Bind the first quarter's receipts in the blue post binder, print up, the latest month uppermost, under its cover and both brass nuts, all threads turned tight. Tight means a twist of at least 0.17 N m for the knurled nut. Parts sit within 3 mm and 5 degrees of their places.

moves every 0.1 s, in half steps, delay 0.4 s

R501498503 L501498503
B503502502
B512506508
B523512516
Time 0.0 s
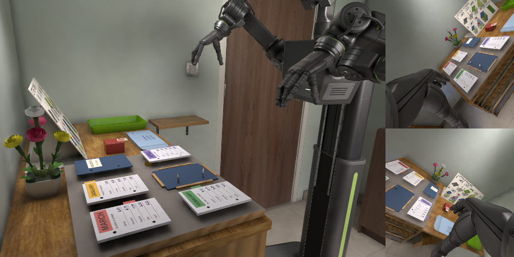C516 R511510500500600500403500476081t513490603i518589604m503590605r489590602l476588586e548454581 L559528405500600500597500524081t513510603i518411604m503410605r489410602l476412586e651510397

R495504496 B533518523
B541522528
B547525533
B550527535
B550528535
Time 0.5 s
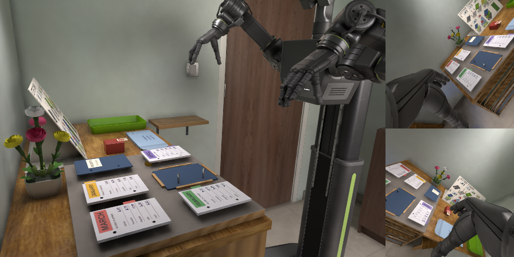C516 R507509493500600500404500473081t513490603i518589604m503590605r489590602l476588586e542455575 L558527399500600500596500527081t513510603i518411604m503410605r489410602l476412586e650510394

B548526533
B542523530
B534519524
B525514517
B514507510
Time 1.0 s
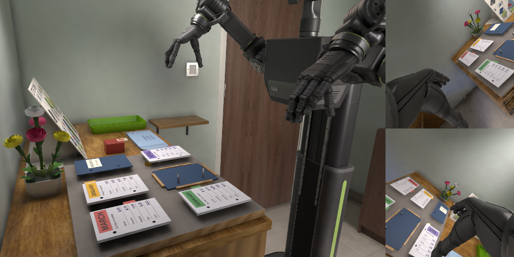C516 R489510451500600500408500460081t513490603i518589604m503590605r489590602l476588586e512454537 L552528365500600500592500540081t513510603i518411604m503410605r489410602l476412586e645510373

hold
hold
hold
hold
hold
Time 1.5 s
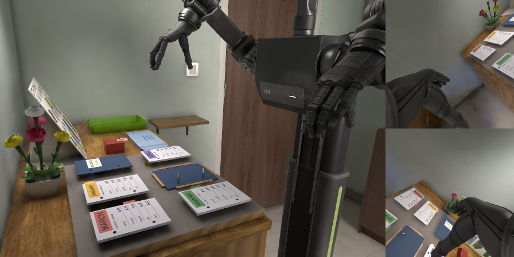C516 R484510434500600501411500455081t513490603i518589604m503590605r489590602l476588586e502454522 L552528352500600501589499545081t513510603i518411604m503410605r489410602l476412586e644510365

hold
hold
hold
hold
hold
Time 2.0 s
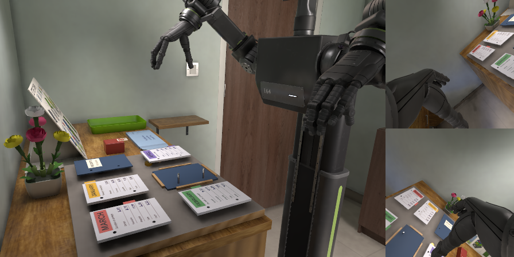C516 R484510435500600500411500455081t513490603i518589604m503590605r489590602l476588586e502455521 L552528353500600500589500545081t513510603i518411604m503410605r489410602l476412586e644510366

hold
hold
hold
Li499500500m500510501r500506501l500501500
Li497500500m500537490r500528499l501515506
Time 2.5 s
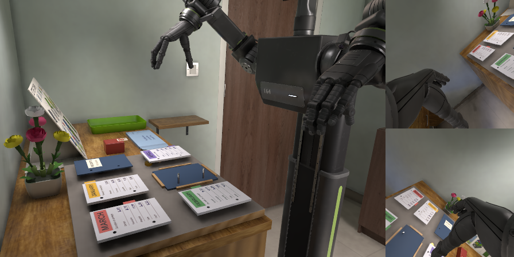C516 R484510435500600500411500455081t513490603i518589604m503590605r489590602l476588586e502454522 L552528353500600500589500545081t513510603i518411604m503410605r489410602l476412586e644510366

Li496500500m501549469r501552479l504541500
Li496500500m502536462r502547457l506552479
Lm501516471r500526460l504536462
Lm501504488r501505475l501513466
Lm500502494
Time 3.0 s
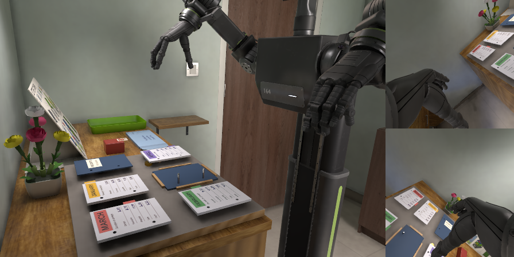C516 R484510435500600500411500455081t513490603i518589604m503590605r489590602l476588586e502454521 L552528353500600500589500545074t513510603i516411604m503437601r490429603l477422590e644510366

Lr500499497
Lm500500497r500500498l501500498
Ri499500500m500490501r500495501l500499500 Lr500500499
Ri497500500m500463490r500472498l501485506
Ri496500500m501451469r501448478l504459500
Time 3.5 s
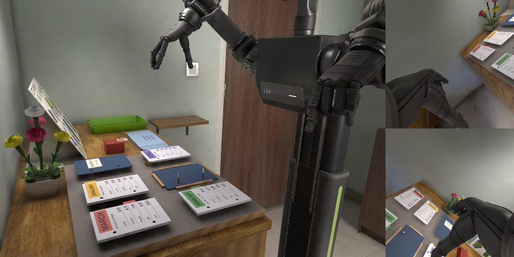C516 R484510435500600500411500455081t513490603i518589604m503590605r489590602l476588586e502455521 L552528353500600500589500545060t513511603i513412604m505463564r492467557l481467552e644510366

Ri496500500m502463462r502454460l506448478
Rm501484471r501475459l504464462
Rr501494475l501487466
Rm500498494r500499493l500500484
Rm500500496r500500498l500500495
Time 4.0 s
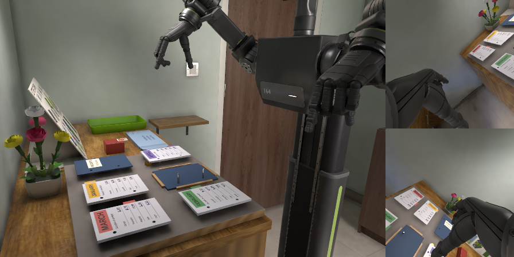C516 R484510435500600500411500455064t513490603i514589604m504545585r491547591l479557590e502454521 L552528353500600500589500545060t513511603i513412604m505463562r492467556l482467551e644510366

Rr500500498l501500498
L501500503
L502502501502498501500
L503504499505494504500
L501508496509492505500e503514503
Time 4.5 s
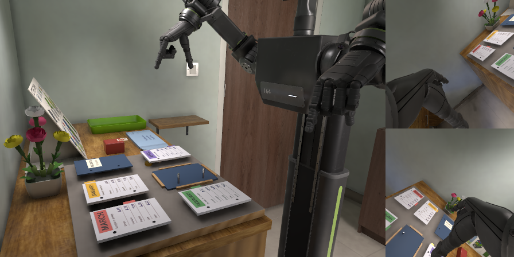C516 R484510435500600500411500455061t513489603i513589604m505537563r491533557l482533551e502454521 L552528353500600500589500545060t513511603i513412604m505463562r492467556l482467551e644510366

L502512494510490507500e503520503
L500518494512488508500e499526504
L497522495516486509500e501530504
L492526498518486510500e497534503
L487530500522486511500e493540502
L480534504523486514500e491542501
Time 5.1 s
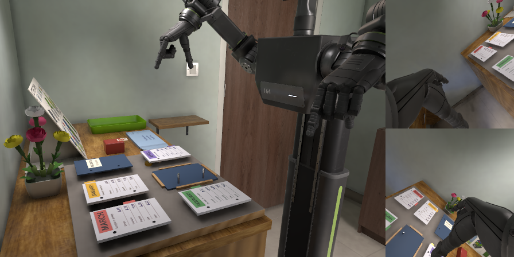C516 R484510435500600500411500455061t513489603i513589604m505537562r491533556l482533550e502455521 L552529352497600505587500549060t513511603i513412604m505463562r492467556l482467551e644512366

L470536507527486515500e483548501
L460538515529488515500e477550499
L448538525531492516500e465554497
L434538536531496516500e451558495
L422534547531498516500e442554492
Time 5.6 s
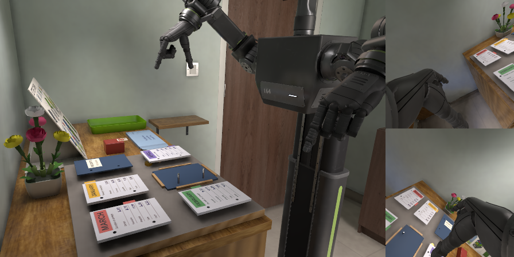C516 R484510435500600500411500455061t513489603i513589604m505537562r491533556l482533550e502454521 L550535351489598518582499558060t513511603i513412604m505463562r492467556l482467551e644520367

L410528560531502516500e432550491
L402522572529506513500e420540487
L394512584525510512500e410532486
L391504593522512509500e400522485
L390496602517516507500e393508485
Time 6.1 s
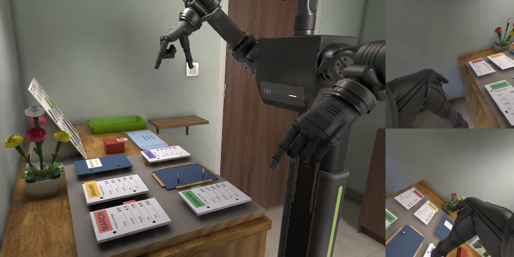C516 R484510435500600500411500455061t513489603i513589604m505537562r491533556l482533550e502454521 L537544357476589539579494562060t513511603i513412604m505463562r492467556l482467551e636531366

L394490609513518504500e392492485
L402484612508520502500e392476485
L411482610500518500500e393462487
L421482603494518498500e396448490
L431482593488516498500e404434493
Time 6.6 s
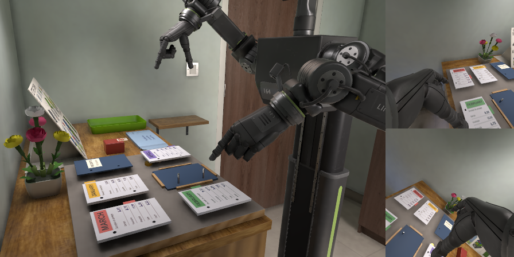C516 R484510435500600500411500455061t513489603i513589604m505537562r491533556l482533550e502454521 L514547375474578556583489554060t513511603i513412604m505463562r492467556l482467551e616537363

L441486582484514497500e413424496
L452488567478510495500e420416500
L461490551477508495500e432414504
L469492532474504496500e443416507
L474492517474500496500e453412508
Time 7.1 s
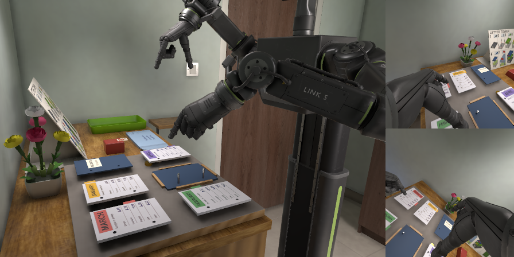C516 R484510435500600500411500455061t513489603i513589604m505537562r491533556l482533550e502454521 L495544397483579559590488542060t513511603i513412604m505463562r492467556l482467551e594529360

Re498502499 L479492502474498496500e463414511
L483492493473496498500e470418514
L488490484475496498500e481426513
L492490479477494499500e483440514
L493488477480494498500e488446513
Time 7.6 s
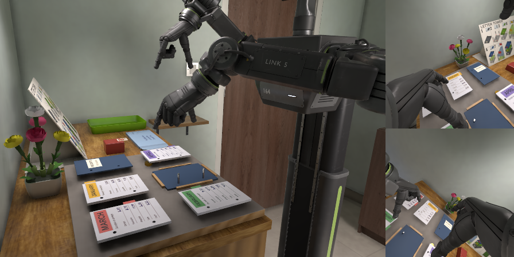C516 R484510435500600500411500455061t513489603i513589604m505537562r491533556l482533550e502454521 L486542407488588546592492539060t513511603i513412604m505463562r492467556l482467551e580510361

L496490480484494499500e490458512
L497492484487496500500e493466510
L499492489
L499494496496498501500
hold
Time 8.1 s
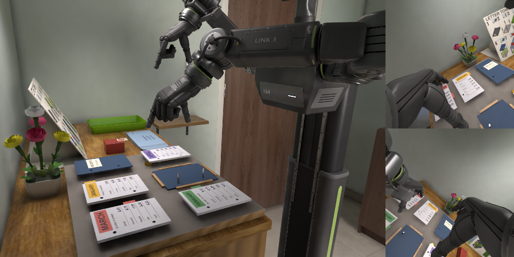C516 R484510435500600500411500455061t513489603i513589604m505537562r491533556l482533550e502454521 L483541402489595529590497543060t513511603i513412604m505463562r492467556l482467551e576495363

hold
hold
hold
hold
L505498504
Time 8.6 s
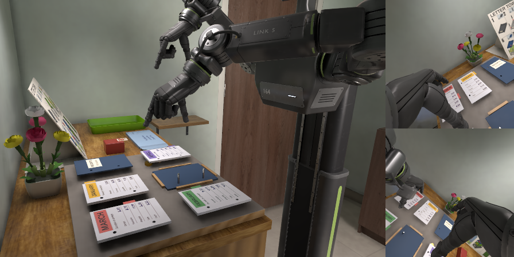C516 R484510435500600500411500455061t513489603i513589604m505537562r491533556l482533550e502454521 L482540400488596523589500545060t513511603i513412604m505463562r492467556l482467551e575490364

hold
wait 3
R501506503 L501506504
R501520503e497522497 L501520503e495518503
R501538503e497540497 L501538503e496536501
R501550503e499552497 L501550503e497550501
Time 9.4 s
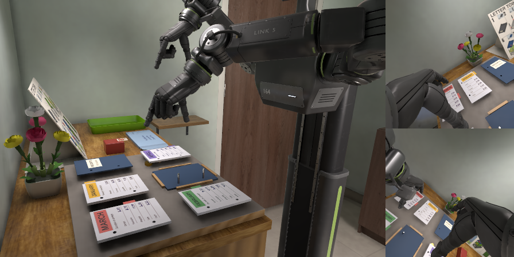C516 R484510435500600500411500455061t513489603i513589604m505537562r491533556l482533550e502454521 L482540400488597523589500545060t513511603i513412604m505463562r492467556l482467551e575490364

R501550503e498554499 L501550503e497554501
R501540503e500550500 L501542503e497548501
R503522503
R503508503
hold
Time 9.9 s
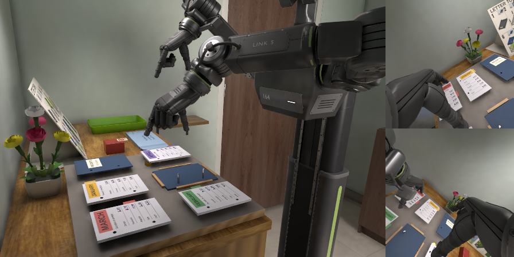C516 R484518435500600500411500455061t513489603i513589604m505537562r491533556l482533550e502462521 L482548400488596523589500545060t513511603i513412604m505463562r492467556l482467551e575498364

hold
hold
hold
R492508499498500499500t500505501i500490501 L496504499t500495501i500506501
R480516496496500499500t500511501i500485501 L490508497t500489501i500511501
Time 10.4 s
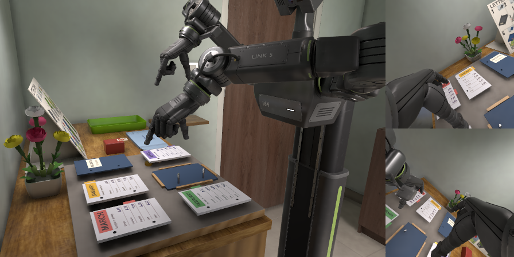C516 R484521435500600500411500455061t513489603i513589604m505537562r491533556l482533550e502465522 L482550400488597523589500545060t513511603i513412604m505463562r492467556l482467551e575501364

R459532491492500498500t500512501i500485501 L477516495t500488501i500512500
R440546485491500495500t500513500i500487500 L463522490t500487500
R418564480487500494500t500512500i500494500 L452530487t500488500i500508499
R405574476485500493500t500505500i500496500e459562485 L444534484t500498500i500502500r500500499l500500499
R399580474483500493500t500504500i500498500e459568483 L440538483t500499500i500503500m500500499
R401582475483500493500t500503500e460574479 L440538483t500497500i500504500m500501500
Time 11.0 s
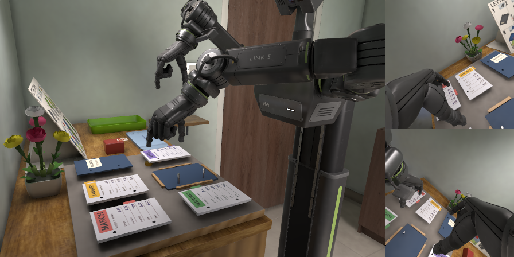C516 R481523434501600498411500455044t513499605i513575605m505537562r491533556l482533550e500468521 L480552399488597523589500545045t513501605i513424606m505463562r492467556l482467551e574502365

R409586477485500495500e464578476 L447540483t500497500m500500501
R418590480487500496500t500501500i500498500r500501499l500500499e468578475 L454542486t500496500m500500501r500500501
R434596483489502496500t500501500i499500500e473576473 L462544488t500499500i500502500m500499500r500499500
R445600487489502496500i500501500e477574472 L469548492m500500499
R457604489490500499500i500501500 L475548492t500499500
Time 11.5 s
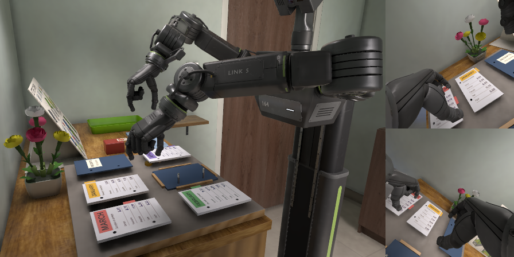C516 R461539428507599489411501455029t513510605i513567605m505537562r491533556l482533550e491481518 L468559396489597524589499545033t513492605i513431605m505463562r492467555l482467550e565507369

R463604490492500499500l500500501 L479548493498500499500i500499500
R469598492494500500500 L483546495i500499500
R473586493 L484540497t500499500m500500501
R478564495496500499500 L490530499
R486542498 L494518498
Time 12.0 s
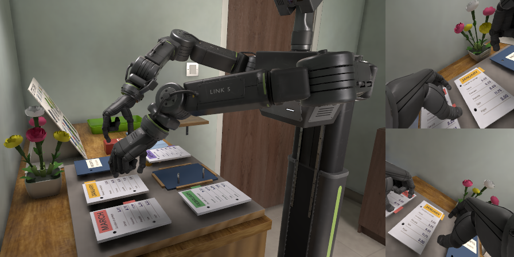C516 R447560424511597481411501455028t513512605i513567605m505537562r492534555l482533550e486497513 L459570393489597524589500545028t513489605i513434605m505463562r492466555l482467550e558513373

R496522501 L498508499
L502502501
hold
R502498501
hold
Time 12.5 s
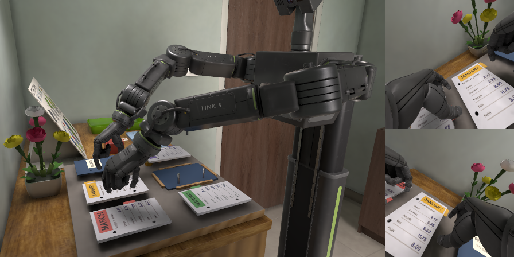C516 R440577422512597478411501455028t513512605i513567605m505537562r492534555l482533550e484509509 L456578392489597523589499545027t513488605i513434605m505464563r492466555l482467550e554518376

hold
hold
hold
hold
R506498502
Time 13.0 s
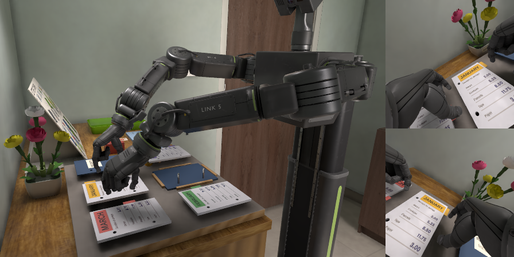C516 R440578422512597477411500455028t513512605i513567605m505537562r492534555l482533550e484510508 L456578391489597523589500545027t513488605i513434605m505463563r492466555l482467550e554518376

R505496504e501498496
R505496504e502494494
hold
hold
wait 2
R504508501 L501506503
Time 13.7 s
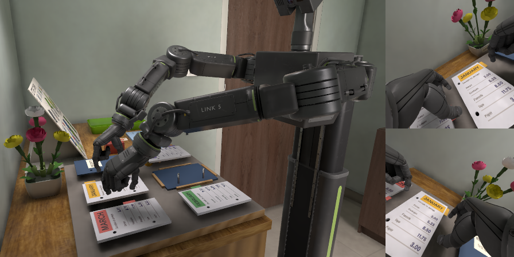C516 R440578422512597477411500455028t513512605i513567605m505537562r492534555l482533550e484509508 L456578391489597523589500545027t513488605i513434605m505463563r492466555l482467550e554518376

R504516501498502499500 L503514503
R504528501 L504526501499500502500
R504536499 L504534501
R506532495 L501532504e491518510
R507524492499500502500 L499522510e490508512
R508510488 L497510516
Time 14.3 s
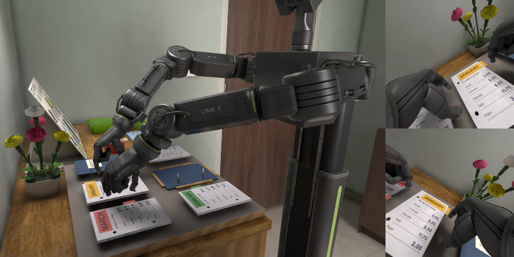C516 R441580422512597477411500455028t513512605i513567605m505537562r492534555l482533550e484510508 L456580392489597523589500545027t513488605i513434605m505463563r492466555l482467550e554519376

R511502485 L496502518
R512498487 L495498515
R509498490 L496498513
R508494494 L498494512
R509488497t503500500i501499500 L503486511t503500500
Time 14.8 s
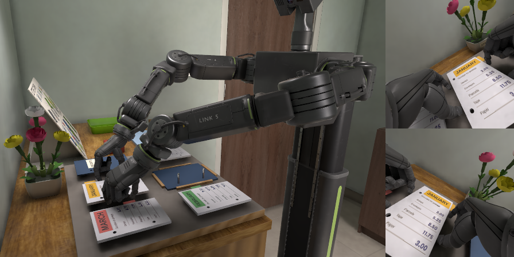C516 R441585420511597476410500455027t512512604i513567605m505537562r492534555l482533550e485514505 L455585393488597523589500545027t512488605i513434605m505463563r492466555l482467550e552521378

R518474504 L512472516t504500500
R530462512t505500500i502498500 L524460522t505500500
R553456525e495454534 L547458538i502501501
R578462539t506500501e496448547 L570462551t506500501
R598474554i503498501e496452560 L592474567i503501501
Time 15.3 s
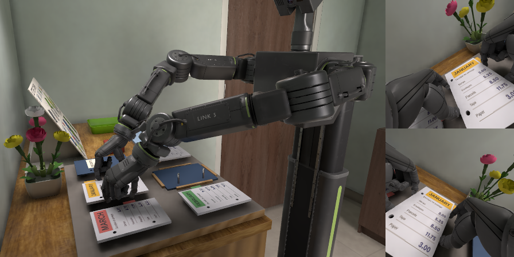C516 R442585419511597477410500456027t510512604i511567605m505537562r492534555l482533550e485513505 L454584394488597522589500545027t510488604i511433605m505463563r492466555l482467550e552521378

R612486563t507500501e496466566 L606486575t507500500
R621494568e497480570 L613494580t508500500
R623498568t507500500i503498500e498488566 L615498580
R622498566t508501500e499496556 L613498580t508501500i503501500
R615500561e500502546 L608500576t509500501i503501500
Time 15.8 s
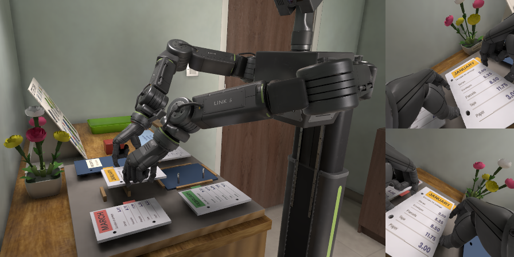C516 R455578427510597477410499456027t510512605i511567605m505537562r492534555l482533550e484504514 L467577402488597522589501546027t510488605i511433606m505464563r492466555l482467550e559515372

R597504552i503498500e500506534 L590504566i503502500
R576508539t509500499e499508523 L569508553
R552508523i504497500e499508510 L545508537t510500500
R532508510e499506502 L526508525
Rt510501500 Li504501500
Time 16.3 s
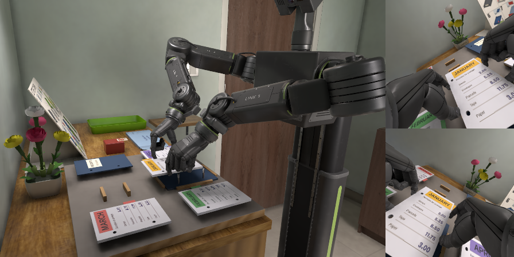C516 R480578443510597476410499456027t510512605i512567605m505537562r492534555l482533550e483501530 L493578418487597522589501546027t510488605i512433605m505464563r492466555l482467550e569515365

Rt510501501 L505502512502502501500t511499500
R510498495
hold
Rt511502500 L499498510t511499499
hold
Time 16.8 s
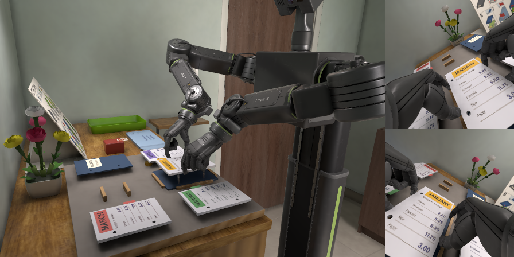C516 R486579447511597477410499456027t511511604i512566605m505537562r492534555l482533550e483503532 L499579422488597522589500546028t511489605i512434605m505464563r492466555l482467550e570516365

Rt511502500 Lt511498499
hold
Rt511502500 Lt512498500
Ri504497501
Rt512502500
hold
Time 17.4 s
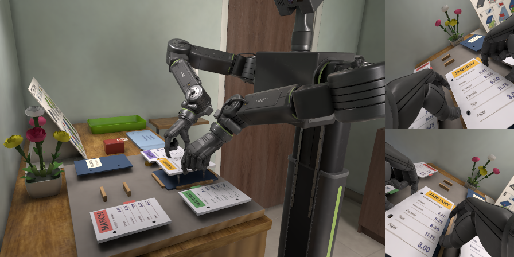C516 R486579447511597477410500456027t512512604i512567605m505537562r492534555l482533550e483502532 L499579422488597522589500545027t511488604i513433605m505463563r492466555l482467550e570516365

R507498492 L499500510t512498501
R505502491500496500500 L499502510502500501500t513498501
R505506491 L497506510
R506508494i503497500 L497510510503500503500
R508510494t512501500 L499512510
R508512494 L499512510i503502500
R509512492t512501500 L499512510t513498499
R507512492t513502500 L499512510
R509512492 L498514512
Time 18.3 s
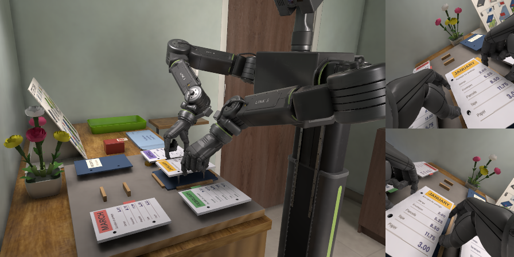C516 R486580447511597478411500455027t512512604i513567606m505537562r492534555l482533550e483503532 L499580422488597523589500546027t512488605i513433605m505463563r492466555l482467550e570517365

R509514492i503497500 L498514512
R509514492i503497499 L499512510t514498500
R509512492 L499512510
R509510492 L499510510
Rt513502499 L498508512i503501501
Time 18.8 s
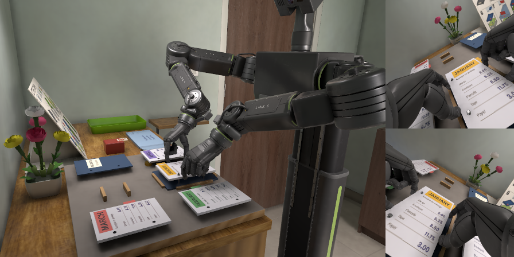C516 R486583447511597478411500455027t512512605i513567606m505537562r492534555l482533550e483505532 L499584422487596523589501546027t512488604i513433605m505463563r492466555l482467550e570520365

Lt514498499
R502498501500500500500 L502498501500500500500
Ri502496500
hold
hold
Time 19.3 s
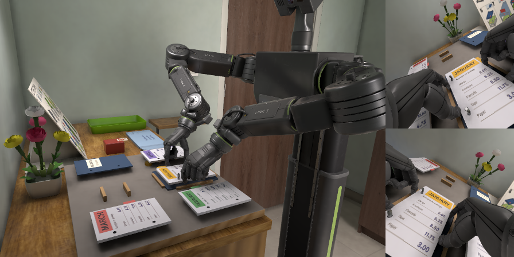C516 R486586447511597478411500455027t512512605i513567605m505537562r492534555l482533550e482508531 L499586422487596523589501546027t512488605i513434605m505463563r492466555l482467550e570521365

hold
Ri501498501
Rt510502500 Lt510498500
R502498501i500499501 L501498503i500501500
R501498504t509502500i500499500 L503498497t509498500
R498498514 L507498490
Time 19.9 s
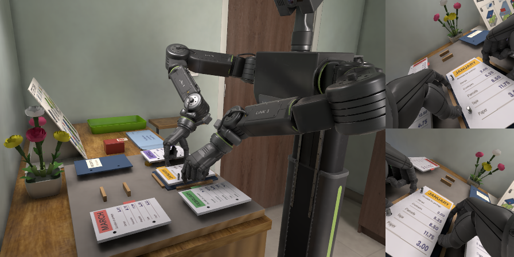C516 R486586448511597478411500455026t514512604i514565605m505537562r492534555l482533550e483507532 L499586421488597523589501546027t515488604i515434606m505463563r492466555l482467550e570521365

R493498521i499501500 L512498483i498501499
R493500521i499502500 L512498483i498499500
R494500519t501501500 L511498485t503499500i498499500
R496494511t493499500e501508517 L507494490t492501500i499499500
R498488506t491499500e501510517 L504488495t491502500
R502472501t492498500 L504472495t491501500
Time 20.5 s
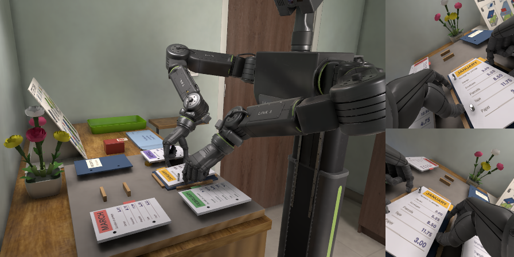C516 R485586450511597478411500455025t520513605i514564606m505537562r492534555l482533550e483508534 L500586420487596523589501546026t521487605i514435606m505463563r492466555l482467550e572521364

R504458493t496499500 L504458493
R512452475 L512452476
R522460450 L518458457e548470482
R533474422 L529474429e570478478
R540488399498500499500 L535488408e590484474
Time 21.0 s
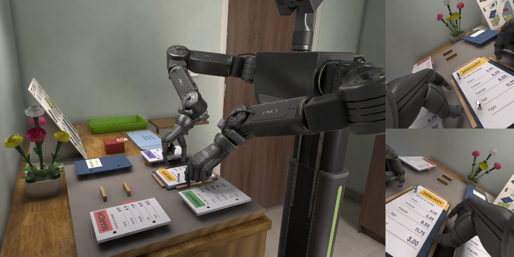C516 R484584452511597478411500455026t514513604i513566606m505537562r492534555l482533550e483509538 L502585417487596523589501546027t515488604i513434605m505463563r492466555l482467550e575520362

R547498385 L539498397
R548500381e510512375 L540502393
R549502385e520514378 L541504398
R544502392e527512387 L537502403500502500500
R538502413 L531500422
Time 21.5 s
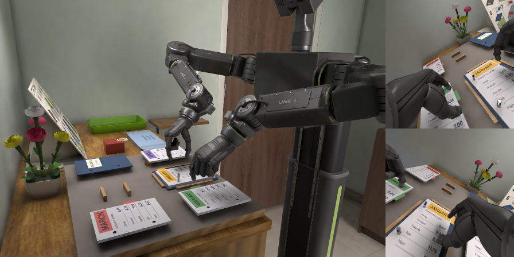C516 R489577437511597478411500455026t513512604i513566606m505537562r492534555l482533550e483505521 L506577404487596523589501546027t513488604i512434605m505463563r492466555l482467550e592515357

R528500438 L522500444
R515498467 L513498471
R506500487
hold
R501498503498500499500
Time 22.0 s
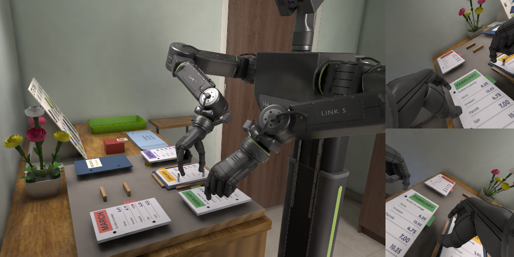C516 R498578415512597478411500455026t513512604i513566606m505537562r492534555l482533550e487507501 L514578384487596524589500545027t513488604i512434605m505463563r492466555l482467550e607516356

R501498503
hold
hold
hold
hold
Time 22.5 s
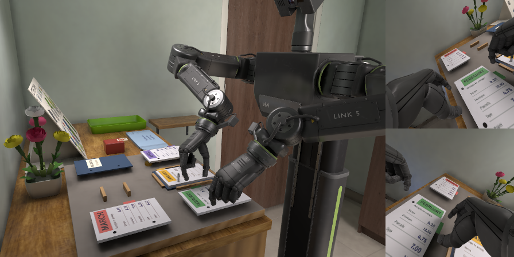C516 R500578411512597477411500455026t513512604i513566606m505537562r492534555l482533550e488508497 L515578380488596524589500545027t513488604i512434605m505463563r492466555l482467550e611516356

hold
R499500504
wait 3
R501506504 L499506502e492494499
R501514504 L499516504498500499500
R501528503 L499528504
R499536502 L498538506499500497500
R501532498 L496534507
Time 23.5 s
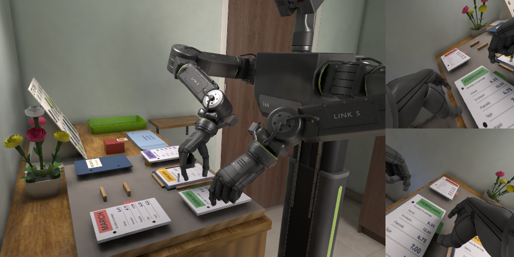C516 R500578411512597477411500455026t513512604i513566606m505537562r492534555l482533550e488508497 L515578380488596524589500545027t513488604i512434605m505463563r492466555l482467550e611516356

R504524495 L494524511
R507512490 L493510517
R511504487 L493502521
R508498488 L494498519
R507496492 L495498515
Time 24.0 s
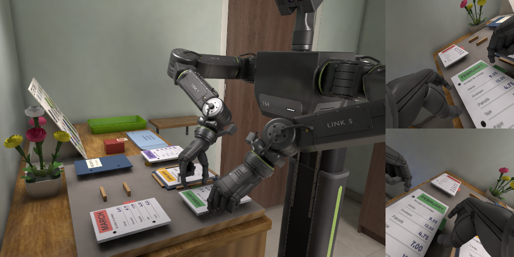C516 R499584410512597477411500455026t513512604i513566606m505537562r492534555l482533550e488512496 L514585381489597523589500545027t513488604i512434605m505463563r492466555l482467550e608517356

R506494495 L496494511
R504486499 L496486511t503501500
R499472508t504499500e498480508 L492472518
R493460521i502500500e493468523 L488460532t504501500i502501500
R481458546t505499501e486462546 L476456557t505501501
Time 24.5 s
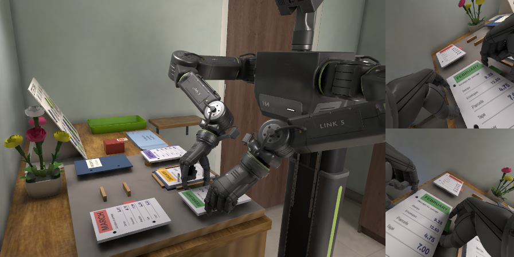C516 R501585408512597477411500455026t510513604i512566606m505537562r492534555l482533550e489514494 L513586383489597523589500545026t510487604i511433605m505463563r492466555l482467550e605518356

R469462572t506499501 L463462583t506501501i503501500e431486507
R455474597i502500500 L450474606e402484513
R448486612t507499500 L442486622t507501500e382490521
R447494615t508499500i503500500 L439494627e372498533
R450500612 L444500625t507501500i503500501e376504541
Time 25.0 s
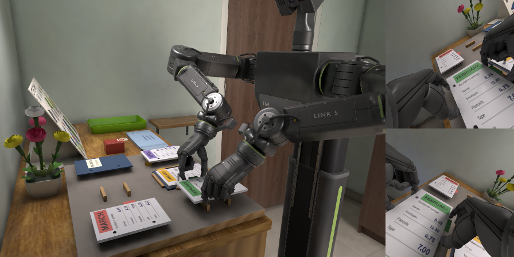C516 R498579413511597477410500456027t510512604i511567605m505537562r492534555l482533550e488509498 L511580388489597523589500546027t510488604i511433605m505463563r492466555l482467550e603516356

R460504594t508500500 L454504605e394506542
R471506571t509500500 L465506585t508500500
R484508543 L478506558i503501500
R493506521 L487506536
R500504506t509500500i503500500 Lt509501500i504501500
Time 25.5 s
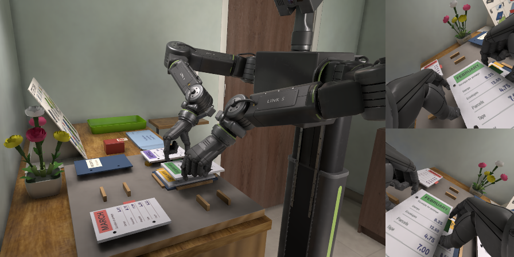C516 R485578439511597477410500456027t511512604i512566605m505537562r492534555l482533550e483505527 L498578413489597522589499546027t511488604i512433605m505463563r492466555l482467550e575515362

hold
Rt510500501i503500501
Lt509501500i503501500
Rt510500501 Lt509501501
Rt511500500 Lt510501501
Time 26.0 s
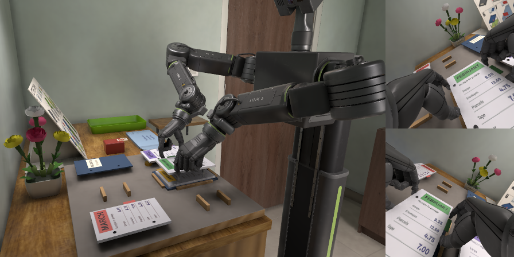C516 R482579445511597477410500456027t511512604i512567605m505537562r492534555l482533550e483506533 L495579420489597522589500546027t511488604i512433605m505463563r492466555l482467550e569516365

hold
Ri503500500 Li503501501
hold
Lt510501500
Rt512500500
Lt511500500
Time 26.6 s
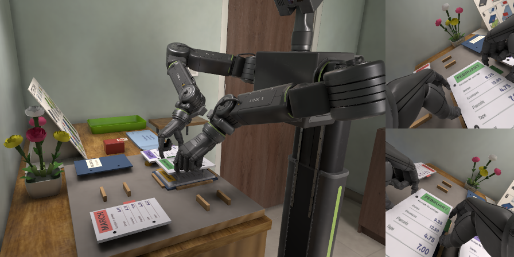C516 R482579445511597477410500455027t511512605i512567605m505537562r492534555l482533550e483506534 L495579420489597522589500546027t512488605i513433605m505463563r492466555l482467550e569516366

R506500494 L499500510i503501500
R507502492499500496500 L499504508503502499500
R507506492t512500499 L499508508503502497500
R507508492 L499510508
R508512494501500498500i503500501 L499512508
R508512494t513501500 L499512508
R508512494 L499512508t512500499
R509512492 L499512510
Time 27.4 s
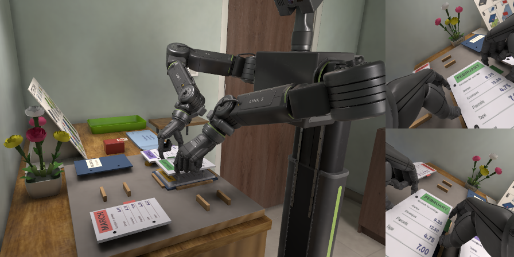C516 R482580445513597477410502456027t512512604i513566605m505537562r492534555l482533550e483506533 L495580420490597523589498545027t512488605i513433605m505463563r492466555l482467550e568516366

R508512494 L499512510
R506512494 L499512510
R506512494i502500500 L499512510
R509510492t513500500 L499510510t512500500
R509506492 Li502501500
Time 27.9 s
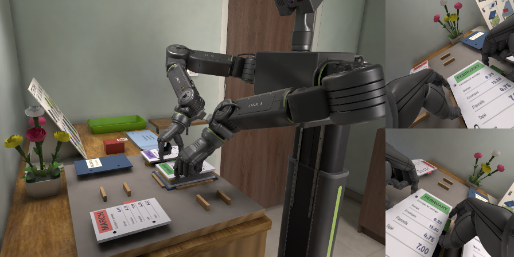C516 R482583445513597478410502456027t512512604i513566606m505537562r492534555l482533550e483508533 L494583420491597523589498545027t512488604i513434605m505463563r492466555l482467550e568518366

hold
Rt513501500i502501500
hold
hold
R505500497 L503500505
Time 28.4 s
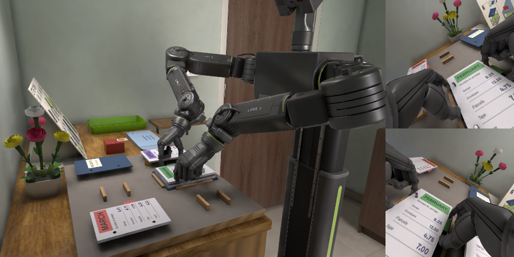C516 R482585445513597478410502456027t512512604i513566606m505537562r492534555l482533550e482510532 L494585420491597523589498545027t512488604i513434605m505463563r492466555l482467550e568520366

R503500503 L504500499
R498500512t513501500i501501500 L509498492t513500500
R494500519 L511498485t511500500
R494500519e502496515 L511498485t509499501
R495498515t508500499e502494513 L509498486t507500501i498499500
R497490510i499499500e502490507 L507490492e506490495
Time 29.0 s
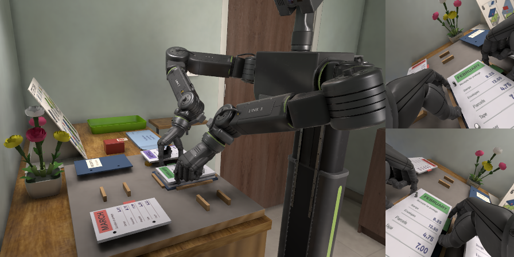C516 R482585446513597478410502456027t514512605i514567605m505537562r492534555l482533550e482510533 L495586419490597524589498545027t514488604i514434605m505463563r492466555l482467550e569520366

R499480504t498499500e502486507 L504482495t498500500
R498464493t489499500e502476501 L499464491t492500500
R495456482t488500500i499500500e502470486 L493456481t491500499
R485460453t491500500e500474460 L485458455t491500499
R475470425499500502500e498482432 L475470427
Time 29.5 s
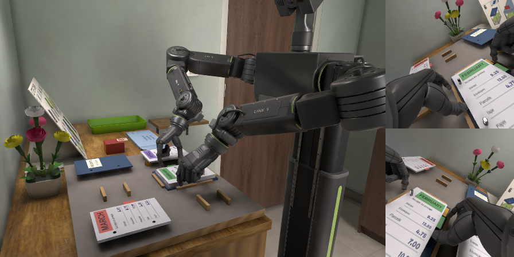C516 R480585449514597478410502456027t526513604i514567605m505537562r492534555l482533550e483509536 L496585416490597524589498545027t525488605i513434605m505463563r492466555l482467550e572519364

R465484397e498496407 L464484401
R460494382e502504394 L458494386499500502500
R459500376497500501500e508516383 L456500381
R458500374e515518385 L456502379
R458500375497500503500 L456500381
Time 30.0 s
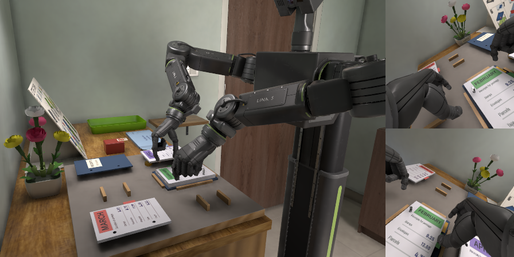C516 R477577440513597478410502456027t513512604i513567605m505537562r492534555l482533550e483504531 L493578408491597524589498545027t513488604i513433605m505463563r492466555l482467550e575514362

R458500375 L456500381497498503500
R458502380 L456500386
R462502387497500503500 L458500392
R471500411 L468500416
R479500439 L479500441499500502500
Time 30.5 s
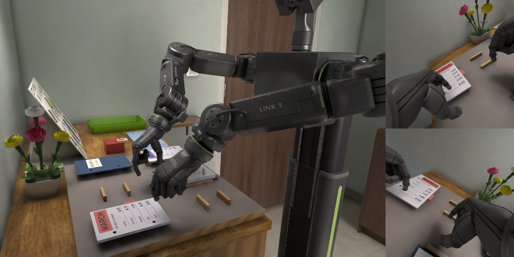C516 R466578410513597478411502455027t513512604i513567605m505537562r492534555l482533550e486508502 L482578379490597524589498545027t513488604i513433605m505463563r492466555l482467550e578513361

R489500469 L488498471
hold
hold
hold
hold
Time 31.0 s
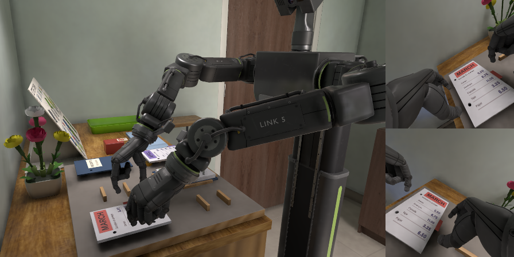C516 R460578391512597477411501455027t513512604i513567605m505537562r492534555l482533550e494517484 L475578361489597524589499545027t513488604i513433605m505463563r492466555l482467550e575516362

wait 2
R501504504 L503506503
R501512504e503524499 L501514503
R501526503e504538495 L501526503e491508503
R501536503e506546495 L501534504
R502532501e507542490 L499532508
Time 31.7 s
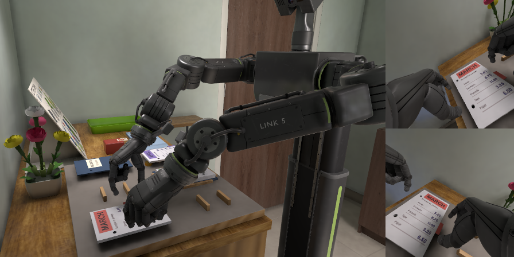C516 R460578391512596476411500455027t513512604i513567605m505537562r492534555l482533550e495517484 L475578360489597523589500545027t513488604i513433605m505463563r492466555l482467550e574516363

R505524497e510536488 L499526510
R508514494e512528483 L495514515
R509506490e514522481 L495504517
R510500488e515518480 L494498519
R509498490e514518483 L495498517
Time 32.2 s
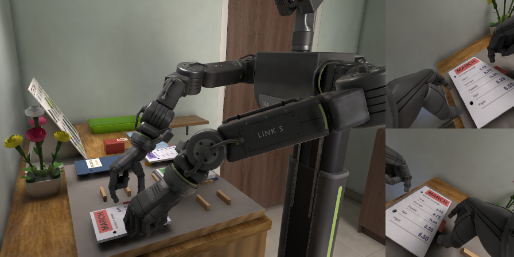C516 R460584390512596477411500455027t513512604i513567605m505537562r492534555l482533550e495523483 L475584360489597523589500545027t513488604i513433605m505463563r492466555l482467550e573518363

R508496494e510514488 L498496514
R507494498500498500500e507510492 L498492512499500502500
R508484502500498500500 L502482515t503500501
R512470510t504500500 L504470522t504500501i502501500
R520460529t505500501 L513460540t505500501
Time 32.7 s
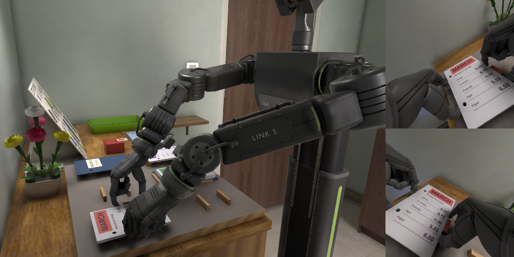C516 R461585388512597477410500456027t510512604i512567605m505537562r492534555l482533550e497528481 L474586363489597523589500545027t510488604i512433605m505463563r492466555l482467550e571518364

R531456549i502499501 L523456560
R542464574t506499501i503498501 L534464584t506500500
R551474592 L543476604t507500500i503501501
R557486606t507499500i503498500 L549488616
R561492612e464484606 L553492624t507500500
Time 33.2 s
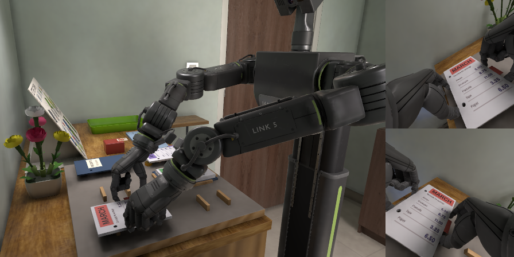C516 R462582390511597477410500455027t510512604i511567605m505537562r492534555l482533550e495526484 L474582365488597523589500546027t510488605i511433605m505463563r492466555l482467550e573516363

R563496614t508500500i503498500e473486607 L555496626t508500500
R564498617e480492603 L556498629i503501500
R564500617t508500500e486496603 L556498629
R562502616t508500500i503498500e493494596 L554498628t508499500
R560500609 L551498623t509499500i503501500e464502516
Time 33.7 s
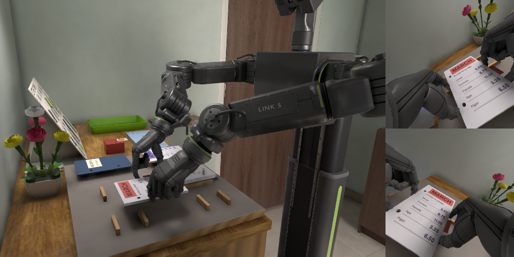C516 R472577412510597477410499456027t511512604i512567605m505537562r492534555l482533550e483520510 L485577387488597522589501546027t510488604i512433606m505463563r492466555l482467550e579513361

R558500602t508500500 L549500616e459506518
R549504583t509500500 L541504597e459504518
R541510563 L533508575t510499500e462512520
R528510536 L520508550
R519508519t509501500 L511508533
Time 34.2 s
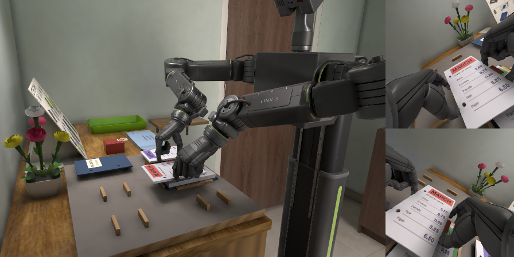C516 R483577437511597477410499456027t511512604i512566605m505537562r492534555l482533550e482519532 L496577412488597522589501546027t511488604i512433605m505463563r492466555l482467550e575514363

R513504504 Lt511499500
hold
Rt510501500 L501498511
hold
Ri503498500
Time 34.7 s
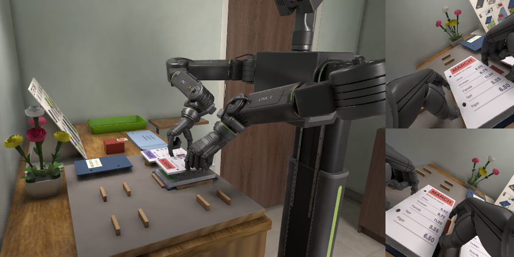C516 R489579448511597477410499456027t512512604i512566605m505537562r492534555l482533550e483520540 L502579423488597522589501546027t511488604i513433605m505463563r492466555l482467550e571515364

Lt512499500
Ri504498500
Rt511501500 Lt512498500
hold
Li503501500
hold
Lt513498500
R508502494t511501501 L499500510500502500500
R508504494 L499502510501502498500
R508508496499500497500i503497501 L499506510
R510510495t512501500 L499510510t513498500
R510512495 L499512510
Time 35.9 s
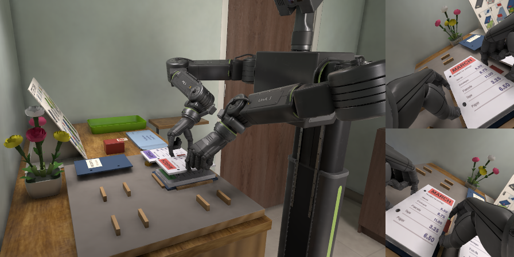C516 R489579449511597477410500456027t512512604i513567605m505537562r492534555l482533550e483520540 L502579423488597522589500546027t512488604i513434605m505463563r492466555l482467550e570516365

R508514494 L499512510
R508514494t512501499i502497500 L499512510
R508514494 L499512510
R508512494 L499512510
Li502501501
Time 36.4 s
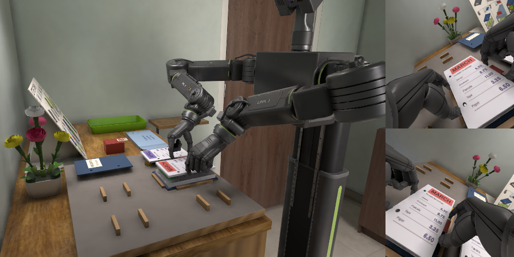C516 R489581449512597477410501456027t512512605i513567606m505537562r492534555l482533550e483521540 L502581424490597522589499545027t512488605i513434605m505463563r492466555l482467550e570516365

Rt513501500
R508500494 Lt513497500
hold
Ri502498500
Li502501500
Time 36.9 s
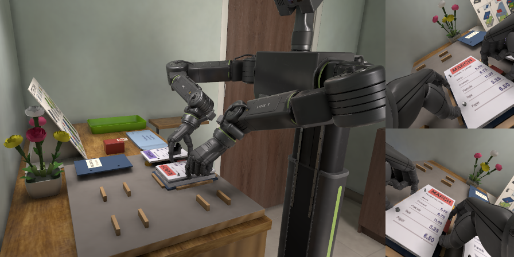C516 R489584449512597477410501456027t512512604i513566606m505537562r492534555l482533550e483523540 L502584424490597522589499545027t512488605i513433606m505463563r492466555l482467550e569518365

R508500496 L499498508t514498499
R506500500i502498499 L501498503
R502500507 L505498497
R497500516 L510498488t513498499
R493498521 L511498485i501501499
R494498519t509501499i499501500 L511498485i499500499
R498494514t506500499i498502501 L508496488t504499500i498499500
R500488506 L504488493t501500500
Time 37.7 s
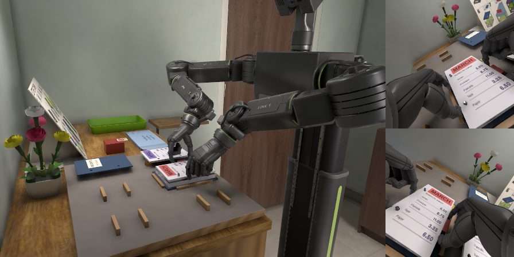C516 R489584450512597477411501455026t515512605i514565605m505537562r492534555l482533550e483523541 L503584423489597523589499545027t515488605i514434606m505463563r492466555l482467550e570518365

R494476505t494499500 L496476499t494501500
R479464506t491499501 L480464504t491502501
R455462511t490499501 L457464510t490501501e467470517
R424472516t493500501 L424472516t493501500
R395484519t495500500 L395484521
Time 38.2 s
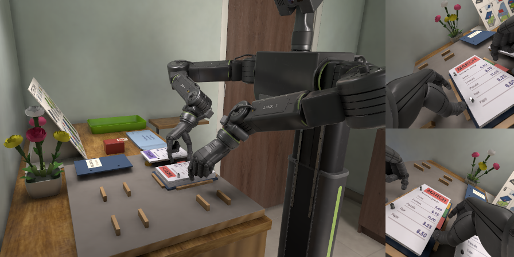C516 R488583453512596477411501455026t525513604i513567606m505537562r492534555l482533550e484522545 L504583420489597523589499545025t524486604i513433605m505463563r492466555l482467550e574518363

R378496522 L377494524
R368500526e505490516 L370500526e412508567
R368500526499500502500e501490504 L368500526e414508573
R368500526e498492493 L368502526e418512579
R368500526e495496482 L368500526e420518586
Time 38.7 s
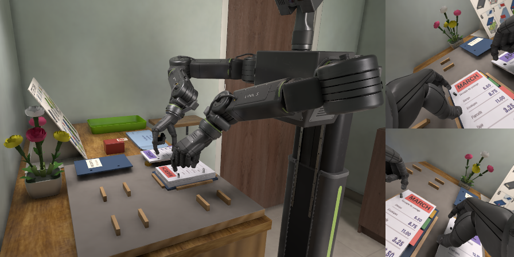C516 R470577456513597477411501455027t513512605i513567606m505537562r492534555l482533550e485518551 L487577423490597523589499545027t513488604i513433606m505463563r492466555l482467550e562514370

R371500524e492500472 L368502526501498504500e422522595
R373500523 L373500525
R386502521499500504500 L386502521
R414500515 L415502515
R444500510 L444500510
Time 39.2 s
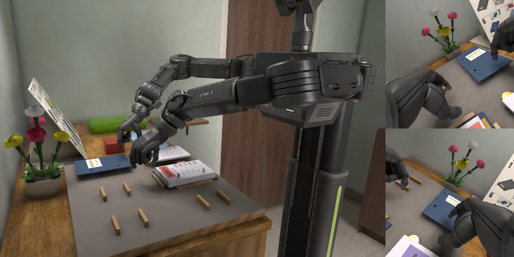C516 R441578461513596477411501455027t512512605i513567606m505537562r492534555l482533550e485516549 L457578429490597523589498545027t513488604i513433606m505463563r492466555l482467550e544516387

L474498504
hold
hold
hold
R503498499
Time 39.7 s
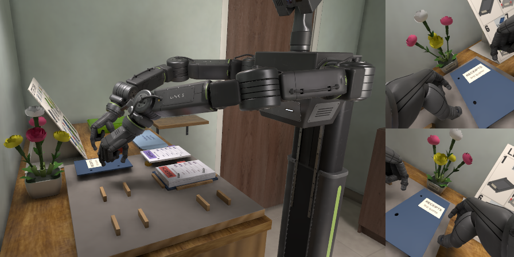C516 R423578464512596476411500455027t512512605i513567606m505537562r492534555l482533550e484518544 L440578432489597523589499545027t513488604i513433606m505463563r492466555l482467550e535521402

hold
hold
hold
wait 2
R505498497 L505498497
R506498495 L506498495
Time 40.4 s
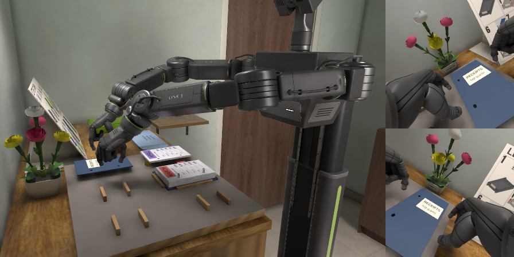C516 R423578464511597476411500455027t512512605i513567606m505537562r492534555l482533550e484519544 L439578432488597523589500545027t513488604i513433606m505463563r492466555l482467550e535522404

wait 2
R505496497
hold
R504498499
hold
R504506499 L503506499
R504514499 L503514499
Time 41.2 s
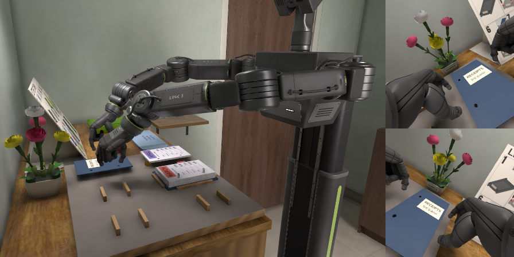C516 R423578463511596476411500455027t512512605i513567606m505537562r492534555l482533550e483519543 L439578432488597523589500545027t513488604i513433606m505463563r492466555l482467550e535521404

R503526499502500501500 L503526499
R503536499 L503534499
R504534495 L501532503499502502500
R507524492 L500524506
R511512487 L498512512
R512504483500500500500 L497504516e495520523
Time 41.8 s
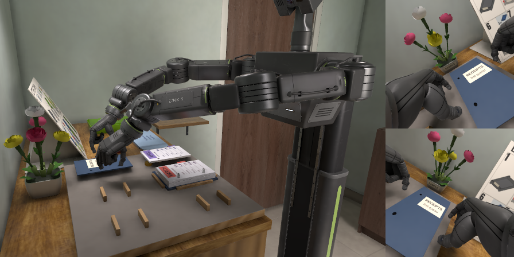C516 R423582463511597477411500455027t512512605i513567606m505537562r491534555l482533550e483520542 L439582431489597523589500545027t513488604i513433606m505463563r492466555l482467550e535524405

R512500483 L498500514e496520520
R511498487e497496484 L498498512e496518518
R509492490t502500500 L499494508502500501500e498514512
R509486492 L503488505e498508506
R518472491t504500500i502499500 L514474502t504500501
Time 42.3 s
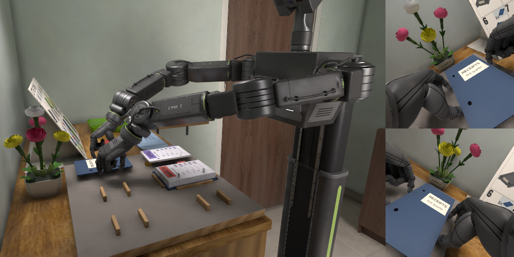C516 R424586461511597477411500455027t512512605i512567606m505537562r492534555l482533550e483522541 L438586433488597523589500545027t512488604i512433606m505463563r492466555l482467550e534527407

R533460489 L529460501t505500501i502501500
R560456483t505500500 L558456497
R588462480 L585460491t506500500
R613474473t506500500i503498500 L610472484t507500500i503501500
R631484470 L626484481
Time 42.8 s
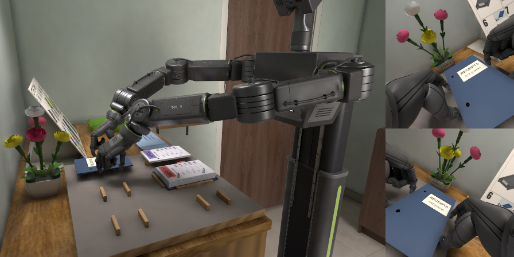C516 R425583460511597477410500456027t510512604i511567605m505537562r492534555l482533550e483520540 L438583434488597523589500545027t509488604i511433605m505463563r492466555l482467550e534529407

R640492469t507500501e503494511 L636494482t507500500i503501500e570486405
R644496468e501498504 L638498481t507499500
R644498468i503499500e497500489 L640498481t508499500i503501500
R644498468t507501500 L638498481
R642500469t508501500 L636498482t509499500e578488439
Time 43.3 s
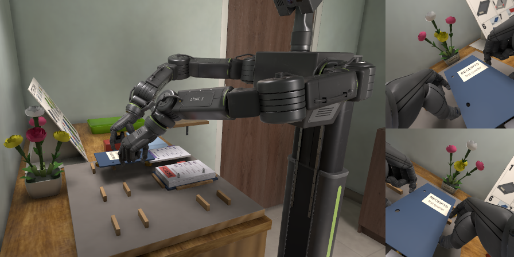C516 R445577457511597478410500456027t510512604i512567605m505537562r492534555l482533550e484516547 L458577430487597522589501545027t510488604i512433605m505463563r492466555l482467550e544524388

R636500469 L629500484i503501501e578488445
R615502473i503498501 L611504489
R593506479t509500500 L588508494
R562508484 L557510499t509500500
R539508489 L533508502t510500501i503502500
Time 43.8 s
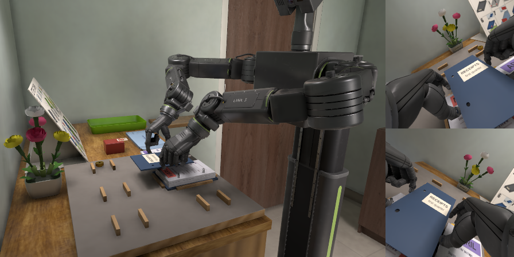C516 R474578452511597478410500456027t511512604i512567605m505537562r492534555l482533550e484516546 L487577424487597523589501545027t511488604i512433605m505463563r492466555l482467550e562521370

R521504492t510501500i504498500 L515506507
R513502493
hold
Rt510501500i503498500 Lt510499500
hold
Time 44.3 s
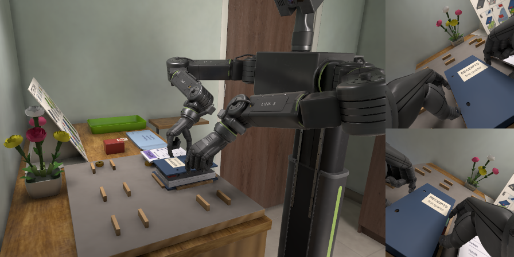C516 R488579449511597478410500456027t511512604i512567606m505537562r492534555l482533550e483519540 L502579421488597523589501545027t512488604i513433605m505463563r492466555l482467550e573521363

hold
Rt511501500
Lt511499499
hold
Rt511502500
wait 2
R508500494499498497500 Lt512499500
R506502495 L500502513501500498500
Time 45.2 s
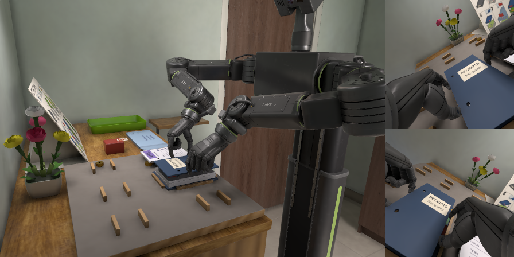C516 R489579449511597478410500456027t512512604i513566605m505537562r492534555l482533550e483520540 L502579421488597523589500545027t512488604i513433605m505463563r492466555l482467550e574522363

R506506495499498497500t511502500 L500504513
R506510495i502498501 L498508512
R506512495t512502500 L498510512
R508512496e499502491 L499512510500502500500t512498501
R508512494 L499512510t513498501
R506510494i502499500 L499512510
R506510494 L501510511
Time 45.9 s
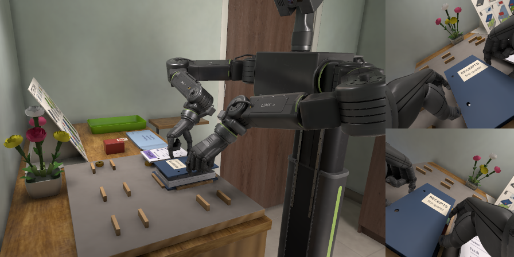C516 R489580449512597478411501455027t512512604i513567605m505537562r492534555l482533550e483520540 L502580422489597522589499546027t512488604i513434605m505463563r492466555l482467550e573522363

Rt512501499
Ri503498499 Lt513498499
hold
Rt513502500
Lt513499499
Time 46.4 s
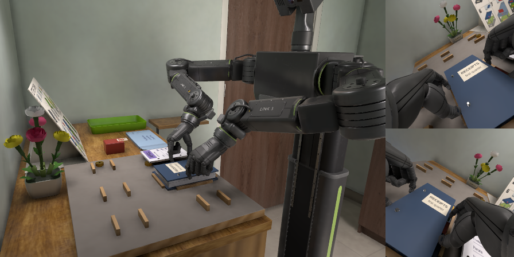C516 R489583449512597478411501455027t512512605i512567606m505537562r492534555l482533550e483521540 L502583422490597522589499545027t512488605i513433605m505463563r492466555l482467550e573523364

hold
R505498497i502498501 L500498506
R502498501 L502498501
R499498510 L507498492
R495498517498500499500 L511498485
R494498519 L512498483
R495498517t508501500i499501500 L511498487t508499500i498500500
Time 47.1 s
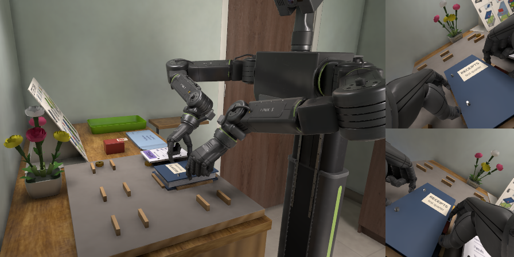C516 R489584449513597478411501455027t512512604i513567605m505537562r492534555l482533550e483521540 L502583422490597522589499545027t513488604i513433605m505463563r492466555l482467550e573524363

R496492511i498502500 L507492492t502500501i498499500
R498484506t502499500 L503484497t499500501i498499500
R494470511t493499500 L497472510t493501501e488482505
R486460523t490498500 L488462525t490501500e471478512
R471460545t490499500 L469462551t491501500e441480528
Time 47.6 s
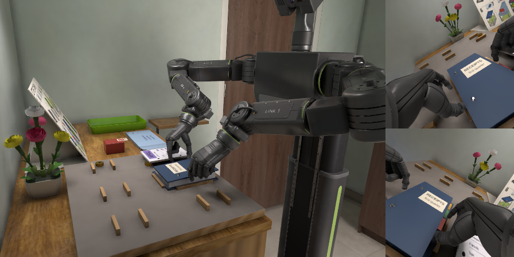C516 R488584452513596477411501454025t524513604i514565606m505537562r492534555l482533550e484521544 L504583419489597523589499545026t524487604i515435605m505463563r492466555l482467550e577524362

R456468568t493500500 L453468577e415486544
R445478588t496500500 L438478598t497500500e397494562
R438484598 L432482609501500503500e387480578
R435488599501500503500 L432488611
R438490596 L432490609
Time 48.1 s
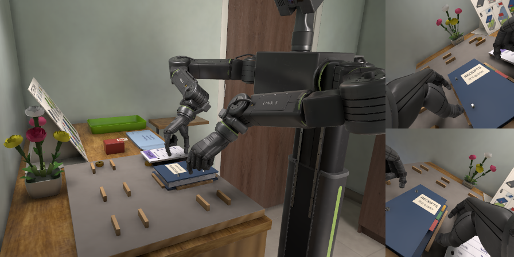C516 R484577457513596477411501455027t516512605i513567606m505537562r492534555l482533550e486517553 L501577423489597523589499545027t515488605i513434605m505463563r492466555l482467550e569520365

R448500580 L441500593e419468592
R459510563 L454510572e441472574
R475518538e518506522 L472518542
R490520520 L488520519
R499514504 L498514506
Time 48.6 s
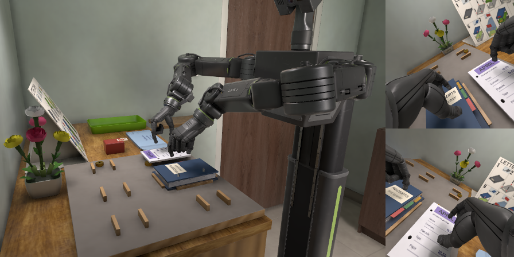C516 R471574476512597477411501454027t513512604i513567606m505537562r492534555l482533550e495515570 L487574444489597523589499545027t513488605i513434605m505463563r492466555l482467550e551518379

hold
hold
hold
hold
hold
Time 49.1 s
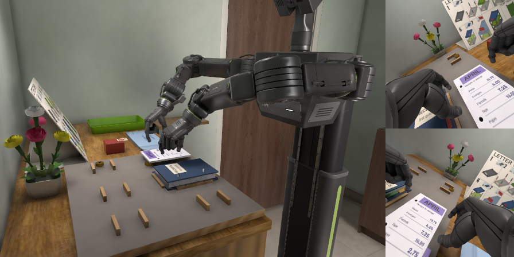C516 R465578485512597477411500455027t513512604i513567606m505537562r492534555l482533550e500517576 L480578454489597523589500545027t513488605i513434605m505463563r492466555l482467550e542515390

hold
R503506499 L503506497
R503514499 L503514499
R500528500 L501528498
R501534498497502501500 L500536500
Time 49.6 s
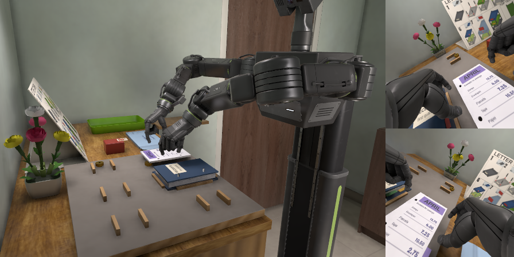C516 R465578485512597477411500455027t513512604i513567606m505537562r492534555l482533550e500517576 L480578454489597523589500545027t513488605i513434605m505463563r492466555l482467550e542515390

R501532496 L499534502
R504524493 L498524506
R508512488 L496512511
R512504483 L495506515
R512500483 L495500515
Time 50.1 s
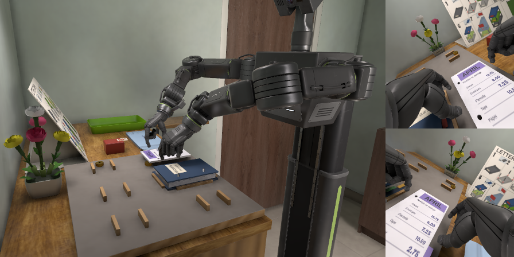C516 R465584484512597477411500455027t513512604i513567606m505537562r492534555l482533550e499519575 L480584454489597523589500545027t513488605i513434605m505463563r492466555l482467550e542519391

R509498486 L496498511
R507496490
R509496492 L502496507t503500500
R512492495t504499500 L506492508t504500500
R517490499i502499500 L512488510501502503500t505500500
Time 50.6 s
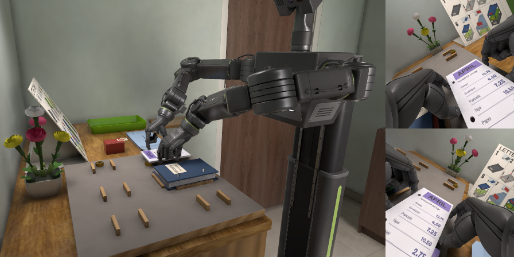C516 R466585482511597476410500456027t510512604i512567606m505537562r492534555l482533550e497520573 L479586457489597523589500545027t510488605i512433605m505463563r492466555l482467550e540521393

R524490503t505499501 L519490512t506501500
R528492505t506499501i503498500 L524494516i502501500
R526500504 L522500515t507500500i503501500
R523504501t507499500 L517504512t507500500
R515508498t507500500 L510506509t508500500
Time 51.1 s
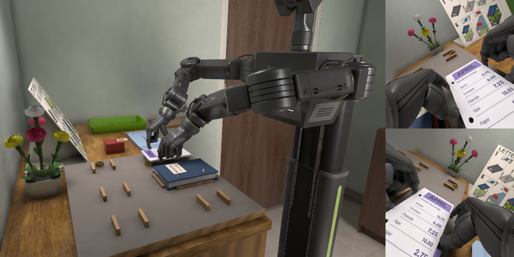C516 R467585482511597477410500456027t510512604i511567605m505537562r492534555l482533550e498520574 L479585457488597523589500545027t509488604i511433605m505463563r492466555l482467550e540521393

R512506495t507500500i503498500 L506506508t508500500
Rt508500500 Lt508500500i503501500
Ri503498500 Lt509500500
Rt508500500
Rt509500500i504498500 Lt509500501i503501501
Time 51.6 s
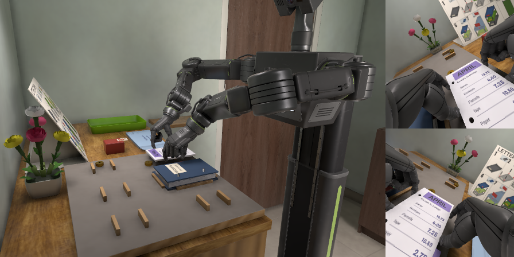C516 R471585484511597477410500456027t510512604i512567605m505537562r492534555l482533550e499520576 L483585459488597523589501545027t510488604i512434605m505463563r492466555l482467550e540522393

Lt510500501
hold
R508498496t509500501 L503498505i503500500e496494507
R504498499i503498501 L504500501t511500500i504500500
R503498505 L508500494
R498500514t508500500 L513498485t510499500
R495500517 L514498481
R495498517i500499500 L512498483i499500500
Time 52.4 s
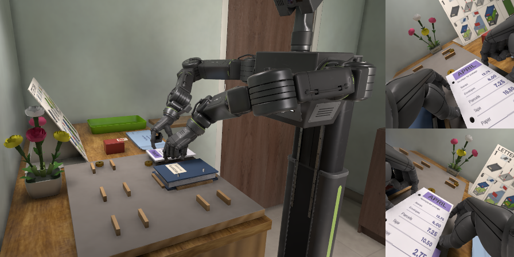C516 R471586484511597477410500456027t512512604i513567605m505537562r492534555l482533550e500520576 L483586458488597523589500545027t512488605i513434605m505463563r492466555l482467550e540521393

R496494511t501500500i498501500 L508494488t500499500i497500500
R500488506t494500500i497501500 L505488491t493500500
R501474503t493500500e501486503 L501474496500502500500t492501500i498500500
R504458501502498501500 L501460498498506499500
R508448501504492501500 L494454500496520499500t497501500
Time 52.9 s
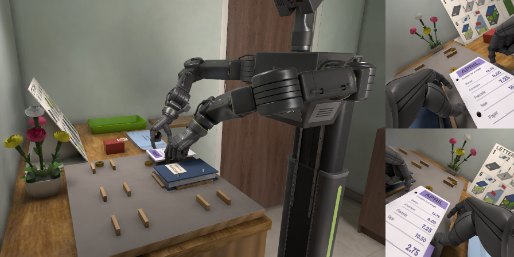C516 R469585487511596476411500455026t520512605i515565606m505537562r492534555l482533550e502520579 L485586456488596523589500545027t521487605i515433605m505463563r492466555l482467550e542521390

R512448502507484504500 L487458500492538498500
R516454501509478505500 L477470499490556497500t499500500e509460490
R520464504512472508500 L471480499488572498500
R523470505512470508500 L467488498485582500500
R525472506513468511500 L465492499485586500500
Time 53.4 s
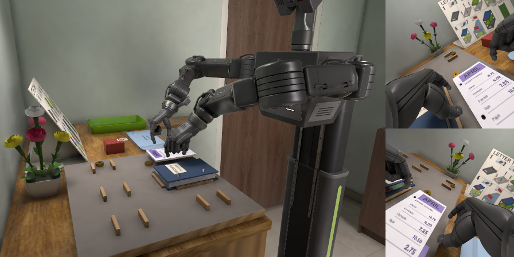C516 R470579488512597478412500453026t513512605i513566606m505537562r491534555l482533550e503518580 L484579455490597523592501538027t513488605i513433605m505463563r492466555l482467550e543517389

R525472506513468511500 L465492499484586503500
R525472506513468511500 L464492501486586506500
R523474505512468510500 L466492500487586508500
R526474504511468512500 L466496500488586511500
R524476503509470511500 L466502500490578512500
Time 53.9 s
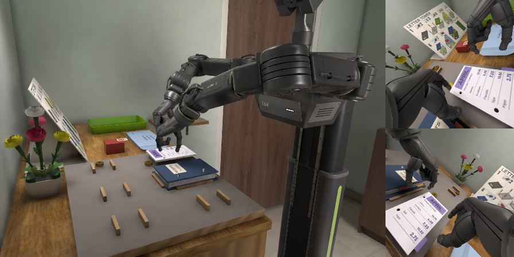C516 R473571489509599489424499436026t513512605i513566606m505537562r492534555l482533550e505516582 L478576455503599514599499483027t513488605i513433605m505463563r492466555l482467550e544509388

R520480504508476509500 L466514500493564510500
R514486502505484506500 L469526499496544507500
L471538499496524505500
L475540498
L482534498499504502500
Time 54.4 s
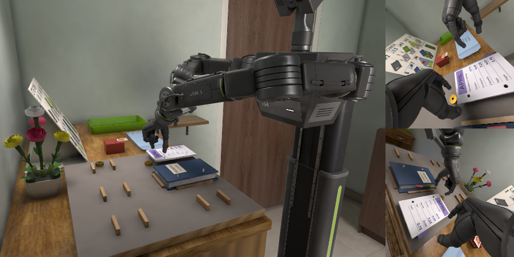C516 R478566491501600499442500419026t513512605i513566606m505537562r492534555l482533550e508515584 L469576455502600502568500427027t513488605i513433605m505463563r492466555l482467550e541517392

L488522498
hold
hold
hold
hold
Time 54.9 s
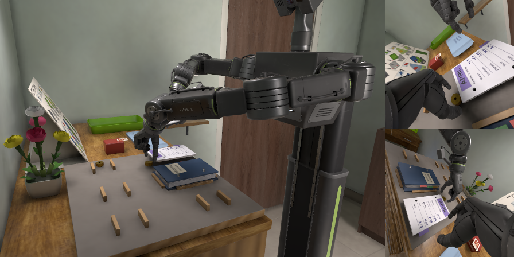C516 R479565492500600500445500417026t513512605i513566606m505537562r492534555l482533550e508515584 L463583455500600501559500420027t513488605i513433605m505463563r492466555l482467550e538524397

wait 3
L502504501500496500500t500494500i500506500e499494504
L502510501500494500500t500489500i500511500
L500516500500490500500t500488500i500511500
L500518500500488500500t500490498i501510498m500500499
L500514500499490502500t500499500i500502500
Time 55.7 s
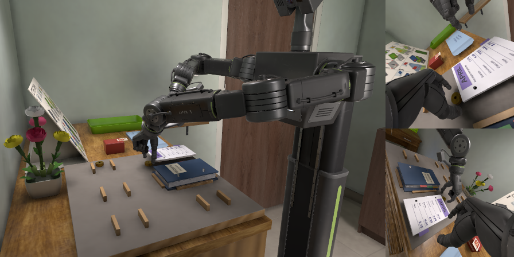C516 R479565491500600500445500417026t513512605i513566606m505537562r492534555l482533550e508515584 L463584454500600500560500420026t513487605i513435605m505463563r492466555l482467550e538526398

L502510501t500496499i500506499
L503506499500496500500t501483495i502517495m500500498r500500498l500500499
L503502499500498500500t503471488i505528487m500500497l500500498
Lt504471488i506528487r500500498l501500498
Lt503474490i505525489m500500497r500500498l501499498
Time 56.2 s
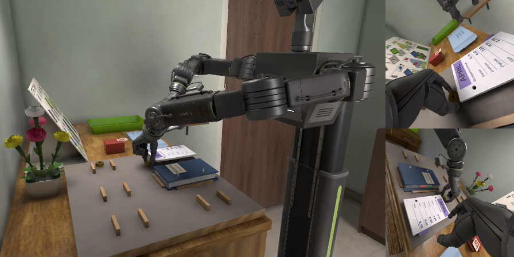C516 R479565492500600500445500417026t513512605i513566606m505537562r492534555l482533550e508515584 L462588455500600500565500424012t513478604i513444605m505463562r492466555l482467550e538525398

Lt503476491i504523490r500500498l501499498
L503496499t503479492i504520492m500500497r500500498l500500498
L504484499500498500500t502482494i502517494r500500498l500500498
L505470497500494500500t503484495i500516494m500500497r500500498l500500498
L511452491500482500500r500500498
L517442485500466500500t503485496i502515495m500500498r500499498l500499498
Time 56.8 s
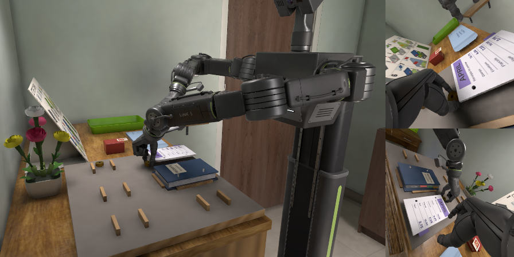C516 R479565492500600500445500417026t513512605i513566606m505537562r492534555l482533550e508515584 L462588455500600500566500425009t512476604i515446605m505463557r492466552l483466546e538525398

L527444475500444500500t502486496i501514496m500499498
L533454468500428500500t502485496r500499499e517394485
L539474464500416500500r500499499e517426485
L539486462501408498500e515460486
L538494460502404501500t501487497i502514496e510486488
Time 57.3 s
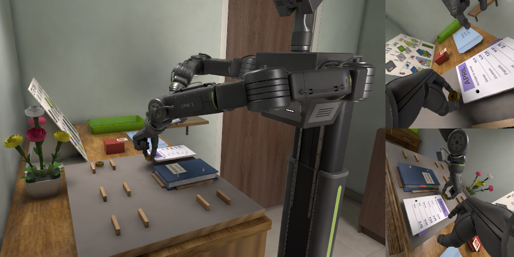C516 R479565492500600500445500417026t513512605i513566606m505537562r492534555l482533550e508515584 L463582454500600500573500431010t513477604i514446605m505463554r492466549l482466544e539519396

L536496459502404501500t501488497i502513496e503492499
L536498459499404502500t501489497i502511496e498492506
L537498461500404500500t501490497i501510497e491496516
L539500462498404499500t501491498i501509498e488488524
L539500462498406499500t501487496i501513496e484474537
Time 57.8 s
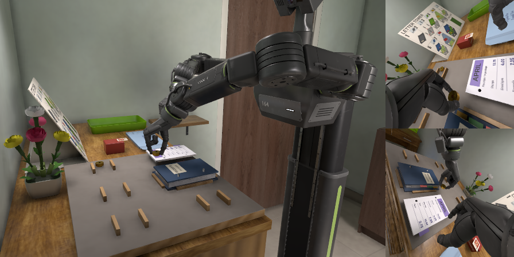C516 R479565492500600500445500417026t513512605i513566606m505537562r492534555l482533550e508515584 L471576446501600500599499485011t514477604i513445606m505462553r492464547l482465543e543504391

L540500460499406497500t501484495i502516495e483450555
L540498460499404497500e484434570
L540498460499404497500t501486496i503515495e485440573
L540498460498404499500e488464557
L540498460498404499500i502514496e490482545
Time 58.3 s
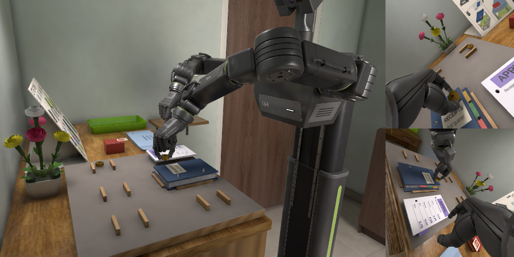C516 R479565492500600500445500417026t513512605i513566606m505537562r492534555l482533550e508515584 L478576437500600500585500553011t514477604i513445605m505462553r492464547l482465543e541502394

L540500460501404498500e491484543
R503498499 L537506463501410498500t501485496i502515495e490486545
L532508470501418498500t500486496e490490545
L526510479501436498500e491498535
L519508487501454498500t501487497i502514496e492502525
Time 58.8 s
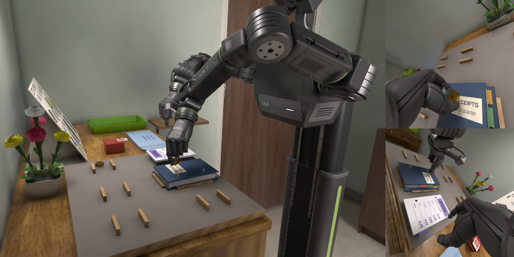C516 R479565492500600500445500417026t513512605i513566606m505537562r492534555l482533550e508515584 L487576428499600500524500597010t514477604i513445605m505462553r492464547l482465543e539490408

Le493504515
hold
L505500497500496500500t501488496i501512496
Lt501489497i501511497
Lt501491498i501509498
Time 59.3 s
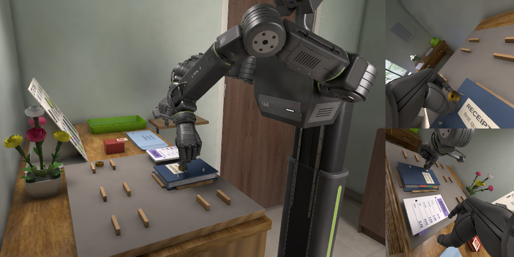C516 R479565492500600500445500417026t513512605i513566606m505537562r492534555l482533550e508515584 L492577423500600500475500597011t513477604i513445605m505462553r492464547l482465543e538488414

Lt501490498
Li501510497
Lt501491498i501509497
Lt501493498i501508498m500500501
Lt501494498i501507498r500500501l500500501
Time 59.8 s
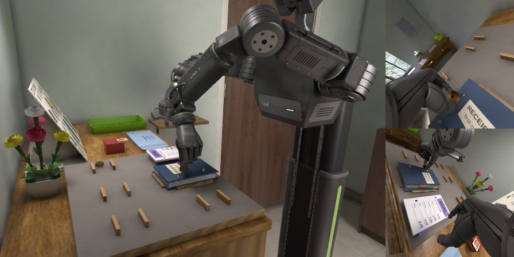C516 R479565492500600500445500417026t513512605i513566606m505537562r492534555l482533550e508515584 L492578422500600500470500596011t513477605i513445606m505462553r492464547l482465543e537488415

Lt501491498i501509498m500500502
Lt501488497i501511497m500500501r499500500
L500500500t501485496i502514496
L497500497t501486496m500500499l500500499
L495500496t500488497i502513496r500499499
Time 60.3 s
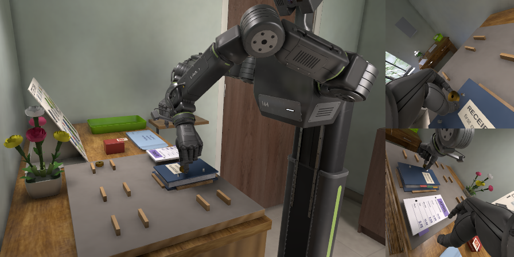C516 R479565492500600500445500417026t513512605i513566606m505537562r492534555l482533550e508515584 L492578422500600500470500596011t513478604i513445605m505462553r492464548l482465543e537489415

L491498495
L491498495t501489497i502512496
L489500494i502511497
L491500495t501489497
L495500496t501487497i502512497
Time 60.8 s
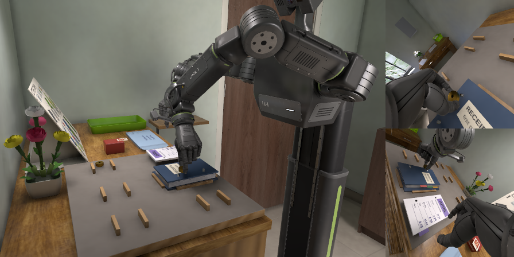C516 R479565492500600500445500417026t513512605i513566606m505537562r492534555l482533550e508515584 L491578422500600500470500596011t513477604i513445605m505463553r491464547l481465543e537489415

L497500497
L501504498t501488497
L503508499t500490497i501511496
L503510499t500492498i501510497
L503508499t500493498i501508498
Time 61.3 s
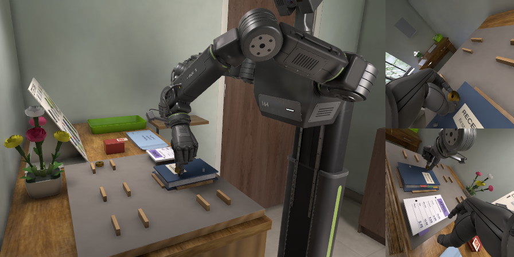C516 R479565492500600500445500417026t513512605i513566606m505537562r492534555l482533550e508515584 L489578421500600500470500596011t513477604i513445606m505463553r491464547l481465543e536491415

Lt501489497i501510497
Lt501486496i501512496
Li502513496
Lt501485496i502514496
Lt501484496
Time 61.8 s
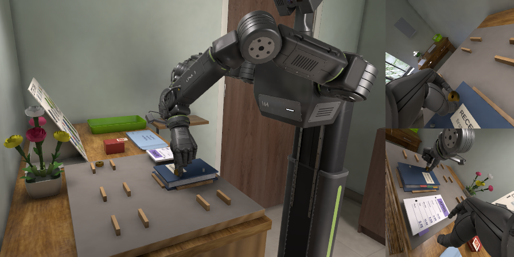C516 R479565492500600500445500417026t513512605i513566606m505537562r492534555l482533550e508515584 L488580421500600500470500596011t513478605i513446605m505463553r491464547l481465543e536492415

L503500499500502500500
L502500501500514500500t501486496
L502500501500530500500t501487496i502512496e505500483
L504500499500562500500t501489497i502511497e513502452
L503500499500596500500e524496432
L503500499502620501500t500488497i502512496
L502500501502632501500i502513496e543494409
L504500501502634501500e555516385
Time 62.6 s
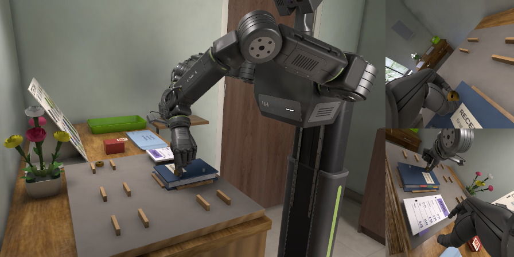C516 R479565492500600500445500417026t513512605i513566606m505537562r492534555l482533550e508515584 L488580421500600500478500597010t513477604i513445605m505463553r491464547l481465543e536492414

L504500501501636503500t500485496i502514496e566540372
L504500501501636503500e576552373
L504500501501636503500e579548389
L504500499499634502500t500487497e574544410
L504500499500634500500t501489497i503514496e560526437
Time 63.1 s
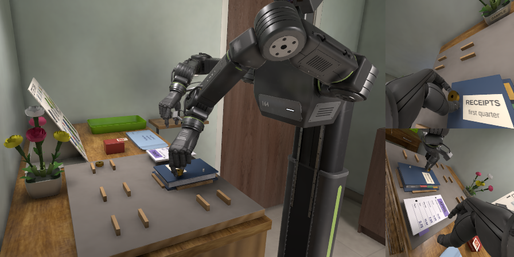C516 R479565492500600500445500417026t513512605i513566606m505537562r492534555l482533550e508515584 L488580421501600500565499576011t513477604i513445605m505463553r491464547l481465543e547492391

L504500499502618501500t500491497i502513496
L503500499503598503500t501493498i502512497
L501498498503580503500e506502495
L499498497501576503500t501491498i502515496
L501498498501586503500t501489497i503516495
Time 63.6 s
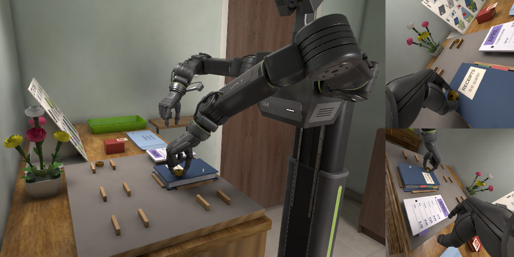C516 R479565491500600500445500417026t513512605i513566606m505537562r492534555l482533550e508515585 L489580421502600499600498495010t513475604i512444606m505463553r491464547l481465543e559499375

L503500499502600501500
L503500497504616501500t500489497i502513496e480606502
L504498499504626501500
L504498501504634501500t500488497i502515496e432558556
L504498501502634501500i503516495e415530578
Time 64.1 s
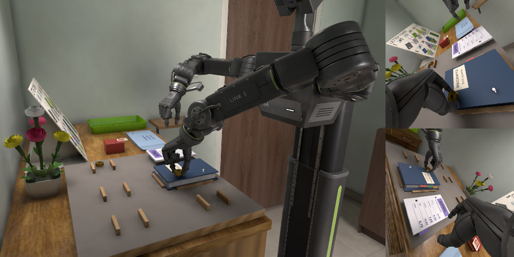C516 R479565492500600500445500417026t513512605i513566606m505537562r492534555l482533550e508515585 L488580421501600498575498434011t513477604i513445605m505463553r491464547l481465543e562504371

Re499494497 L504498501502604501500e427506571
L504498501502560501500t500489497i502515496
L504498499i501513496
Lt500489497
Lt500490498i501511497
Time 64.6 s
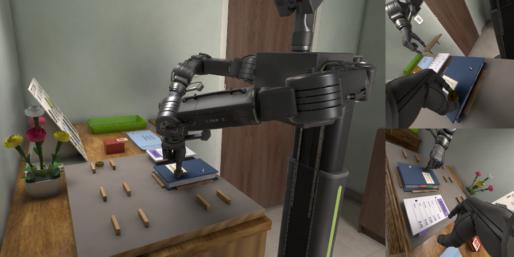C516 R479565492500600500445500417026t513512605i513566606m505537562r491534555l482533550e508515585 L488580421500600500493500400010t513476604i513444606m505463553r491464547l481465543e553521377

Lt500491498i501510497
Lt500492498i501509497
Lt500493498i501508498
Lm500500501l501500501
Lt501490497i502510497
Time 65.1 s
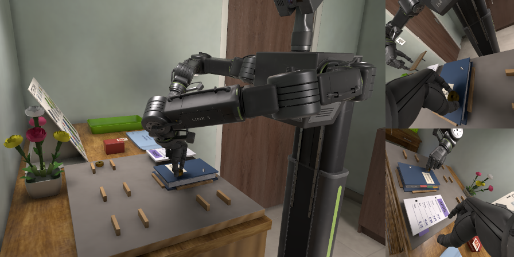C516 R479565492500600500445500417026t513512605i513566606m505537562r492534555l482533550e508514585 L488580421500600500467500405011t513477605i512445605m505463553r491464547l481465543e548520382

Lt500488497i502513496
Li502514496m500500499
L503498499500496500500t500492498i501509497
L503498499500482500500t500498500i500502500m500499500
L503500499500460500500t500501500i500499500m500500501
L504500499500426500500t500502500i500498500e544482453
L504500499500398500500t500502500i500498500
L504498499500382500500t500502500i500498500
L504498499502378501500t500503500i500497500e554434461
L504498501501380503500t500502500
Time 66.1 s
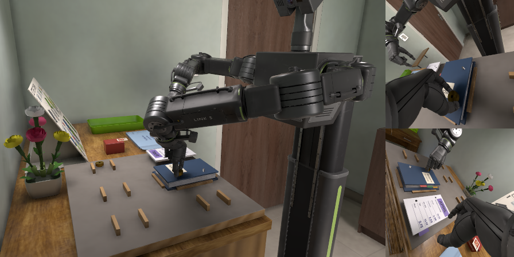C516 R479565492500600500445500417026t513512605i513566606m505537562r492534555l482533550e508514585 L488580421500600500477500403013t513478605i512444606m505462553r491464547l482465544e550520381

L503498503501388503500m500501504r500500501l500501501
L503496503503412503500m500500505r500503503l500502505
L504494501504438501500m500500505r500502506
L505496497503458499500m500500505l500500503e472416569
L505498497501466498500m500500502l501500501
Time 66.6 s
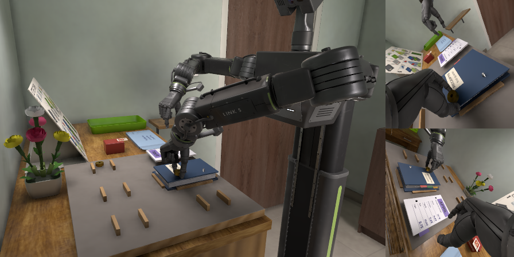C516 R479565491500600500445500417026t513512605i513566606m505537562r492534555l482533550e508514585 L488581421501600498556498417018t512481604i512440606m505463554r491464547l482465544e561508371

L504500499500466500500m500500502r500500502l501500501
L504500501502466501500e519550454
L501498498501464503500m500500502l500500501
L501498498499452502500r500500501l500500501e516566457
L501498498497424501500
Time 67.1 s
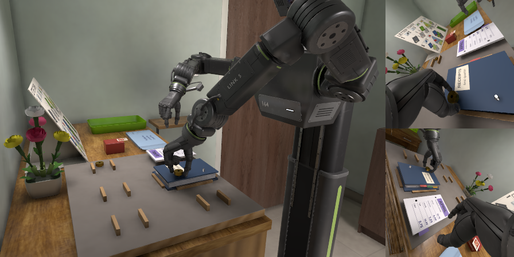C516 R479565492500600500445500417026t513512605i513566606m505537562r491534555l482533550e508514584 L488580421501600500588499453018t512482604i512439606m505464561r491466553l482467548e556485384

L503498499499396502500
L500496500499380502500e456534526
L500496500499374502500e439514552
L501498503500374500500e426486582
L504500501498374499500e424474600
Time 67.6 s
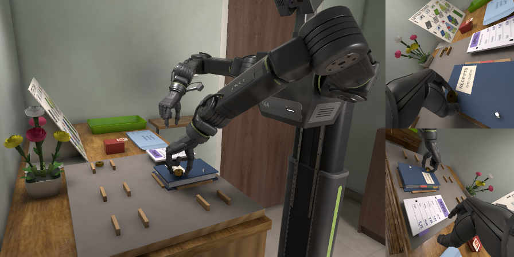C516 R479565491500600500445500417026t513512605i513566606m505537562r492534555l482533550e508514584 L489581421501600500599499485018t512482604i512439606m505464563r491466555l482467550e560497375

L504500501498374499500e428460616
L506500500496374499500e436454629
L504498499498374499500e446466625
L503496499498374499500e456480620
L502496501498374499500e463492616
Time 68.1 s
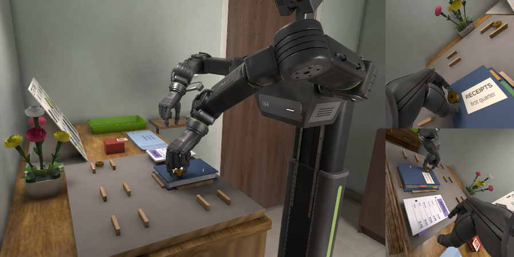C516 R479565492500600500445500417026t513512605i513566606m505537562r492534555l482533550e508514584 L488580421500600501572499569018t512482604i512439606m505464563r491466555l482467550e548499386

L501496503500392500500e471496606
L501496504499432502500
L501496503
hold
hold
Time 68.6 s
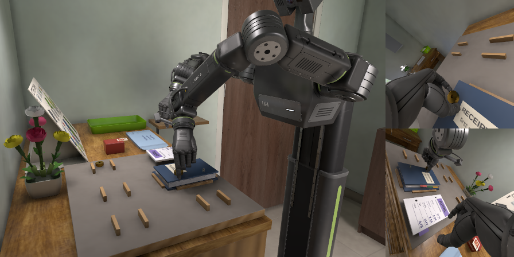C516 R479565492500600500445500417026t513512605i513566606m505537562r492534555l482533550e508514584 L489581421501600500477500597018t512482604i512439606m505464563r491466555l482467550e536492416

hold
hold
hold
hold
L503500499500506500500t500498500i500504500
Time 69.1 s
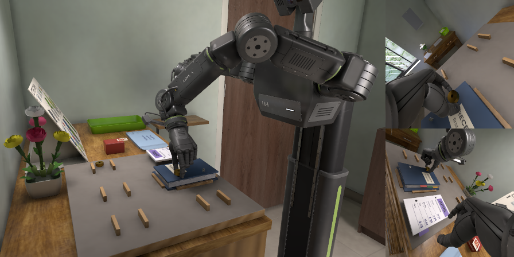C516 R479565492500600500445500417026t513512605i513566606m505537562r492534555l482533550e508514584 L488580421500600500458500591018t512482604i512439606m505464563r491466555l482467550e535492419

L503500499500512500500t500495500i500506500
L503498499500524500500i500506500e502500486
L504498499500538500500t500496500e507498471
L504500499500570500500t501494498i502509497m500500499e515502438
L503500499500604500500t502485495i503517494m500500497r500500498l500500498e526498418
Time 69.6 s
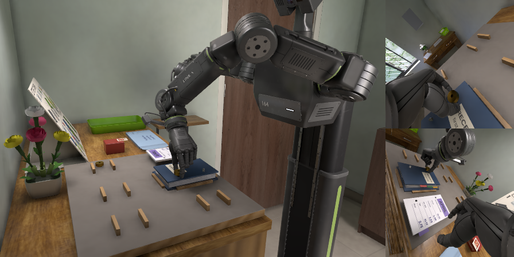C516 R479565492500600500445500417026t513512605i513566606m505537562r492534555l482533550e508514584 L488580421500600500459500591016t512481604i512441606m505464563r491466555l482467550e535492419

L501498498502626501500t501482494i503519493l501500498
L502498501502636501500t501479493i503521492m500500497r500500498e545490405
L503498503502638501500t502475490i504524490m500500497r500500498l501500498e554518381
L503498503502638501500t502476491i504523491r500500498e566544364
L502496501501638503500t501479492i504523491m500500497r500500498l500500498e574550370
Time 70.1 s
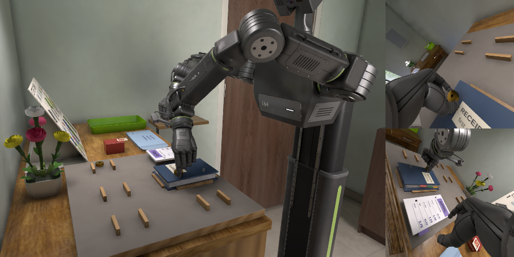C516 R479565492500600500445500417026t513512605i513566606m505537562r492534555l482533550e508514584 L488581421501600500506500600010t513477604i513446605m506463561r492466554l482467549e539490407

L503496499501638503500t502481493i502522491r500500498l500500498e580546387
L504498501501638503500t504482494i499520492m500500497r500500498e574538410
L504498501501634503500t506482494r500500498l500499498e563534432
L504498499501618503500t505483495i501519493m500500498r500499498e541510463
L504498499501600503500t503485495i503517494m500499498r500499498e519500485
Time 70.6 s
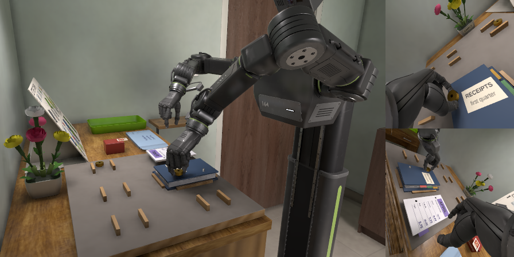C516 R479565491500600500445500417026t513512605i513566606m505537562r492534555l482533550e508514584 L488581421501600500584499555009t511476604i517446606m506463557r492466551l483467547e550495386

L503496499501586503500t502487496i503516495l500499499e511522487
L500496500502588501500t501489497i503515496r500499499e515582471
L500498500502596501500i503516495e511622472
L503498499502608501500t500486496l500499499
L505498497504622501500
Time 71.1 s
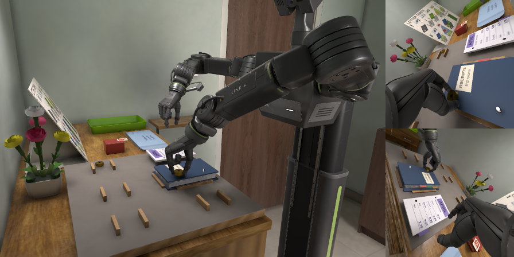C516 R479565491500600500445500417026t513512605i513566606m505537562r492534555l482533550e508514585 L489581421501600499593499464009t514475604i512444605m506463553r492465548l482466544e561499373

L504498501504632501500e441562546
L504498501504638501500t500488496i502515495e417530570
L504496501502630501500e411498583
L504496501502590501500t500487496i502517495
Lt500485495i502517494
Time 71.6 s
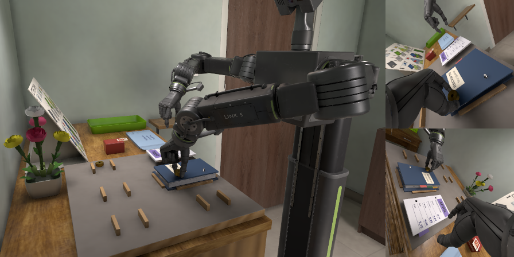C516 R479565491500600500445500417026t513512605i513566606m505537562r492534555l482533550e508514585 L488581421501600498545498411010t514476604i513445605m506462553r492464547l482465543e562519370

L504496499t500483494i503518493
Lt500484495i503517494
hold
hold
L504498499500490500500t500492498i501508498
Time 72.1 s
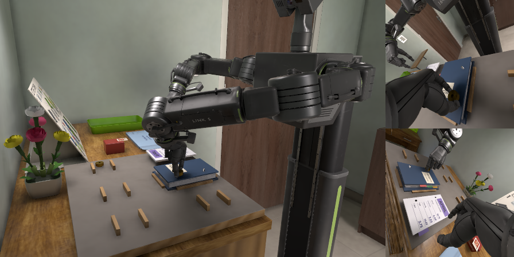C516 R479565492500600500445500417026t513512605i513566606m505537562r492534555l482533550e508515585 L488581421500600501469501405010t514477604i513445605m506462552r492464547l482465543e548521382

L504498499500476500500t500500499i500499500e511490487
L504498499500446500500t500501500
L503498499499414502500t500501500i500499500
L503498499499390502500t500502500i500498500e565468441
L505498497500378500500t501502500i500497500
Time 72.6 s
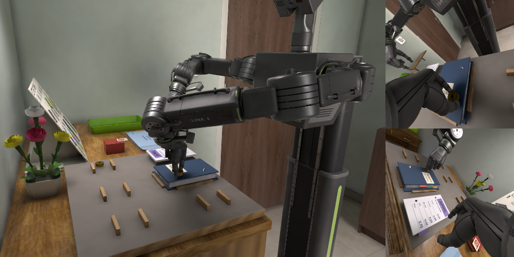C516 R479565492500600500445500417026t513512605i513566606m505537562r492534555l482533550e508515585 L488581421500600500469500405011t514477604i513445605m506462552r492464547l482465543e548521382

L504496499502378501500e548422469
L503498503501384503500
L503498505503398503500t500501500m500501502r500500501l500500501e491362541
L503496503503424503500t499501500i500499500m500500505l500501503
L504494499504446501500m500500505r500501505l501503504e466388580
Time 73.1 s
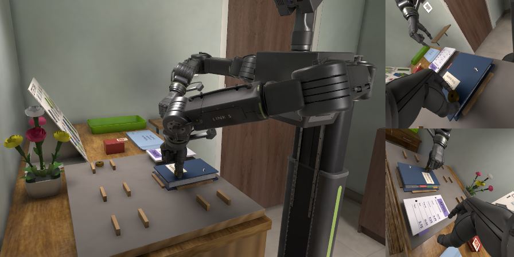C516 R479565491500600500445500417026t513512605i513566606m505537562r492534555l482533550e508514585 L488581421501600498530498405016t514480604i512442605m506462552r492464547l482465543e558515372

L505496497503460499500m500500505r500501503l500501503e474430563
L506500500501466498500m500500505
L504500499500466500500m500501504r500500502l500500501
L503500499499464502500l500500502e519554452
L501498496501462503500e519562452
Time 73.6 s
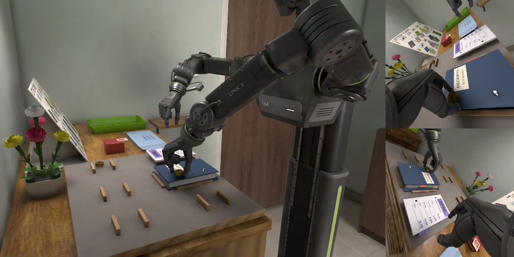C516 R479565492500600500445500417026t513512605i513566606m505537562r492534555l482533550e508514584 L488581421500600499584500446018t514481604i512440605m506463557r492465549l482466545e557489380

L501498498500442500500r500501503l501501503
L503498499500412500500
L500498500499388502500
L500496500499378502500
L502498501499374502500e435510561
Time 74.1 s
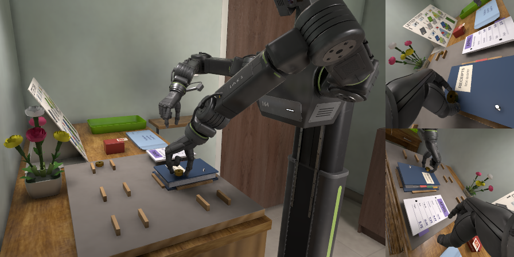C516 R479565491500600500445500417026t513512605i513566606m505537562r492534555l482533550e508514584 L489581421501600500596499473017t513482604i512439605m506464562r492465553l481466548e559495376

L504500501500374500500e425476592
L504498501498374499500e426462607
L504498501496374499500e432454623
L504498501496374499500e439458632
L502496501498374499500e449474622
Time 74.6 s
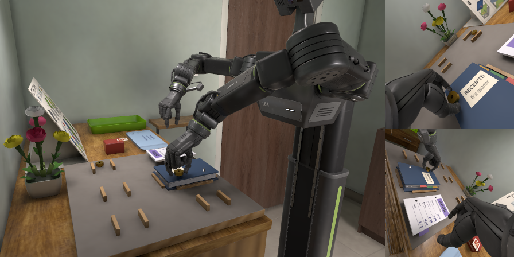C516 R479565492500600500445500417026t513512605i513566606m505537562r492534555l482533550e508514584 L488580421501600501589499545017t513482604i512439605m506464562r492466555l482468550e553502379

L503496499498374499500e459486617
L504498499498376499500e465494617
L501496503500408500500e477496593
L499494504499450502500
hold
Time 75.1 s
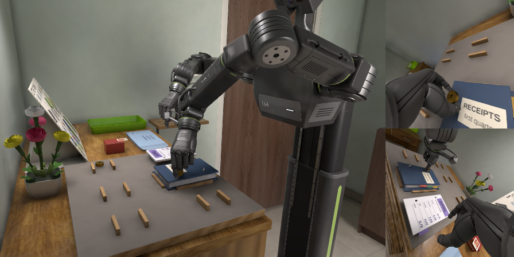C516 R479565492500600500445500417026t513512605i513566606m505537562r492534555l482533550e508514584 L488581421500600500516500599017t513482604i512439605m506464562r492466555l482468550e539493404

L503498499500496500500
hold
hold
L503500499500506500500t499497500i500505500
L504500499500514500500t499496500e501502490
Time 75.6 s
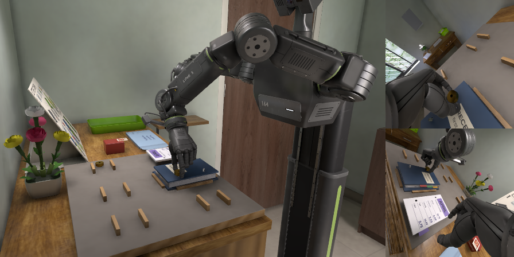C516 R479565492500600500445500417026t513512605i513566606m505537562r492534555l482533550e508514584 L488580421500600500458500591017t513482604i512439605m506464562r492466555l482468550e535492420

L504498499500524500500i500505500
L504498499500538500500t500497501i500501500e508498469
L503500499500570500500t500501500i500503499e515502440
L503500499500604500500t501488497i502514496m500500499r500500499l500499499e525500415
L501498498501626503500t502477491i504525490m500500497r500500497l500500498
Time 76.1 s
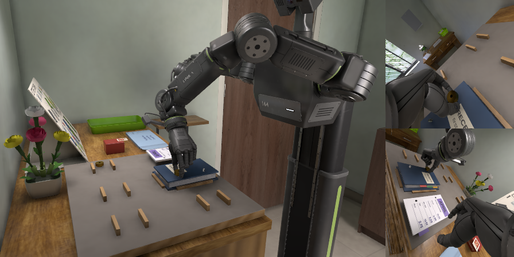C516 R479565492500600500445500417026t513512605i513566606m505537562r492534555l482533550e508514584 L488580421500600500460500592014t513479604i512442606m506464562r492466555l482468550e535492419

L502498501501636503500t503471488i505528487e545488405
L503498503502638501500t503472489i502526488m500500497l501500498e554518381
L503498503502638501500t508470486i499529485m500500497r500500498l501500498e566544364
L502496501502636501500t508471487i502528486r500500498e578550365
L504496499501638503500t507475490i504525489m500500497r500500498l500500498e580546387
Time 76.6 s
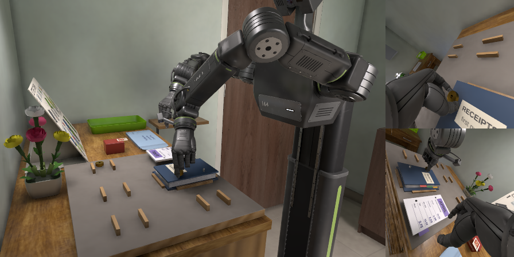C516 R479565492500600500445500417026t513512605i513566606m505537562r492534555l482533550e508514584 L488581421501600500516500599010t513477604i516446605m506464561r492466554l482467549e539491407

L504498499501638503500t504479492i503520492r500500498l500500498e577536409
L504498499501636503500t502484494i503517494m500500497r500500498e566532431
L504498499501620503500t500488496i502514495r500500498l500500498
L503498499501600503500t500491497i502513496m500499499l500499498e519498485
L500496500501586503500t500489497i503516495m500499499r499499499e511524485
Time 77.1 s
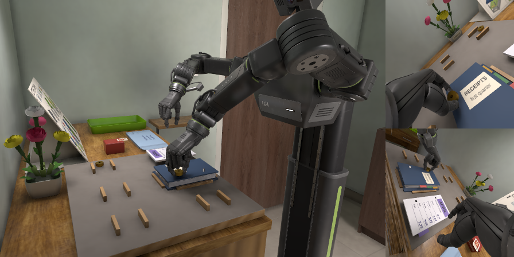C516 R479565491500600500445500417026t513512605i513566606m505537562r492534555l482533550e508514585 L488581421502600500593499536009t514476604i513446605m506464556r492467551l483467546e553497381

L498496499502586501500t501485495i504521493e515580471
L501498498502596501500t501481494i504523492l500499499e513620471
L503498497504608501500t501479493i503521492m500499500r500499499
L505498497504622501500t501478492
L504498499504632501500t500480493r500499499l500499500e444564545
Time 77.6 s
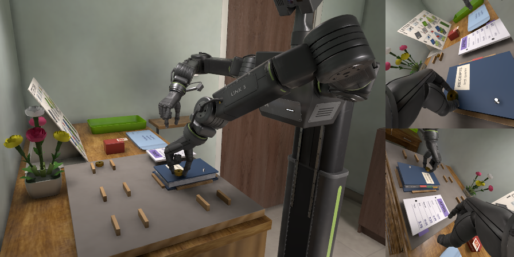C516 R479565492500600500445500417026t513512605i513566606m505537562r492534555l482533550e508514585 L488581421501600498588499452010t514476604i512444605m506463553r492466548l482467544e562500372

L504498501502638501500t500482494i504520493r500499499e421530570
L504498501502628501500t500483494e413498582
L504496501502588501500t500484495i503519494r500499500
hold
L504496499500516500500t502483495
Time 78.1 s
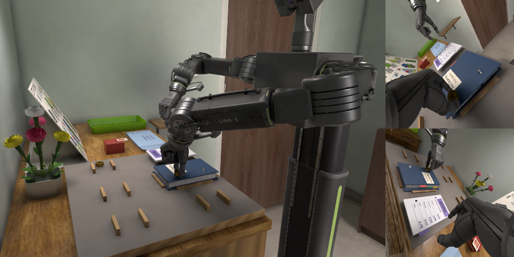C516 R479565492500600500445500417026t513512605i513566606m505537562r492534555l482533550e508514585 L488581421500600499526499404010t515476604i512445605m506462553r492465547l482465543e559521372

Lt502484495i501517494
Lt502486496i501515495
Lt502488497i501513496
L503498499498490499500t501494499i501506499
L503498499498474499500t499500500i501500500e513490485
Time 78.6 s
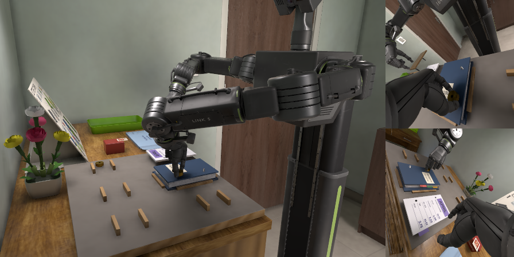C516 R479565492500600500445500417026t513512605i513566606m505537562r492534555l482533550e508514584 L488581421500600501467501405011t513477604i514445606m506462553r492464547l482465543e548521382

L503498499499444502500t500501500i501499500
L503498499499414502500t500501500i500499500
L503498499499390502500t501502500i500498500e562468442
L504498499502378501500t501503500i500497500
L504498499502378501500t500503500i500496500e548422469
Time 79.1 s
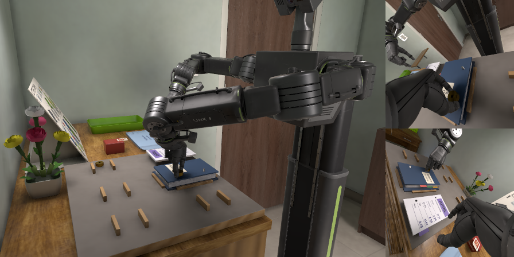C516 R479565492500600500445500417026t513512605i513566606m505537562r491534555l482533550e508514585 L488581421500600500476500403013t513478605i514444606m506462553r492464547l482465543e549521382

L503498503501382503500m500500501r500500501l500500501
L503498503503398503500i499499500m500501504l500502502e491358543
L503496503503424503500m500502506r500502505l500501502
L504496499504446501500m500501506r500501503l501502504e467390578
L505496497503460499500m499500505r500503504l500500503e478434558
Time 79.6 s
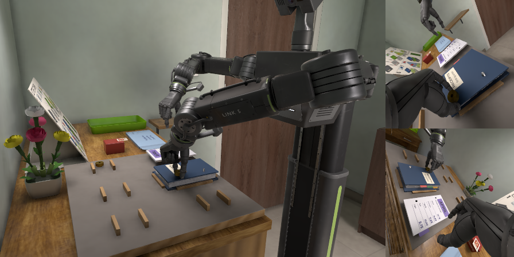C516 R479565491500600500445500417026t513512605i513566606m505537562r492534555l482533550e508514585 L488581421501600498555498416018t513481605i514440606m506462553r492464547l482465543e560512371

L506498500503466499500r500502503l500500502
L506500500501466498500m500500502l500500501
L503500499499466502500l500500501e519554452
L501498498499464502500m500500501r500499501l500500501e517564453
L501498498499442502500l500500501
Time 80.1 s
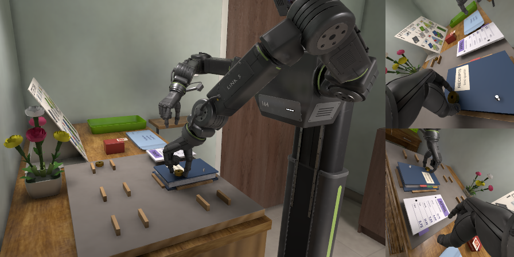C516 R479565492500600500445500417026t513512605i513566606m505537562r492534555l482533550e508514584 L488581421500600500588500453018t513482605i513439606m505463561r492467552l482467547e556486383

L503498499500412500500r500499501l501501502
L501498498499388502500
L500498500499376502500e448528538
L502498501499374502500e434506563
L503498503500374500500e425476592
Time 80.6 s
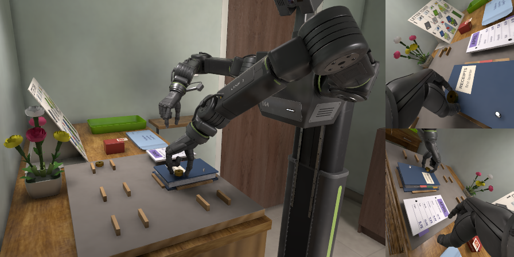C516 R479565491500600500445500417026t513512605i513566606m505537562r492534555l482533550e508514584 L489581421501600500600499491018t513482605i513439606m505463562r492467555l482467549e559498375

L504500501498374499500e425460611
L504500501496374499500e431452625
L504498499496374499500e440460630
L503496499498374499500e450478618
L503496499498374499500e459488615
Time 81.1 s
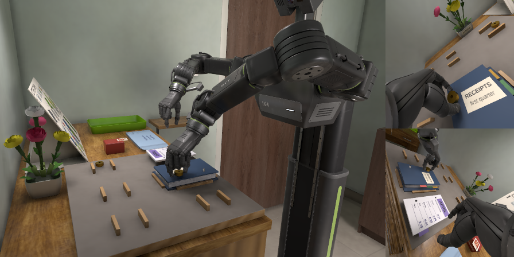C516 R479565492500600500445500417026t513512605i513566606m505537562r492534555l482533550e508514584 L488581421500600501573499568018t513482605i513439606m505463562r492466555l482467550e550500383

L504498501498376499500e465496617
L501496503500408500500e477496593
L499494504499448502500
hold
hold
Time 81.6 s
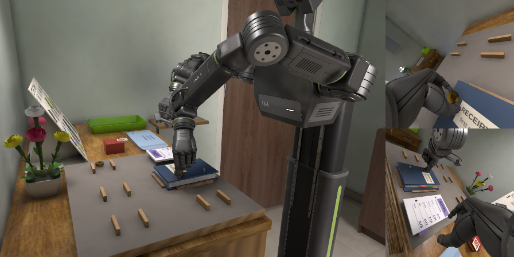C516 R479565492500600500445500417026t513512605i513566606m505537562r491534555l482533550e508514584 L489581421501600500488500599018t513482605i513439606m505463562r492466555l482467550e538493408

hold
hold
hold
hold
hold
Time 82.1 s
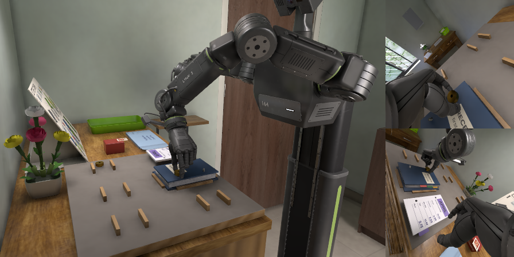C516 R479565492500600500445500417026t513512605i513566606m505537562r492534555l482533550e508514584 L488580421500600500457500590018t513482605i513439606m505463562r492466555l482467550e535492420

L502500501
hold
hold
hold
L504500499500506500500t500498500i500504499
L504500499500514500500t500495500i500507499e501502490
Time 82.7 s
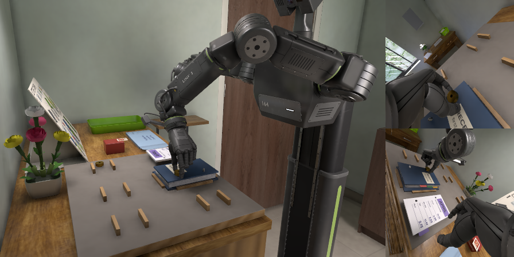C516 R479565492500600500445500417026t513512605i513566606m505537562r491534555l482533550e508514584 L488581421500600500457500590018t513482605i513439606m505463562r492466555l482467550e535492420

L505498497500524500500t500495500
L503498499500538500500t500495500i499500500e508498469
L503498499500570500500t500492498i501509498m500500499l500500499e515500440
L503500499502604501500t501481493i503520493m500500497r500500498l500500498e525498415
L503498499502626501500t503472487i506530486
L504498501502634501500t503474489i505527488m500500497r500500497l501500498e543492403
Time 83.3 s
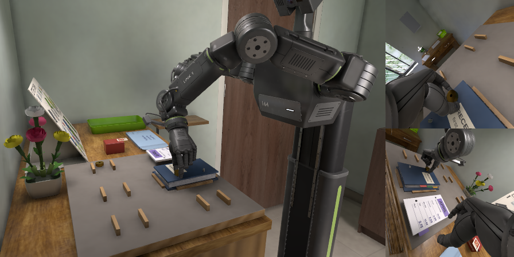C516 R479565492500600500445500417026t513512605i513566606m505537562r492534555l482533550e508514584 L488581421500600500466501594012t513478605i513443605m505463562r492466555l482467550e535492418

L504498501502638501500t502473488i505527488m500500497l501500498e555520379
L502498501502638501500t502474489i505526489r500500498e567544362
L502498501501638503500t501476490i505525489m500500497r500500498l500500498e577548369
L503496499501638503500t501478492i504523491r500500498l500500498e580546387
L503498499501638503500t501480493i504521492m500500498r500500498e578542407
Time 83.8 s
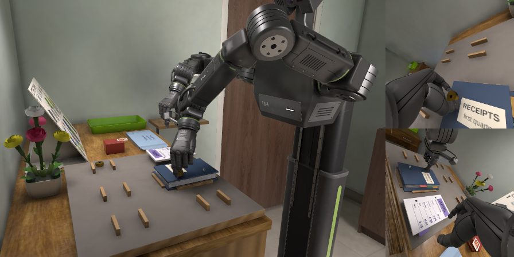C516 R479565492500600500445500417026t513512605i513566606m505537562r492534555l482533550e508514584 L488581421501600500545500589009t514475604i513445605m505463559r492466552l483467548e543491398

L503498499501636503500t501482494i503519494m500500498r500500498l500499498e567534429
L503498499501620503500t501484495i502517495r500499498
L503498499501600503500t502485495m500499498e519492487
L498498499501586503500t501486496i503516495l500499499e511520487
L498498499501586503500t501488496i503515495r499499499e515580471
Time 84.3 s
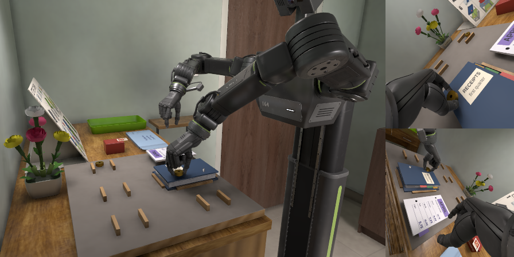C516 R479565491500600500445500417026t513512605i513566606m505537562r492534555l482533550e508514585 L488581421502600500599498516009t513476604i513445605m505463555r492467550l483467545e556498378

L498498499501594503500e513618471
L503498499502604501500t500486496l500499499
L505498497502618501500t501481494i502516494r500499499
L504498499502630501500t501478493i503520493e447566542
L504498501504638499500t501478492i503522492r500499500e420536569
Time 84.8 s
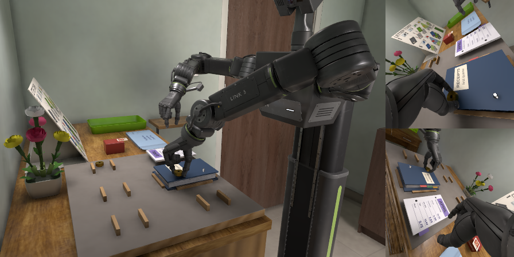C516 R479565492500600500445500417026t513512605i513566606m505537562r492534555l482533550e508514585 L488581421501600499582498443011t513477604i513446605m505462553r492466548l482466543e562504371

L503498503504632499500t501478492i503523491e413502584
L503496503502594501500
L503496503500550500500t503479492i500521491
Lt507477491i494521490
Lt510474489i494524488
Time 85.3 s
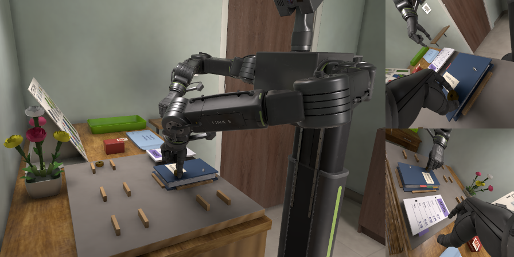C516 R479565492500600500445500417026t513512605i513566606m505537562r492534555l482533550e508514585 L488581421500600499509499400010t513475604i515445605m505462553r492464547l482465542e556522375

Lt511473489
Lt510475491i501522491
Lt506480493i501517494
L503498499500498500500t502486496i502511497
L505498497500484500500t498495499i501504499
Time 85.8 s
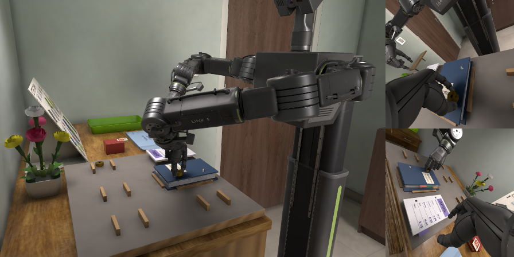C516 R479565491500600500445500417026t513512605i513566606m505537562r491534555l482533550e508514585 L488581421500600501467501405010t511476604i515446605m505462553r492464547l482465542e548521383

L504498499500466500500t497501500i501500500e522488478
L504498499499432502500t498501500i501500500
L503498499499404502500t499502500i501499500
L503498499500384500500t500502500i500498500e564462443
L504498499502378501500t500505500i500496500m500500502r500501501l500501501
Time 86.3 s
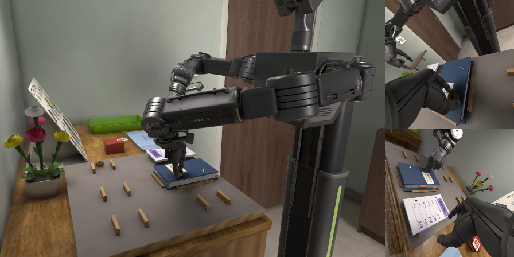C516 R479565492500600500445500417026t513512605i513566606m505537562r492534555l482533550e508514585 L488581421500600500470500405011t516477605i513445605m505462553r492464547l482465542e548521382

L504498499502380501500t499504500i499496500m500501505r500502503l501502502e538408480
L503498503501386503500t499502500m500502506r500501505l500501503
L503496503503406503500i499500500m500501506l500501503
L502496501503432503500t499499500m500500505r500500503l500501505e470374574
L503496499502454501500e471408573
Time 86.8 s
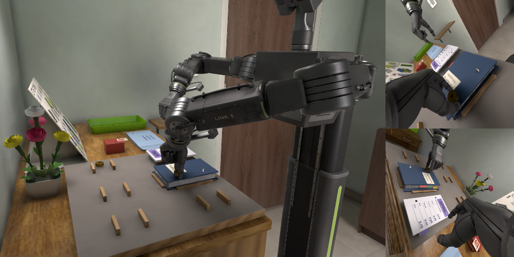C516 R479565491500600500445500417026t513512605i513566606m505537562r492534555l482533550e508514585 L488581421501600498537498407016t514481605i513442606m505462553r492464547l482465543e559514372

L505498497501464498500r500500502
L506500500501466498500
L506500500502466501500r500500502l500500501
L503498499501466503500e520558450
L501498498499456502500e516564457
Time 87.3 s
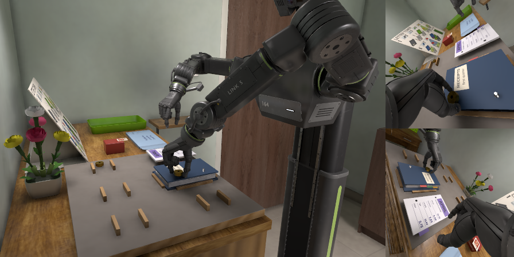C516 R479565492500600500445500417026t513512605i513566606m505537562r492534555l482533550e508514584 L488581421500600499585500448018t513482605i512440606m505464561r492466553l482467548e557488382

L501498498500430500500
L500498500500400500500
L500496500499382502500e462538520
L500496500499376502500e443516549
L502498501499374502500e430494574
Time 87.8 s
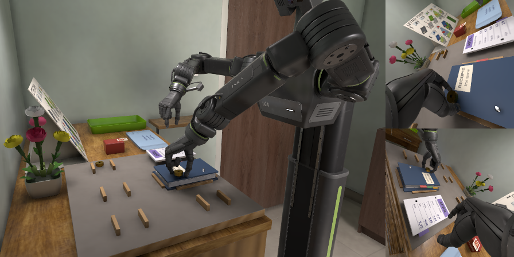C516 R479565491500600500445500417026t513512605i513566606m505537562r492534555l482533550e508514584 L488581421501600500596499472018t513482605i512440606m505464562r492466555l482467550e559494377

L504500501498374499500e425472598
L504500501498374499500e427454619
L504498499496374499500e434454628
L504496499496374499500e444468625
L504496499498374499500e453484615
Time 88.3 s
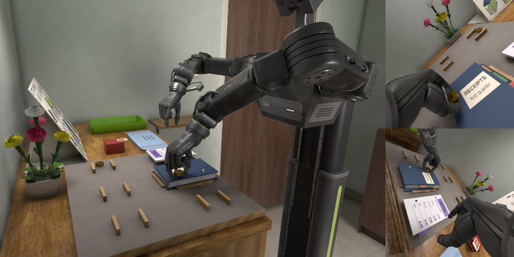C516 R479565492500600500445500417026t513512605i513566606m505537562r492534555l482533550e508514584 L488581421501600501586499552018t513482605i512440606m505464562r492466555l482467550e552501381

L504498501498374499500e463488618
L502498501500386500500e469496612
L499496502499424502500
hold
L502496501500490500500
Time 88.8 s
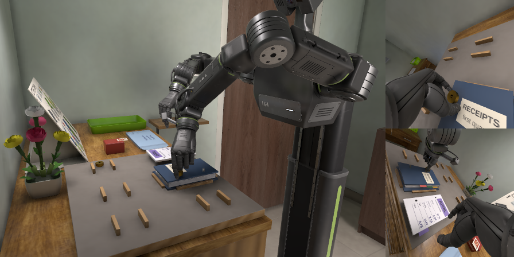C516 R479565492500600500445500417026t513512605i513566606m505537562r492534555l482533550e508514584 L488581421500600500509500600018t513482605i512440606m505464562r492466555l482467550e538493405

hold
hold
L502500501500506500500t500498500i500503500
L502500501500514500500t500494500i500506500
L503500499500524500500e504496487
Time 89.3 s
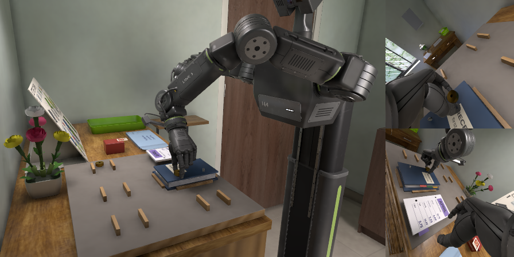C516 R479565492500600500445500417026t513512605i513566606m505537562r492534555l482533550e508514584 L488581421500600500458500591018t513482605i512440606m505464562r492466555l482467550e535493419

L503498497500538500500t500495499i500506499e507498471
L505500497500570500500t501489497i502514496m500500498r500500499l501499498e515500440
L503500499500604500500i502513496m500500497r500500497e526496418
L502498501501626503500t500487496i502512496
L502498501502634501500t500485496i502513496m500500497l500500498e543490404
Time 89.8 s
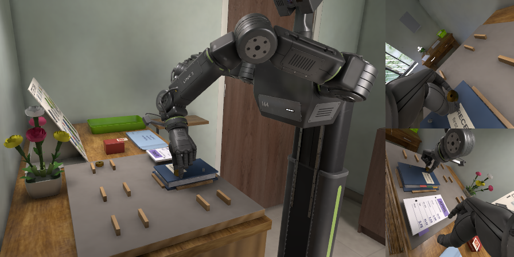C516 R479565492500600500445500417026t513512605i513566606m505537562r492534555l482533550e508514584 L488581421500600500464500593012t513478605i512443606m505464562r492466555l482467550e535492419

L504498501502638501500t500484495i502513496r500500498e555518379
L504498501502638501500t501483495i503515495m500500497r500500498l500500498e567544362
L502498501501638503500t501485495r500500498e578548367
L503498499501638503500t501486496m500500497r500500498l501499498e580546387
L503498499501638503500e578542407
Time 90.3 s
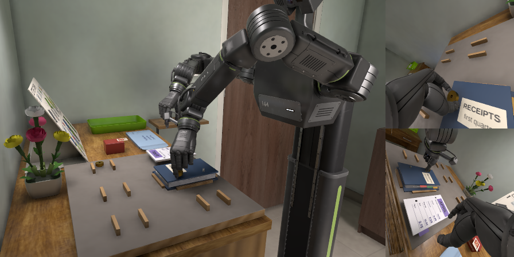C516 R479565492500600500445500417026t513512605i513566606m505537562r491534555l482533550e508514584 L488581421501600500545500589010t513477604i513445605m506464558r492466552l482467547e543491398

L504498499502634501500t501485495r500499498l500500498e563534432
L504498501501618503500i502516494m500499499l500500498
L503498499501600503500e519492487
L500496500501584503500t502485495i502519493m500499499r500499499l500499499e507516490
L498496499501582503500t502482494i503522492e515570473
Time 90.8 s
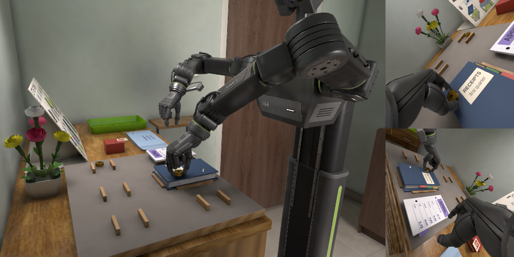C516 R479565491500600500445500417026t513512605i513566606m505537562r492534555l482533550e508514585 L488581421502600500599499516010t513476604i513445605m506464554r492466550l482466545e556498378

L500496500502592501500t502479492i504523491e513616471
L503498499502602501500t502478492i504521492r499499499
L503498499504618501500t501479493i503519493
L504496499504628501500t501481493e450570539
L504498501504636501500i503519493e425538564
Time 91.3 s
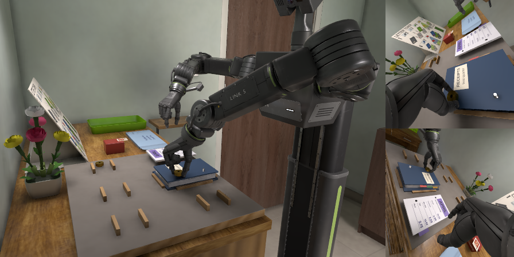C516 R479565492500600500445500417026t513512605i513566606m505537562r492534555l482533550e508514585 L488581421501600498583498444010t513476604i513445605m506462553r492464548l482465543e562503371

L504498501502634501500t500483494i503518494e408504584
L503496503502598501500t500484495i503517494e427486571
L503494503500554500500t500485495
Li503515495
hold
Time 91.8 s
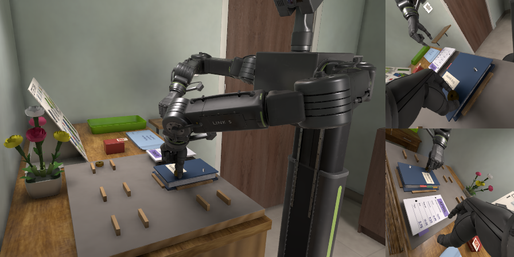C516 R479565492500600500445500417026t513512605i513566606m505537562r491534555l482533550e508514585 L488581421500600499511499401010t514476604i512445605m506462553r491464547l482465543e556522374

Lt500483495i503516495
Lt500481494i502518494
hold
hold
L503496499t501483494i503516494
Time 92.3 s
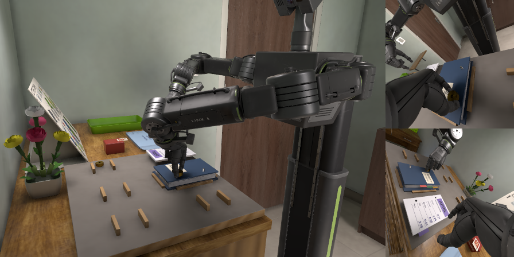C516 R479565492500600500445500417026t513512605i513566606m505537562r492534555l482533550e508514585 L488581421500600501468501405010t514477604i513445605m506462553r491464547l482465543e548521383

Lt501485495i503515495
Li503514495
hold
Li502515495
Lt501483494i502517494
Lt501481494i502519493
L504496499500494500500t501489497i501511497
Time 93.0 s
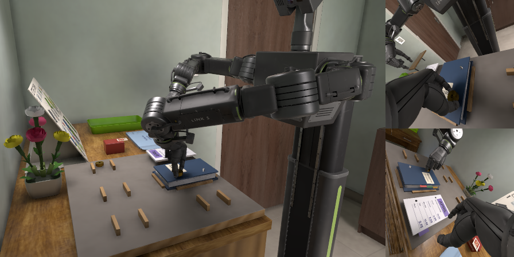C516 R479565492500600500445500417026t513512605i513566606m505537562r492534555l482533550e508514585 L488581421500600500468500405010t513477604i514445605m506462553r491464547l482465543e547520383

L504496499500478500500t500499500i500501500
L504496499500452500500t500501500i501499500
L503498499500420500500t500501500i500498500e547484450
L503498497500396500500t500502500i500498500
L505500497500380500500t501502500i500498500
L504498499501378503500t501502500i501498500e551428464
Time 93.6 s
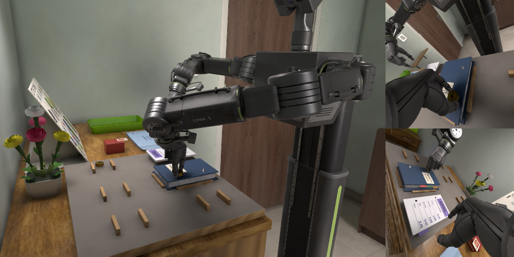C516 R479565492500600500445500417026t513512605i513566606m505537562r491534555l482533550e508514585 L488581421500600500479500402013t513478604i514444605m506462553r491464547l482465543e550520380

L503498503501382503500i500499500
L503498505503394503500
L503496503503418503500t499501500m500501504r500500502l500501501
L504496501503442503500i499499500m500500505r500502505l500502505e466382580
L505496497502458501500m500500505r500501503l500501503e473420567
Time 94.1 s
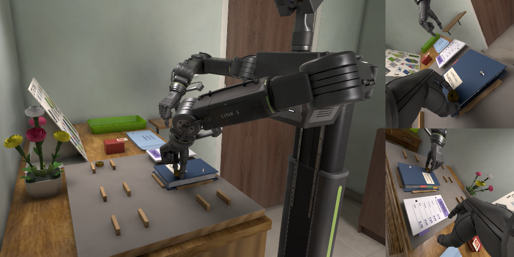C516 R479565491500600500445500417026t513512605i513566606m505537562r492534555l482533550e508514585 L488581421501600498552498414016t513480604i514441605m506462553r491464547l482465543e560513371

L506498500501466498500t500501500m500500505r500501505e489470528
L506498500501466498500m500501504r500500503l501501502
L503498499502466501500r500500502l501501503
L501498496502464501500m500500502r500500502e519558454
L501500498500446500500e513570458
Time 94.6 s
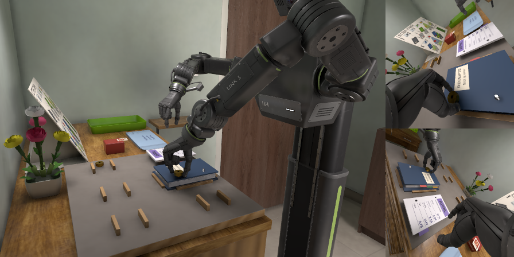C516 R479565492500600500445500417026t513512605i513566606m505537562r492534555l482533550e508514584 L488581421500600499588500452018t513481604i513440605m506463558r491465551l481467546e556487383

L503500499500418500500l500500501
L503498499499392502500r500501501l500500501e476552503
L500496500499378502500
L500498500499374502500e435506561
L501500503498374499500e427478586
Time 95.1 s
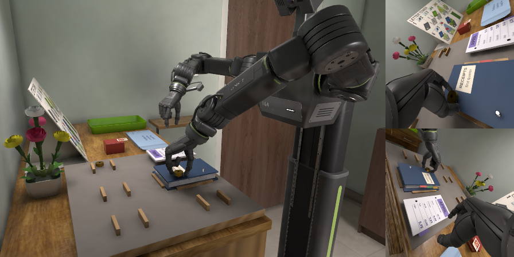C516 R479565491500600500445500417026t513512605i513566606m505537562r491534555l482533550e508514584 L488581421501600500599499488018t513482604i513440605m506463562r491465555l482468549e559498375

L504498501498374499500e423460610
L504498501496374499500e429452624
L504498499496374499500e438456629
L504496499498374499500e448476620
L504496499498374499500e458488615
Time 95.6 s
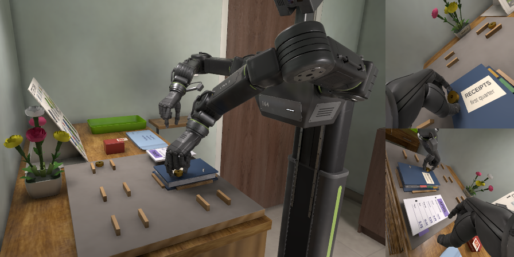C516 R479565492500600500445500417026t513512605i513566606m505537562r492534555l482533550e508514584 L488581421501600501576499565018t513482604i513440605m506463562r491466556l482468550e550501383

L504498499498374499500e463496618
L501498503500400500500e472498602
L499494504499442502500
hold
hold
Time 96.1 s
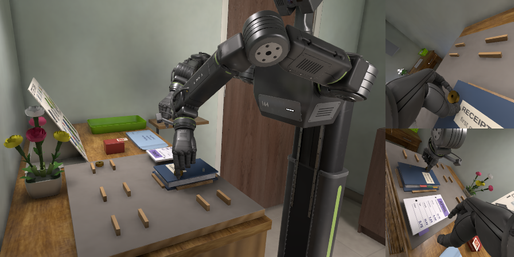C516 R479565492500600500445500417026t513512605i513566606m505537562r492534555l482533550e508514584 L489581421500600500492500600018t513482604i513440605m506463562r491466556l482468550e538493407

hold
L503500499500500500500
Lt500497500i500504500
L502500501500506500500t500495500i500505500
L503498499500514500500i500506500e501502490
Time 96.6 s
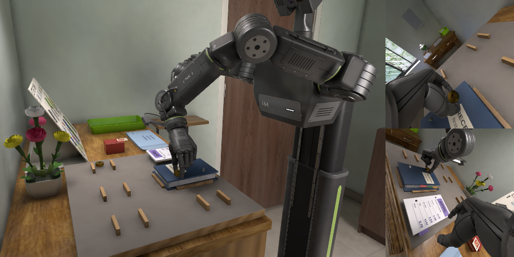C516 R479565492500600500445500417026t513512605i513566606m505537562r491534555l482533550e508514584 L488581421500600500458500591018t513482604i513440605m506463562r491466556l482468550e535492420

L503498499500526500500t500496500i500501500
L503498499500540500500t501494499i501509498e508498469
L504500499500574500500t502482494i503520493m500500497r500500498l501499498e516502436
L503500499502606501500t503473489i505528487e528496412
L503498499502628501500t501476490i504525489r500500497
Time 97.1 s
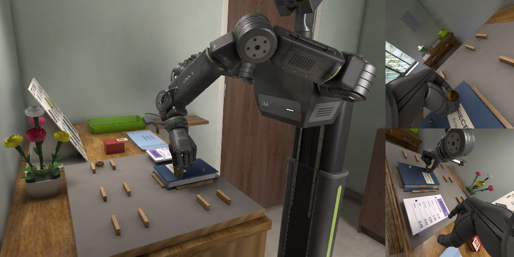C516 R479565492500600500445500417026t513512605i513566606m505537562r492534555l482533550e508514584 L488581421500600500464500593012t513478604i513443606m506463562r491466556l482468550e535492419

L503498499502636501500t500477491i504524490m500500497l500500498e545490403
L504498501502638501500t500477492i504522492r500500498e556520377
L504498501501638503500t501479493i503521492m500500497r500500498l500500498e566548364
L502498501501638503500t502480493i501520492m500500497r500500498l501499498e577552369
L503498499501638503500t504483494i499519493r500500498e579546391
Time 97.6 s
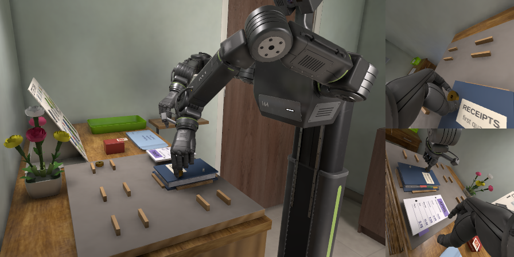C516 R479565492500600500445500417026t513512605i513566606m505537562r492534555l482533550e508514584 L488581421501600500528500596010t514477604i513446605m506463560r491466553l482467548e539491407

L504498499501638503500t504484495i499517494m500500498r500500498l500499498e577540409
L504498499502634501500t504485496i500516495m500500498r500499498e563530434
L504498499501618503500t502487496i503514495m500499498r500499498l500500498
L503498499501600503500t501489497i502514496l500499499e516496488
L501498498501586503500t500492498i502512497r500499499e511526485
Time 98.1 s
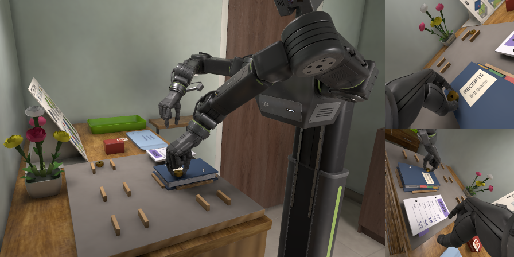C516 R479565491500600500445500417026t513512605i513566606m505537562r492534555l482533550e508514584 L488581421501600500597499525010t512476604i513445605m506463555r492466550l482466545e553497381

L498498499501586503500t500490497i502515496r500499499e516588469
L501498498502594501500t500487496i503516495
L503498497504606501500i502514496r500499499
L503498497504620501500t499487496i502512496
L504498501504630501500t499488497e446566544
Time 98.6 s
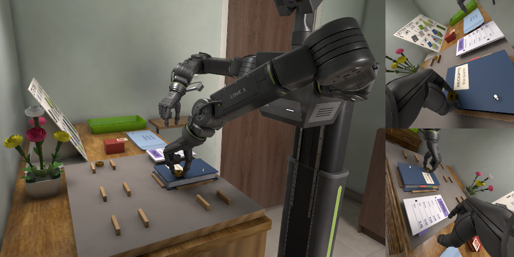C516 R479565492500600500445500417026t513512605i513566606m505537562r492534555l482533550e508514585 L488581421501600498584498447011t514476604i512444605m506462553r492465548l482465543e561500373

L504498501502636501500t498489497e417534570
L503498503502628501500t498488497i502514496e413500582
L501496503502590501500t499486496i502516495
L502496501500546500500t500485495i503516495
hold
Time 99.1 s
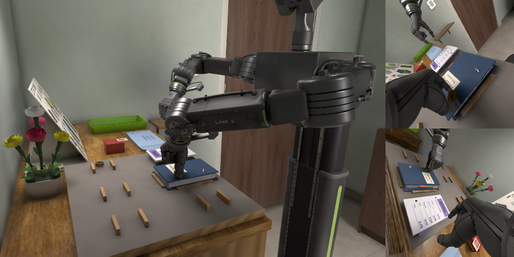C516 R479565492500600500445500417026t513512605i513566606m505537562r492534555l482533550e508514585 L488581421500600499517499401010t514476604i512445605m506462553r492464547l482465543e559521372

Lt499485496i502514496
Lt499486496
Li502514496
L502498501500490500500t500493498i501507498
L502498501500476500500t501500500i501500500
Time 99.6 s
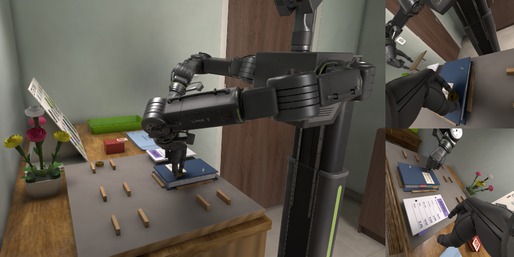C516 R479565492500600500445500417026t513512605i513566606m505537562r492534555l482533550e508514585 L488581421500600501468501405011t513477604i513445605m506462553r492464547l482465543e548521383

L503498499500446500500t500501500i500499500e534486465
L504498499498414499500t500501500i500498500
Re497496495 L505498497500390500500t500502500i500498500e563462440
L504498499499378502500t500503500i500497500
L504498499501378503500e548426467
L503496503501384503500e518390504
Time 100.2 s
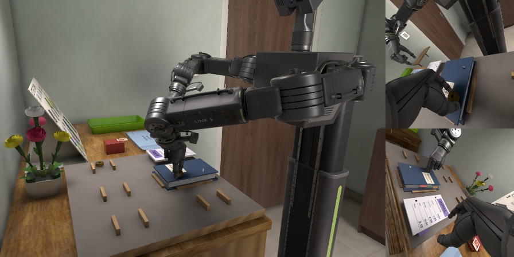C516 R479565492500600500445500417026t513512605i513566606m505537562r492534555l482533550e508514585 L488581421500600500481500402013t513479605i513444606m506462553r492464547l482465543e550521380

L503498505503398503500i500499500m500500501r500500501l500500501
L501496503504424501500m500501503r500501502l500501502
L503496499504446501500e467392578
L505498497503460499500m500501504r500502502l501502502e477430560
L506500500501466498500m500500505r500502503l501501503
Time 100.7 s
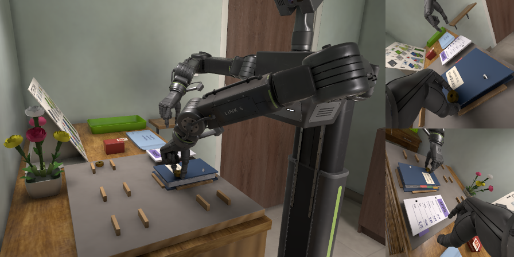C516 R479565491500600500445500417026t513512605i513566606m505537562r492534555l482533550e508514584 L488581421501600498562498421018t513482604i513440606m506462553r492464547l482465543e561507371

L506498500500466500500m500500505r500502503l500500503
L503498499499466502500r500500504l500500503
L501498496501464503500m500500502e519560454
L501498498500440500500r500499503
L503498499500410500500m499500501l500500501
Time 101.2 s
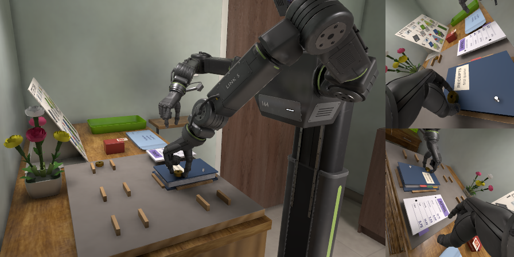C516 R479565492500600500445500417026t513512605i513566606m505537562r491534555l482533550e508514584 L488581422501600500589499455018t513482604i513440606m506464558r492466550l482467546e556486384

L501498498499388502500
L500498500499378502500m500500501e452532533
L502498501499376502500l500501501e434510563
L503498503497374501500e426478590
L504498501498374499500e425458613
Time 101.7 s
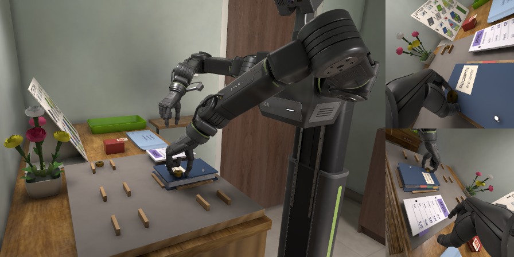C516 R479565491500600500445500417026t513512605i513566606m505537562r491534555l482533550e508514584 L488581421502600500600498492018t513482604i513440606m505464562r492466555l482467549e559498375

L504498501498374499500e431452625
L502498501498374499500e440460630
L503498499498374499500e450478618
L503496499498374499500e457490616
L504498499498376499500e465494617
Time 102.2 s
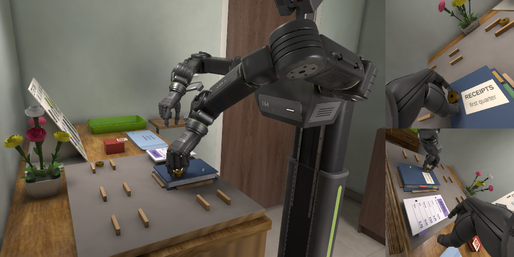C516 R479565492500600500445500417026t513512605i513566606m505537562r492534555l482533550e508514584 L488581421500600501559499580018t513482604i513440606m506464562r492466555l482467550e544496393

L501496503500408500500e477496593
L501494504500448500500
L501496503
L503498499500496500500
hold
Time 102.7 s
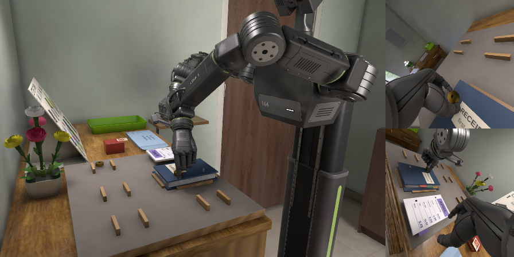C516 R479565492500600500445500417026t513512605i513566606m505537562r492534555l482533550e508514584 L489581421500600500471500596018t513482604i513440606m506464562r492466555l482467550e535492417

hold
hold
hold
hold
L503500499
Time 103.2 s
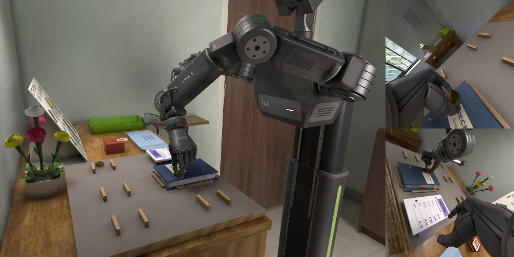C516 R479565492500600500445500417026t513512605i513566606m505537562r492534555l482533550e508514584 L488581421500600500457500590018t513482604i513440606m506464562r492466555l482467550e534493420

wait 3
L504500499500506500500t500495500i500506500
L504500499500514500500e501502492
L504498499500524500500t500495500e504500482
L503498499500538500500i500505499e507498471
L503500499500570500500t501490497i502513496m500500498r500500498l501500498e514500442
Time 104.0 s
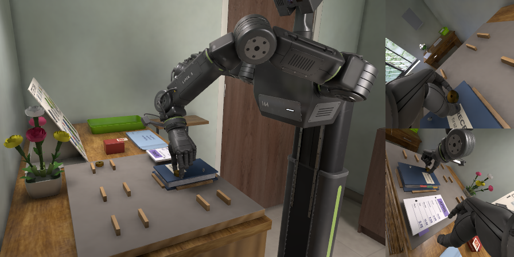C516 R479565492500600500445500417026t513512605i513566606m505537562r492534555l482533550e508514584 L488581421500600500458500591016t513481604i513441606m506464562r492466555l482467550e534493420

L503500499500602500500t501482494i503520493m500500497e525496420
L502498501501626503500t501483494r500500497
L502498501501634503500t501482494i503519493m500500497l501500498e545488405
L504498501502638501500r500500498e555518379
L503498503502638501500m500500497r500500498l501500498e567544362
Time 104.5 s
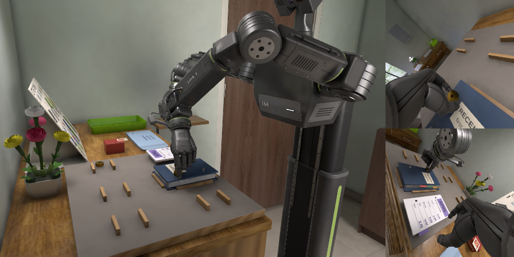C516 R479565492500600500445500417026t513512605i513566606m505537562r492534555l482533550e508514584 L488581421501600500497500600010t513477604i513445605m506464561r492466554l482467549e537492411

L502498501501638503500t500484495i503518494r500500498l500500498e575550369
L504498501501638503500m500500497r500500498l500500498e580546387
L504498501501638503500t501485495i503517494r500500498l500500498e578544405
L504498499502634501500t501486496i503517495m500500498r500500498e563534432
L504498499502618501500m500499498l500499499
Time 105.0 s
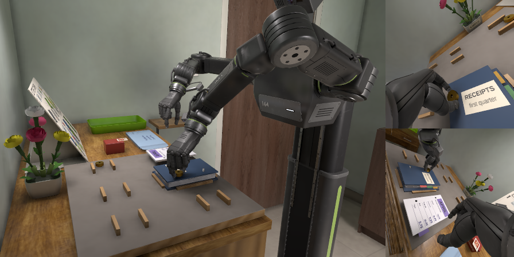C516 R479565491500600500445500417026t513512605i513566606m505537562r491534555l482533550e508514584 L488581421501600500578499563009t513476604i512445605m506463557r492466551l483467546e546493392

L503498499501598503500t501487496i503517495r499499499e516490490
L500498500501582503500t501488497i503516495l500499499
L498498499501580503500t500490497i502515495r500499499
L500498500502586501500i502514496r500499499l500499499
L503498499502598501500r500499499
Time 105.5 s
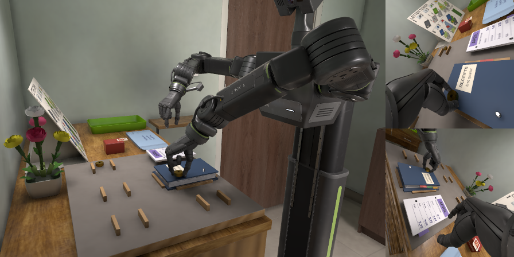C516 R479565491500600500445500417026t513512605i513566606m505537562r492534555l482533550e508514585 L489581421502600499596498471010t513476604i512444606m506463554r492466548l482467544e560500373

L503498499502612501500t500486496
L503498499504626501500r500499499e454582532
L504498501504634501500t499488497
L504498501502636501500t499489497e419528577
L504496501502606501500t498490497e429504572
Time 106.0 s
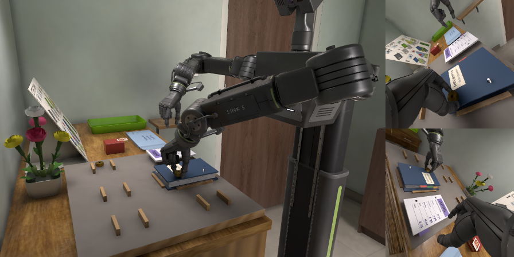C516 R479565492500600500445500417026t513512605i513566606m505537562r492534555l482533550e508514585 L488581421501600498558498419011t513477604i512445605m506463553r492465547l482465543e562510370

Re497506501 L504496501500562500500t498491497i502513496
Li502512497
L504498499498508499500
Lt498488497i502513496
hold
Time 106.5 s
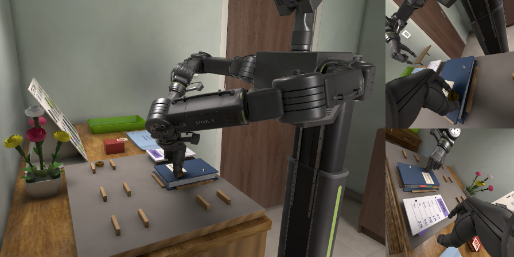C516 R479565492500600500445500417026t513512605i513566606m505537562r492534555l482533550e508514584 L488581421500600501471501404011t514477604i512445606m506463553r492464547l482465543e548521382

Li502513496
Lt498489497i502512496
Lt498490497
Li502511497
L503496497t498488497i502513496
Lt499486496i503515495
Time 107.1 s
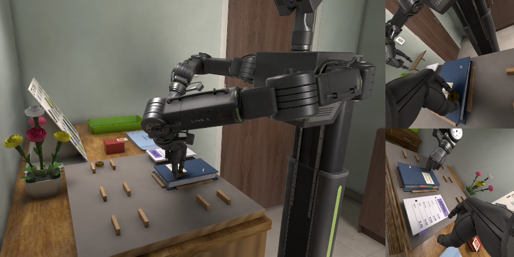C516 R479565492500600500445500417026t513512605i513566606m505537562r491534555l482533550e508515585 L488581421500600500467500405011t513477604i512445605m506463553r492464547l482465543e547521383

hold
Lt499487496
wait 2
L504498499500484500500t499491498i501510498
L504498499500464500500t500498500i500502500
Re497500495 L504498499500432500500t500501500i500499500e541484456
L504498499500406500500t500501500i500499500
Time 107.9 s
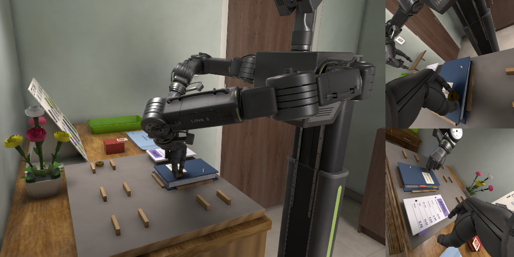C516 R479565492500600500445500417026t513512605i513566606m505537562r492534555l482533550e508515585 L488581421500600500467500405010t513477604i513445605m506463553r492464547l482465543e548521383

L503498499499388502500t501502500i500498500
L503498499501380503500t501502500i500498500e556444455
L504498501501382503500t500503500i500497500
L503498503502386501500t500502500e510378514
L503498503504408501500i500497500
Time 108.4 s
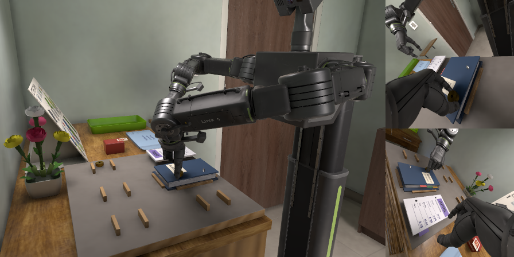C516 R479565492500600500445500417026t513512605i513566606m505537562r492534555l482533550e508515585 L488581421501600499501499400013t512479605i513443606m506463553r492464547l482465543e554519376

L504498501504436501500
L503498499502456501500i500498500e469402572
L505498497500464500500m500501502r500501501l500500501e475432559
L504498499500466500500m500501503l500501502e490472524
L504498501500466500500i500501500m500501505r500500503l500501503
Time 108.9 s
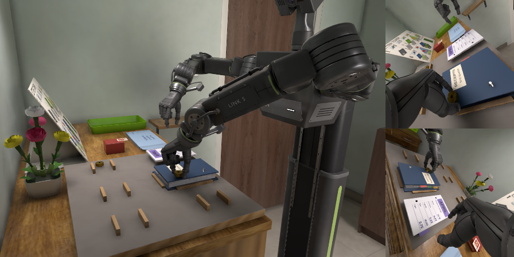C516 R479565492500600500445500417026t513512605i513566606m505537562r492534555l482533550e508515584 L488581421500600499578499438018t513481604i513440606m506463553r492464547l482465543e559495377

L502498501502466501500m500500505r500501503
L503500499500452500500m500500505r500501506l501501504e520568450
L503500499500424500500i499500500r500501504
L501498496499398502500m499500502l500501503
L499498496499382502500r500500502
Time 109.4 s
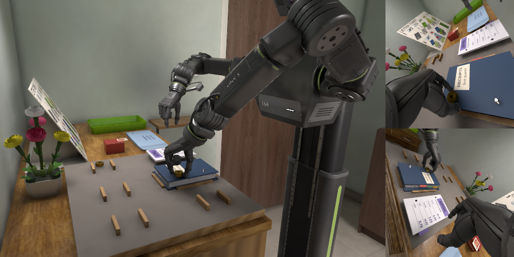C516 R479565492500600500445500417026t513512605i513566606m505537562r492534555l482533550e508514584 L488581421501600500592499461018t513481604i513439606m506464557r492465549l482466545e558490380

L501498498499378502500i500500499m500500501l500500501e448526540
L501498503499378502500e432498571
L503498503497378501500e426472594
L504498501498378499500r500500501e428462609
L504498501498396499500e442462603
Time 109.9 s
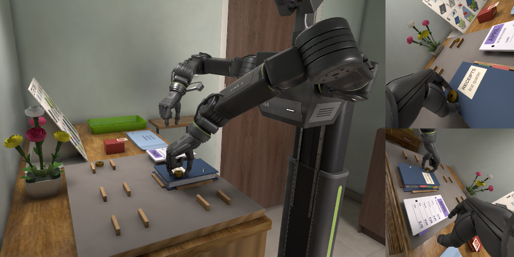C516 R479565491500600500445500417026t513512605i513566606m505537562r492534555l482533550e508515585 L488581421501600500599499515017t513481604i513439606m505464561r492466554l482468549e557501376

L504496499498434499500i500500501
L504498499498468499500
hold
hold
hold
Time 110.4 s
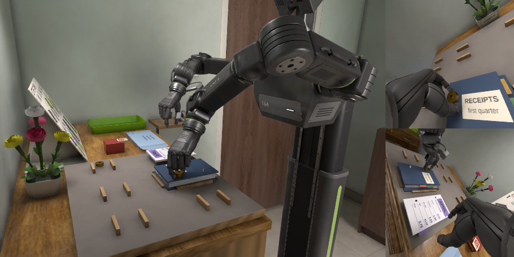C516 R479565492500600500445500417026t513512605i513566606m505537562r492534555l482533550e508515584 L488581421500600501545499589017t513481604i513440605m506464562r492466555l482467550e542496396

L502498501
hold
hold
hold
L504500499500502500500t500498500i500504500
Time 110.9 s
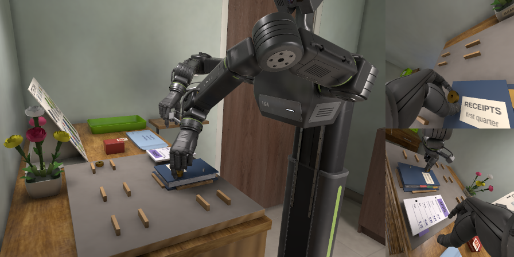C516 R479565491500600500445500417026t513512605i513566606m505537562r491534555l482533550e508515584 L488581421500600500538500593017t513481604i513439606m506464562r492466556l482467550e541495397

L504500499500506500500t500495500i500507500
L505498497500508500500
L503498497500510500500t500496500i500502499
L504498499500514500500t499500500i500505499
L504498499500520500500t501486496i503518495m500500499r500500499
L503498499500526500500t502472488i505531486m500500497r500500497l500500498
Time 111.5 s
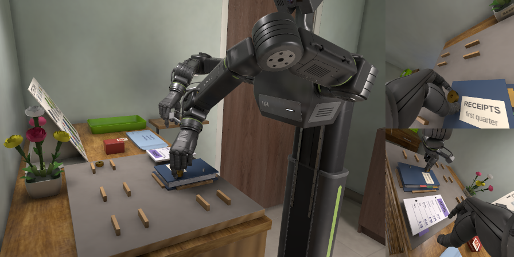C516 R479565492500600500445500417026t513512605i513566606m505537562r492534555l482533550e508515584 L488581421500600500540500592013t513478605i513443606m506464562r492466556l482467550e542495397

L503498499500530500500t504463481i508538478l501500498
L502498501500528500500m500500497e509490490
L503498499500490500500i507538478m500500497r500500498l501499498
Li508537478r500500498
Lm500500497r500500498l500500498
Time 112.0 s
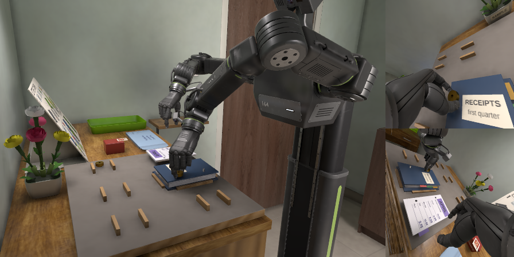C516 R479565492500600500445500417026t513512605i513566606m505537562r492534555l482533550e508515584 L488581421500600500550500587010t514476604i513445606m506464561r492466554l482467549e543494395

Lr500500498l500500498
hold
L504498499502508501500t502469486i506533483m500500498r499500498l500500498
L504498499501518503500t502472487i506531485r499499498l500499499
L504498499501530503500t501473489i505529487m500499498l500499499
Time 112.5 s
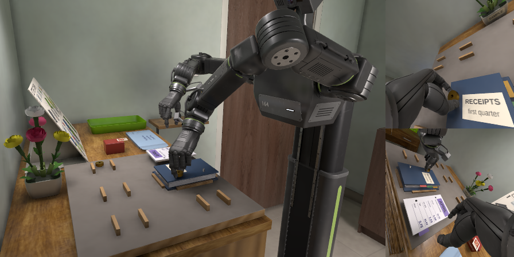C516 R479565492500600500445500417026t513512605i513566606m505537562r491534555l482533550e508515585 L488581421501600500550500586009t514476604i513446605m506464556r492466551l483467546e543494396

L504498499499534502500t501475490i505528488r500499499
L502498501500536500500t500476490i505527488r500499499l500499499e517514466
L503498499500538500500t500477491i505527489
L503498499500538500500r500499499
L503498499500538500500t500474490i506528487
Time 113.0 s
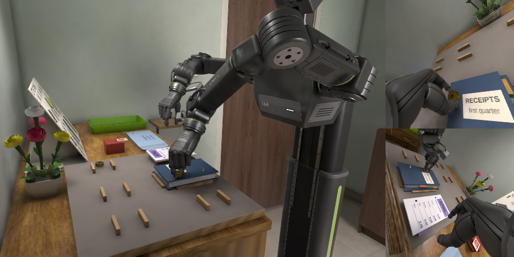C516 R479565492500600500445500417026t513512605i513566606m505537562r492534555l482533550e508515584 L488581421500600500557500582009t514476604i513446606m506463553r491465548l482466544e544494394

L504498499500530500500
hold
hold
L504498501502502501500
hold
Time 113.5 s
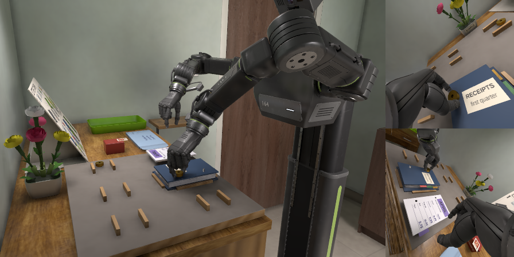C516 R479565492500600500445500417026t513512605i513566606m505537562r492534555l482533550e508514585 L488581421500600500578500563010t515476604i512445606m506463553r492464547l482465543e548495387

Lt498474489
L504498501500504500500
L502498501500514500500
L502498501500524500500e515512478
L503498499500532500500t498474489i506529486e521522467
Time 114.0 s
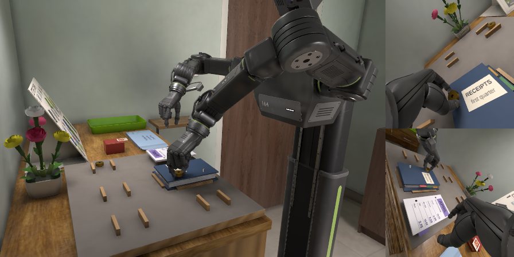C516 R479565492500600500445500417026t513512605i513566606m505537562r492534555l482533550e508514585 L488581421500600500582500557010t515476604i512446606m506463553r492464547l482465543e549495386

L503498499500534500500
L504498499500526500500
L504498499
hold
hold
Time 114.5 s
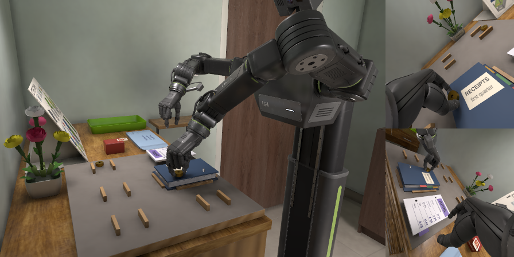C516 R479565492500600500445500417026t513512605i513566606m505537562r491534555l482533550e508515585 L488581421500600500588500547010t515476604i512445606m506463553r492464547l482465543e551497383

Lt503473489i506530486
hold
Lt502486496i503516495
Lt500501500i500501500
Li500499500
Lt500501500i500499500
Lt500502500i500499500
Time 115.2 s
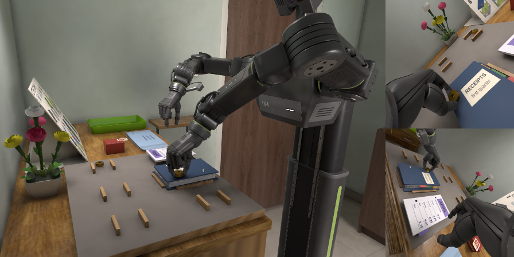C516 R479565491500600500445500417026t513512605i513566606m505537562r491534555l482533550e508515585 L488581421500600500593500537009t510476604i513446606m506463553r492464547l482465543e553498380

Lt500503500i500499500
Lt501508500i500493499m500501504r500500502l500501503
Lt502507500i501492498m500501506r500501503
Li501495499m500501506r500503504l500502505
Lm500500505r500501505
Lm499500504r500500503l500500502
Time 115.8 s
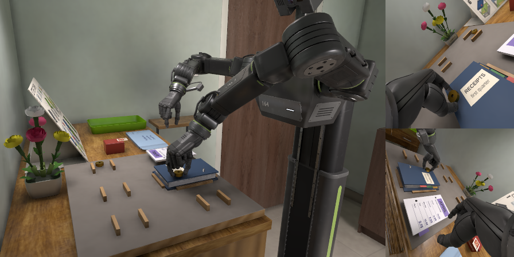C516 R479565492500600500445500417026t513512605i513566606m505537562r492534555l482533550e508514585 L488581421500600500593500537015t510479604i512442606m506463553r492464547l482465543e553498380

Lr500499503l501500501
Lr500500502l501500501
hold
Ll500500501
Lr500500501l500500501
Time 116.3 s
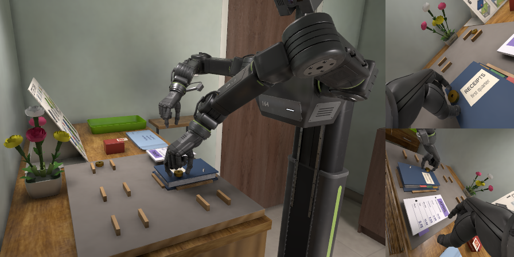C516 R479565492500600500445500417026t513512605i513566606m505537562r492534555l482533550e508514585 L488581421500600500593500537023t512485604i513435605m505464561r492466553l482467548e553498380

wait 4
L503500499501498503500
L502500501501496503500
L502500501500490500500
L502498501500480500500
L502498501500450500500
L503498499500422500500e457502549
L504500501500432500500
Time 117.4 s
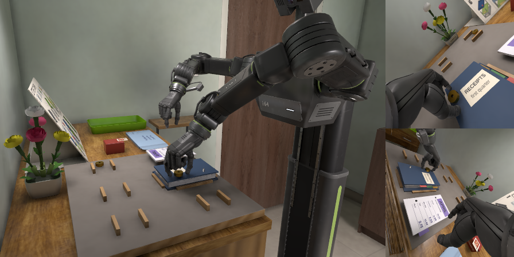C516 R479565492500600500445500417026t513512605i513566606m505537562r491534555l482533550e508514585 L488581421500600501593500538023t512486604i513435605m505464562r492466556l482467550e553498380

L504498501498460499500
hold
hold
hold
hold
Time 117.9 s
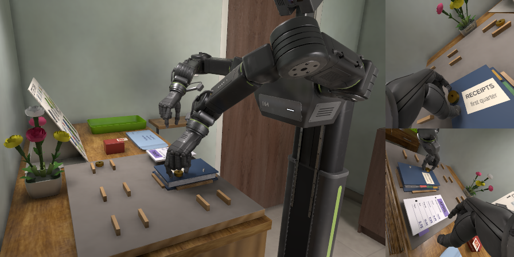C516 R479565492500600500445500417026t513512605i513566606m505537562r492534555l482533550e508514584 L488581421500600501573500568023t512486604i513435605m505464562r492466556l482467550e548498386

hold
hold
hold
Lt501495500i500505500
Lt501489500i500510500
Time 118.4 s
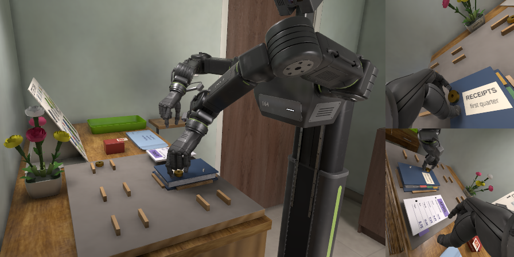C516 R479565491500600500445500417026t513512605i513566606m505537562r492534555l482533550e508514584 L488581421500600500568500573023t512486604i513435605m505464562r492466556l482467550e547498388

Lt501489500i500511500
Lt500495500i500506500
Lt501492498i501509498m500500499r500500499
Lt502477491i503523490m501500498r500500497l500500498
Lt504466483i506534482m501500497
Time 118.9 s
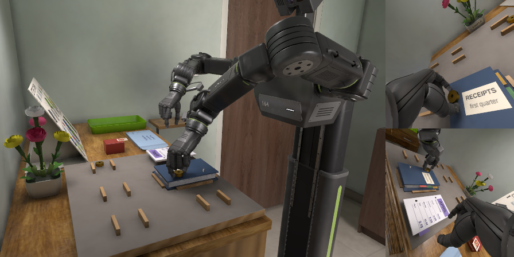C516 R479565492500600500445500417026t513512605i513566606m505537562r492534555l482533550e508514584 L488581421500600500569500573014t513479604i513442605m505464562r492466556l482467550e547498388

L503500499500502500500m500500497l501500498
Lt505465482i507534481m500500497r500500498l501499498
Lm500500497r500500498
Lr500500498l500500498
Lm500500497r500500498l500500498
hold
Lr500500498l500500498
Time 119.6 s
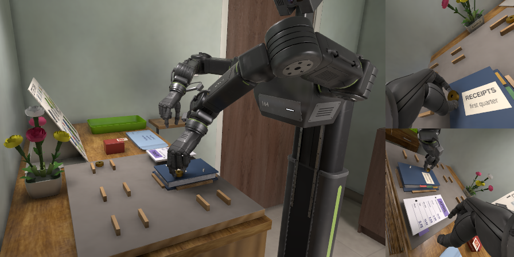C516 R479565492500600500445500417026t513512605i513566606m505537562r492534555l482533550e508514585 L488581421500600500569500572008t512475604i513445605m505464558r492466552l483466547e547498388

Lm500499499r500499498l500499498
hold
L503498499502502501500
Lm500499499r499499499
L503498499500504500500
L503498499499508502500
L503498499499516502500
L503498499500524500500e512492489
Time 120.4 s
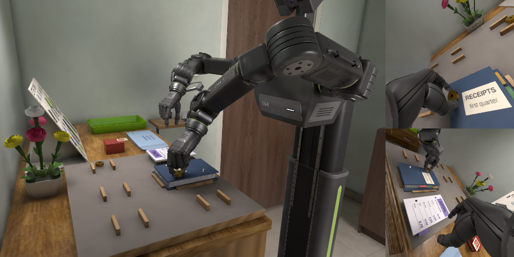C516 R479565492500600500445500417026t513512605i513566606m505537562r491534555l482533550e508514584 L488581421500600500570500572009t512475604i513445605m506463554r492465548l482465543e547498387

L503498499500532500500
L503498499500536500500
L502498501500540500500
L502498501500538500500
L502498501502528501500
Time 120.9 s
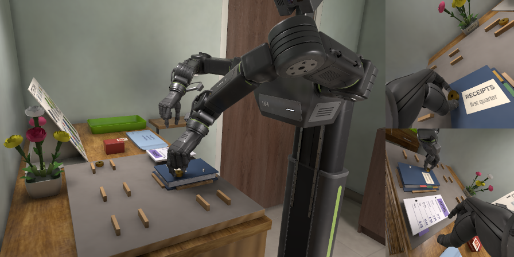C516 R479565492500600500445500417026t513512605i513566606m505537562r492534555l482533550e508515584 L488581421500600500577500564009t514475604i513445605m506462553r491464547l482465543e549497386

hold
hold
hold
Lt498466482i507535481
hold
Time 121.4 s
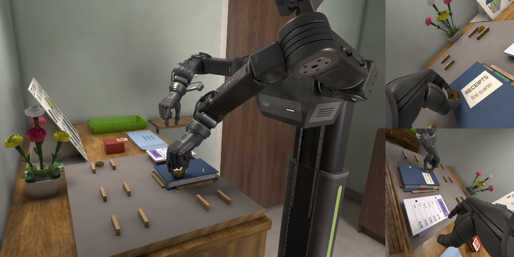C516 R479565491500600500445500417026t513512605i513566606m505537562r491534555l482533550e508515584 L489581421500600500590500544009t518475604i513445605m506462553r491464547l482465543e552497382

Lt498481493i504519493
Lt501500500i500501500
L501498503500498500500t500501500i500499500
L501500503500496500500t500501500i499499500e493496508
L502500501500494500500t500501500i500499500
L503500499500494500500t500502500i500498500
L503500499500492500500t498510500i500491500m500501503r500500501l500500502
Lt496509500i500492500m500500505r500502505l500501503
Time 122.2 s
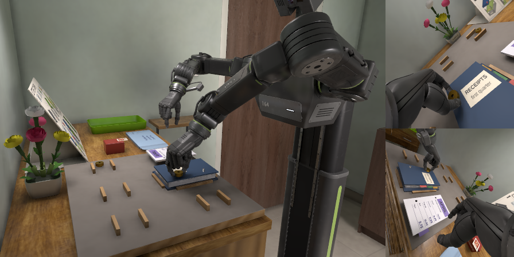C516 R479565492500600500445500417026t513512605i513566606m505537562r492534555l482533550e508515585 L488581421500600501591500542012t518477604i513443605m506462553r491464547l482465543e552497381

L502498501500494500500t496506500i500496500m500500505l500502505
Lt497502500m500500505r500501502
Lm500501504r500500502l500500502
Lt499500500m500501504l501500501
Lr500501502l501500501
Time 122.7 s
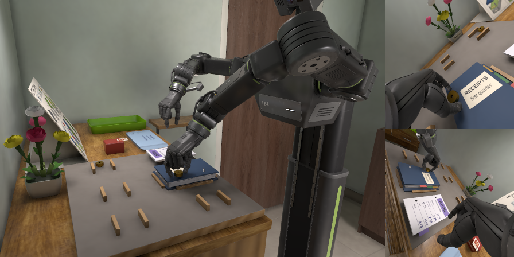C516 R479565492500600500445500417026t513512605i513566606m505537562r491534555l482533550e508515585 L488581421500600501589500546023t516484604i512435605m506463555r491465549l482466545e551497383

Lr500500502l501500501
Ll500500501
Ll500500501
Lr500500501
hold
Lt499502500i500498500
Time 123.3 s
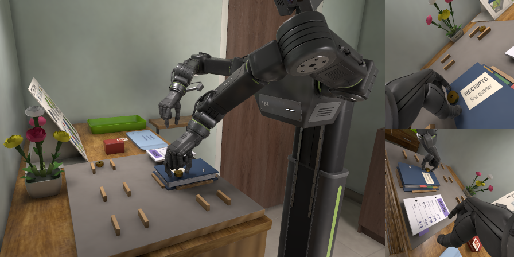C516 R479565492500600500445500417026t513512605i513566606m505537562r491534555l482533550e508515585 L488581421500600501588500548024t513486604i512435605m506464562r491466554l482467549e551497383

L504492499
L504482499
R495500494500506500500 L510468495
R485502487500514500500 L519458487500504500500
R462506469500534500500 L539458468500512500500
R440510452500552500500 L557464451500520500500
R419516437502568501500 L577472434500528500500e608504417
R405518428501580503500 L588476427500532500500e633528406
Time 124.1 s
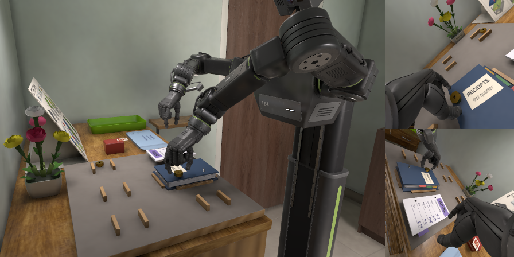C516 R478565491500600500443500418026t513512605i513566606m505537562r492534555l482533550e508514584 L489578421500600501588500548027t512488604i512433605m506464562r491466555l482467550e552495383

R398518424501586503500 L596480423500534500500e651546407
R397518421499588504500e429488354 L598480422500534500500e663550423
R396520423499588504500e442478339 L598482422500534500500e672560439
R398520424501588503500e456468327 L597482424500534500500e676568459
R398520426501586503500e475466314 L596482423500534500500e670568478
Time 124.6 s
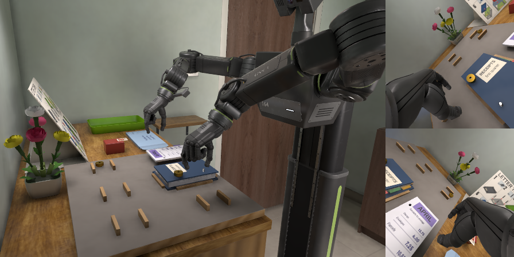C516 R462568480501600500414501450026t513512605i513566606m505537562r492534555l482533550e495512569 L503571409500600500595500532027t512488604i512433605m506464562r491466555l482467550e570493369

R399518428501584504500e491478310 L592484426501532498500
R407522435501570504500e504508329 L578484439500526500500
R423530446501554504500e512538357 L559488454500520500500
R443540461501534504500e513552391 L536492473501514498500
R460546475
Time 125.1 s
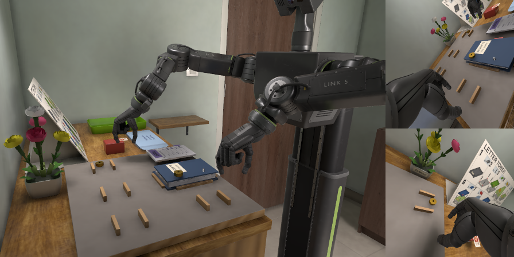C516 R440573463502600500401502512026t513512605i513566606m505537562r492534555l482533550e483507535 L523567392499600500600501507027t512488604i512433605m506464562r491466555l482467550e608506357

R473540485
R483530493
R492516498 L504498501
L504498501
hold
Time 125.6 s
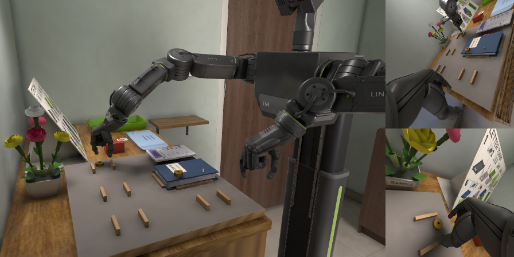C516 R426581453501600501409500542026t513512605i513566606m505537562r491534555l482533550e485512506 L533565384500600501600500494027t512488604i512433605m506464562r491466555l482467550e627514359

hold
hold
hold
hold
hold
hold
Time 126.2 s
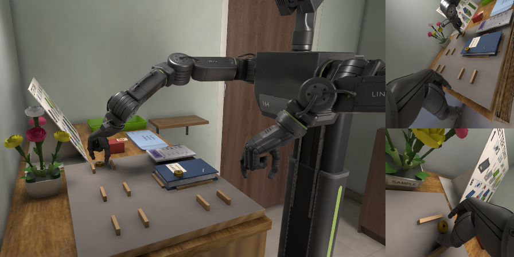C516 R424584452500600501409499542026t513512605i513566606m505537562r491534555l482533550e485516503 L533565384500600501600500494027t512488604i512433605m506464562r491466555l482467550e628514359

R500500506 L500498506
R498500506
L498498506
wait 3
R503504503498498499500t499502500i500496500
R501510504498494499500t499508500i500491500
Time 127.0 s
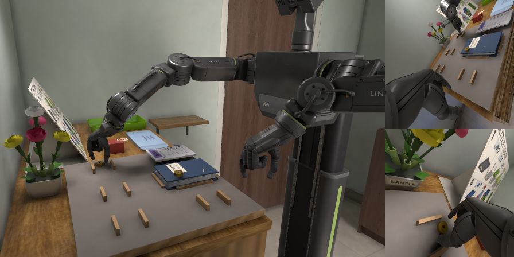C516 R423584452500600501409500542026t513512605i513566606m505537562r492534555l482533550e485516503 L533565384500600501600500494027t512488604i512433605m506464562r491466555l482467550e627514359

R501516504498492499500t500510500i500491500
R501520504498490499500t501511498i501489497m500500499l500500499
R501516503498492499500t500501499i500496499m501500500
R501508503500494500500t499500500
R501504503t501515496i502486496m500500499r500500499
Rt503530489i505472488m500500497r500500498l501500498
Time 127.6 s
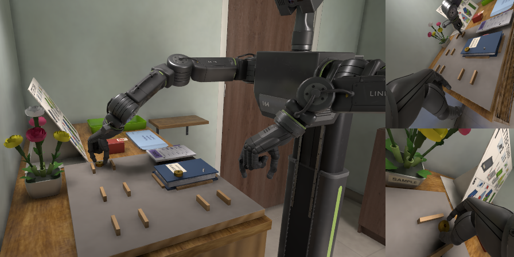C516 R423587452500600500408500539012t513521604i513556605m505537562r491534555l482533550e485518504 L533565384500600501600500494027t512488604i512433605m506464562r491466555l482467550e627514359

Rt505536483i507466481r500500498
Rt504534484i506468482m500500497r500500498
R501496504t504533485i506470484m500500497r500500498l501500498
R501492504t503529488i505473487r500500498
R503476503500496500500t504525491i504476490m500500497r500500498l500500498
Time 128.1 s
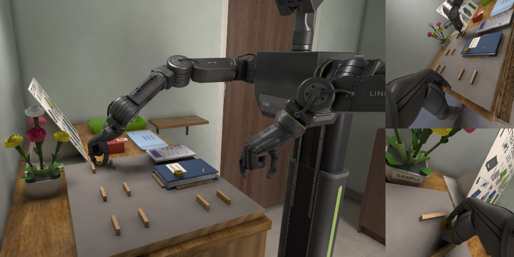C516 R423588452500600500407500536010t512523604i513553605m505537560r492534554l482533549e485518504 L533565384500600501600500494027t512488604i512433605m506464562r491466555l482467550e627514359

R508460501500490500500t504521493i503480493r500500498l500500498
R522444496500474500500t503517494i502483494m500500498r500500498
R540440492498454499500t502514496i502486495m500500498r500500498l500501498e492442552
R564450484498434499500t501510497i501489496r500501498e493444569
R584466478500418500500t501510498i502490497m500501498e495454570
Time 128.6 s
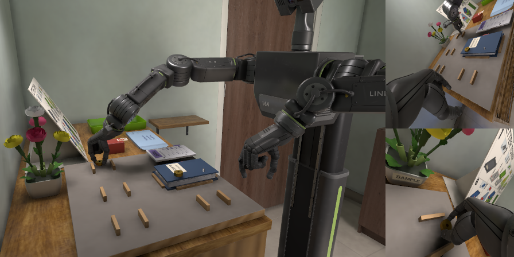C516 R423586452500600500406500535010t512523604i513554605m506537556r492534551l482533546e485517505 L533565384500600501600500494027t512488604i512433605m506464562r491466555l482467550e627514359

R603482474501408498500t501512497i502488496m500501499r500501499l500501499e497470570
R610492470501404498500t502516496i503485495r500501499e498480558
R615498467499402497500t502518495i503483494e500486552 L501500503
R618498466499402497500t502519494i503481493e501492538
R618500466499402497500t502519494r499501499e501494530
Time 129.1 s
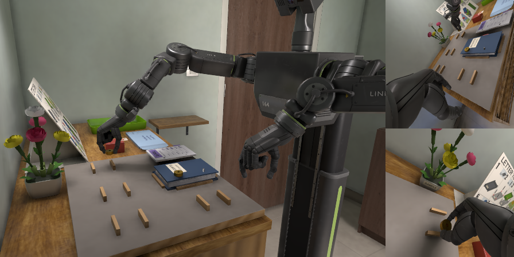C516 R437576448500600500401500486011t513522604i513554605m506538553r492535548l482534543e483505520 L533565385500600501600500494027t512488604i512433605m506464562r491466555l482467550e627514359

R617498468500402500500e501496517
R615498467498402499500e501494503 L501498503
R615500467499402497500t503519494e501494490
R616500465499402497500
R616500465499402497500
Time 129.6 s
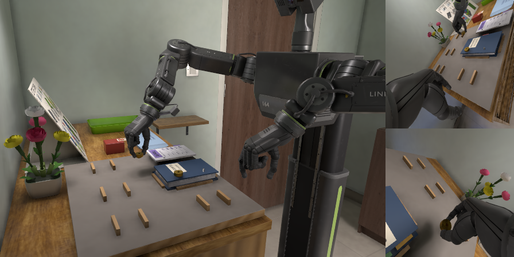C516 R459576441500600501430501429010t512523604i514554605m506538553r491536547l482535543e483503527 L533565385500600501600500494027t512488604i512433605m506464562r491466555l482467550e627514359

R616500465498402499500
R613500468498402499500
R599504472499408497500
R583508478499416497500
R557510485499434497500
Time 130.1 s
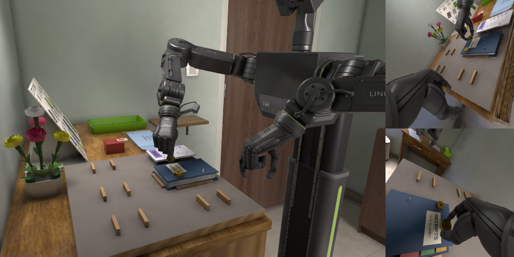C516 R484576434500600501495501400010t513523604i514554605m506538553r491536547l482535543e483502526 L533565385500600501600500494027t512488604i512433605m506464562r491466555l482467550e627514359

R535510490499454497500t503519494i501482494
R518506497499474497500
Re501508490
Rt502516495i503484494
Rt501514496i502486495
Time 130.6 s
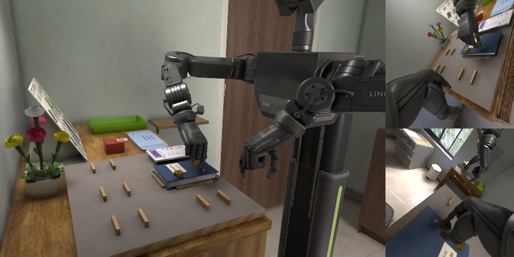C516 R502577428499600501553501415010t513523604i514554605m506538553r491536547l482535543e482514518 L533565384500600501600500494027t512488604i512433605m506464562r491466555l482467550e627514359

Rt501512497i502488496
Ri502489497
hold
hold
R503498505
R506500506t500511497
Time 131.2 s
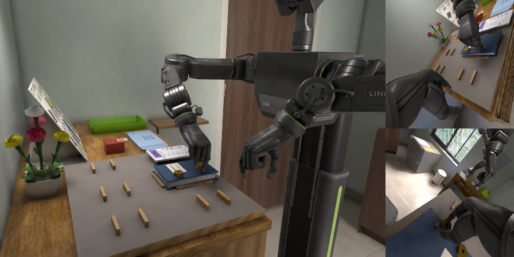C516 R503578428500600500560500420011t514522604i513554605m506538553r491536547l482535543e482516516 L533565385500600501600500494027t512488604i512433605m506464562r491466555l482467550e627514359

R510500509
R512500510i501489497
R511498512
R512498510
R510500509
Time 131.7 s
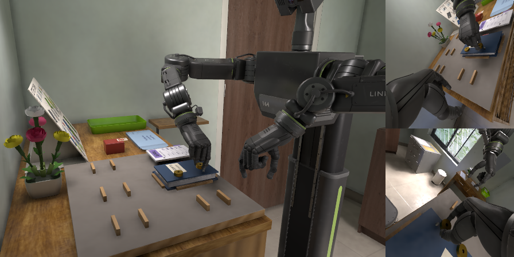C516 R504578428500600500560500420011t514523604i513554605m506538553r491536547l482535543e482516517 L533565385500600501600500494027t512488604i512433605m506464562r491466555l482467550e627514359

R506504506
R503508505t500510498
R501510503
R501510503
hold
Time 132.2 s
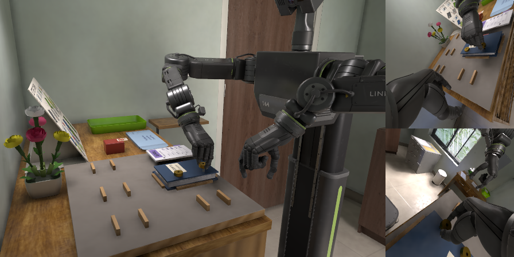C516 R506578429500600500560500420011t513523604i513555605m506538553r491536547l482535543e482515518 L533565385500600501600500494027t512488604i512433605m506464562r491466555l482467550e627514359

Rt500509498i502490497
Ri502491498
hold
hold
Rt500506498i501494498
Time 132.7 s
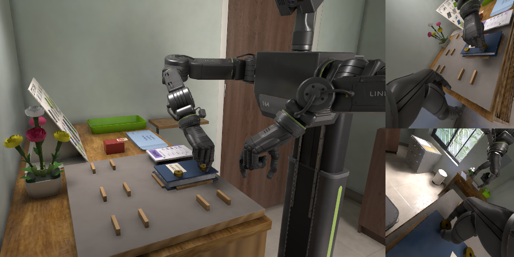C516 R506580430500600500560500420011t513522605i513554605m506538553r491536547l482535543e482517518 L533565385500600501600500494027t512488604i512433605m506464562r491466555l482467550e627514359

Rt500502500i500498500
Rt500499500i500501500
Rt500499500i500501500
Rt500498500i500502500
Rt500498500i500502500
Rt500496500i500504500
Rt500498500i500504500m500499503r500500501l500499502
Rm500500505r500498505l500498504
Rm500500505r500499504l500499503
Rm500500505r501497504
R503498505m500499504r501498503l501500501
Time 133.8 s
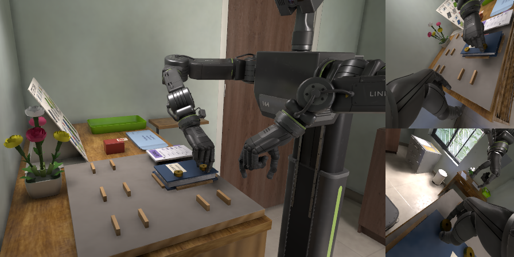C516 R506580430500600500560500420018t513518605i513559606m506538553r491536547l482535543e482517518 L533565385500600501600500494027t512488604i512433605m506464562r491466555l482467550e627514359

Ri499500500m500499504l501500501
R505498506r500500502
Rl500500501
R503498505l500500501
R503498505r500501501l500500501
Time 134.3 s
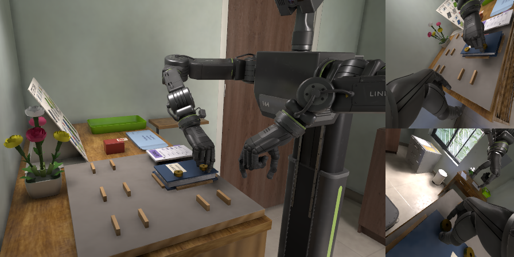C516 R506580430500600500560500420019t513517605i513561606m506537560r492533553l482533547e482517518 L533565385500600501600500494027t512488604i512433605m506464562r491466555l482467550e627514359

Rl500500501
Rl500500501
Rl500500501
Rl500500501
hold
Rt499501500i500497500
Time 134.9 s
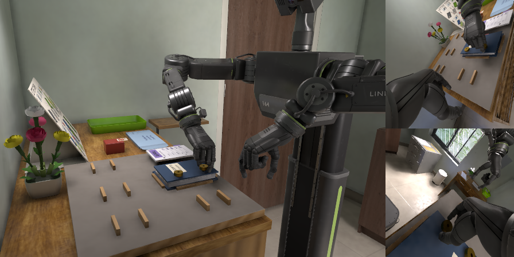C516 R507580430500600500560500420019t513517605i512561606m506536562r492534555l482533549e482516518 L533565385500600501600500494027t512488604i512433605m506464562r491466555l482467550e627514359

R501500503500504500500t499506500i500493500
R501500503500510500500t500506500
R501500503500520500500t500505500
R501498503500528500500t501505499i501492498e501470503
R501498503499546502500t501511497i502486496m500500498r500500498l501500498
R499500504501568503500t501512496i502486495m500500497e509430492
R503500505502584501500t501509498i501489497r500500497e504462499
R503500505500598500500t501507498i501490497m500500497l500500498e498508506
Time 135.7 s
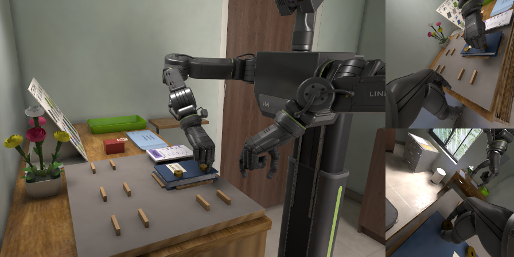C516 R506580430500600501554500416012t512522605i512556606m506536562r492534555l482533550e482514519 L533565385500600501600500494027t512488604i512433605m506464562r491466555l482467550e627514359

R501498504498614499500t502508498i502488497r500500498
R497496503496626501500m500500497r500500498l500500498
R497496503497636503500r500500498e502542446
R497498501497638503500m500500497r500500498l500501498e517498405 Le500498500
R499498502499638502500t499507498i501486496r500500498e537450375
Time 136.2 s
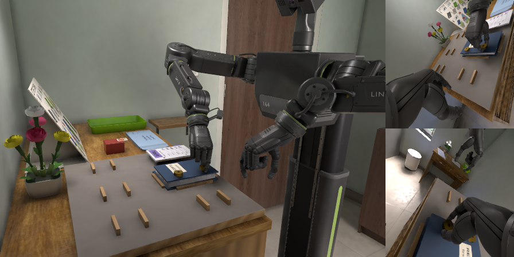C516 R507581430500600503509503400010t511524604i512556606m506536559r492534552l482533547e483507519 L533565384500600501600500494027t512488604i512433605m506464562r491466555l482467550e627514359

R501498504499638502500m500500498l500501498e565406355
R500496506501638503500t499507498i501488496m500501498r499501498e589388352
R499496508503638505500e605396361
R501496509503638503500e609422379
R504496508501638503500t500510498i503486496r500501499e603450398
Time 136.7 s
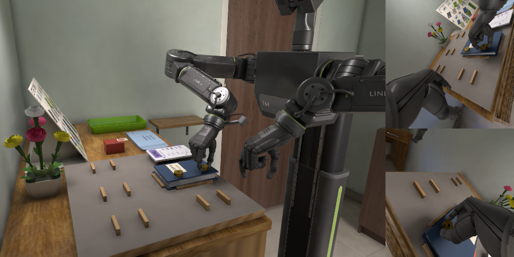C516 R507580430502600500417502444009t513524604i513555606m506536555r492534549l482534544e488506500 L533565384500600501600500494027t512488604i512433605m506464562r491466555l482467550e627514359

R504496508502638501500t499515496i503483495e596470415
R507496504500610500500t499517495i503481494r500501500e572488437
R508496502500566500500i501483494r500501500l500501500e543498463
Rt499514496i501486495
Rt500510497i501488496
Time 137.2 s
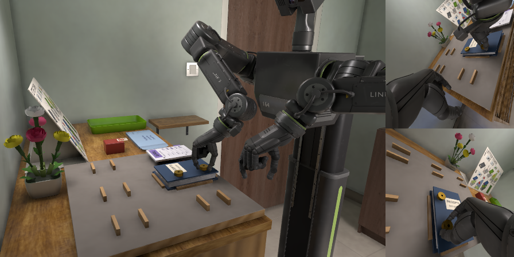C516 R506580430501600499405501533010t514523604i513554605m506537553r491535547l482535543e505491479 L533565384500600501600500494027t512488604i512433605m506464562r491466555l482467550e627514359

Rt499507498i501491497
Rt499506499i501492498
Rt499505499i501493498m500500501l500499500
Ri501492498r500500501l500499501
hold
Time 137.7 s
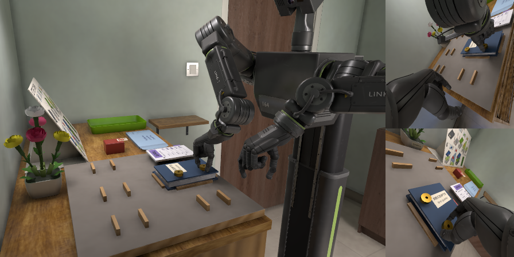C516 R506580430499600499432500574010t513523604i513554606m506537553r492536547l482535543e514489471 L533565385500600501600500494027t512488604i512433605m506464562r491466555l482467550e627514359

Rm500500501
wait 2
R506498506501484498500t499503499i500495499e492502506
R505498506501464498500t500501500i500498500e481502515
R505500506501430498500t500499500i500501500e458506533
R505500506501400498500t499499500i500502500e435516553
R505500506501380498500t499499500i500502500e416530574
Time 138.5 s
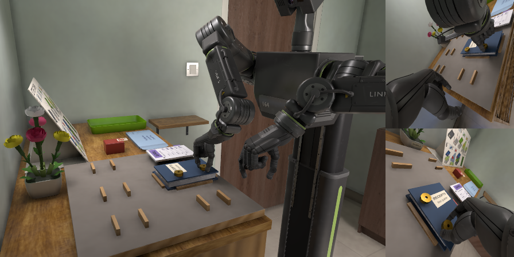C516 R506580430499600499432500574011t513523604i513555606m506537554r492536548l481535544e514489471 L533565384500600501600500494027t512488604i512433605m506464562r491466555l482467550e627514359

R501498503501372498500t499498500i500502500e417530583
R502498501498370499500t499496500i500504500m500500501r500500501l500500501
R504498499498370499500t500497500m500499504r500498503l501498502e443504589
R506500502498370499500t500499500m500499506r500499502l500499502e438524604
R505498504500370500500e436542616
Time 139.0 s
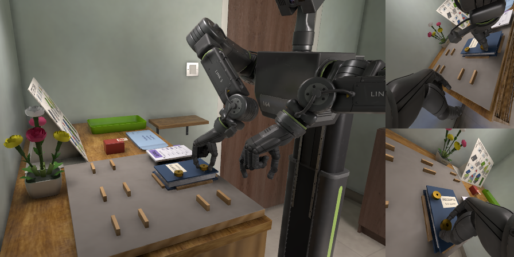C516 R506580431500600500402500520014t514520605i513558606m506537554r492536548l481535544e501492483 L533565385500600501600500494027t512488604i512433605m506464562r491466555l482467550e627514359

R501500504500372500500i500500499m499500504r500500502l500500501
R498500506498372499500l501500501
R501500504498370499500l501500501e499462548
R504498501498374499500r500500502l500500501e537412489
R500494500496404499500l500500501
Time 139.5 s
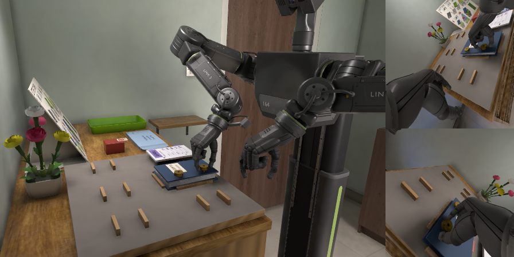C516 R507580430501600501429501430018t513518605i513561606m506536560r492535551l481533546e488496504 L533565384500600501600500494027t512488604i512433605m506464562r491466555l482467550e627514359

R496492499496438499500r500500502l500500501
R496494499498462499500r500500502l500500501
R497496501498472499500l500500501e534468460
R499498504500474500500l500500501e515488478
R501498504500474500500
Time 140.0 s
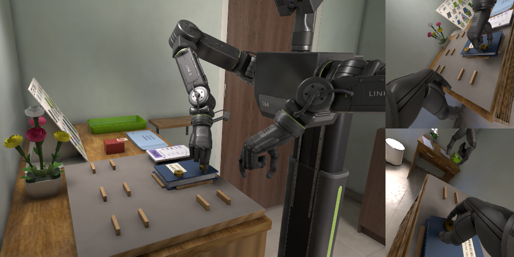C516 R507581431500600501503501400018t513518605i513561605m505536562r492534553l482533548e491486507 L533565385500600501600500494027t512488604i512433605m506464562r491466555l482467550e627514359

R501500504502472501500l501500501
R501500504500472500500e498508493
R501500503500470500500
R501498503500448500500e489524494
R502498501500416500500e479544493
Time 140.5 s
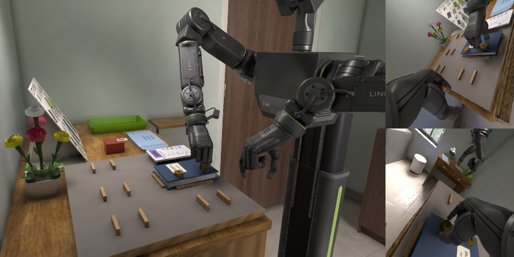C516 R506580430500600500529500404018t513518605i513561605m505536562r492534555l482533549e498479499 L533565385500600501600500494027t512488604i512433605m506464562r491466555l482467550e627514359

R501498503500388500500e466572494
R498500506500378500500e461596490
R494502506502404501500e470586488
R494502506501446503500t499501499
hold
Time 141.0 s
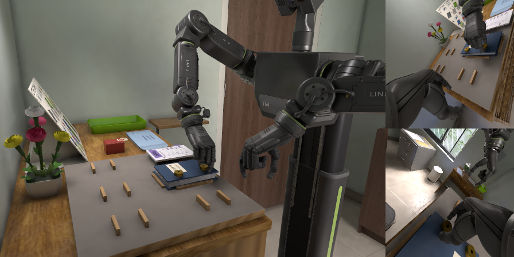C516 R507580430500600500558500419018t513518605i513561605m505536562r492534555l482533550e496483499 L533565385500600501600500494027t512488604i512433605m506464562r491466555l482467550e627514359

Rt499500500
hold
hold
hold
hold
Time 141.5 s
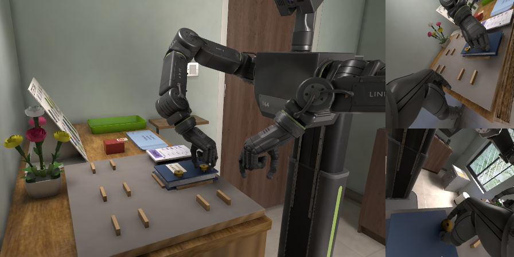C516 R506580430499600501594501466018t513518604i513561605m505536562r492534555l482533550e491496497 L533565384500600501600500494027t512488604i512433605m506464562r491466555l482467550e627514359

R501498503500506500500t500501500
R501498503500512500500t500505500i499496500e494504511
R501498504500524500500e489506522
R501500504498536499500t500505500i500496500e485506533
R501500504498566499500t501500500i500495500
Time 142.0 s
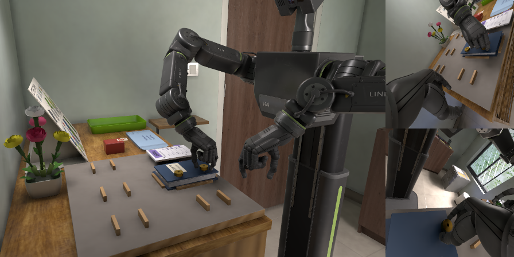C516 R506580430499600501594501467018t512518605i513561605m505536562r492534555l482533550e491496497 L533565384500600501600500494027t512488604i512433605m506464562r491466555l482467550e627514359

R501500503498596499500t501510498i501490498
R503498503500618500500t503524491i504478491m500500498r500500498l500500498
R503496503500624500500t504534484i506469484m500500497
R501496503500618500500t504530486i504473487r500500497l500500498
R502496501498610499500t507530487i503474488m500500497l500500498
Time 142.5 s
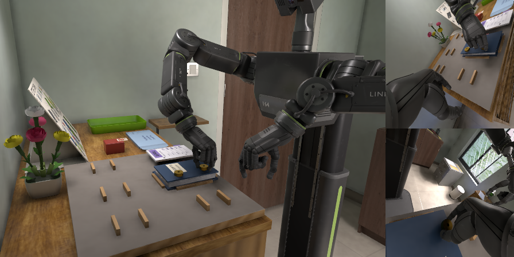C516 R506580431500600501585501447012t512522605i513557605m505536562r492534555l482533550e489496502 L533565385500600501600500494027t512488604i512433605m506464562r491466555l482467550e627514359

R499496502497610501500t508527489i503476490r500500498e561444446
R499496502499616502500t508525490i503478491m500500497r500500498l501500498e552464449
R497496503501624503500t507522492i502482493r500500498e530490457
R499498504502626501500t506519494i502485495m500500497r500500498l500501498e501522469
R500500506502628501500t503516495i502488496r500500498l500500498e473558479
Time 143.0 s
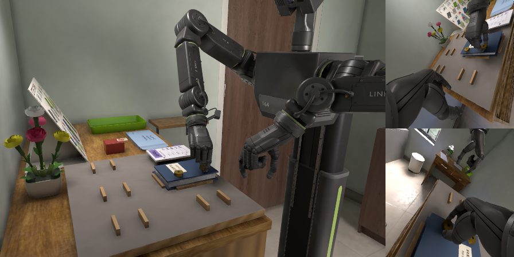C516 R507580430501600501514501401008t509524604i514554605m505536559r492534553l482533547e498479500 L533565385500600501600500494027t512488604i512433605m506464562r491466555l482467550e627514359

R502500507502628501500t502514496i502490497m500500498r500500498l500500498e455588482
R502500507504628499500i501490497m500501498r500501498l500501499e472590464
R503498505503628499500t501515495i501488496e485586455
R505498506503626499500t502519494i502485495e522546436
R505498506502626501500t501520493i502483494r499501499e556506423
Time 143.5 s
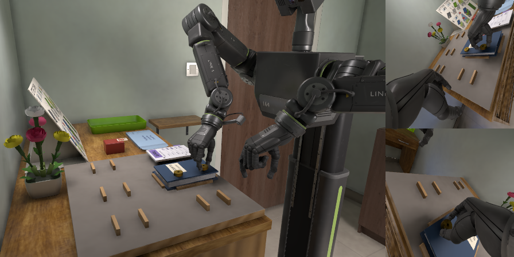C516 R506580430501600498430499428010t514523604i513555605m505536555r492534550l482534544e502479492 L533565385500600501600500494027t512488604i512433605m506464562r491466555l482467550e627514359

R503496505502626501500t502522492i503481493e578480418
R503496503501628503500e583480423
R503496503499604502500t501522492e567488441
R503496503500564500500
hold
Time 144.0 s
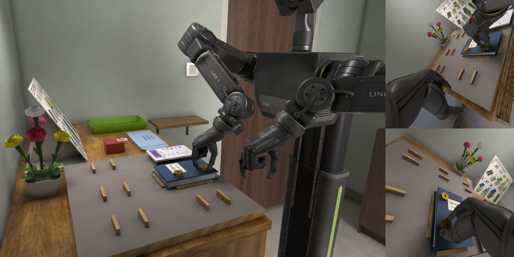C516 R506581431501600500401501516010t514524604i513555605m505537553r492535548l482535543e502492482 L533565384500600501600500494027t512488604i512433605m506464562r491466555l482467550e627514359

hold
Rt502520493i502482494
hold
R503496503500496500500t501515496i501487496
R501498504500484500500t500505499i501495499
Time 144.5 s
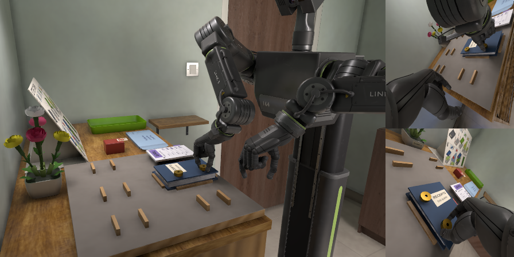C516 R506580430500600500432500573010t514524604i514555605m505537553r491536547l482535543e513489471 L533565384500600501600500494027t512488604i512433605m506464562r491466555l482467550e627514359

R501498504500466500500t500499500i501500500e484498516
R501498504498432499500t500499500i501501500e463504532
R501498504498400499500t499499500i500502500e437514554
R501498503498380499500t499498500i500502500e421526571
R501498503497374501500t499498500i500503500e425524579
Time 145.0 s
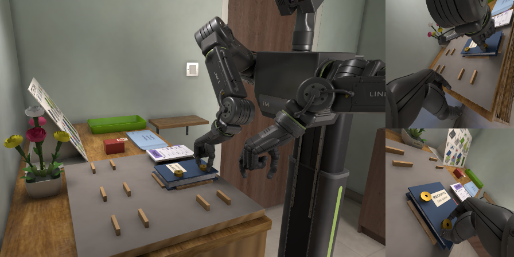C516 R506580430500600500430500572010t514523605i513555605m505537553r491536547l482535543e513489471 L533565384500600501600500494027t512488604i512433605m506464562r491466555l482467550e627514359

R502498501497372501500i501501500e444502577
R504498501498372499500t500497500i500501500m500499503r500500501l500500501e448498584
R503498503500370500500m500500505r500499504l500499503e433528607
R503500503500370500500t499499500i499501500m500500506r500499503e429548620
R498500506498372499500m500500505r500499505l501498503
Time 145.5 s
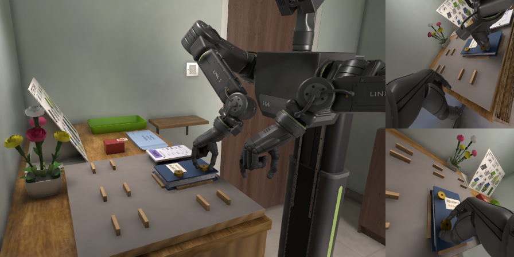C516 R506580431501600500400501510015t514520605i513559605m505537553r491536547l482535543e501492483 L533565385500600501600500494027t512488604i512433605m506464562r491466555l482467550e627514359

R496500505498372499500m500500504r500499504l501499503
R501500504498370499500m500499503r500499504l501499502e499464550
R504498501498376499500m500500502r500500502
R500494500496406499500l500500501
R496492499496440499500l500500501
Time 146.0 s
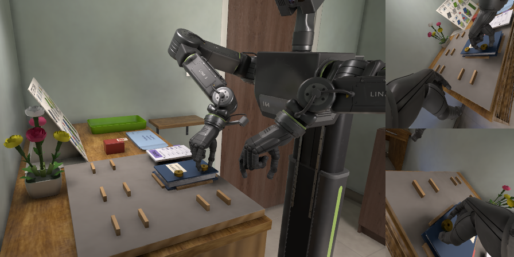C516 R506581431501600501443502418018t513518605i513560605m505537559r491534552l482533547e487496508 L533565385500600501600500494027t512488604i512433605m506464562r491466555l482467550e627514359

R494494500496462499500m500500501l500500501
R496496501498472499500l500500501e537462455
R499498504500474500500e519484474
R501500504502474501500
R501500504502472501500
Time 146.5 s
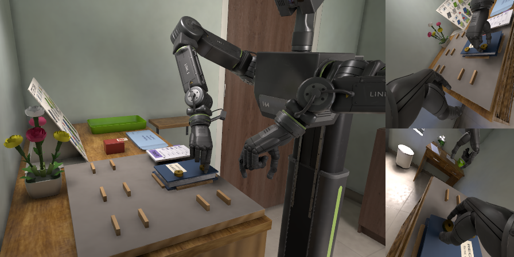C516 R507581431500600501511501401018t513518605i513561605m505536562r491534555l482533549e493484505 L533565384500600501600500494027t512488604i512433605m506464562r491466555l482467550e627514359

R501500504500472500500e498508493
R501498503500472500500
R501498503500452500500e489522494
R502498501498418499500e479544493
R501500503500390500500e466572495
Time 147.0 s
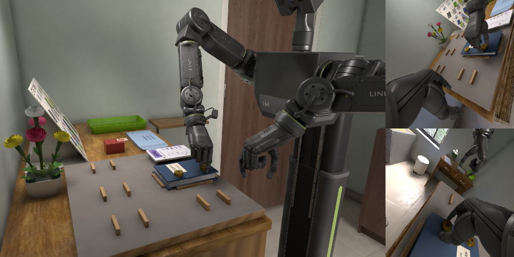C516 R506580431500600501531501405018t513518605i513561605m505536562r491534555l482533550e498479499 L533565385500600501600500494027t512488604i512433605m506464562r491466555l482467550e627514359

R498502506500378500500e461596490
R496502507501402503500e470584488
R494500506501442503500
hold
hold
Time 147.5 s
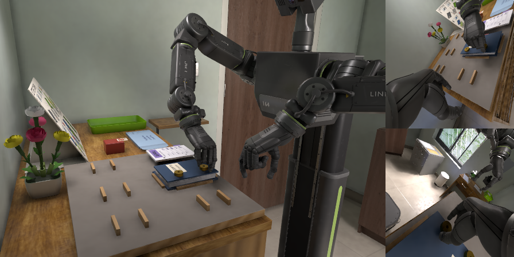C516 R507580430501600500571500430018t513518605i513561605m505536562r491534555l482533550e495486498 L533565385500600501600500494027t512488604i512433605m506464562r491466555l482467550e627514359

hold
hold
R501500503501506498500t500504500i500497500
R501500503500512500500t500506500i500495500e492510512
R501500503500524500500t500506500i500495500
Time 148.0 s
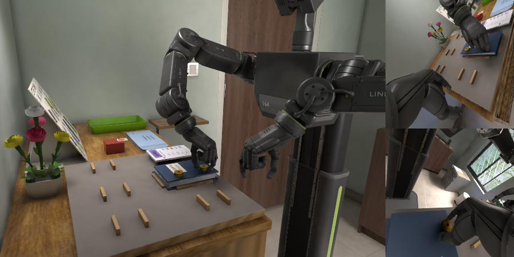C516 R506580431499600501594501467018t513518605i513561605m505536562r491534555l482533550e491496497 L533565385500600501600500494027t512488604i512433605m506464562r491466555l482467550e627514359

R501498503498538499500t500502500i500499500e485506533
R501498504498566499500t501514496i501487496m500500499r500500499l500500499
R503498503500596500500t503526490i504475490m500500497r500500497l501500498
R503498503500616500500t504528489i504474489
R503498503500624500500t505526490m500500497l501501498
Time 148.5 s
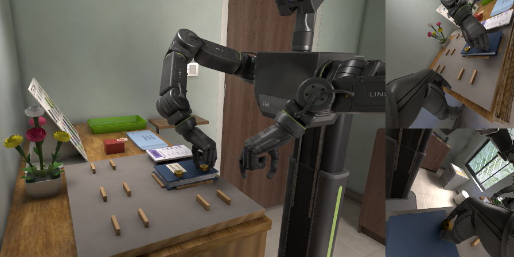C516 R506580430499600501592501461012t513522605i513557605m505536562r491534555l482533550e490497499 L533565384500600501600500494027t512488604i512433605m506464562r491466555l482467550e627514359

R503496503498620499500t506525490i503477491m500500497r500500498l501500498
R501496503498614499500t508523491i500480492r500500498l500500498
R501496503499614502500t510521493i500483494m500500497r500500498l500500498e564442443
R499498502499620502500t509519494i502485495r500500498l500500498e553466445
R496498505501626503500t507516495i502488496m500500497r500500498e528494458
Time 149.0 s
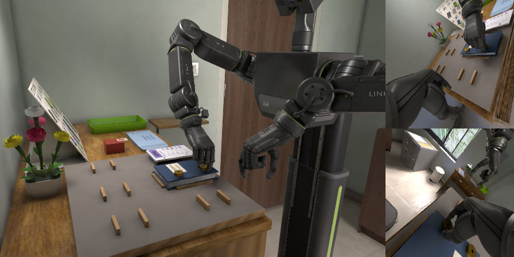C516 R506581430500600501546501411008t508524604i516554605m505536559r492534553l482533548e492486504 L533565385500600501600500494027t512488604i512433605m506464562r491466555l482467550e627514359

R498500506501626503500t504514496i501491497r500501498l500501498e497528470
R500500506504626501500t502512497i501493498m500501498e471560478
R502500507504628499500t501511497r500501499e459590477
R502500507503628499500t501514496i501490497m500501499r500501499l500501499e471590466
R503500505503628499500t502516495i502488496e490584451
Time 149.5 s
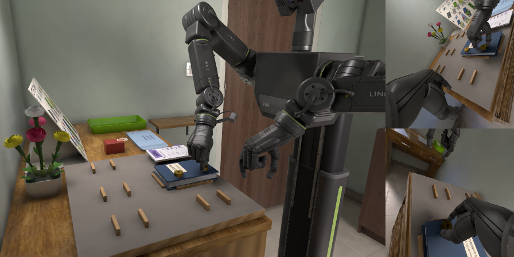C516 R506580430501600498452499413010t514523605i513554605m505536555r492534549l482533544e503477493 L533565385500600501600500494027t512488604i512433605m506464562r491466555l482467550e627514359

R503500505503628499500t501518495i502486496e528542431
R505500506502628501500t501519494i502485495r500501499e558504422
R505498506502626501500t502521493i503484495e578482418
R503498503502626501500e582480425
R503498503500600500500t501519494e566488445
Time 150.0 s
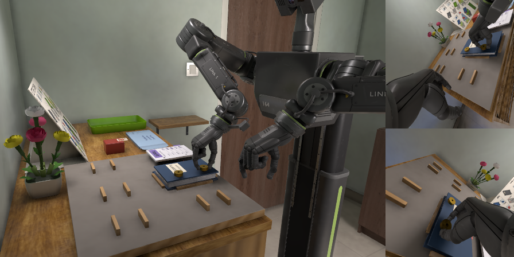C516 R506580430501600499402500480010t514523605i513555605m505538553r492535548l482535543e498491488 L533565384500600501600500494027t512488604i512433605m506464562r491466555l482467550e627514359

R501498503497560501500i502485495
hold
R501498504500506500500
Rt502517494i501485495
Ri501486495
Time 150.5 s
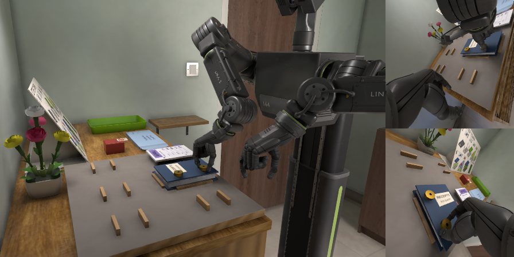C516 R506580430500600500428500570010t514524604i514555605m505538553r492536547l482535543e513489471 L533565384500600501600500494027t512488604i512433605m506464562r491466555l482467550e627514359

R501498504500496500500t501512497i501490497
R501498504500482500500t500504499i501497499e492500506
R503498505500462500500t500499500i501501500e481502515
R501500504500428500500i501501500e458508533
R501500504501398498500t499499500i501502500e437516554
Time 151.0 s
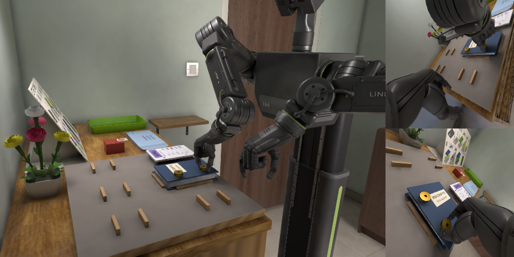C516 R506580430500600500432500574010t513523604i513555605m505538553r492536547l482535543e514489471 L533565384500600501600500494027t512488604i512433605m506464562r491466555l482467550e627514359

R501500503501380498500t499498500i500502500e421528571
R501498503498374499500t499497500i500503500e422526582
R502498501496372501500i500502500
R502498501498370499500i500501500m500499504r500499501l501498502e445502588
R503498503498370499500i499501500m500500505r500498505l500499504e437524606
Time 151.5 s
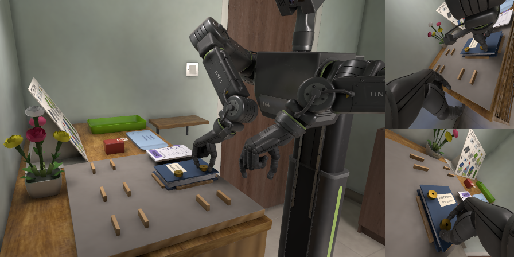C516 R506581431500600500410500544014t514521605i514557605m505538553r492536547l482535543e508490476 L533565384500600501600500494027t512488604i512433605m506464562r491466555l482467550e627514359

R503498503498370499500m500500505r500499504l500499504e435540618
R501498504498372499500m500500505r500499503
R499500504498372499500m500500504r500500502
R501500504498370499500m500500503l500500501e503458543
R503498503498378499500r500500502l500500501
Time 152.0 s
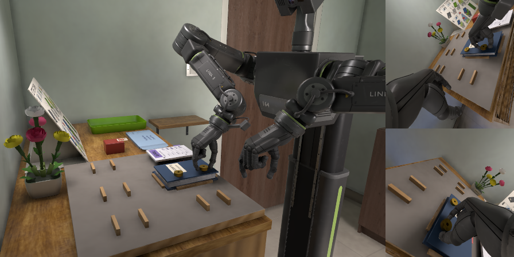C516 R506580430501600501412501452017t513518605i514559605m505537556r492535549l482533544e493493495 L533565385500600501600500494027t512488604i512433605m506464562r491466555l482467550e627514359

R500494500496408499500l500500501
R496492499496440499500r500500502l500500501
R494494498496464499500r500500502l501500502
R496496501498472499500m500500501e534468460
R499498504500474500500e515490480
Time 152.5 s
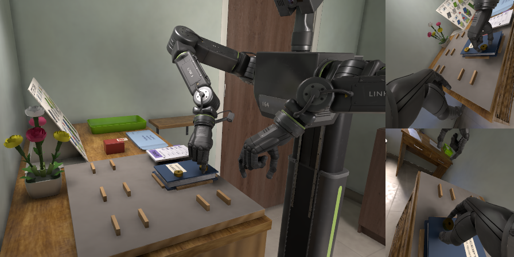C516 R507581431500600502498502400018t513518605i513561605m505537562r492534553l482533548e491487507 L533565385500600501600500494027t512488604i512433605m506464562r491466555l482467550e627514359

R500500506502472501500
R500500506502472501500
R501500504500472500500e498508493
R501500503500466500500
R504498501500438500500e485528493
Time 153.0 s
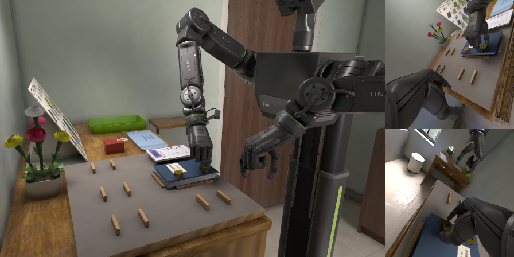C516 R506580430500600500526500404018t513518605i513561605m505537562r492534555l482533550e498480500 L533565384500600501600500494027t512488604i512433605m506464562r491466555l482467550e627514359

R502498501498406499500e473554493
R501500503500384500500e462582494
R496502505499382502500e464596489
R493502508501416503500
R496500507501456503500
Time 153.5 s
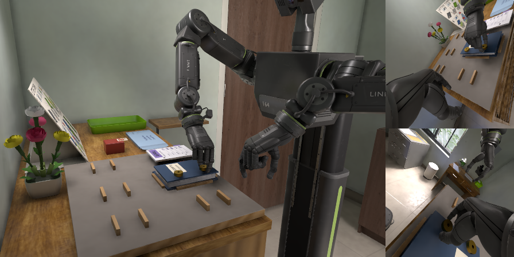C516 R507580430500600500550500413018t513518605i513561605m505537562r492534555l482533550e497481499 L533565385500600501600500494027t512488604i512433605m506464562r491466555l482467550e627514359

hold
Re496510501
hold
hold
hold
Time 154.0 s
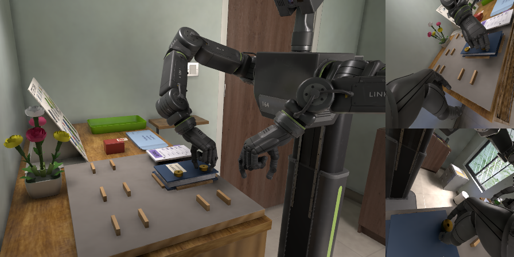C516 R506581431500600500594500466018t513518605i513561605m505537562r492534555l482533550e491495497 L533565384500600501600500494027t512488604i512433605m506464562r491466555l482467550e627514359

hold
R501498503500506500500t500506500i500496500
R501498503500512500500e494504511
R501500503500524500500t500506500i500496500
R501500504498538499500t500501500e486506531
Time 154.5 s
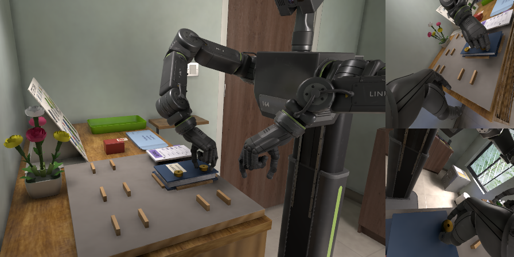C516 R506580431499600501594501467018t513518605i513561605m505537562r492534555l482533550e491496497 L533565385500600501600500494027t512488604i512433605m506464562r491466555l482467550e627514359

R501500504498566499500t501510497i501491498m500500499r500500499
R501498503500596500500t502522492i503479493m500500497r500500497l500500498
R501498503500616500500t503530487i504472487e516436522
R502498501500624500500t503527489i504474489m500500497l500500498
R502496501498622499500m500500497r500500498l500500498
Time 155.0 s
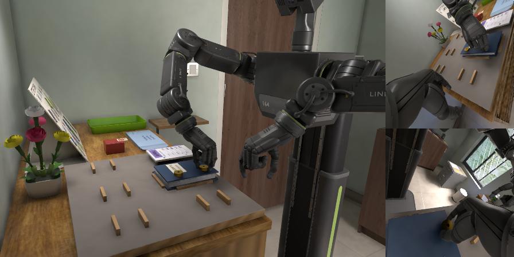C516 R506581431499600501589501455012t512522605i513557605m505537562r492534555l482533550e490496500 L533565385500600501600500494027t512488604i512433605m506464562r491466555l482467550e627514359

R500496500498618499500t505525490i502477490r500500498e570422444
R496496501497618501500t505523491i502479491m500500497r500500498l500500498e566442443
R493498502499622504500t504520493i502483494r500500498e550468449
R494498506501626503500t502517495i502486496m500500498r500500498l500501498e523498461
R496498507501628503500t500514496i502489497m500500498r499500498e492532472
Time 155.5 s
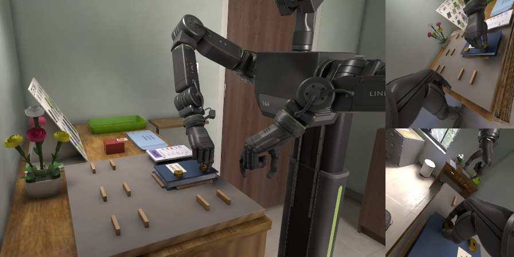C516 R507581431501600501530501404008t511525604i514554605m505537558r492534552l482533547e495483502 L533565385500600501600500494027t512488604i512433605m506464562r491466555l482467550e627514359

R498500508502628501500t500512496i502490497m500500498l500501498e466566481
R498500508504626499500t499510497i501493498m500501498r500501499e459590479
R499500510504626499500t500508498i501494498r500501499l500501499e473590464
R501498511502628501500t500510498i501492498r500501499e495578450
R501498509502628501500t500513496i501489496r500501499e532534431
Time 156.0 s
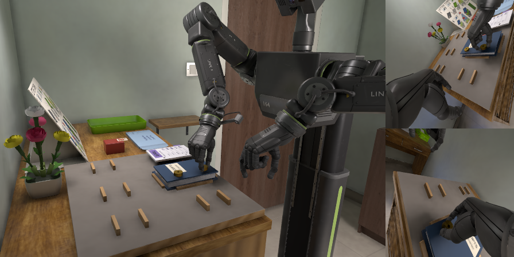C516 R507580430501600499442499419009t514524605i513554605m506537555r492534549l482534544e503477493 L533565384500600501600500494027t512488604i512433605m506464562r491466555l482467550e627514359

R503500509502628501500t499516495i501485495e563498421
R503498509502626501500e580478418
R502496507501626503500t498518494i502484495r500501500e582482425
R503496505499598502500i503483494e564490445
R503496505499556502500
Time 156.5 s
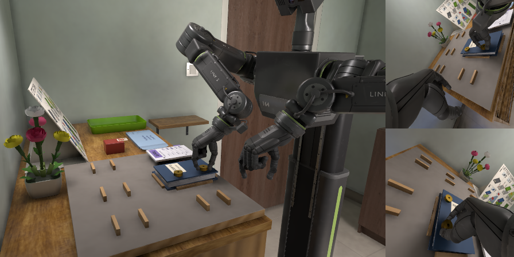C516 R506581430501600499400501501010t515524605i514555605m506538553r492535547l482535543e499493484 L533565384500600501600500494027t512488604i512433605m506464562r491466555l482467550e627514359

Rt497517494
hold
hold
R503498503500500500500t496518494
Ri502482494
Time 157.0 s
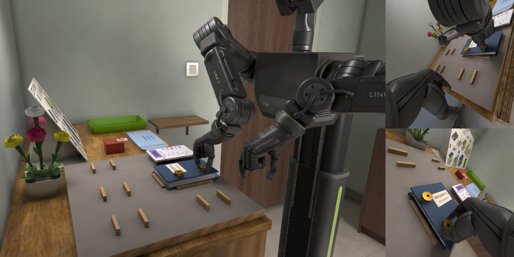C516 R506581430500600499431501572009t515525604i513555605m506538553r492536547l482535543e513489471 L533565384500600501600500494027t512488604i512433605m506464562r491466555l482467550e627514359

hold
hold
hold
R504498508500482500500t498509497i502490497e494500505
R504498508500462500500t500499500i500499500e483500515
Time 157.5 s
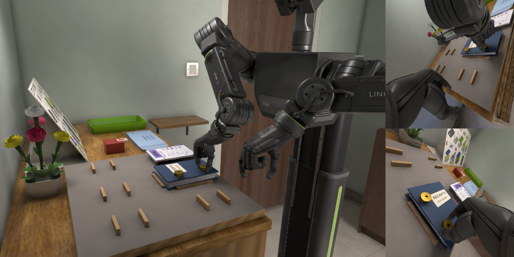C516 R506581430500600500433500574009t514525604i513555605m506538553r492536547l482535543e514490471 L533565384500600501600500494027t512488604i512433605m506464562r491466555l482467550e627514359

R503498509500428500500t500499500i500501500e460504534
R502500507498398499500t499499500i500501500e439512552
R499500504498378499500t499499500i500501500e420524573
R497500501498372499500t499498500i500502500e420528582
R498498499497370501500t499497500i500503500
R500498500497370501500i500502500e445502588
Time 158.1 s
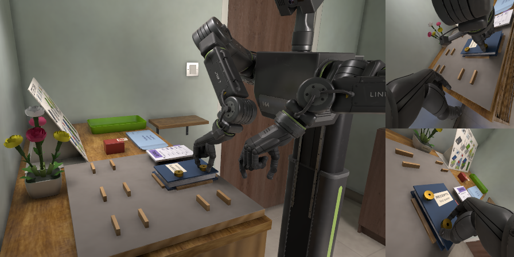C516 R507581431501600500420500560012t516523605i513557605m506538553r492536547l482535543e511490473 L533565384500600501600500494027t512488604i512433605m506464562r491466555l482467550e627514359

R504498501498370499500i500500499e437520606
R503498503498370499500t500498500i500499500m500500501r500499501l500499501e435540618
R501498504498370499500t499499500m500499505r500500503l500500502
R498500506497370501500t499499500i500501500m500498506r500498505l500499503
R501500504498370499500i500501500m500499506r500499503l501498503e500460546
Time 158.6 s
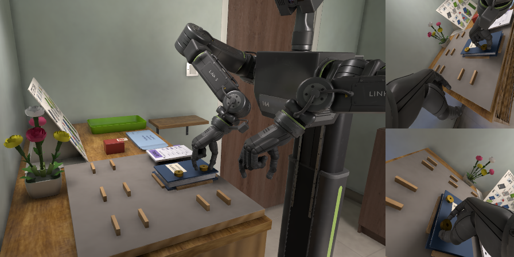C516 R506581430501600500404501472017t514520605i513560605m506538553r492536547l482535543e496493490 L533565385500600501600500494027t512488604i512433605m506464562r491466555l482467550e627514359

R503498503498374499500t499499500m500500505r500498503l501498504
R500494500496404499500r500499503
R498494499496436499500l500500503
R496494499496460499500
R497496501498468499500r500500501e537464457
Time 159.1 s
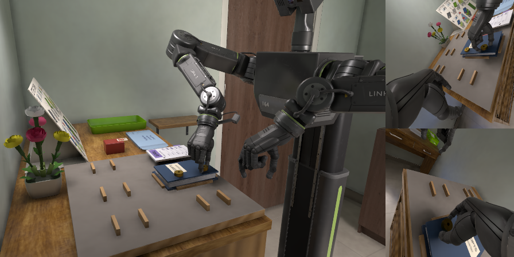C516 R506581431500600502469502405017t514519605i513560605m506536559r492534551l482534546e487495509 L533565385500600501600500494027t512488604i512433605m506464562r491466555l482467550e627514359

R497496503500470500500e518486476
R499500508502470501500r500500501
R500500506502470501500
R501500504500468500500e498508493
R502498501500448500500e492520491
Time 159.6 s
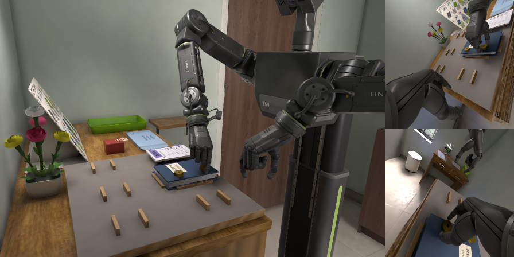C516 R507580430500600500521500402018t513518605i513561605m506537562r492533555l482533550e497480501 L533565384500600501600500494027t512488604i512433605m506464562r491466555l482467550e627514359

R502498501500416500500e479544493
R501500503500390500500e469570492
R498500506499378502500e463592490
R496502507499400502500e470586488
R496500507501442503500e483554493
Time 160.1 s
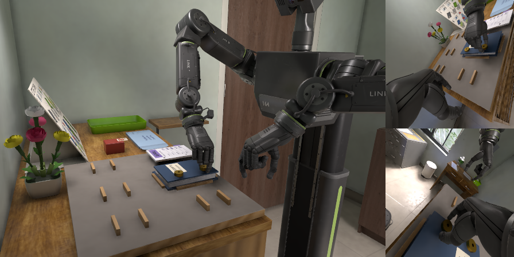C516 R507580430500600500546500411018t513518605i513561605m506537562r492533555l482533550e497481499 L533565385500600501600500494027t512488604i512433605m506464562r491466555l482467550e627514359

R498500506502476501500e494526494
hold
hold
hold
R501500503498506499500t500504500i500497500
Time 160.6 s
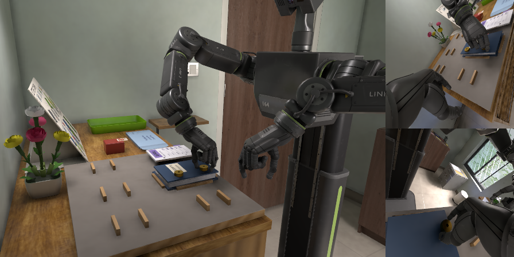C516 R506581430499600500594501466019t513517605i513561605m506537562r492533555l482533550e491496497 L533565384500600501600500494027t512488604i512433605m506464562r491466555l482467550e627514359

R501500503498514499500t500505500i500495500e494502511
R501498503500524500500t500505500i500495500e491504522
R501498503500538500500t500501500i500499500e487506529
R501498504500568500500t501515496i502486496m500500499r500500499l500500499e484496550
R501498503500596500500t503528489i505473489m500500497r500500498l500500498
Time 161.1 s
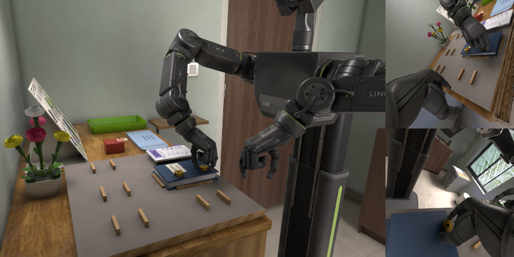C516 R506581431500600501594500466016t513519605i513559605m506537562r492533555l482533550e490497498 L533565384500600501600500494027t512488604i512433605m506464562r491466555l482467550e627514359

R503498503498616499500t504533485i506468484r500500497l501500498
R504496501498622499500t504530487i506471486m500500497l501500498
R502496501498618499500t504528488i505473488m500500497r500500498l501500498
R502496501500610500500t504525490i504477490r500500498l500500498e568418444
R499496502499608502500t505519493i503483494m500500497r500500498l500500498e565440441
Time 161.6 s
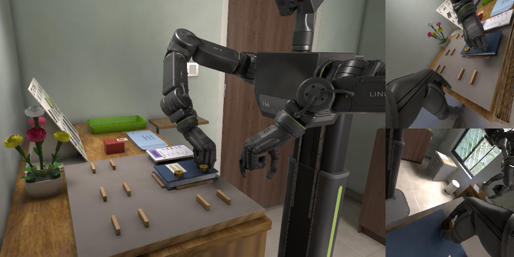C516 R506581431500600501575501434009t512524604i512555605m506537561r492533554l482533549e489495505 L533565385500600501600500494027t512488604i512433605m506464562r491466555l482467550e627514359

R499498504501614503500t506516495i500487496r500500498l500500498e553462445
R498498506501620503500t508514496i499489496m500500498r500500498e531488455
R498498506501626503500t507513497i500490497m500500498r500501498l500501498e501520469
R500500506502626501500t504512497i501492497m500501498e475556480
R502500507504628499500t503511497i501492498e458588480
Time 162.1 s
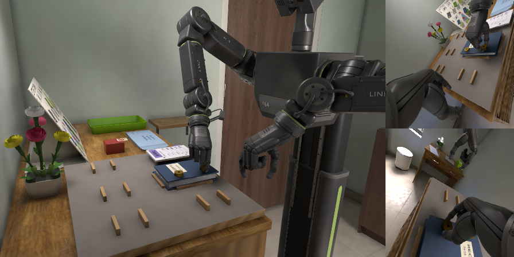C516 R507581430502600500499500400009t508523604i516553605m506537556r492533551l482533546e500477498 L533565385500600501600500494027t512488604i512433605m506464562r491466555l482467550e627514359

R502500507504628499500t501513497r499501499l500501499e470590468
R503498505503628499500t502516495i502487496e485588455
R503498505503628499500t501518494i502485495e522546436
R505498506502626501500r500501499e554508423
R503498503502626501500t501518495e576482417
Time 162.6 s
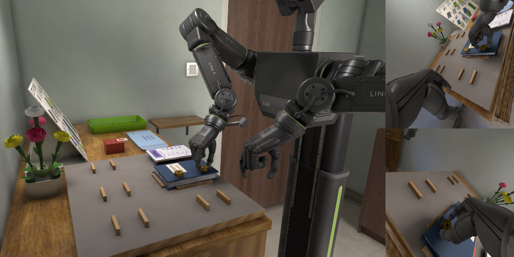C516 R506581430500600499419499441011t514522604i513555605m506538553r492534548l482534544e500483491 L533565385500600501600500494027t512488604i512433605m506464562r491466555l482467550e627514359

R503498503499626502500r500501499e583480423
R503496503499608502500e569486442
R503496503500568500500
Rt500515496i502487496
Rt500514496i502487496
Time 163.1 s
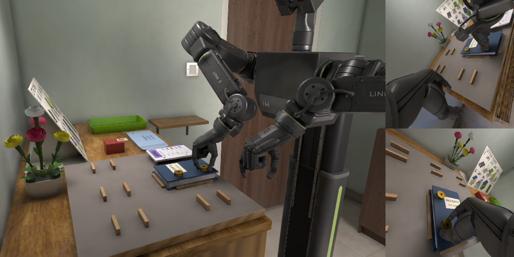C516 R506581431501600500409501541010t514523604i513554605m506538553r492535547l482535543e508490475 L533565384500600501600500494027t512488604i512433605m506464562r491466555l482467550e627514359

Rt501513496i502489497
R503498503t501512496
Rt500510498i501492498
R501498503500486500500t500503499i500496499
R501498504500468500500t500499500i499500500e488498511
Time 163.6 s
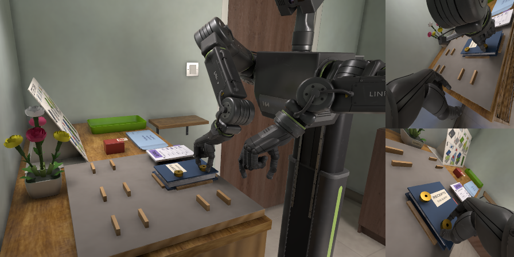C516 R506581431500600500432500573010t514523605i513555605m506538553r492536547l482535543e513490471 L533565384500600501600500494027t512488604i512433605m506464562r491466555l482467550e627514359

R501500504500434500500t500499500i500501500e466502529
R501500504498404499500t499498500i500501500e440514550
R501500503498382499500t499498500i500502500e421528570
R501498503498374499500t499496500i500503500e420530582
R502498501497372501500t500496500m500500501r500500501l500500501
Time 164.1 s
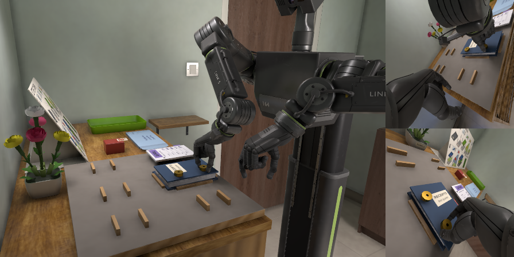C516 R506581430500600500427500568012t514522605i512556605m506538553r492536547l482535543e513489472 L533565384500600501600500494027t512488604i512433605m506464562r491466555l482467550e627514359

R502498501497372501500t500498500m500499505r500500503l500500502e443504587
R504498501498372499500m500498506r500497504l500499503e439518600
R503498503500372500500m500499506r500498505l501498505e434540617
R501498504498372499500t499500500m499500505r500500503l500499503
R498500506498370499500r500500503l500500502e472502590
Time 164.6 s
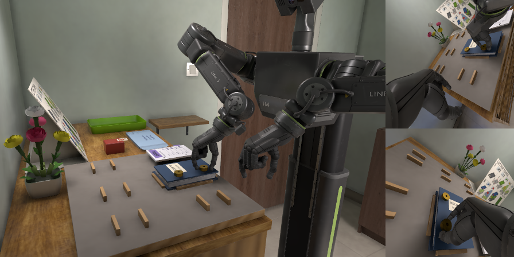C516 R506581431501600500400501492018t513518605i512560606m506538553r492536547l482535543e498493486 L533565385500600501600500494027t512488604i512433605m506464562r491466555l482467550e627514359

R499500504498370499500l500500501
R501498503498374499500t500501500r500500502l501499502e530422497
R500496500496400499500r500500502
R496494501496432499500
R494494498496458499500
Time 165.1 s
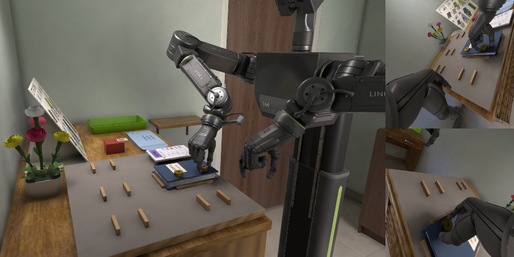C516 R507581431501600501450501414018t513517605i512560606m505536561r492534553l482533548e487497507 L533565385500600501600500494027t512488604i512433605m506464562r491466555l482467550e627514359

R496494501498468499500e534466458
R499498504500468500500e519486474
R500500506502468501500e507498485
R500500506502468501500e501506492
R501500504502466501500
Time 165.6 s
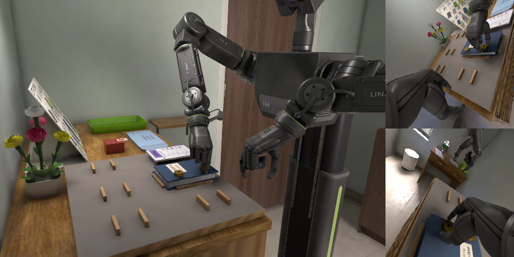C516 R506581430500600500519500402018t513518605i512561606m505536562r492534555l482532550e497480501 L533565384500600501600500494027t512488604i512433605m506464562r491466555l482467550e627514359

R501498503500440500500e490524491
R502498501500408500500e475550492
R501500503500384500500e462580494
R498502506500380500500e463596490
R494502506501412503500e474578490
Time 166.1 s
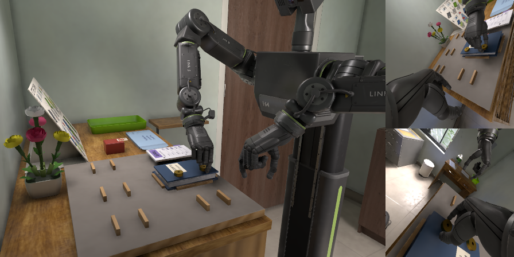C516 R506581431500600500540500408018t513518605i512561606m505536562r492534555l482532550e497480499 L533565385500600501600500494027t512488604i512433605m506464562r491466555l482467550e627514359

R496500505499452502500e488546492
hold
R503498505500496500500
hold
hold
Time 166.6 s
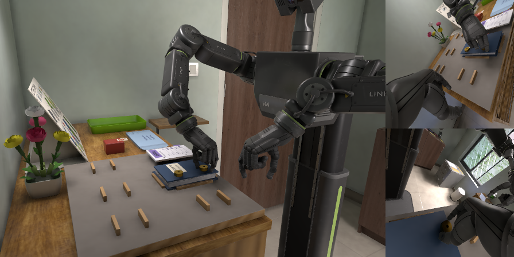C516 R506581430500600500592500460018t513518605i512561606m505536562r492534555l482532550e491495497 L533565385500600501600500494027t512488604i512433605m506464562r491466555l482467550e627514359

R499500502500506500500t500506500i500494500
R501500503500512500500e493506510
R501500503500524500500t500503500i500496500
R501500503500538500500t500510497i501490497r500500499e485506533
R501500504500568500500t502519494i503482494m500500498r500500497l500500498e484496551
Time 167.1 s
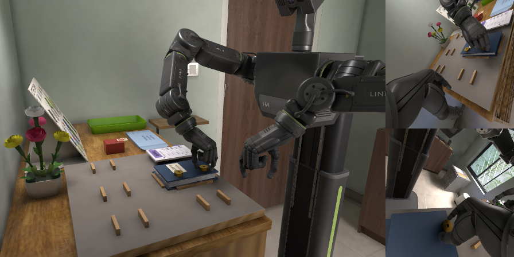C516 R506581431500600501594501467018t513518605i512561606m505536562r492534555l482532550e491496497 L533565385500600501600500494027t512488604i512433605m506464562r491466555l482467550e627514359

R501498503500596500500t503522492i504478492m500500497
R503496503498616499500l501500498
R504496501498622499500m500500497r500500498l501500498
R504496501498616499500t506521493i500480492r500500498
R503496503498608499500t507520493i499482492m501500497r500500498l500500498e566420445
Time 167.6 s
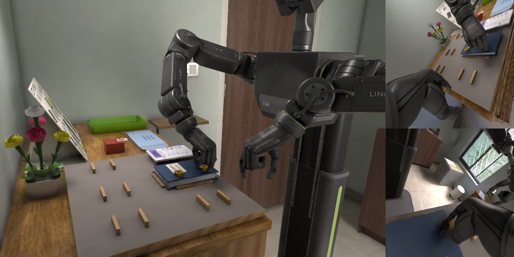C516 R506581431500600501584501446010t512523604i513555605m505536561r492534554l482532549e489497502 L533565385500600501600500494027t512488604i512433605m506464562r491466555l482467550e627514359

R501496503499604502500t508519494i499485494r500500498l500500498e562442444
R499498504501612503500t507516495i501488496m500500497r500500498e553462445
R496498505503620503500t506515496i501490497r500500498l500501498e535486455
R498498506503626503500t504514496i501491497r500501498e506518466
R500500506504628501500m500501499e478552478
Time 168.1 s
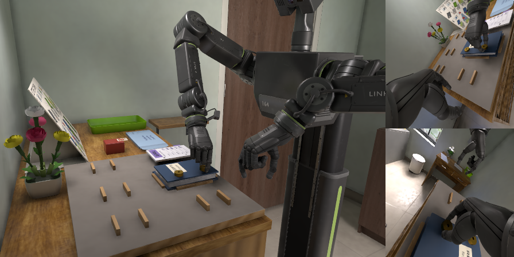C516 R507581430502600500516500401009t510523604i513554605m505536557r492533551l483532546e497480500 L533565385500600501600500494027t512488604i512433605m506464562r491466555l482467550e627514359

R502500507502628501500m500501499l500501499e460586479
R501500509503628499500t503516495i502489497m500501499r499501499e470590468
R502500507503628499500t503519494i503486495e485590455
R503498505503628499500t502520494i503484495l500501500e518552436
R505498506503628499500t501521493r500501499e552512422
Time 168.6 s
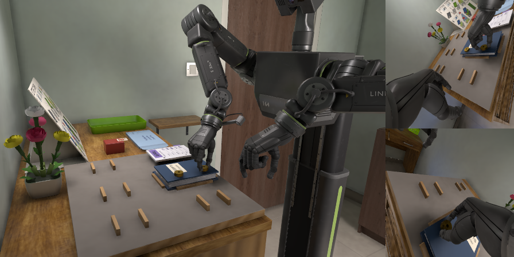C516 R506581430501600499433499426011t514522605i513554605m505537554r492534548l482533544e501479492 L533565385500600501600500494027t512488604i512433605m506464562r491466555l482467550e627514359

R505498506502628501500t502522492i502482493e576482417
R503498503502628501500t501521493i502482494e584478422
R503498503500612500500t501520494i502483494r500501500e572486437
R501496503500572500500
Rt501518494i502485495
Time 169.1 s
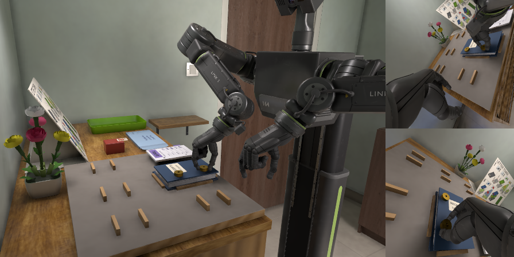C516 R506581430501600499402501522010t515523604i514554605m505538553r491535547l482535543e504491479 L533565384500600501600500494027t512488604i512433605m506464562r491466555l482467550e627514359

Rt500516495i501486496
Rt500514495i501488496
R503498503t500513496i501489497
Rt501511497i502491497
R503498505500488500500t500505499i500496499
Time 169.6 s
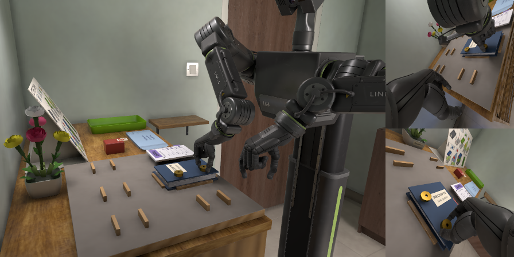C516 R506581430500600499432501573010t515523605i513554605m505538553r492536547l482535543e513490471 L533565384500600501600500494027t512488604i512433605m506464562r491466555l482467550e627514359

R501498504500470500500t500499500i499500500e488500511
R501498504500438500500i500501500e466504529
R501500504500406500500t499498500i500502500e443514547
R501500504498384499500t499498500i500502500e425524566
R501500503498374499500t500496500i500504500e418530581
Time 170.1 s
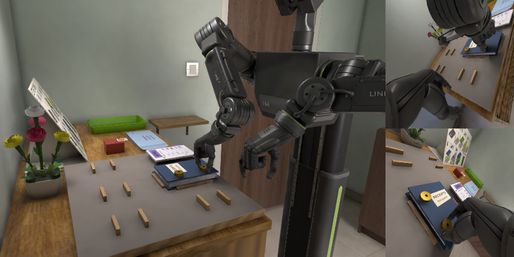C516 R506581431500600500429500571011t515523605i512555605m505537553r492536547l482535543e513489471 L533565384500600501600500494027t512488604i512433605m506464562r491466555l482467550e627514359

R502498501498372499500t500497500i500503500m500500501r500499501l500499501
R502498501498372499500t499498500m500499505r500500503l500500502e441506588
R504498501498372499500m500500505r500498505l500499503e439518600
R503498503498370499500t499500500m500500505r500499503l501498503e434540617
R501498504498370499500m500500505r500498503l501499504
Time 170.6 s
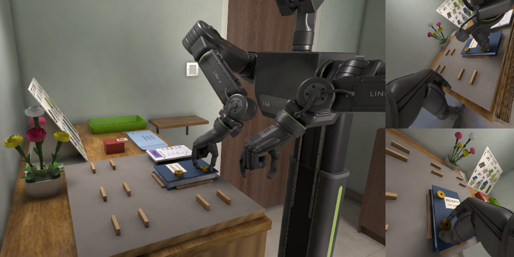C516 R506581431501600501401501513016t514519605i512559605m505537553r492536547l482535543e501492482 L533565385500600501600500494027t512488604i512433605m506464562r491466555l482467550e627514359

R498500506498370499500m500499503r500499503l500499503
R499500504498372499500m500500503l500500503e495468555
R503500503498372499500r500500502
R500496500496398499500e551406459
R498496499496430499500r500500501
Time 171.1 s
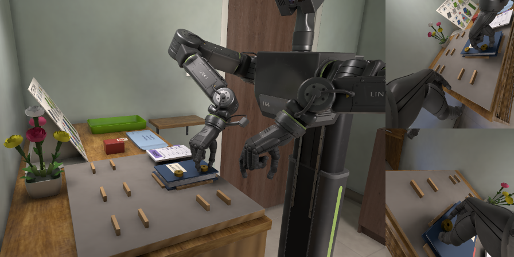C516 R507581430501600501433502426019t513518605i512561605m505537559r492534552l482533547e488497503 L533565385500600501600500494027t512488604i512433605m506464562r491466555l482467550e627514359

R494494498496456499500
R497494501498466499500e534466458
R499496504500468500500e518486476
R500500506502466501500
R500500506502468501500e501508492
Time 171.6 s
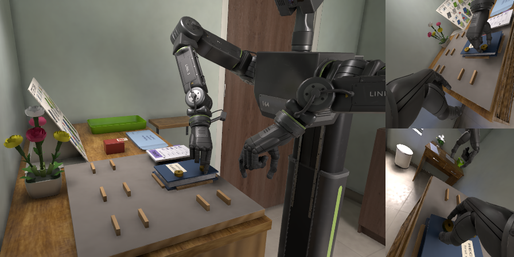C516 R507581430500600501510501401019t513518605i512561605m505537562r492533555l482533550e493484505 L533565385500600501600500494027t512488604i512433605m506464562r491466555l482467550e627514359

R501500504500462500500
R502498501500436500500e488528492
R502498501500404500500e476552490
R501500503500382500500e466580489
R498502508500382500500e464594489
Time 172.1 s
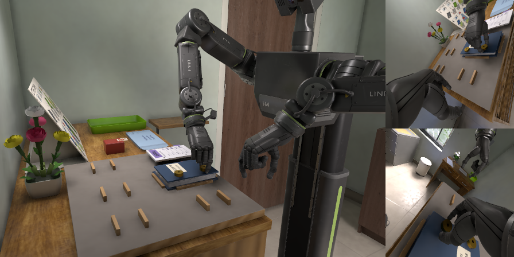C516 R506581431500600500535500406019t513518605i512561605m505537562r492533555l482533550e497480499 L533565385500600501600500494027t512488604i512433605m506464562r491466555l482467550e627514359

R493502508502416501500e476574490
R496500507501456503500
hold
hold
hold
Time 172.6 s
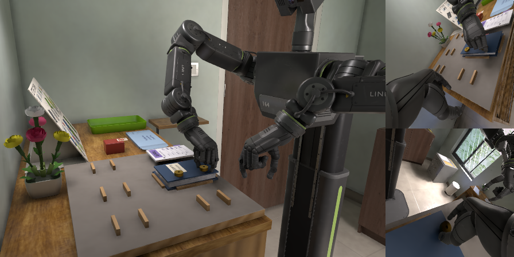C516 R507581430500600500590500456019t513517605i512561605m505537562r492533555l482533550e491495497 L533565384500600501600500494027t512488604i512433605m506464562r491466555l482467550e627514359

hold
R499500502500506500500t499505500i500495500
R501500503500514500500e492508512
R501500503500524500500t500505500i500495500
R501500504500538500500t501504499i501496499e485506533
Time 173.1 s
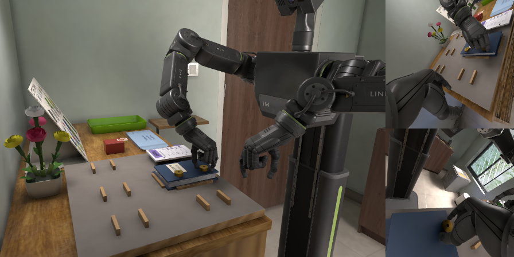C516 R506581431499600501594501467019t513517605i512561605m505537562r492533555l482533550e491496497 L533565385500600501600500494027t512488604i512433605m506464562r491466555l482467550e627514359

R501498504500566500500t501515496i502485496m500500498r500501499l500500499e482500549
R501498503498596499500t503525491i504475490m500500497r500500497l500500498
R502498501498616499500t504528488i505472487l501500498
R502496501498624499500t504527489i504473488m500500497r500500498l501500498
R502496501498616499500t504526490i503475489r500500498l501500498
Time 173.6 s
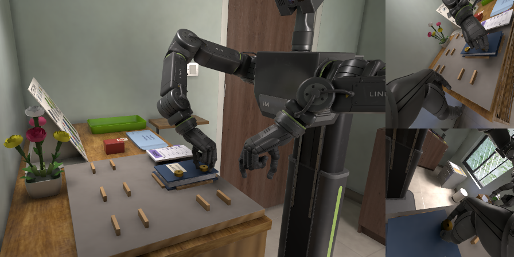C516 R506581430499600501590501455012t512522605i513557605m505537562r492533555l482533550e490497500 L533565384500600501600500494027t512488604i512433605m506464562r491466555l482467550e627514359

R498496499497606501500t503524491i504477491m500500497r500500498e565420447
R497496501497604501500t502519493i503482493r500500498l500500498e561442446
R494498505499612502500t501516495i502487496m500500497r500500498l500500498e552462449
R494498506501620503500t501513496i502490497r500500498e532488458
R496498507501626503500t501511497i502492498m500500498r500501498l500501498e503520470
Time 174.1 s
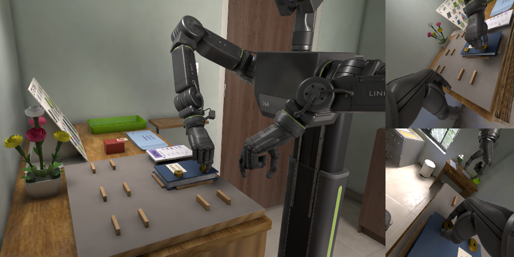C516 R507581430501600501530501405008t513524604i513554605m505537558r492534552l483533547e494483502 L533565385500600501600500494027t512488604i512433605m506464562r491466555l482467550e627514359

R498500508502626501500t500509498i501493498m500501498e475554480
R498500508503628499500t500508498i500494498e457586482
R499500510504628499500t500510498i500492498r500501499l500501499e470590468
R499500510504628499500t501511497i501491497e484588457
R501500511504628501500t500512497i501489497e520550437
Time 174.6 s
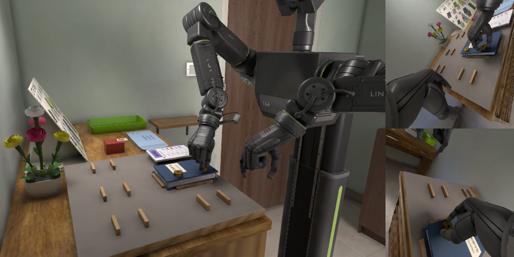C516 R507581430501600498440499420009t513523604i514554605m506537554r492534549l482534544e501479492 L533565384500600501600500494027t512488604i512433605m506464562r491466555l482467550e627514359

R503500509502626501500r499501499e554508423
R503498509501626503500t499512496i502487496e576482417
R502498507501628503500e583478423
R503498505499612502500t497512496e572486437
R503496505499574502500t497514495i501485495
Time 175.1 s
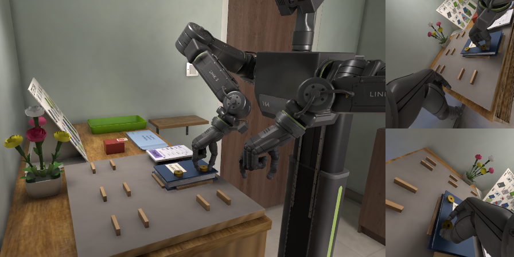C516 R506581430501600500400501493010t514524604i513555605m506538553r492535547l482535543e498493486 L533565384500600501600500494027t512488604i512433605m506464562r491466555l482467550e627514359

Rt497518494i501482493
Rt498518494i502481493
Rt497518494
hold
R503498503500500500500
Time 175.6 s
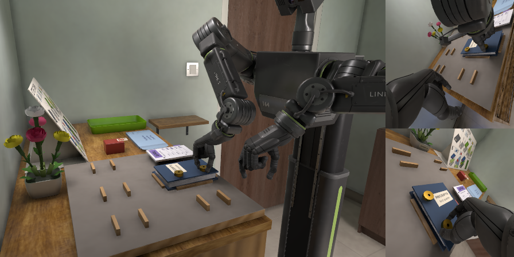C516 R506581430500600500429500570010t515524604i514555605m506538553r491536547l482535543e513490472 L533565384500600501600500494027t512488604i512433605m506464562r491466555l482467550e627514359

hold
hold
hold
R503498505499496502500t496517495i502483494
R503498505497482501500t498508498i501491498
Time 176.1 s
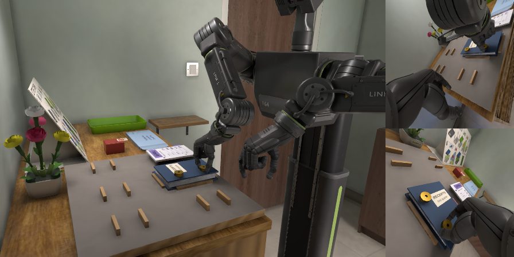C516 R506581430500600500433500574009t515524604i514555605m506538553r491536547l482535543e513490471 L533565384500600501600500494027t512488604i512433605m506464562r491466555l482467550e627514359

R503498505498462499500t500499500i499500500e485498514
R502498507498430499500i500501500e460504534
R500500506500400500500t499498500i500501500e438516552
R499500504498382499500t499498500i500501500e424526568
R500500500498374499500t499497500i500502500e420530580
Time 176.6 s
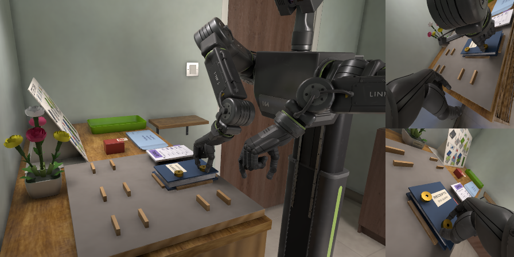C516 R506581430500600500429500571010t516524604i514555605m506538553r491536547l482535543e513490471 L533565384500600501600500494027t512488604i512433605m506464562r491466555l482467550e627514359

R500498500497374501500
R500498500497374501500m500500501r500499501l500500501
R503498503498374499500t499498500i500501500m500499505r500498503l501498502e441516599
R503498503498372499500t498499500i499501500m500498506r500499505l500498505e437536614
R501498504498372499500t498499500m500499506l500499503
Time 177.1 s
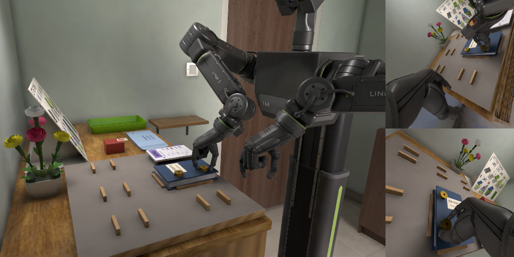C516 R506581431501600500400501493016t515520604i514559606m506538553r491536547l482535543e498493486 L533565385500600501600500494027t512488604i512433605m506464562r491466555l482467550e627514359

R498500506498372499500m500500505r500500502l500500502
R499500504498374499500r500500502l501500501e495468555
R501498503498378499500
R502496501498404499500r500500502l500500501e538422472
R500496500496434499500r500500502l500500501
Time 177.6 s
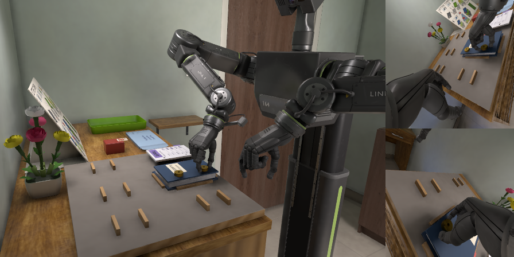C516 R506581431501600501448502415017t513519604i513560606m506536560r491534552l482533547e487496506 L533565385500600501600500494027t512488604i512433605m506464562r491466555l482467550e627514359

R497496501498456499500l500500501
R497496501498464499500l500500501
R499496502498466499500r500500501l500500501e528474465
R499498502500466500500e512494481
R500500506502464501500l501500501
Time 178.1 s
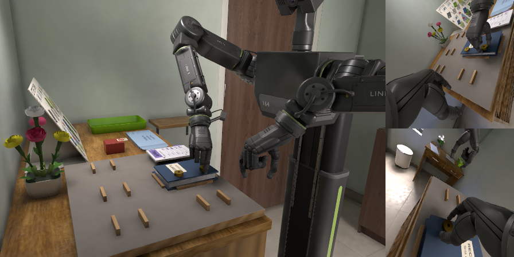C516 R507581430500600501510501400017t513518604i513560606m506536562r491534554l482533549e492485506 L533565384500600501600500494027t512488604i512433605m506464562r491466555l482467550e627514359

R500502506502440501500e495518490
R501500503500414500500e484536491
R499500504500422500500
R498500508502452501500
hold
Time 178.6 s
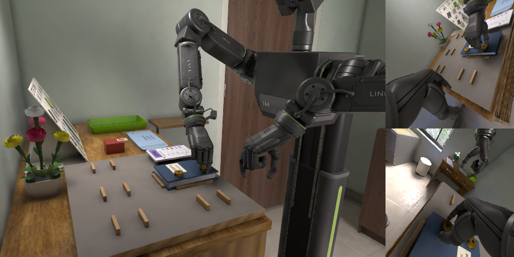C516 R506581430500600500536500407017t513518604i513560606m506536562r491534555l482533550e497480499 L533565385500600501600500494027t512488604i512433605m506464562r491466555l482467550e627514359

hold
hold
hold
R499500502498506499500t499504500i500494500e493506508
R500500500498514499500t499505500e492506512
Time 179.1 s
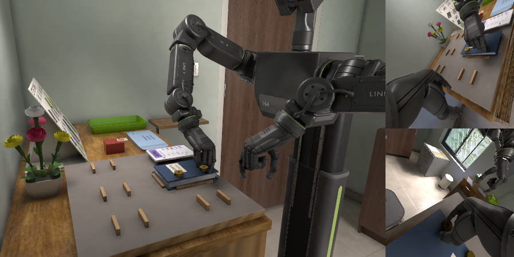C516 R506581431500600501570501429017t513518604i513560606m506536562r491534555l482533550e495485498 L533565384500600501600500494027t512488604i512433605m506464562r491466555l482467550e627514359

R501500503500524500500
R501498503499538502500t500502500i500495499
R501498503499566502500t501509498i502488497m500500499r500500499l500500499
R501498503500594500500t502516495i503481493m500500497r500500497l500500498
R501498504500614500500t502518494i503481493
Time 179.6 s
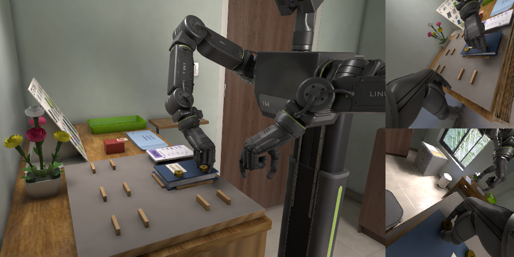C516 R506581430500600501565500424012t512522605i513557606m506536562r491534555l482533550e494485499 L533565384500600501600500494027t512488604i512433605m506464562r491466555l482467550e627514359

R501498504500622500500t503520493i502481493m500500497l501500498
R501498503497624501500t504519494m500500497r500500498l501500498e503500490
R501498504499624502500i503482494r500500498e480536498
R500498506500624500500t504517495i503484495m500500497r500500498l500500498e460576502
R499500508503624499500t503516496i502486496r500500498l500500498e456604492
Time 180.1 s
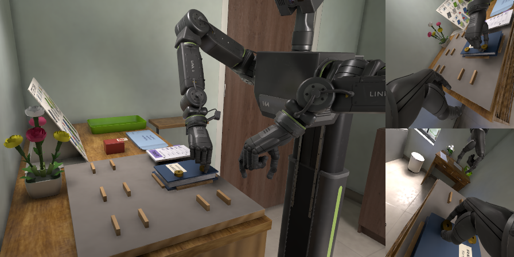C516 R506581430501600501513501401010t511523604i513554605m506537559r492534553l482533548e496481500 L533565385500600501600500494027t512488604i512433605m506464562r491466555l482467550e627514359

R502498507503624499500t503513497i502487496m500500498r500500498e484584459
R502498507502626501500t502510498i501489497m500500498r500500498l500501498e516546430
R503498505502624501500t501508498i501491497m500501498r500501498e543512411
R503498503501624503500t500506498i501493498e557498407
R503498503501624503500t500505499i501494499m500500501r500501500l500501500e568482410
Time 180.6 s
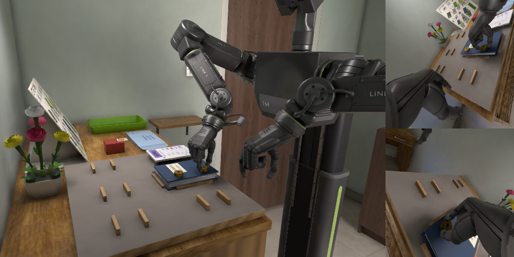C516 R506581430501600499428500431010t512523604i513555606m506537555r492534550l482533545e492489500 L533565384500600501600500494027t512488604i512433605m506464562r491466555l482467550e627514359

R503498505501624503500t500507498i501492498l500500501e580476412
R503498505499624502500t501511497i502487496r500501500e582476421
R503498503500618500500i501489497m500501500l500500499e575484434
R504496501498582499500t501512497m500501499r500501499l500501499
R502496501500542500500t502514496i502488496
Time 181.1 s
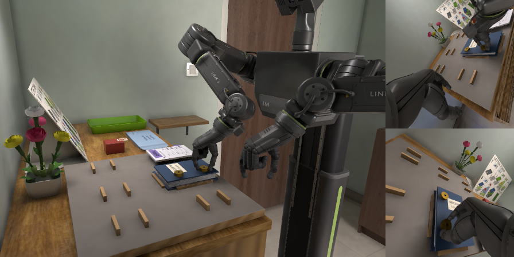C516 R506581430501600500402501518011t513522604i513555606m506537554r492535548l482534544e500493483 L533565384500600501600500494027t512488604i512433605m506464562r491466555l482467550e627514359

R501498503500514500500t502511498i502489497
Rt502509498m500500499r499500499l500500499
Rt502508498i500492498
Rt502505499i500495499m500500501r500500501l501500501
R501498503500492500500t501502500i500497500m500500501r500500501l500500501
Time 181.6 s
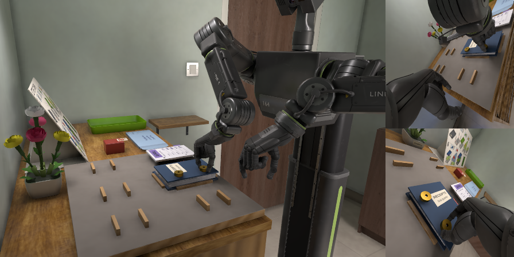C516 R506581430500600500432500573011t512523604i513554606m506538553r492536548l482535543e513490471 L533565384500600501600500494027t512488604i512433605m506464562r491466555l482467550e627514359

R501498504500476500500t500500501i501499500
R501498504500448500500t500499500i501500500r500500499e477500520
R501500504500414500500t500499499i500501499e451508543
R501500503500390500500t500498499i500502499e428522563
R501498503498376499500t500497500i500503500m500500499e416532580
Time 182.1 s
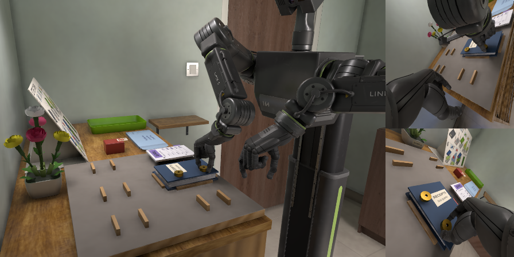C516 R506581430500600500430500572012t512522605i513555606m506538554r491536548l482535544e513490471 L533565384500600501600500494027t512488604i512433605m506464562r491466555l482467550e627514359

R501498503498372499500t500497500i500504500
R501498503498370499500m500499503r500499502l501499502e436508589
R504498501498370499500m500500505r500499505l501499503e438518598
R503498503498370499500t501500500m500500505r500499505l500500503e432542615
R501500504498370499500m499500505r500500502l500499503
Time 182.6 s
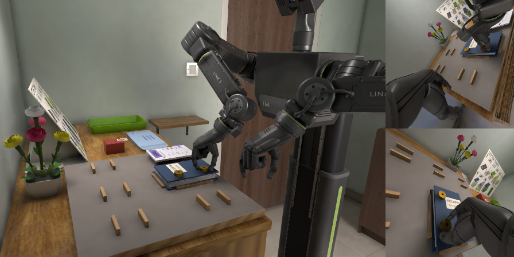C516 R506581431501600501400501509017t512519604i513558606m506538553r492536547l481535544e503492481 L533565385500600501600500494027t512488604i512433605m506464562r491466555l482467550e627514359

R498500506498370499500m499499504r500500502
R499500504498370499500m500499503l501499502e490474564
R503500503498372499500r500500502l501500502e519436514
R502498501498390499500m500500501r500500502
R498496499496422499500l500500501
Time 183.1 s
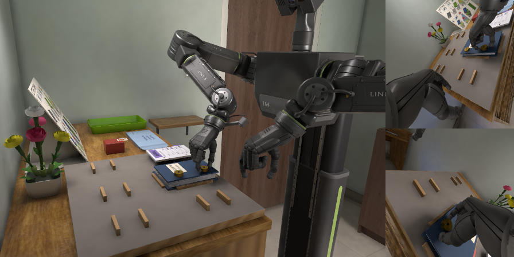C516 R507581430501600501437501423019t512517604i513561605m505537560r492535552l481534548e489497502 L533565385500600501600500494027t512488604i512433605m506464562r491466555l482467550e627514359

R494496500498452499500i500499500
R496494501498468499500r500499501
R499496502498472499500e524480472
R501498504500472500500e506498487
R500500506502472501500
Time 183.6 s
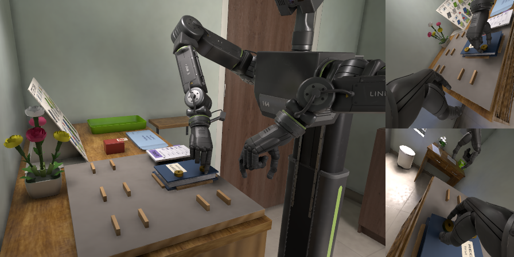C516 R507581430500600501512501401019t513517604i513561605m505536562r492534555l482533550e492485505 L533565384500600501600500494027t512488604i512433605m506464562r491466555l482467550e627514359

R498500506502474501500
R501500503500474500500e497510495
R501500503500474500500
R501498503500482500500
R501498504500490500500
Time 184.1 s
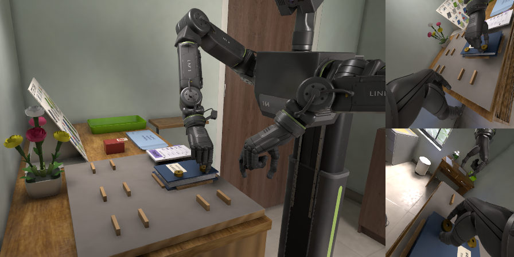C516 R506581431500600501534501406018t513517604i513561605m505536562r492534556l482533550e497480499 L533565385500600501600500494027t512488604i512433605m506464562r491466555l482467550e627514359

hold
hold
hold
hold
hold
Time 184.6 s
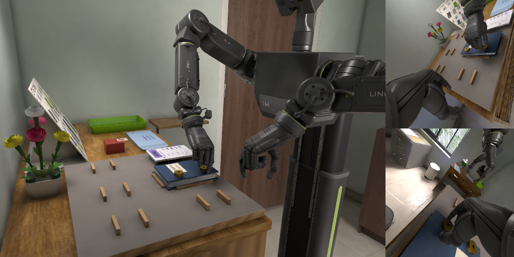C516 R506581431500600501547501411018t513518604i513561605m505536562r492534556l482533550e497481499 L533565385500600501600500494027t512488604i512433605m506464562r491466555l482467550e627514359

R501500503500502500500t500505500i500495500
R501500503500504500500t500510500i500490500
R501500503500508500500t501509498i501491498r500500499
R499498502500510500500t502519494i503480493m500500498r500500498l500500498
R499498502500514500500t504530486i506469484m500500497r500500497l501500498
R501498504500518500500t504533484i506467482
R501498504500496500500t504535483i507465481m500500497r500500498l501500498
Rt504534482r500500498
Rm500500497r500500498l500500498
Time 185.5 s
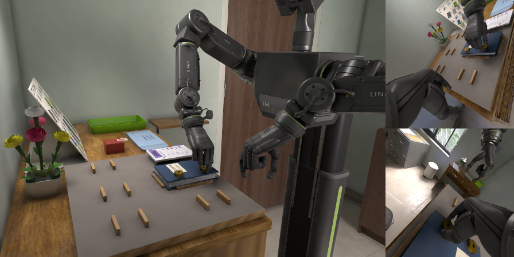C516 R506581430500600501542501409009t513524604i513556605m505536561r492534554l482533549e497481499 L533565384500600501600500494027t512488604i512433605m506464562r491466555l482467550e627514359

Rr500500498l500500498
hold
R501498503498506499500m500500498r500500498l500501498
R501498503497518501500
R501498503497530501500
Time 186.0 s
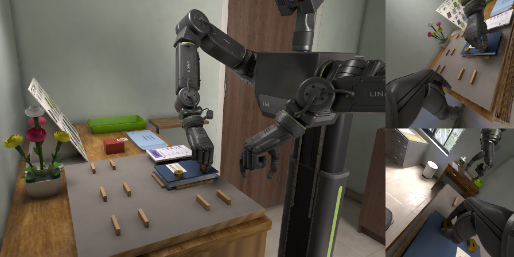C516 R506581431500600501543501410008t513526604i512556605m505536557r492533551l482533546e497481499 L533565384500600501600500494027t512488604i512433605m506464562r491466555l482467550e627514359

R501498503497538501500m500501498r500501499l500501499
R501498503499542502500
R499498502500542500500
R499498502500540500500
R499498502500540500500r500501499
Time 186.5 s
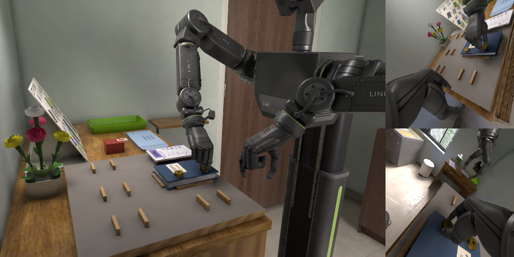C516 R506581431500600500535500406008t513526604i513555605m505536554r492533549l482534544e497481500 L533565385500600501600500494027t512488604i512433605m506464562r491466555l482467550e627514359

R501498504500534500500
R499498504500522500500
hold
Rt510533483r499501499
hold
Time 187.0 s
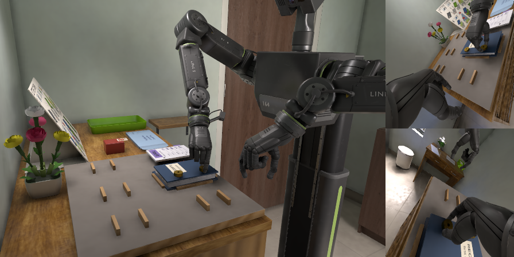C516 R507581430500600500505500400008t510526603i513555605m505537553r492534548l482535543e496481502 L533565384500600501600500494027t512488604i512433605m506464562r491466555l482467550e627514359

hold
R501498503499516502500e492512506
R501498503499532502500
R501498503500542500500e478532516
R501498503500544500500e476538516
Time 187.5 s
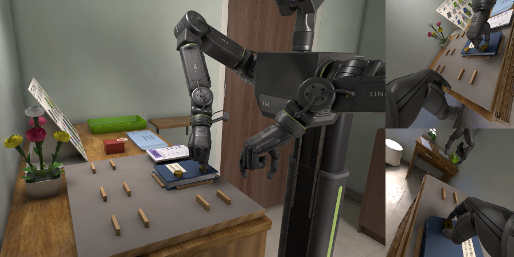C516 R506581431500600500495500400008t510526604i513555605m505537553r491536547l482535543e495482502 L533565384500600501600500494027t512488604i512433605m506464562r491466555l482467550e627514359

R501498504500546500500t509534482e475544513
R501498504500544500500e479542508
R501498504500532500500
hold
hold
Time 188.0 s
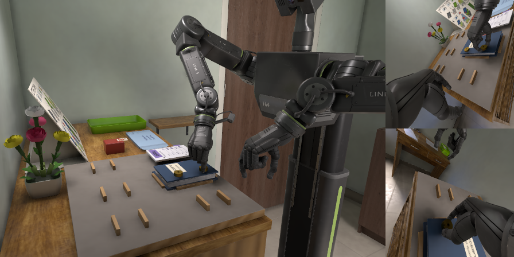C516 R506581430500600500475500403008t511525604i513555605m505537553r491536547l482535543e492486505 L533565385500600501600500494027t512488604i512433605m506464562r491466555l482467550e627514359

hold
hold
R499498504500510500500
R499498504500520500500
R501498504500528500500t511534481
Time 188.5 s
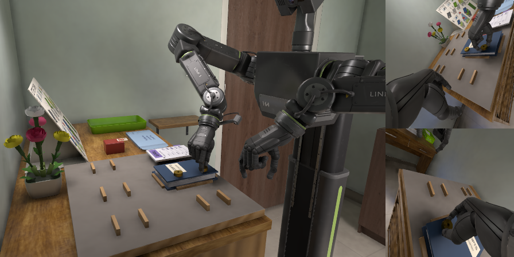C516 R506581430500600500455500410008t510526604i513555605m505537553r491536547l482535543e489492506 L533565384500600501600500494027t512488604i512433605m506464562r491466555l482467550e627514359

R501498504500528500500e497520491
R501498504500520500500
hold
hold
hold
Rt509527489i504473488
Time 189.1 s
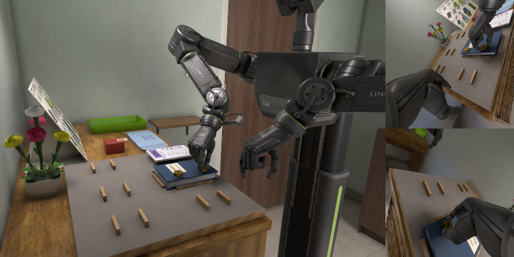C516 R506581430500600500444500417008t511526603i514555605m505537553r491536547l482535543e489493504 L533565384500600501600500494027t512488604i512433605m506464562r491466555l482467550e627514359

R501498503500500500500t503510497i501490497
R501498503500498500500t500499500i500501500
R501498504500496500500t500499500i500501500
R501500503500494500500t501499500i500501500
R501500503500494500500t501498500i500501500
R501500503500494500500t501493500i500505500m500500501r500499501l500500501
R501498503498494499500t501490500i499509500m500499505r500498503l500499503
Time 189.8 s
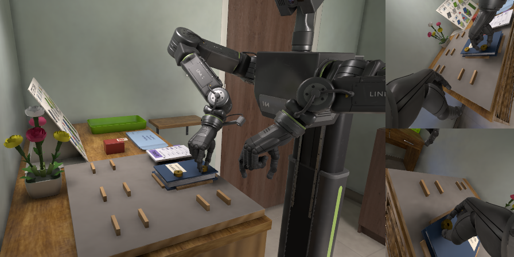C516 R506581430500600500441500419011t510524604i514557605m505537553r491536547l482535543e489495504 L533565385500600501600500494027t512488604i512433605m506464562r491466555l482467550e627514359

Ri499507500m500500505r500499505
R501498504500496500500t501496501i499502500m500500505l501498503
Ri500499500m500500505r500500502l501499503
Rr500500502
Ri500499500m500500503
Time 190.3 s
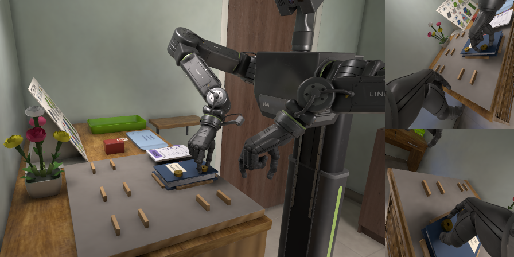C516 R506581430500600500445500417022t511516604i513565605m505537556r491534549l482534545e488495505 L533565385500600501600500494027t512488604i512433605m506464562r491466555l482467550e627514359

Rr500500502l500500502
hold
Rr500500502
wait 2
R501492503t501498500i500502500
R501484504
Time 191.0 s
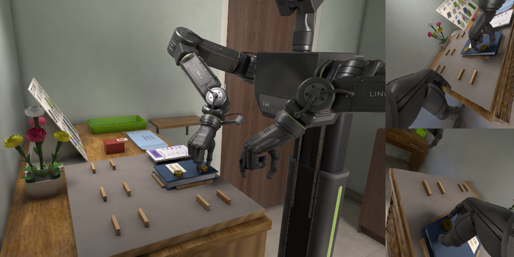C516 R506581431500600500446500416024t512514605i513565605m505537562r491534555l482533550e488494505 L533565385500600501600500494027t512488604i512433605m506464562r491466555l482467550e627514359

R497470510
R494460519
R483458541e503464549
R473462567e499466575
R463472591
R456478608e489506633
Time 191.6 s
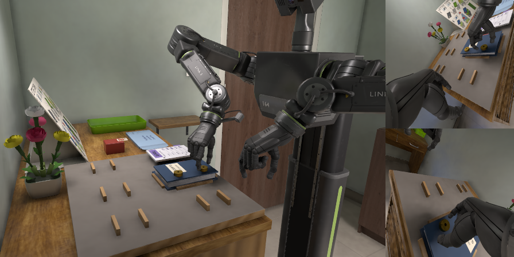C516 R506577432500600500446500416027t513512605i513566605m505537562r491534555l482533550e489491508 L533565384500600501600500494027t512488604i512433605m506464562r491466555l482467550e627514359

R451482615e490536658
R450484618500502500500e500558672
R450484618e517570673
R450484618e536572666
R450484618e553572657
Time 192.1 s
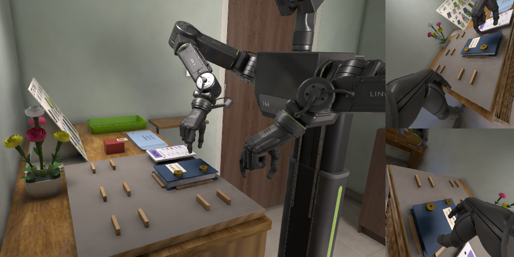C516 R499571447500600500446500416027t513512605i513566605m505537562r491534555l482533550e488487525 L533565385500600501600500494027t512488604i512433605m506464562r491466555l482467550e627514359

R450484618e569568648
R453486615e577554623
R457486604
R466488582
R478490556
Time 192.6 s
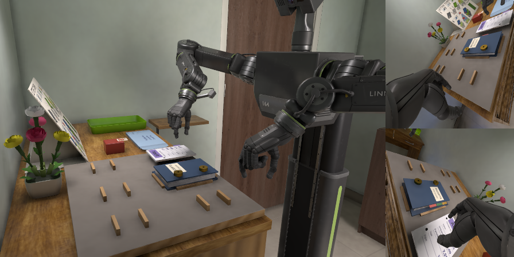C516 R486567475500600499445499416027t513512605i513566605m505537562r491534555l482533550e495504568 L533565385500600501600500494027t512488604i512433605m506464562r491466555l482467550e627514359

R488494532
hold
hold
hold
hold
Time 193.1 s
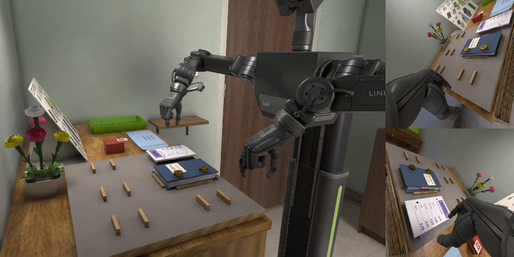C516 R479565491500600499445500416027t513512605i513566605m505537562r491534555l482533550e508512584 L533565385500600501600500494027t512488604i512433605m506464562r491466555l482467550e627514359

hold
R502500501
hold
hold
hold
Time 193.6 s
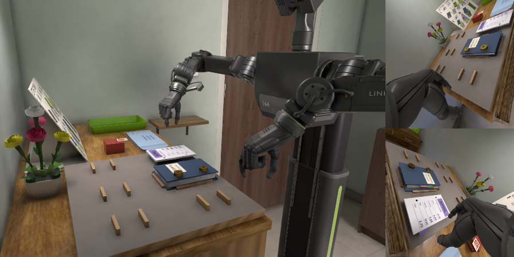C516 R479565492500600500445500416027t513512605i513566605m505537562r491534555l482533550e508512585 L533565385500600501600500494027t512488604i512433605m506464562r491466555l482467550e627514359

hold
hold
hold
hold
hold
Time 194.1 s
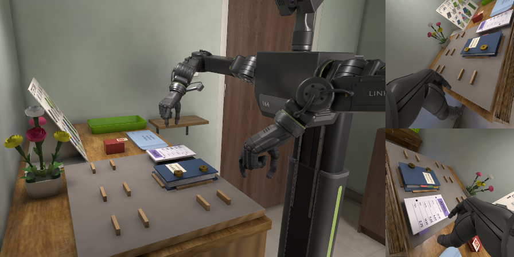C516 R479565492500600500445500416027t513512605i513566605m505537562r491534555l482533550e508512584 L533565385500600501600500494027t512488604i512433605m506464562r491466555l482467550e627514359

done
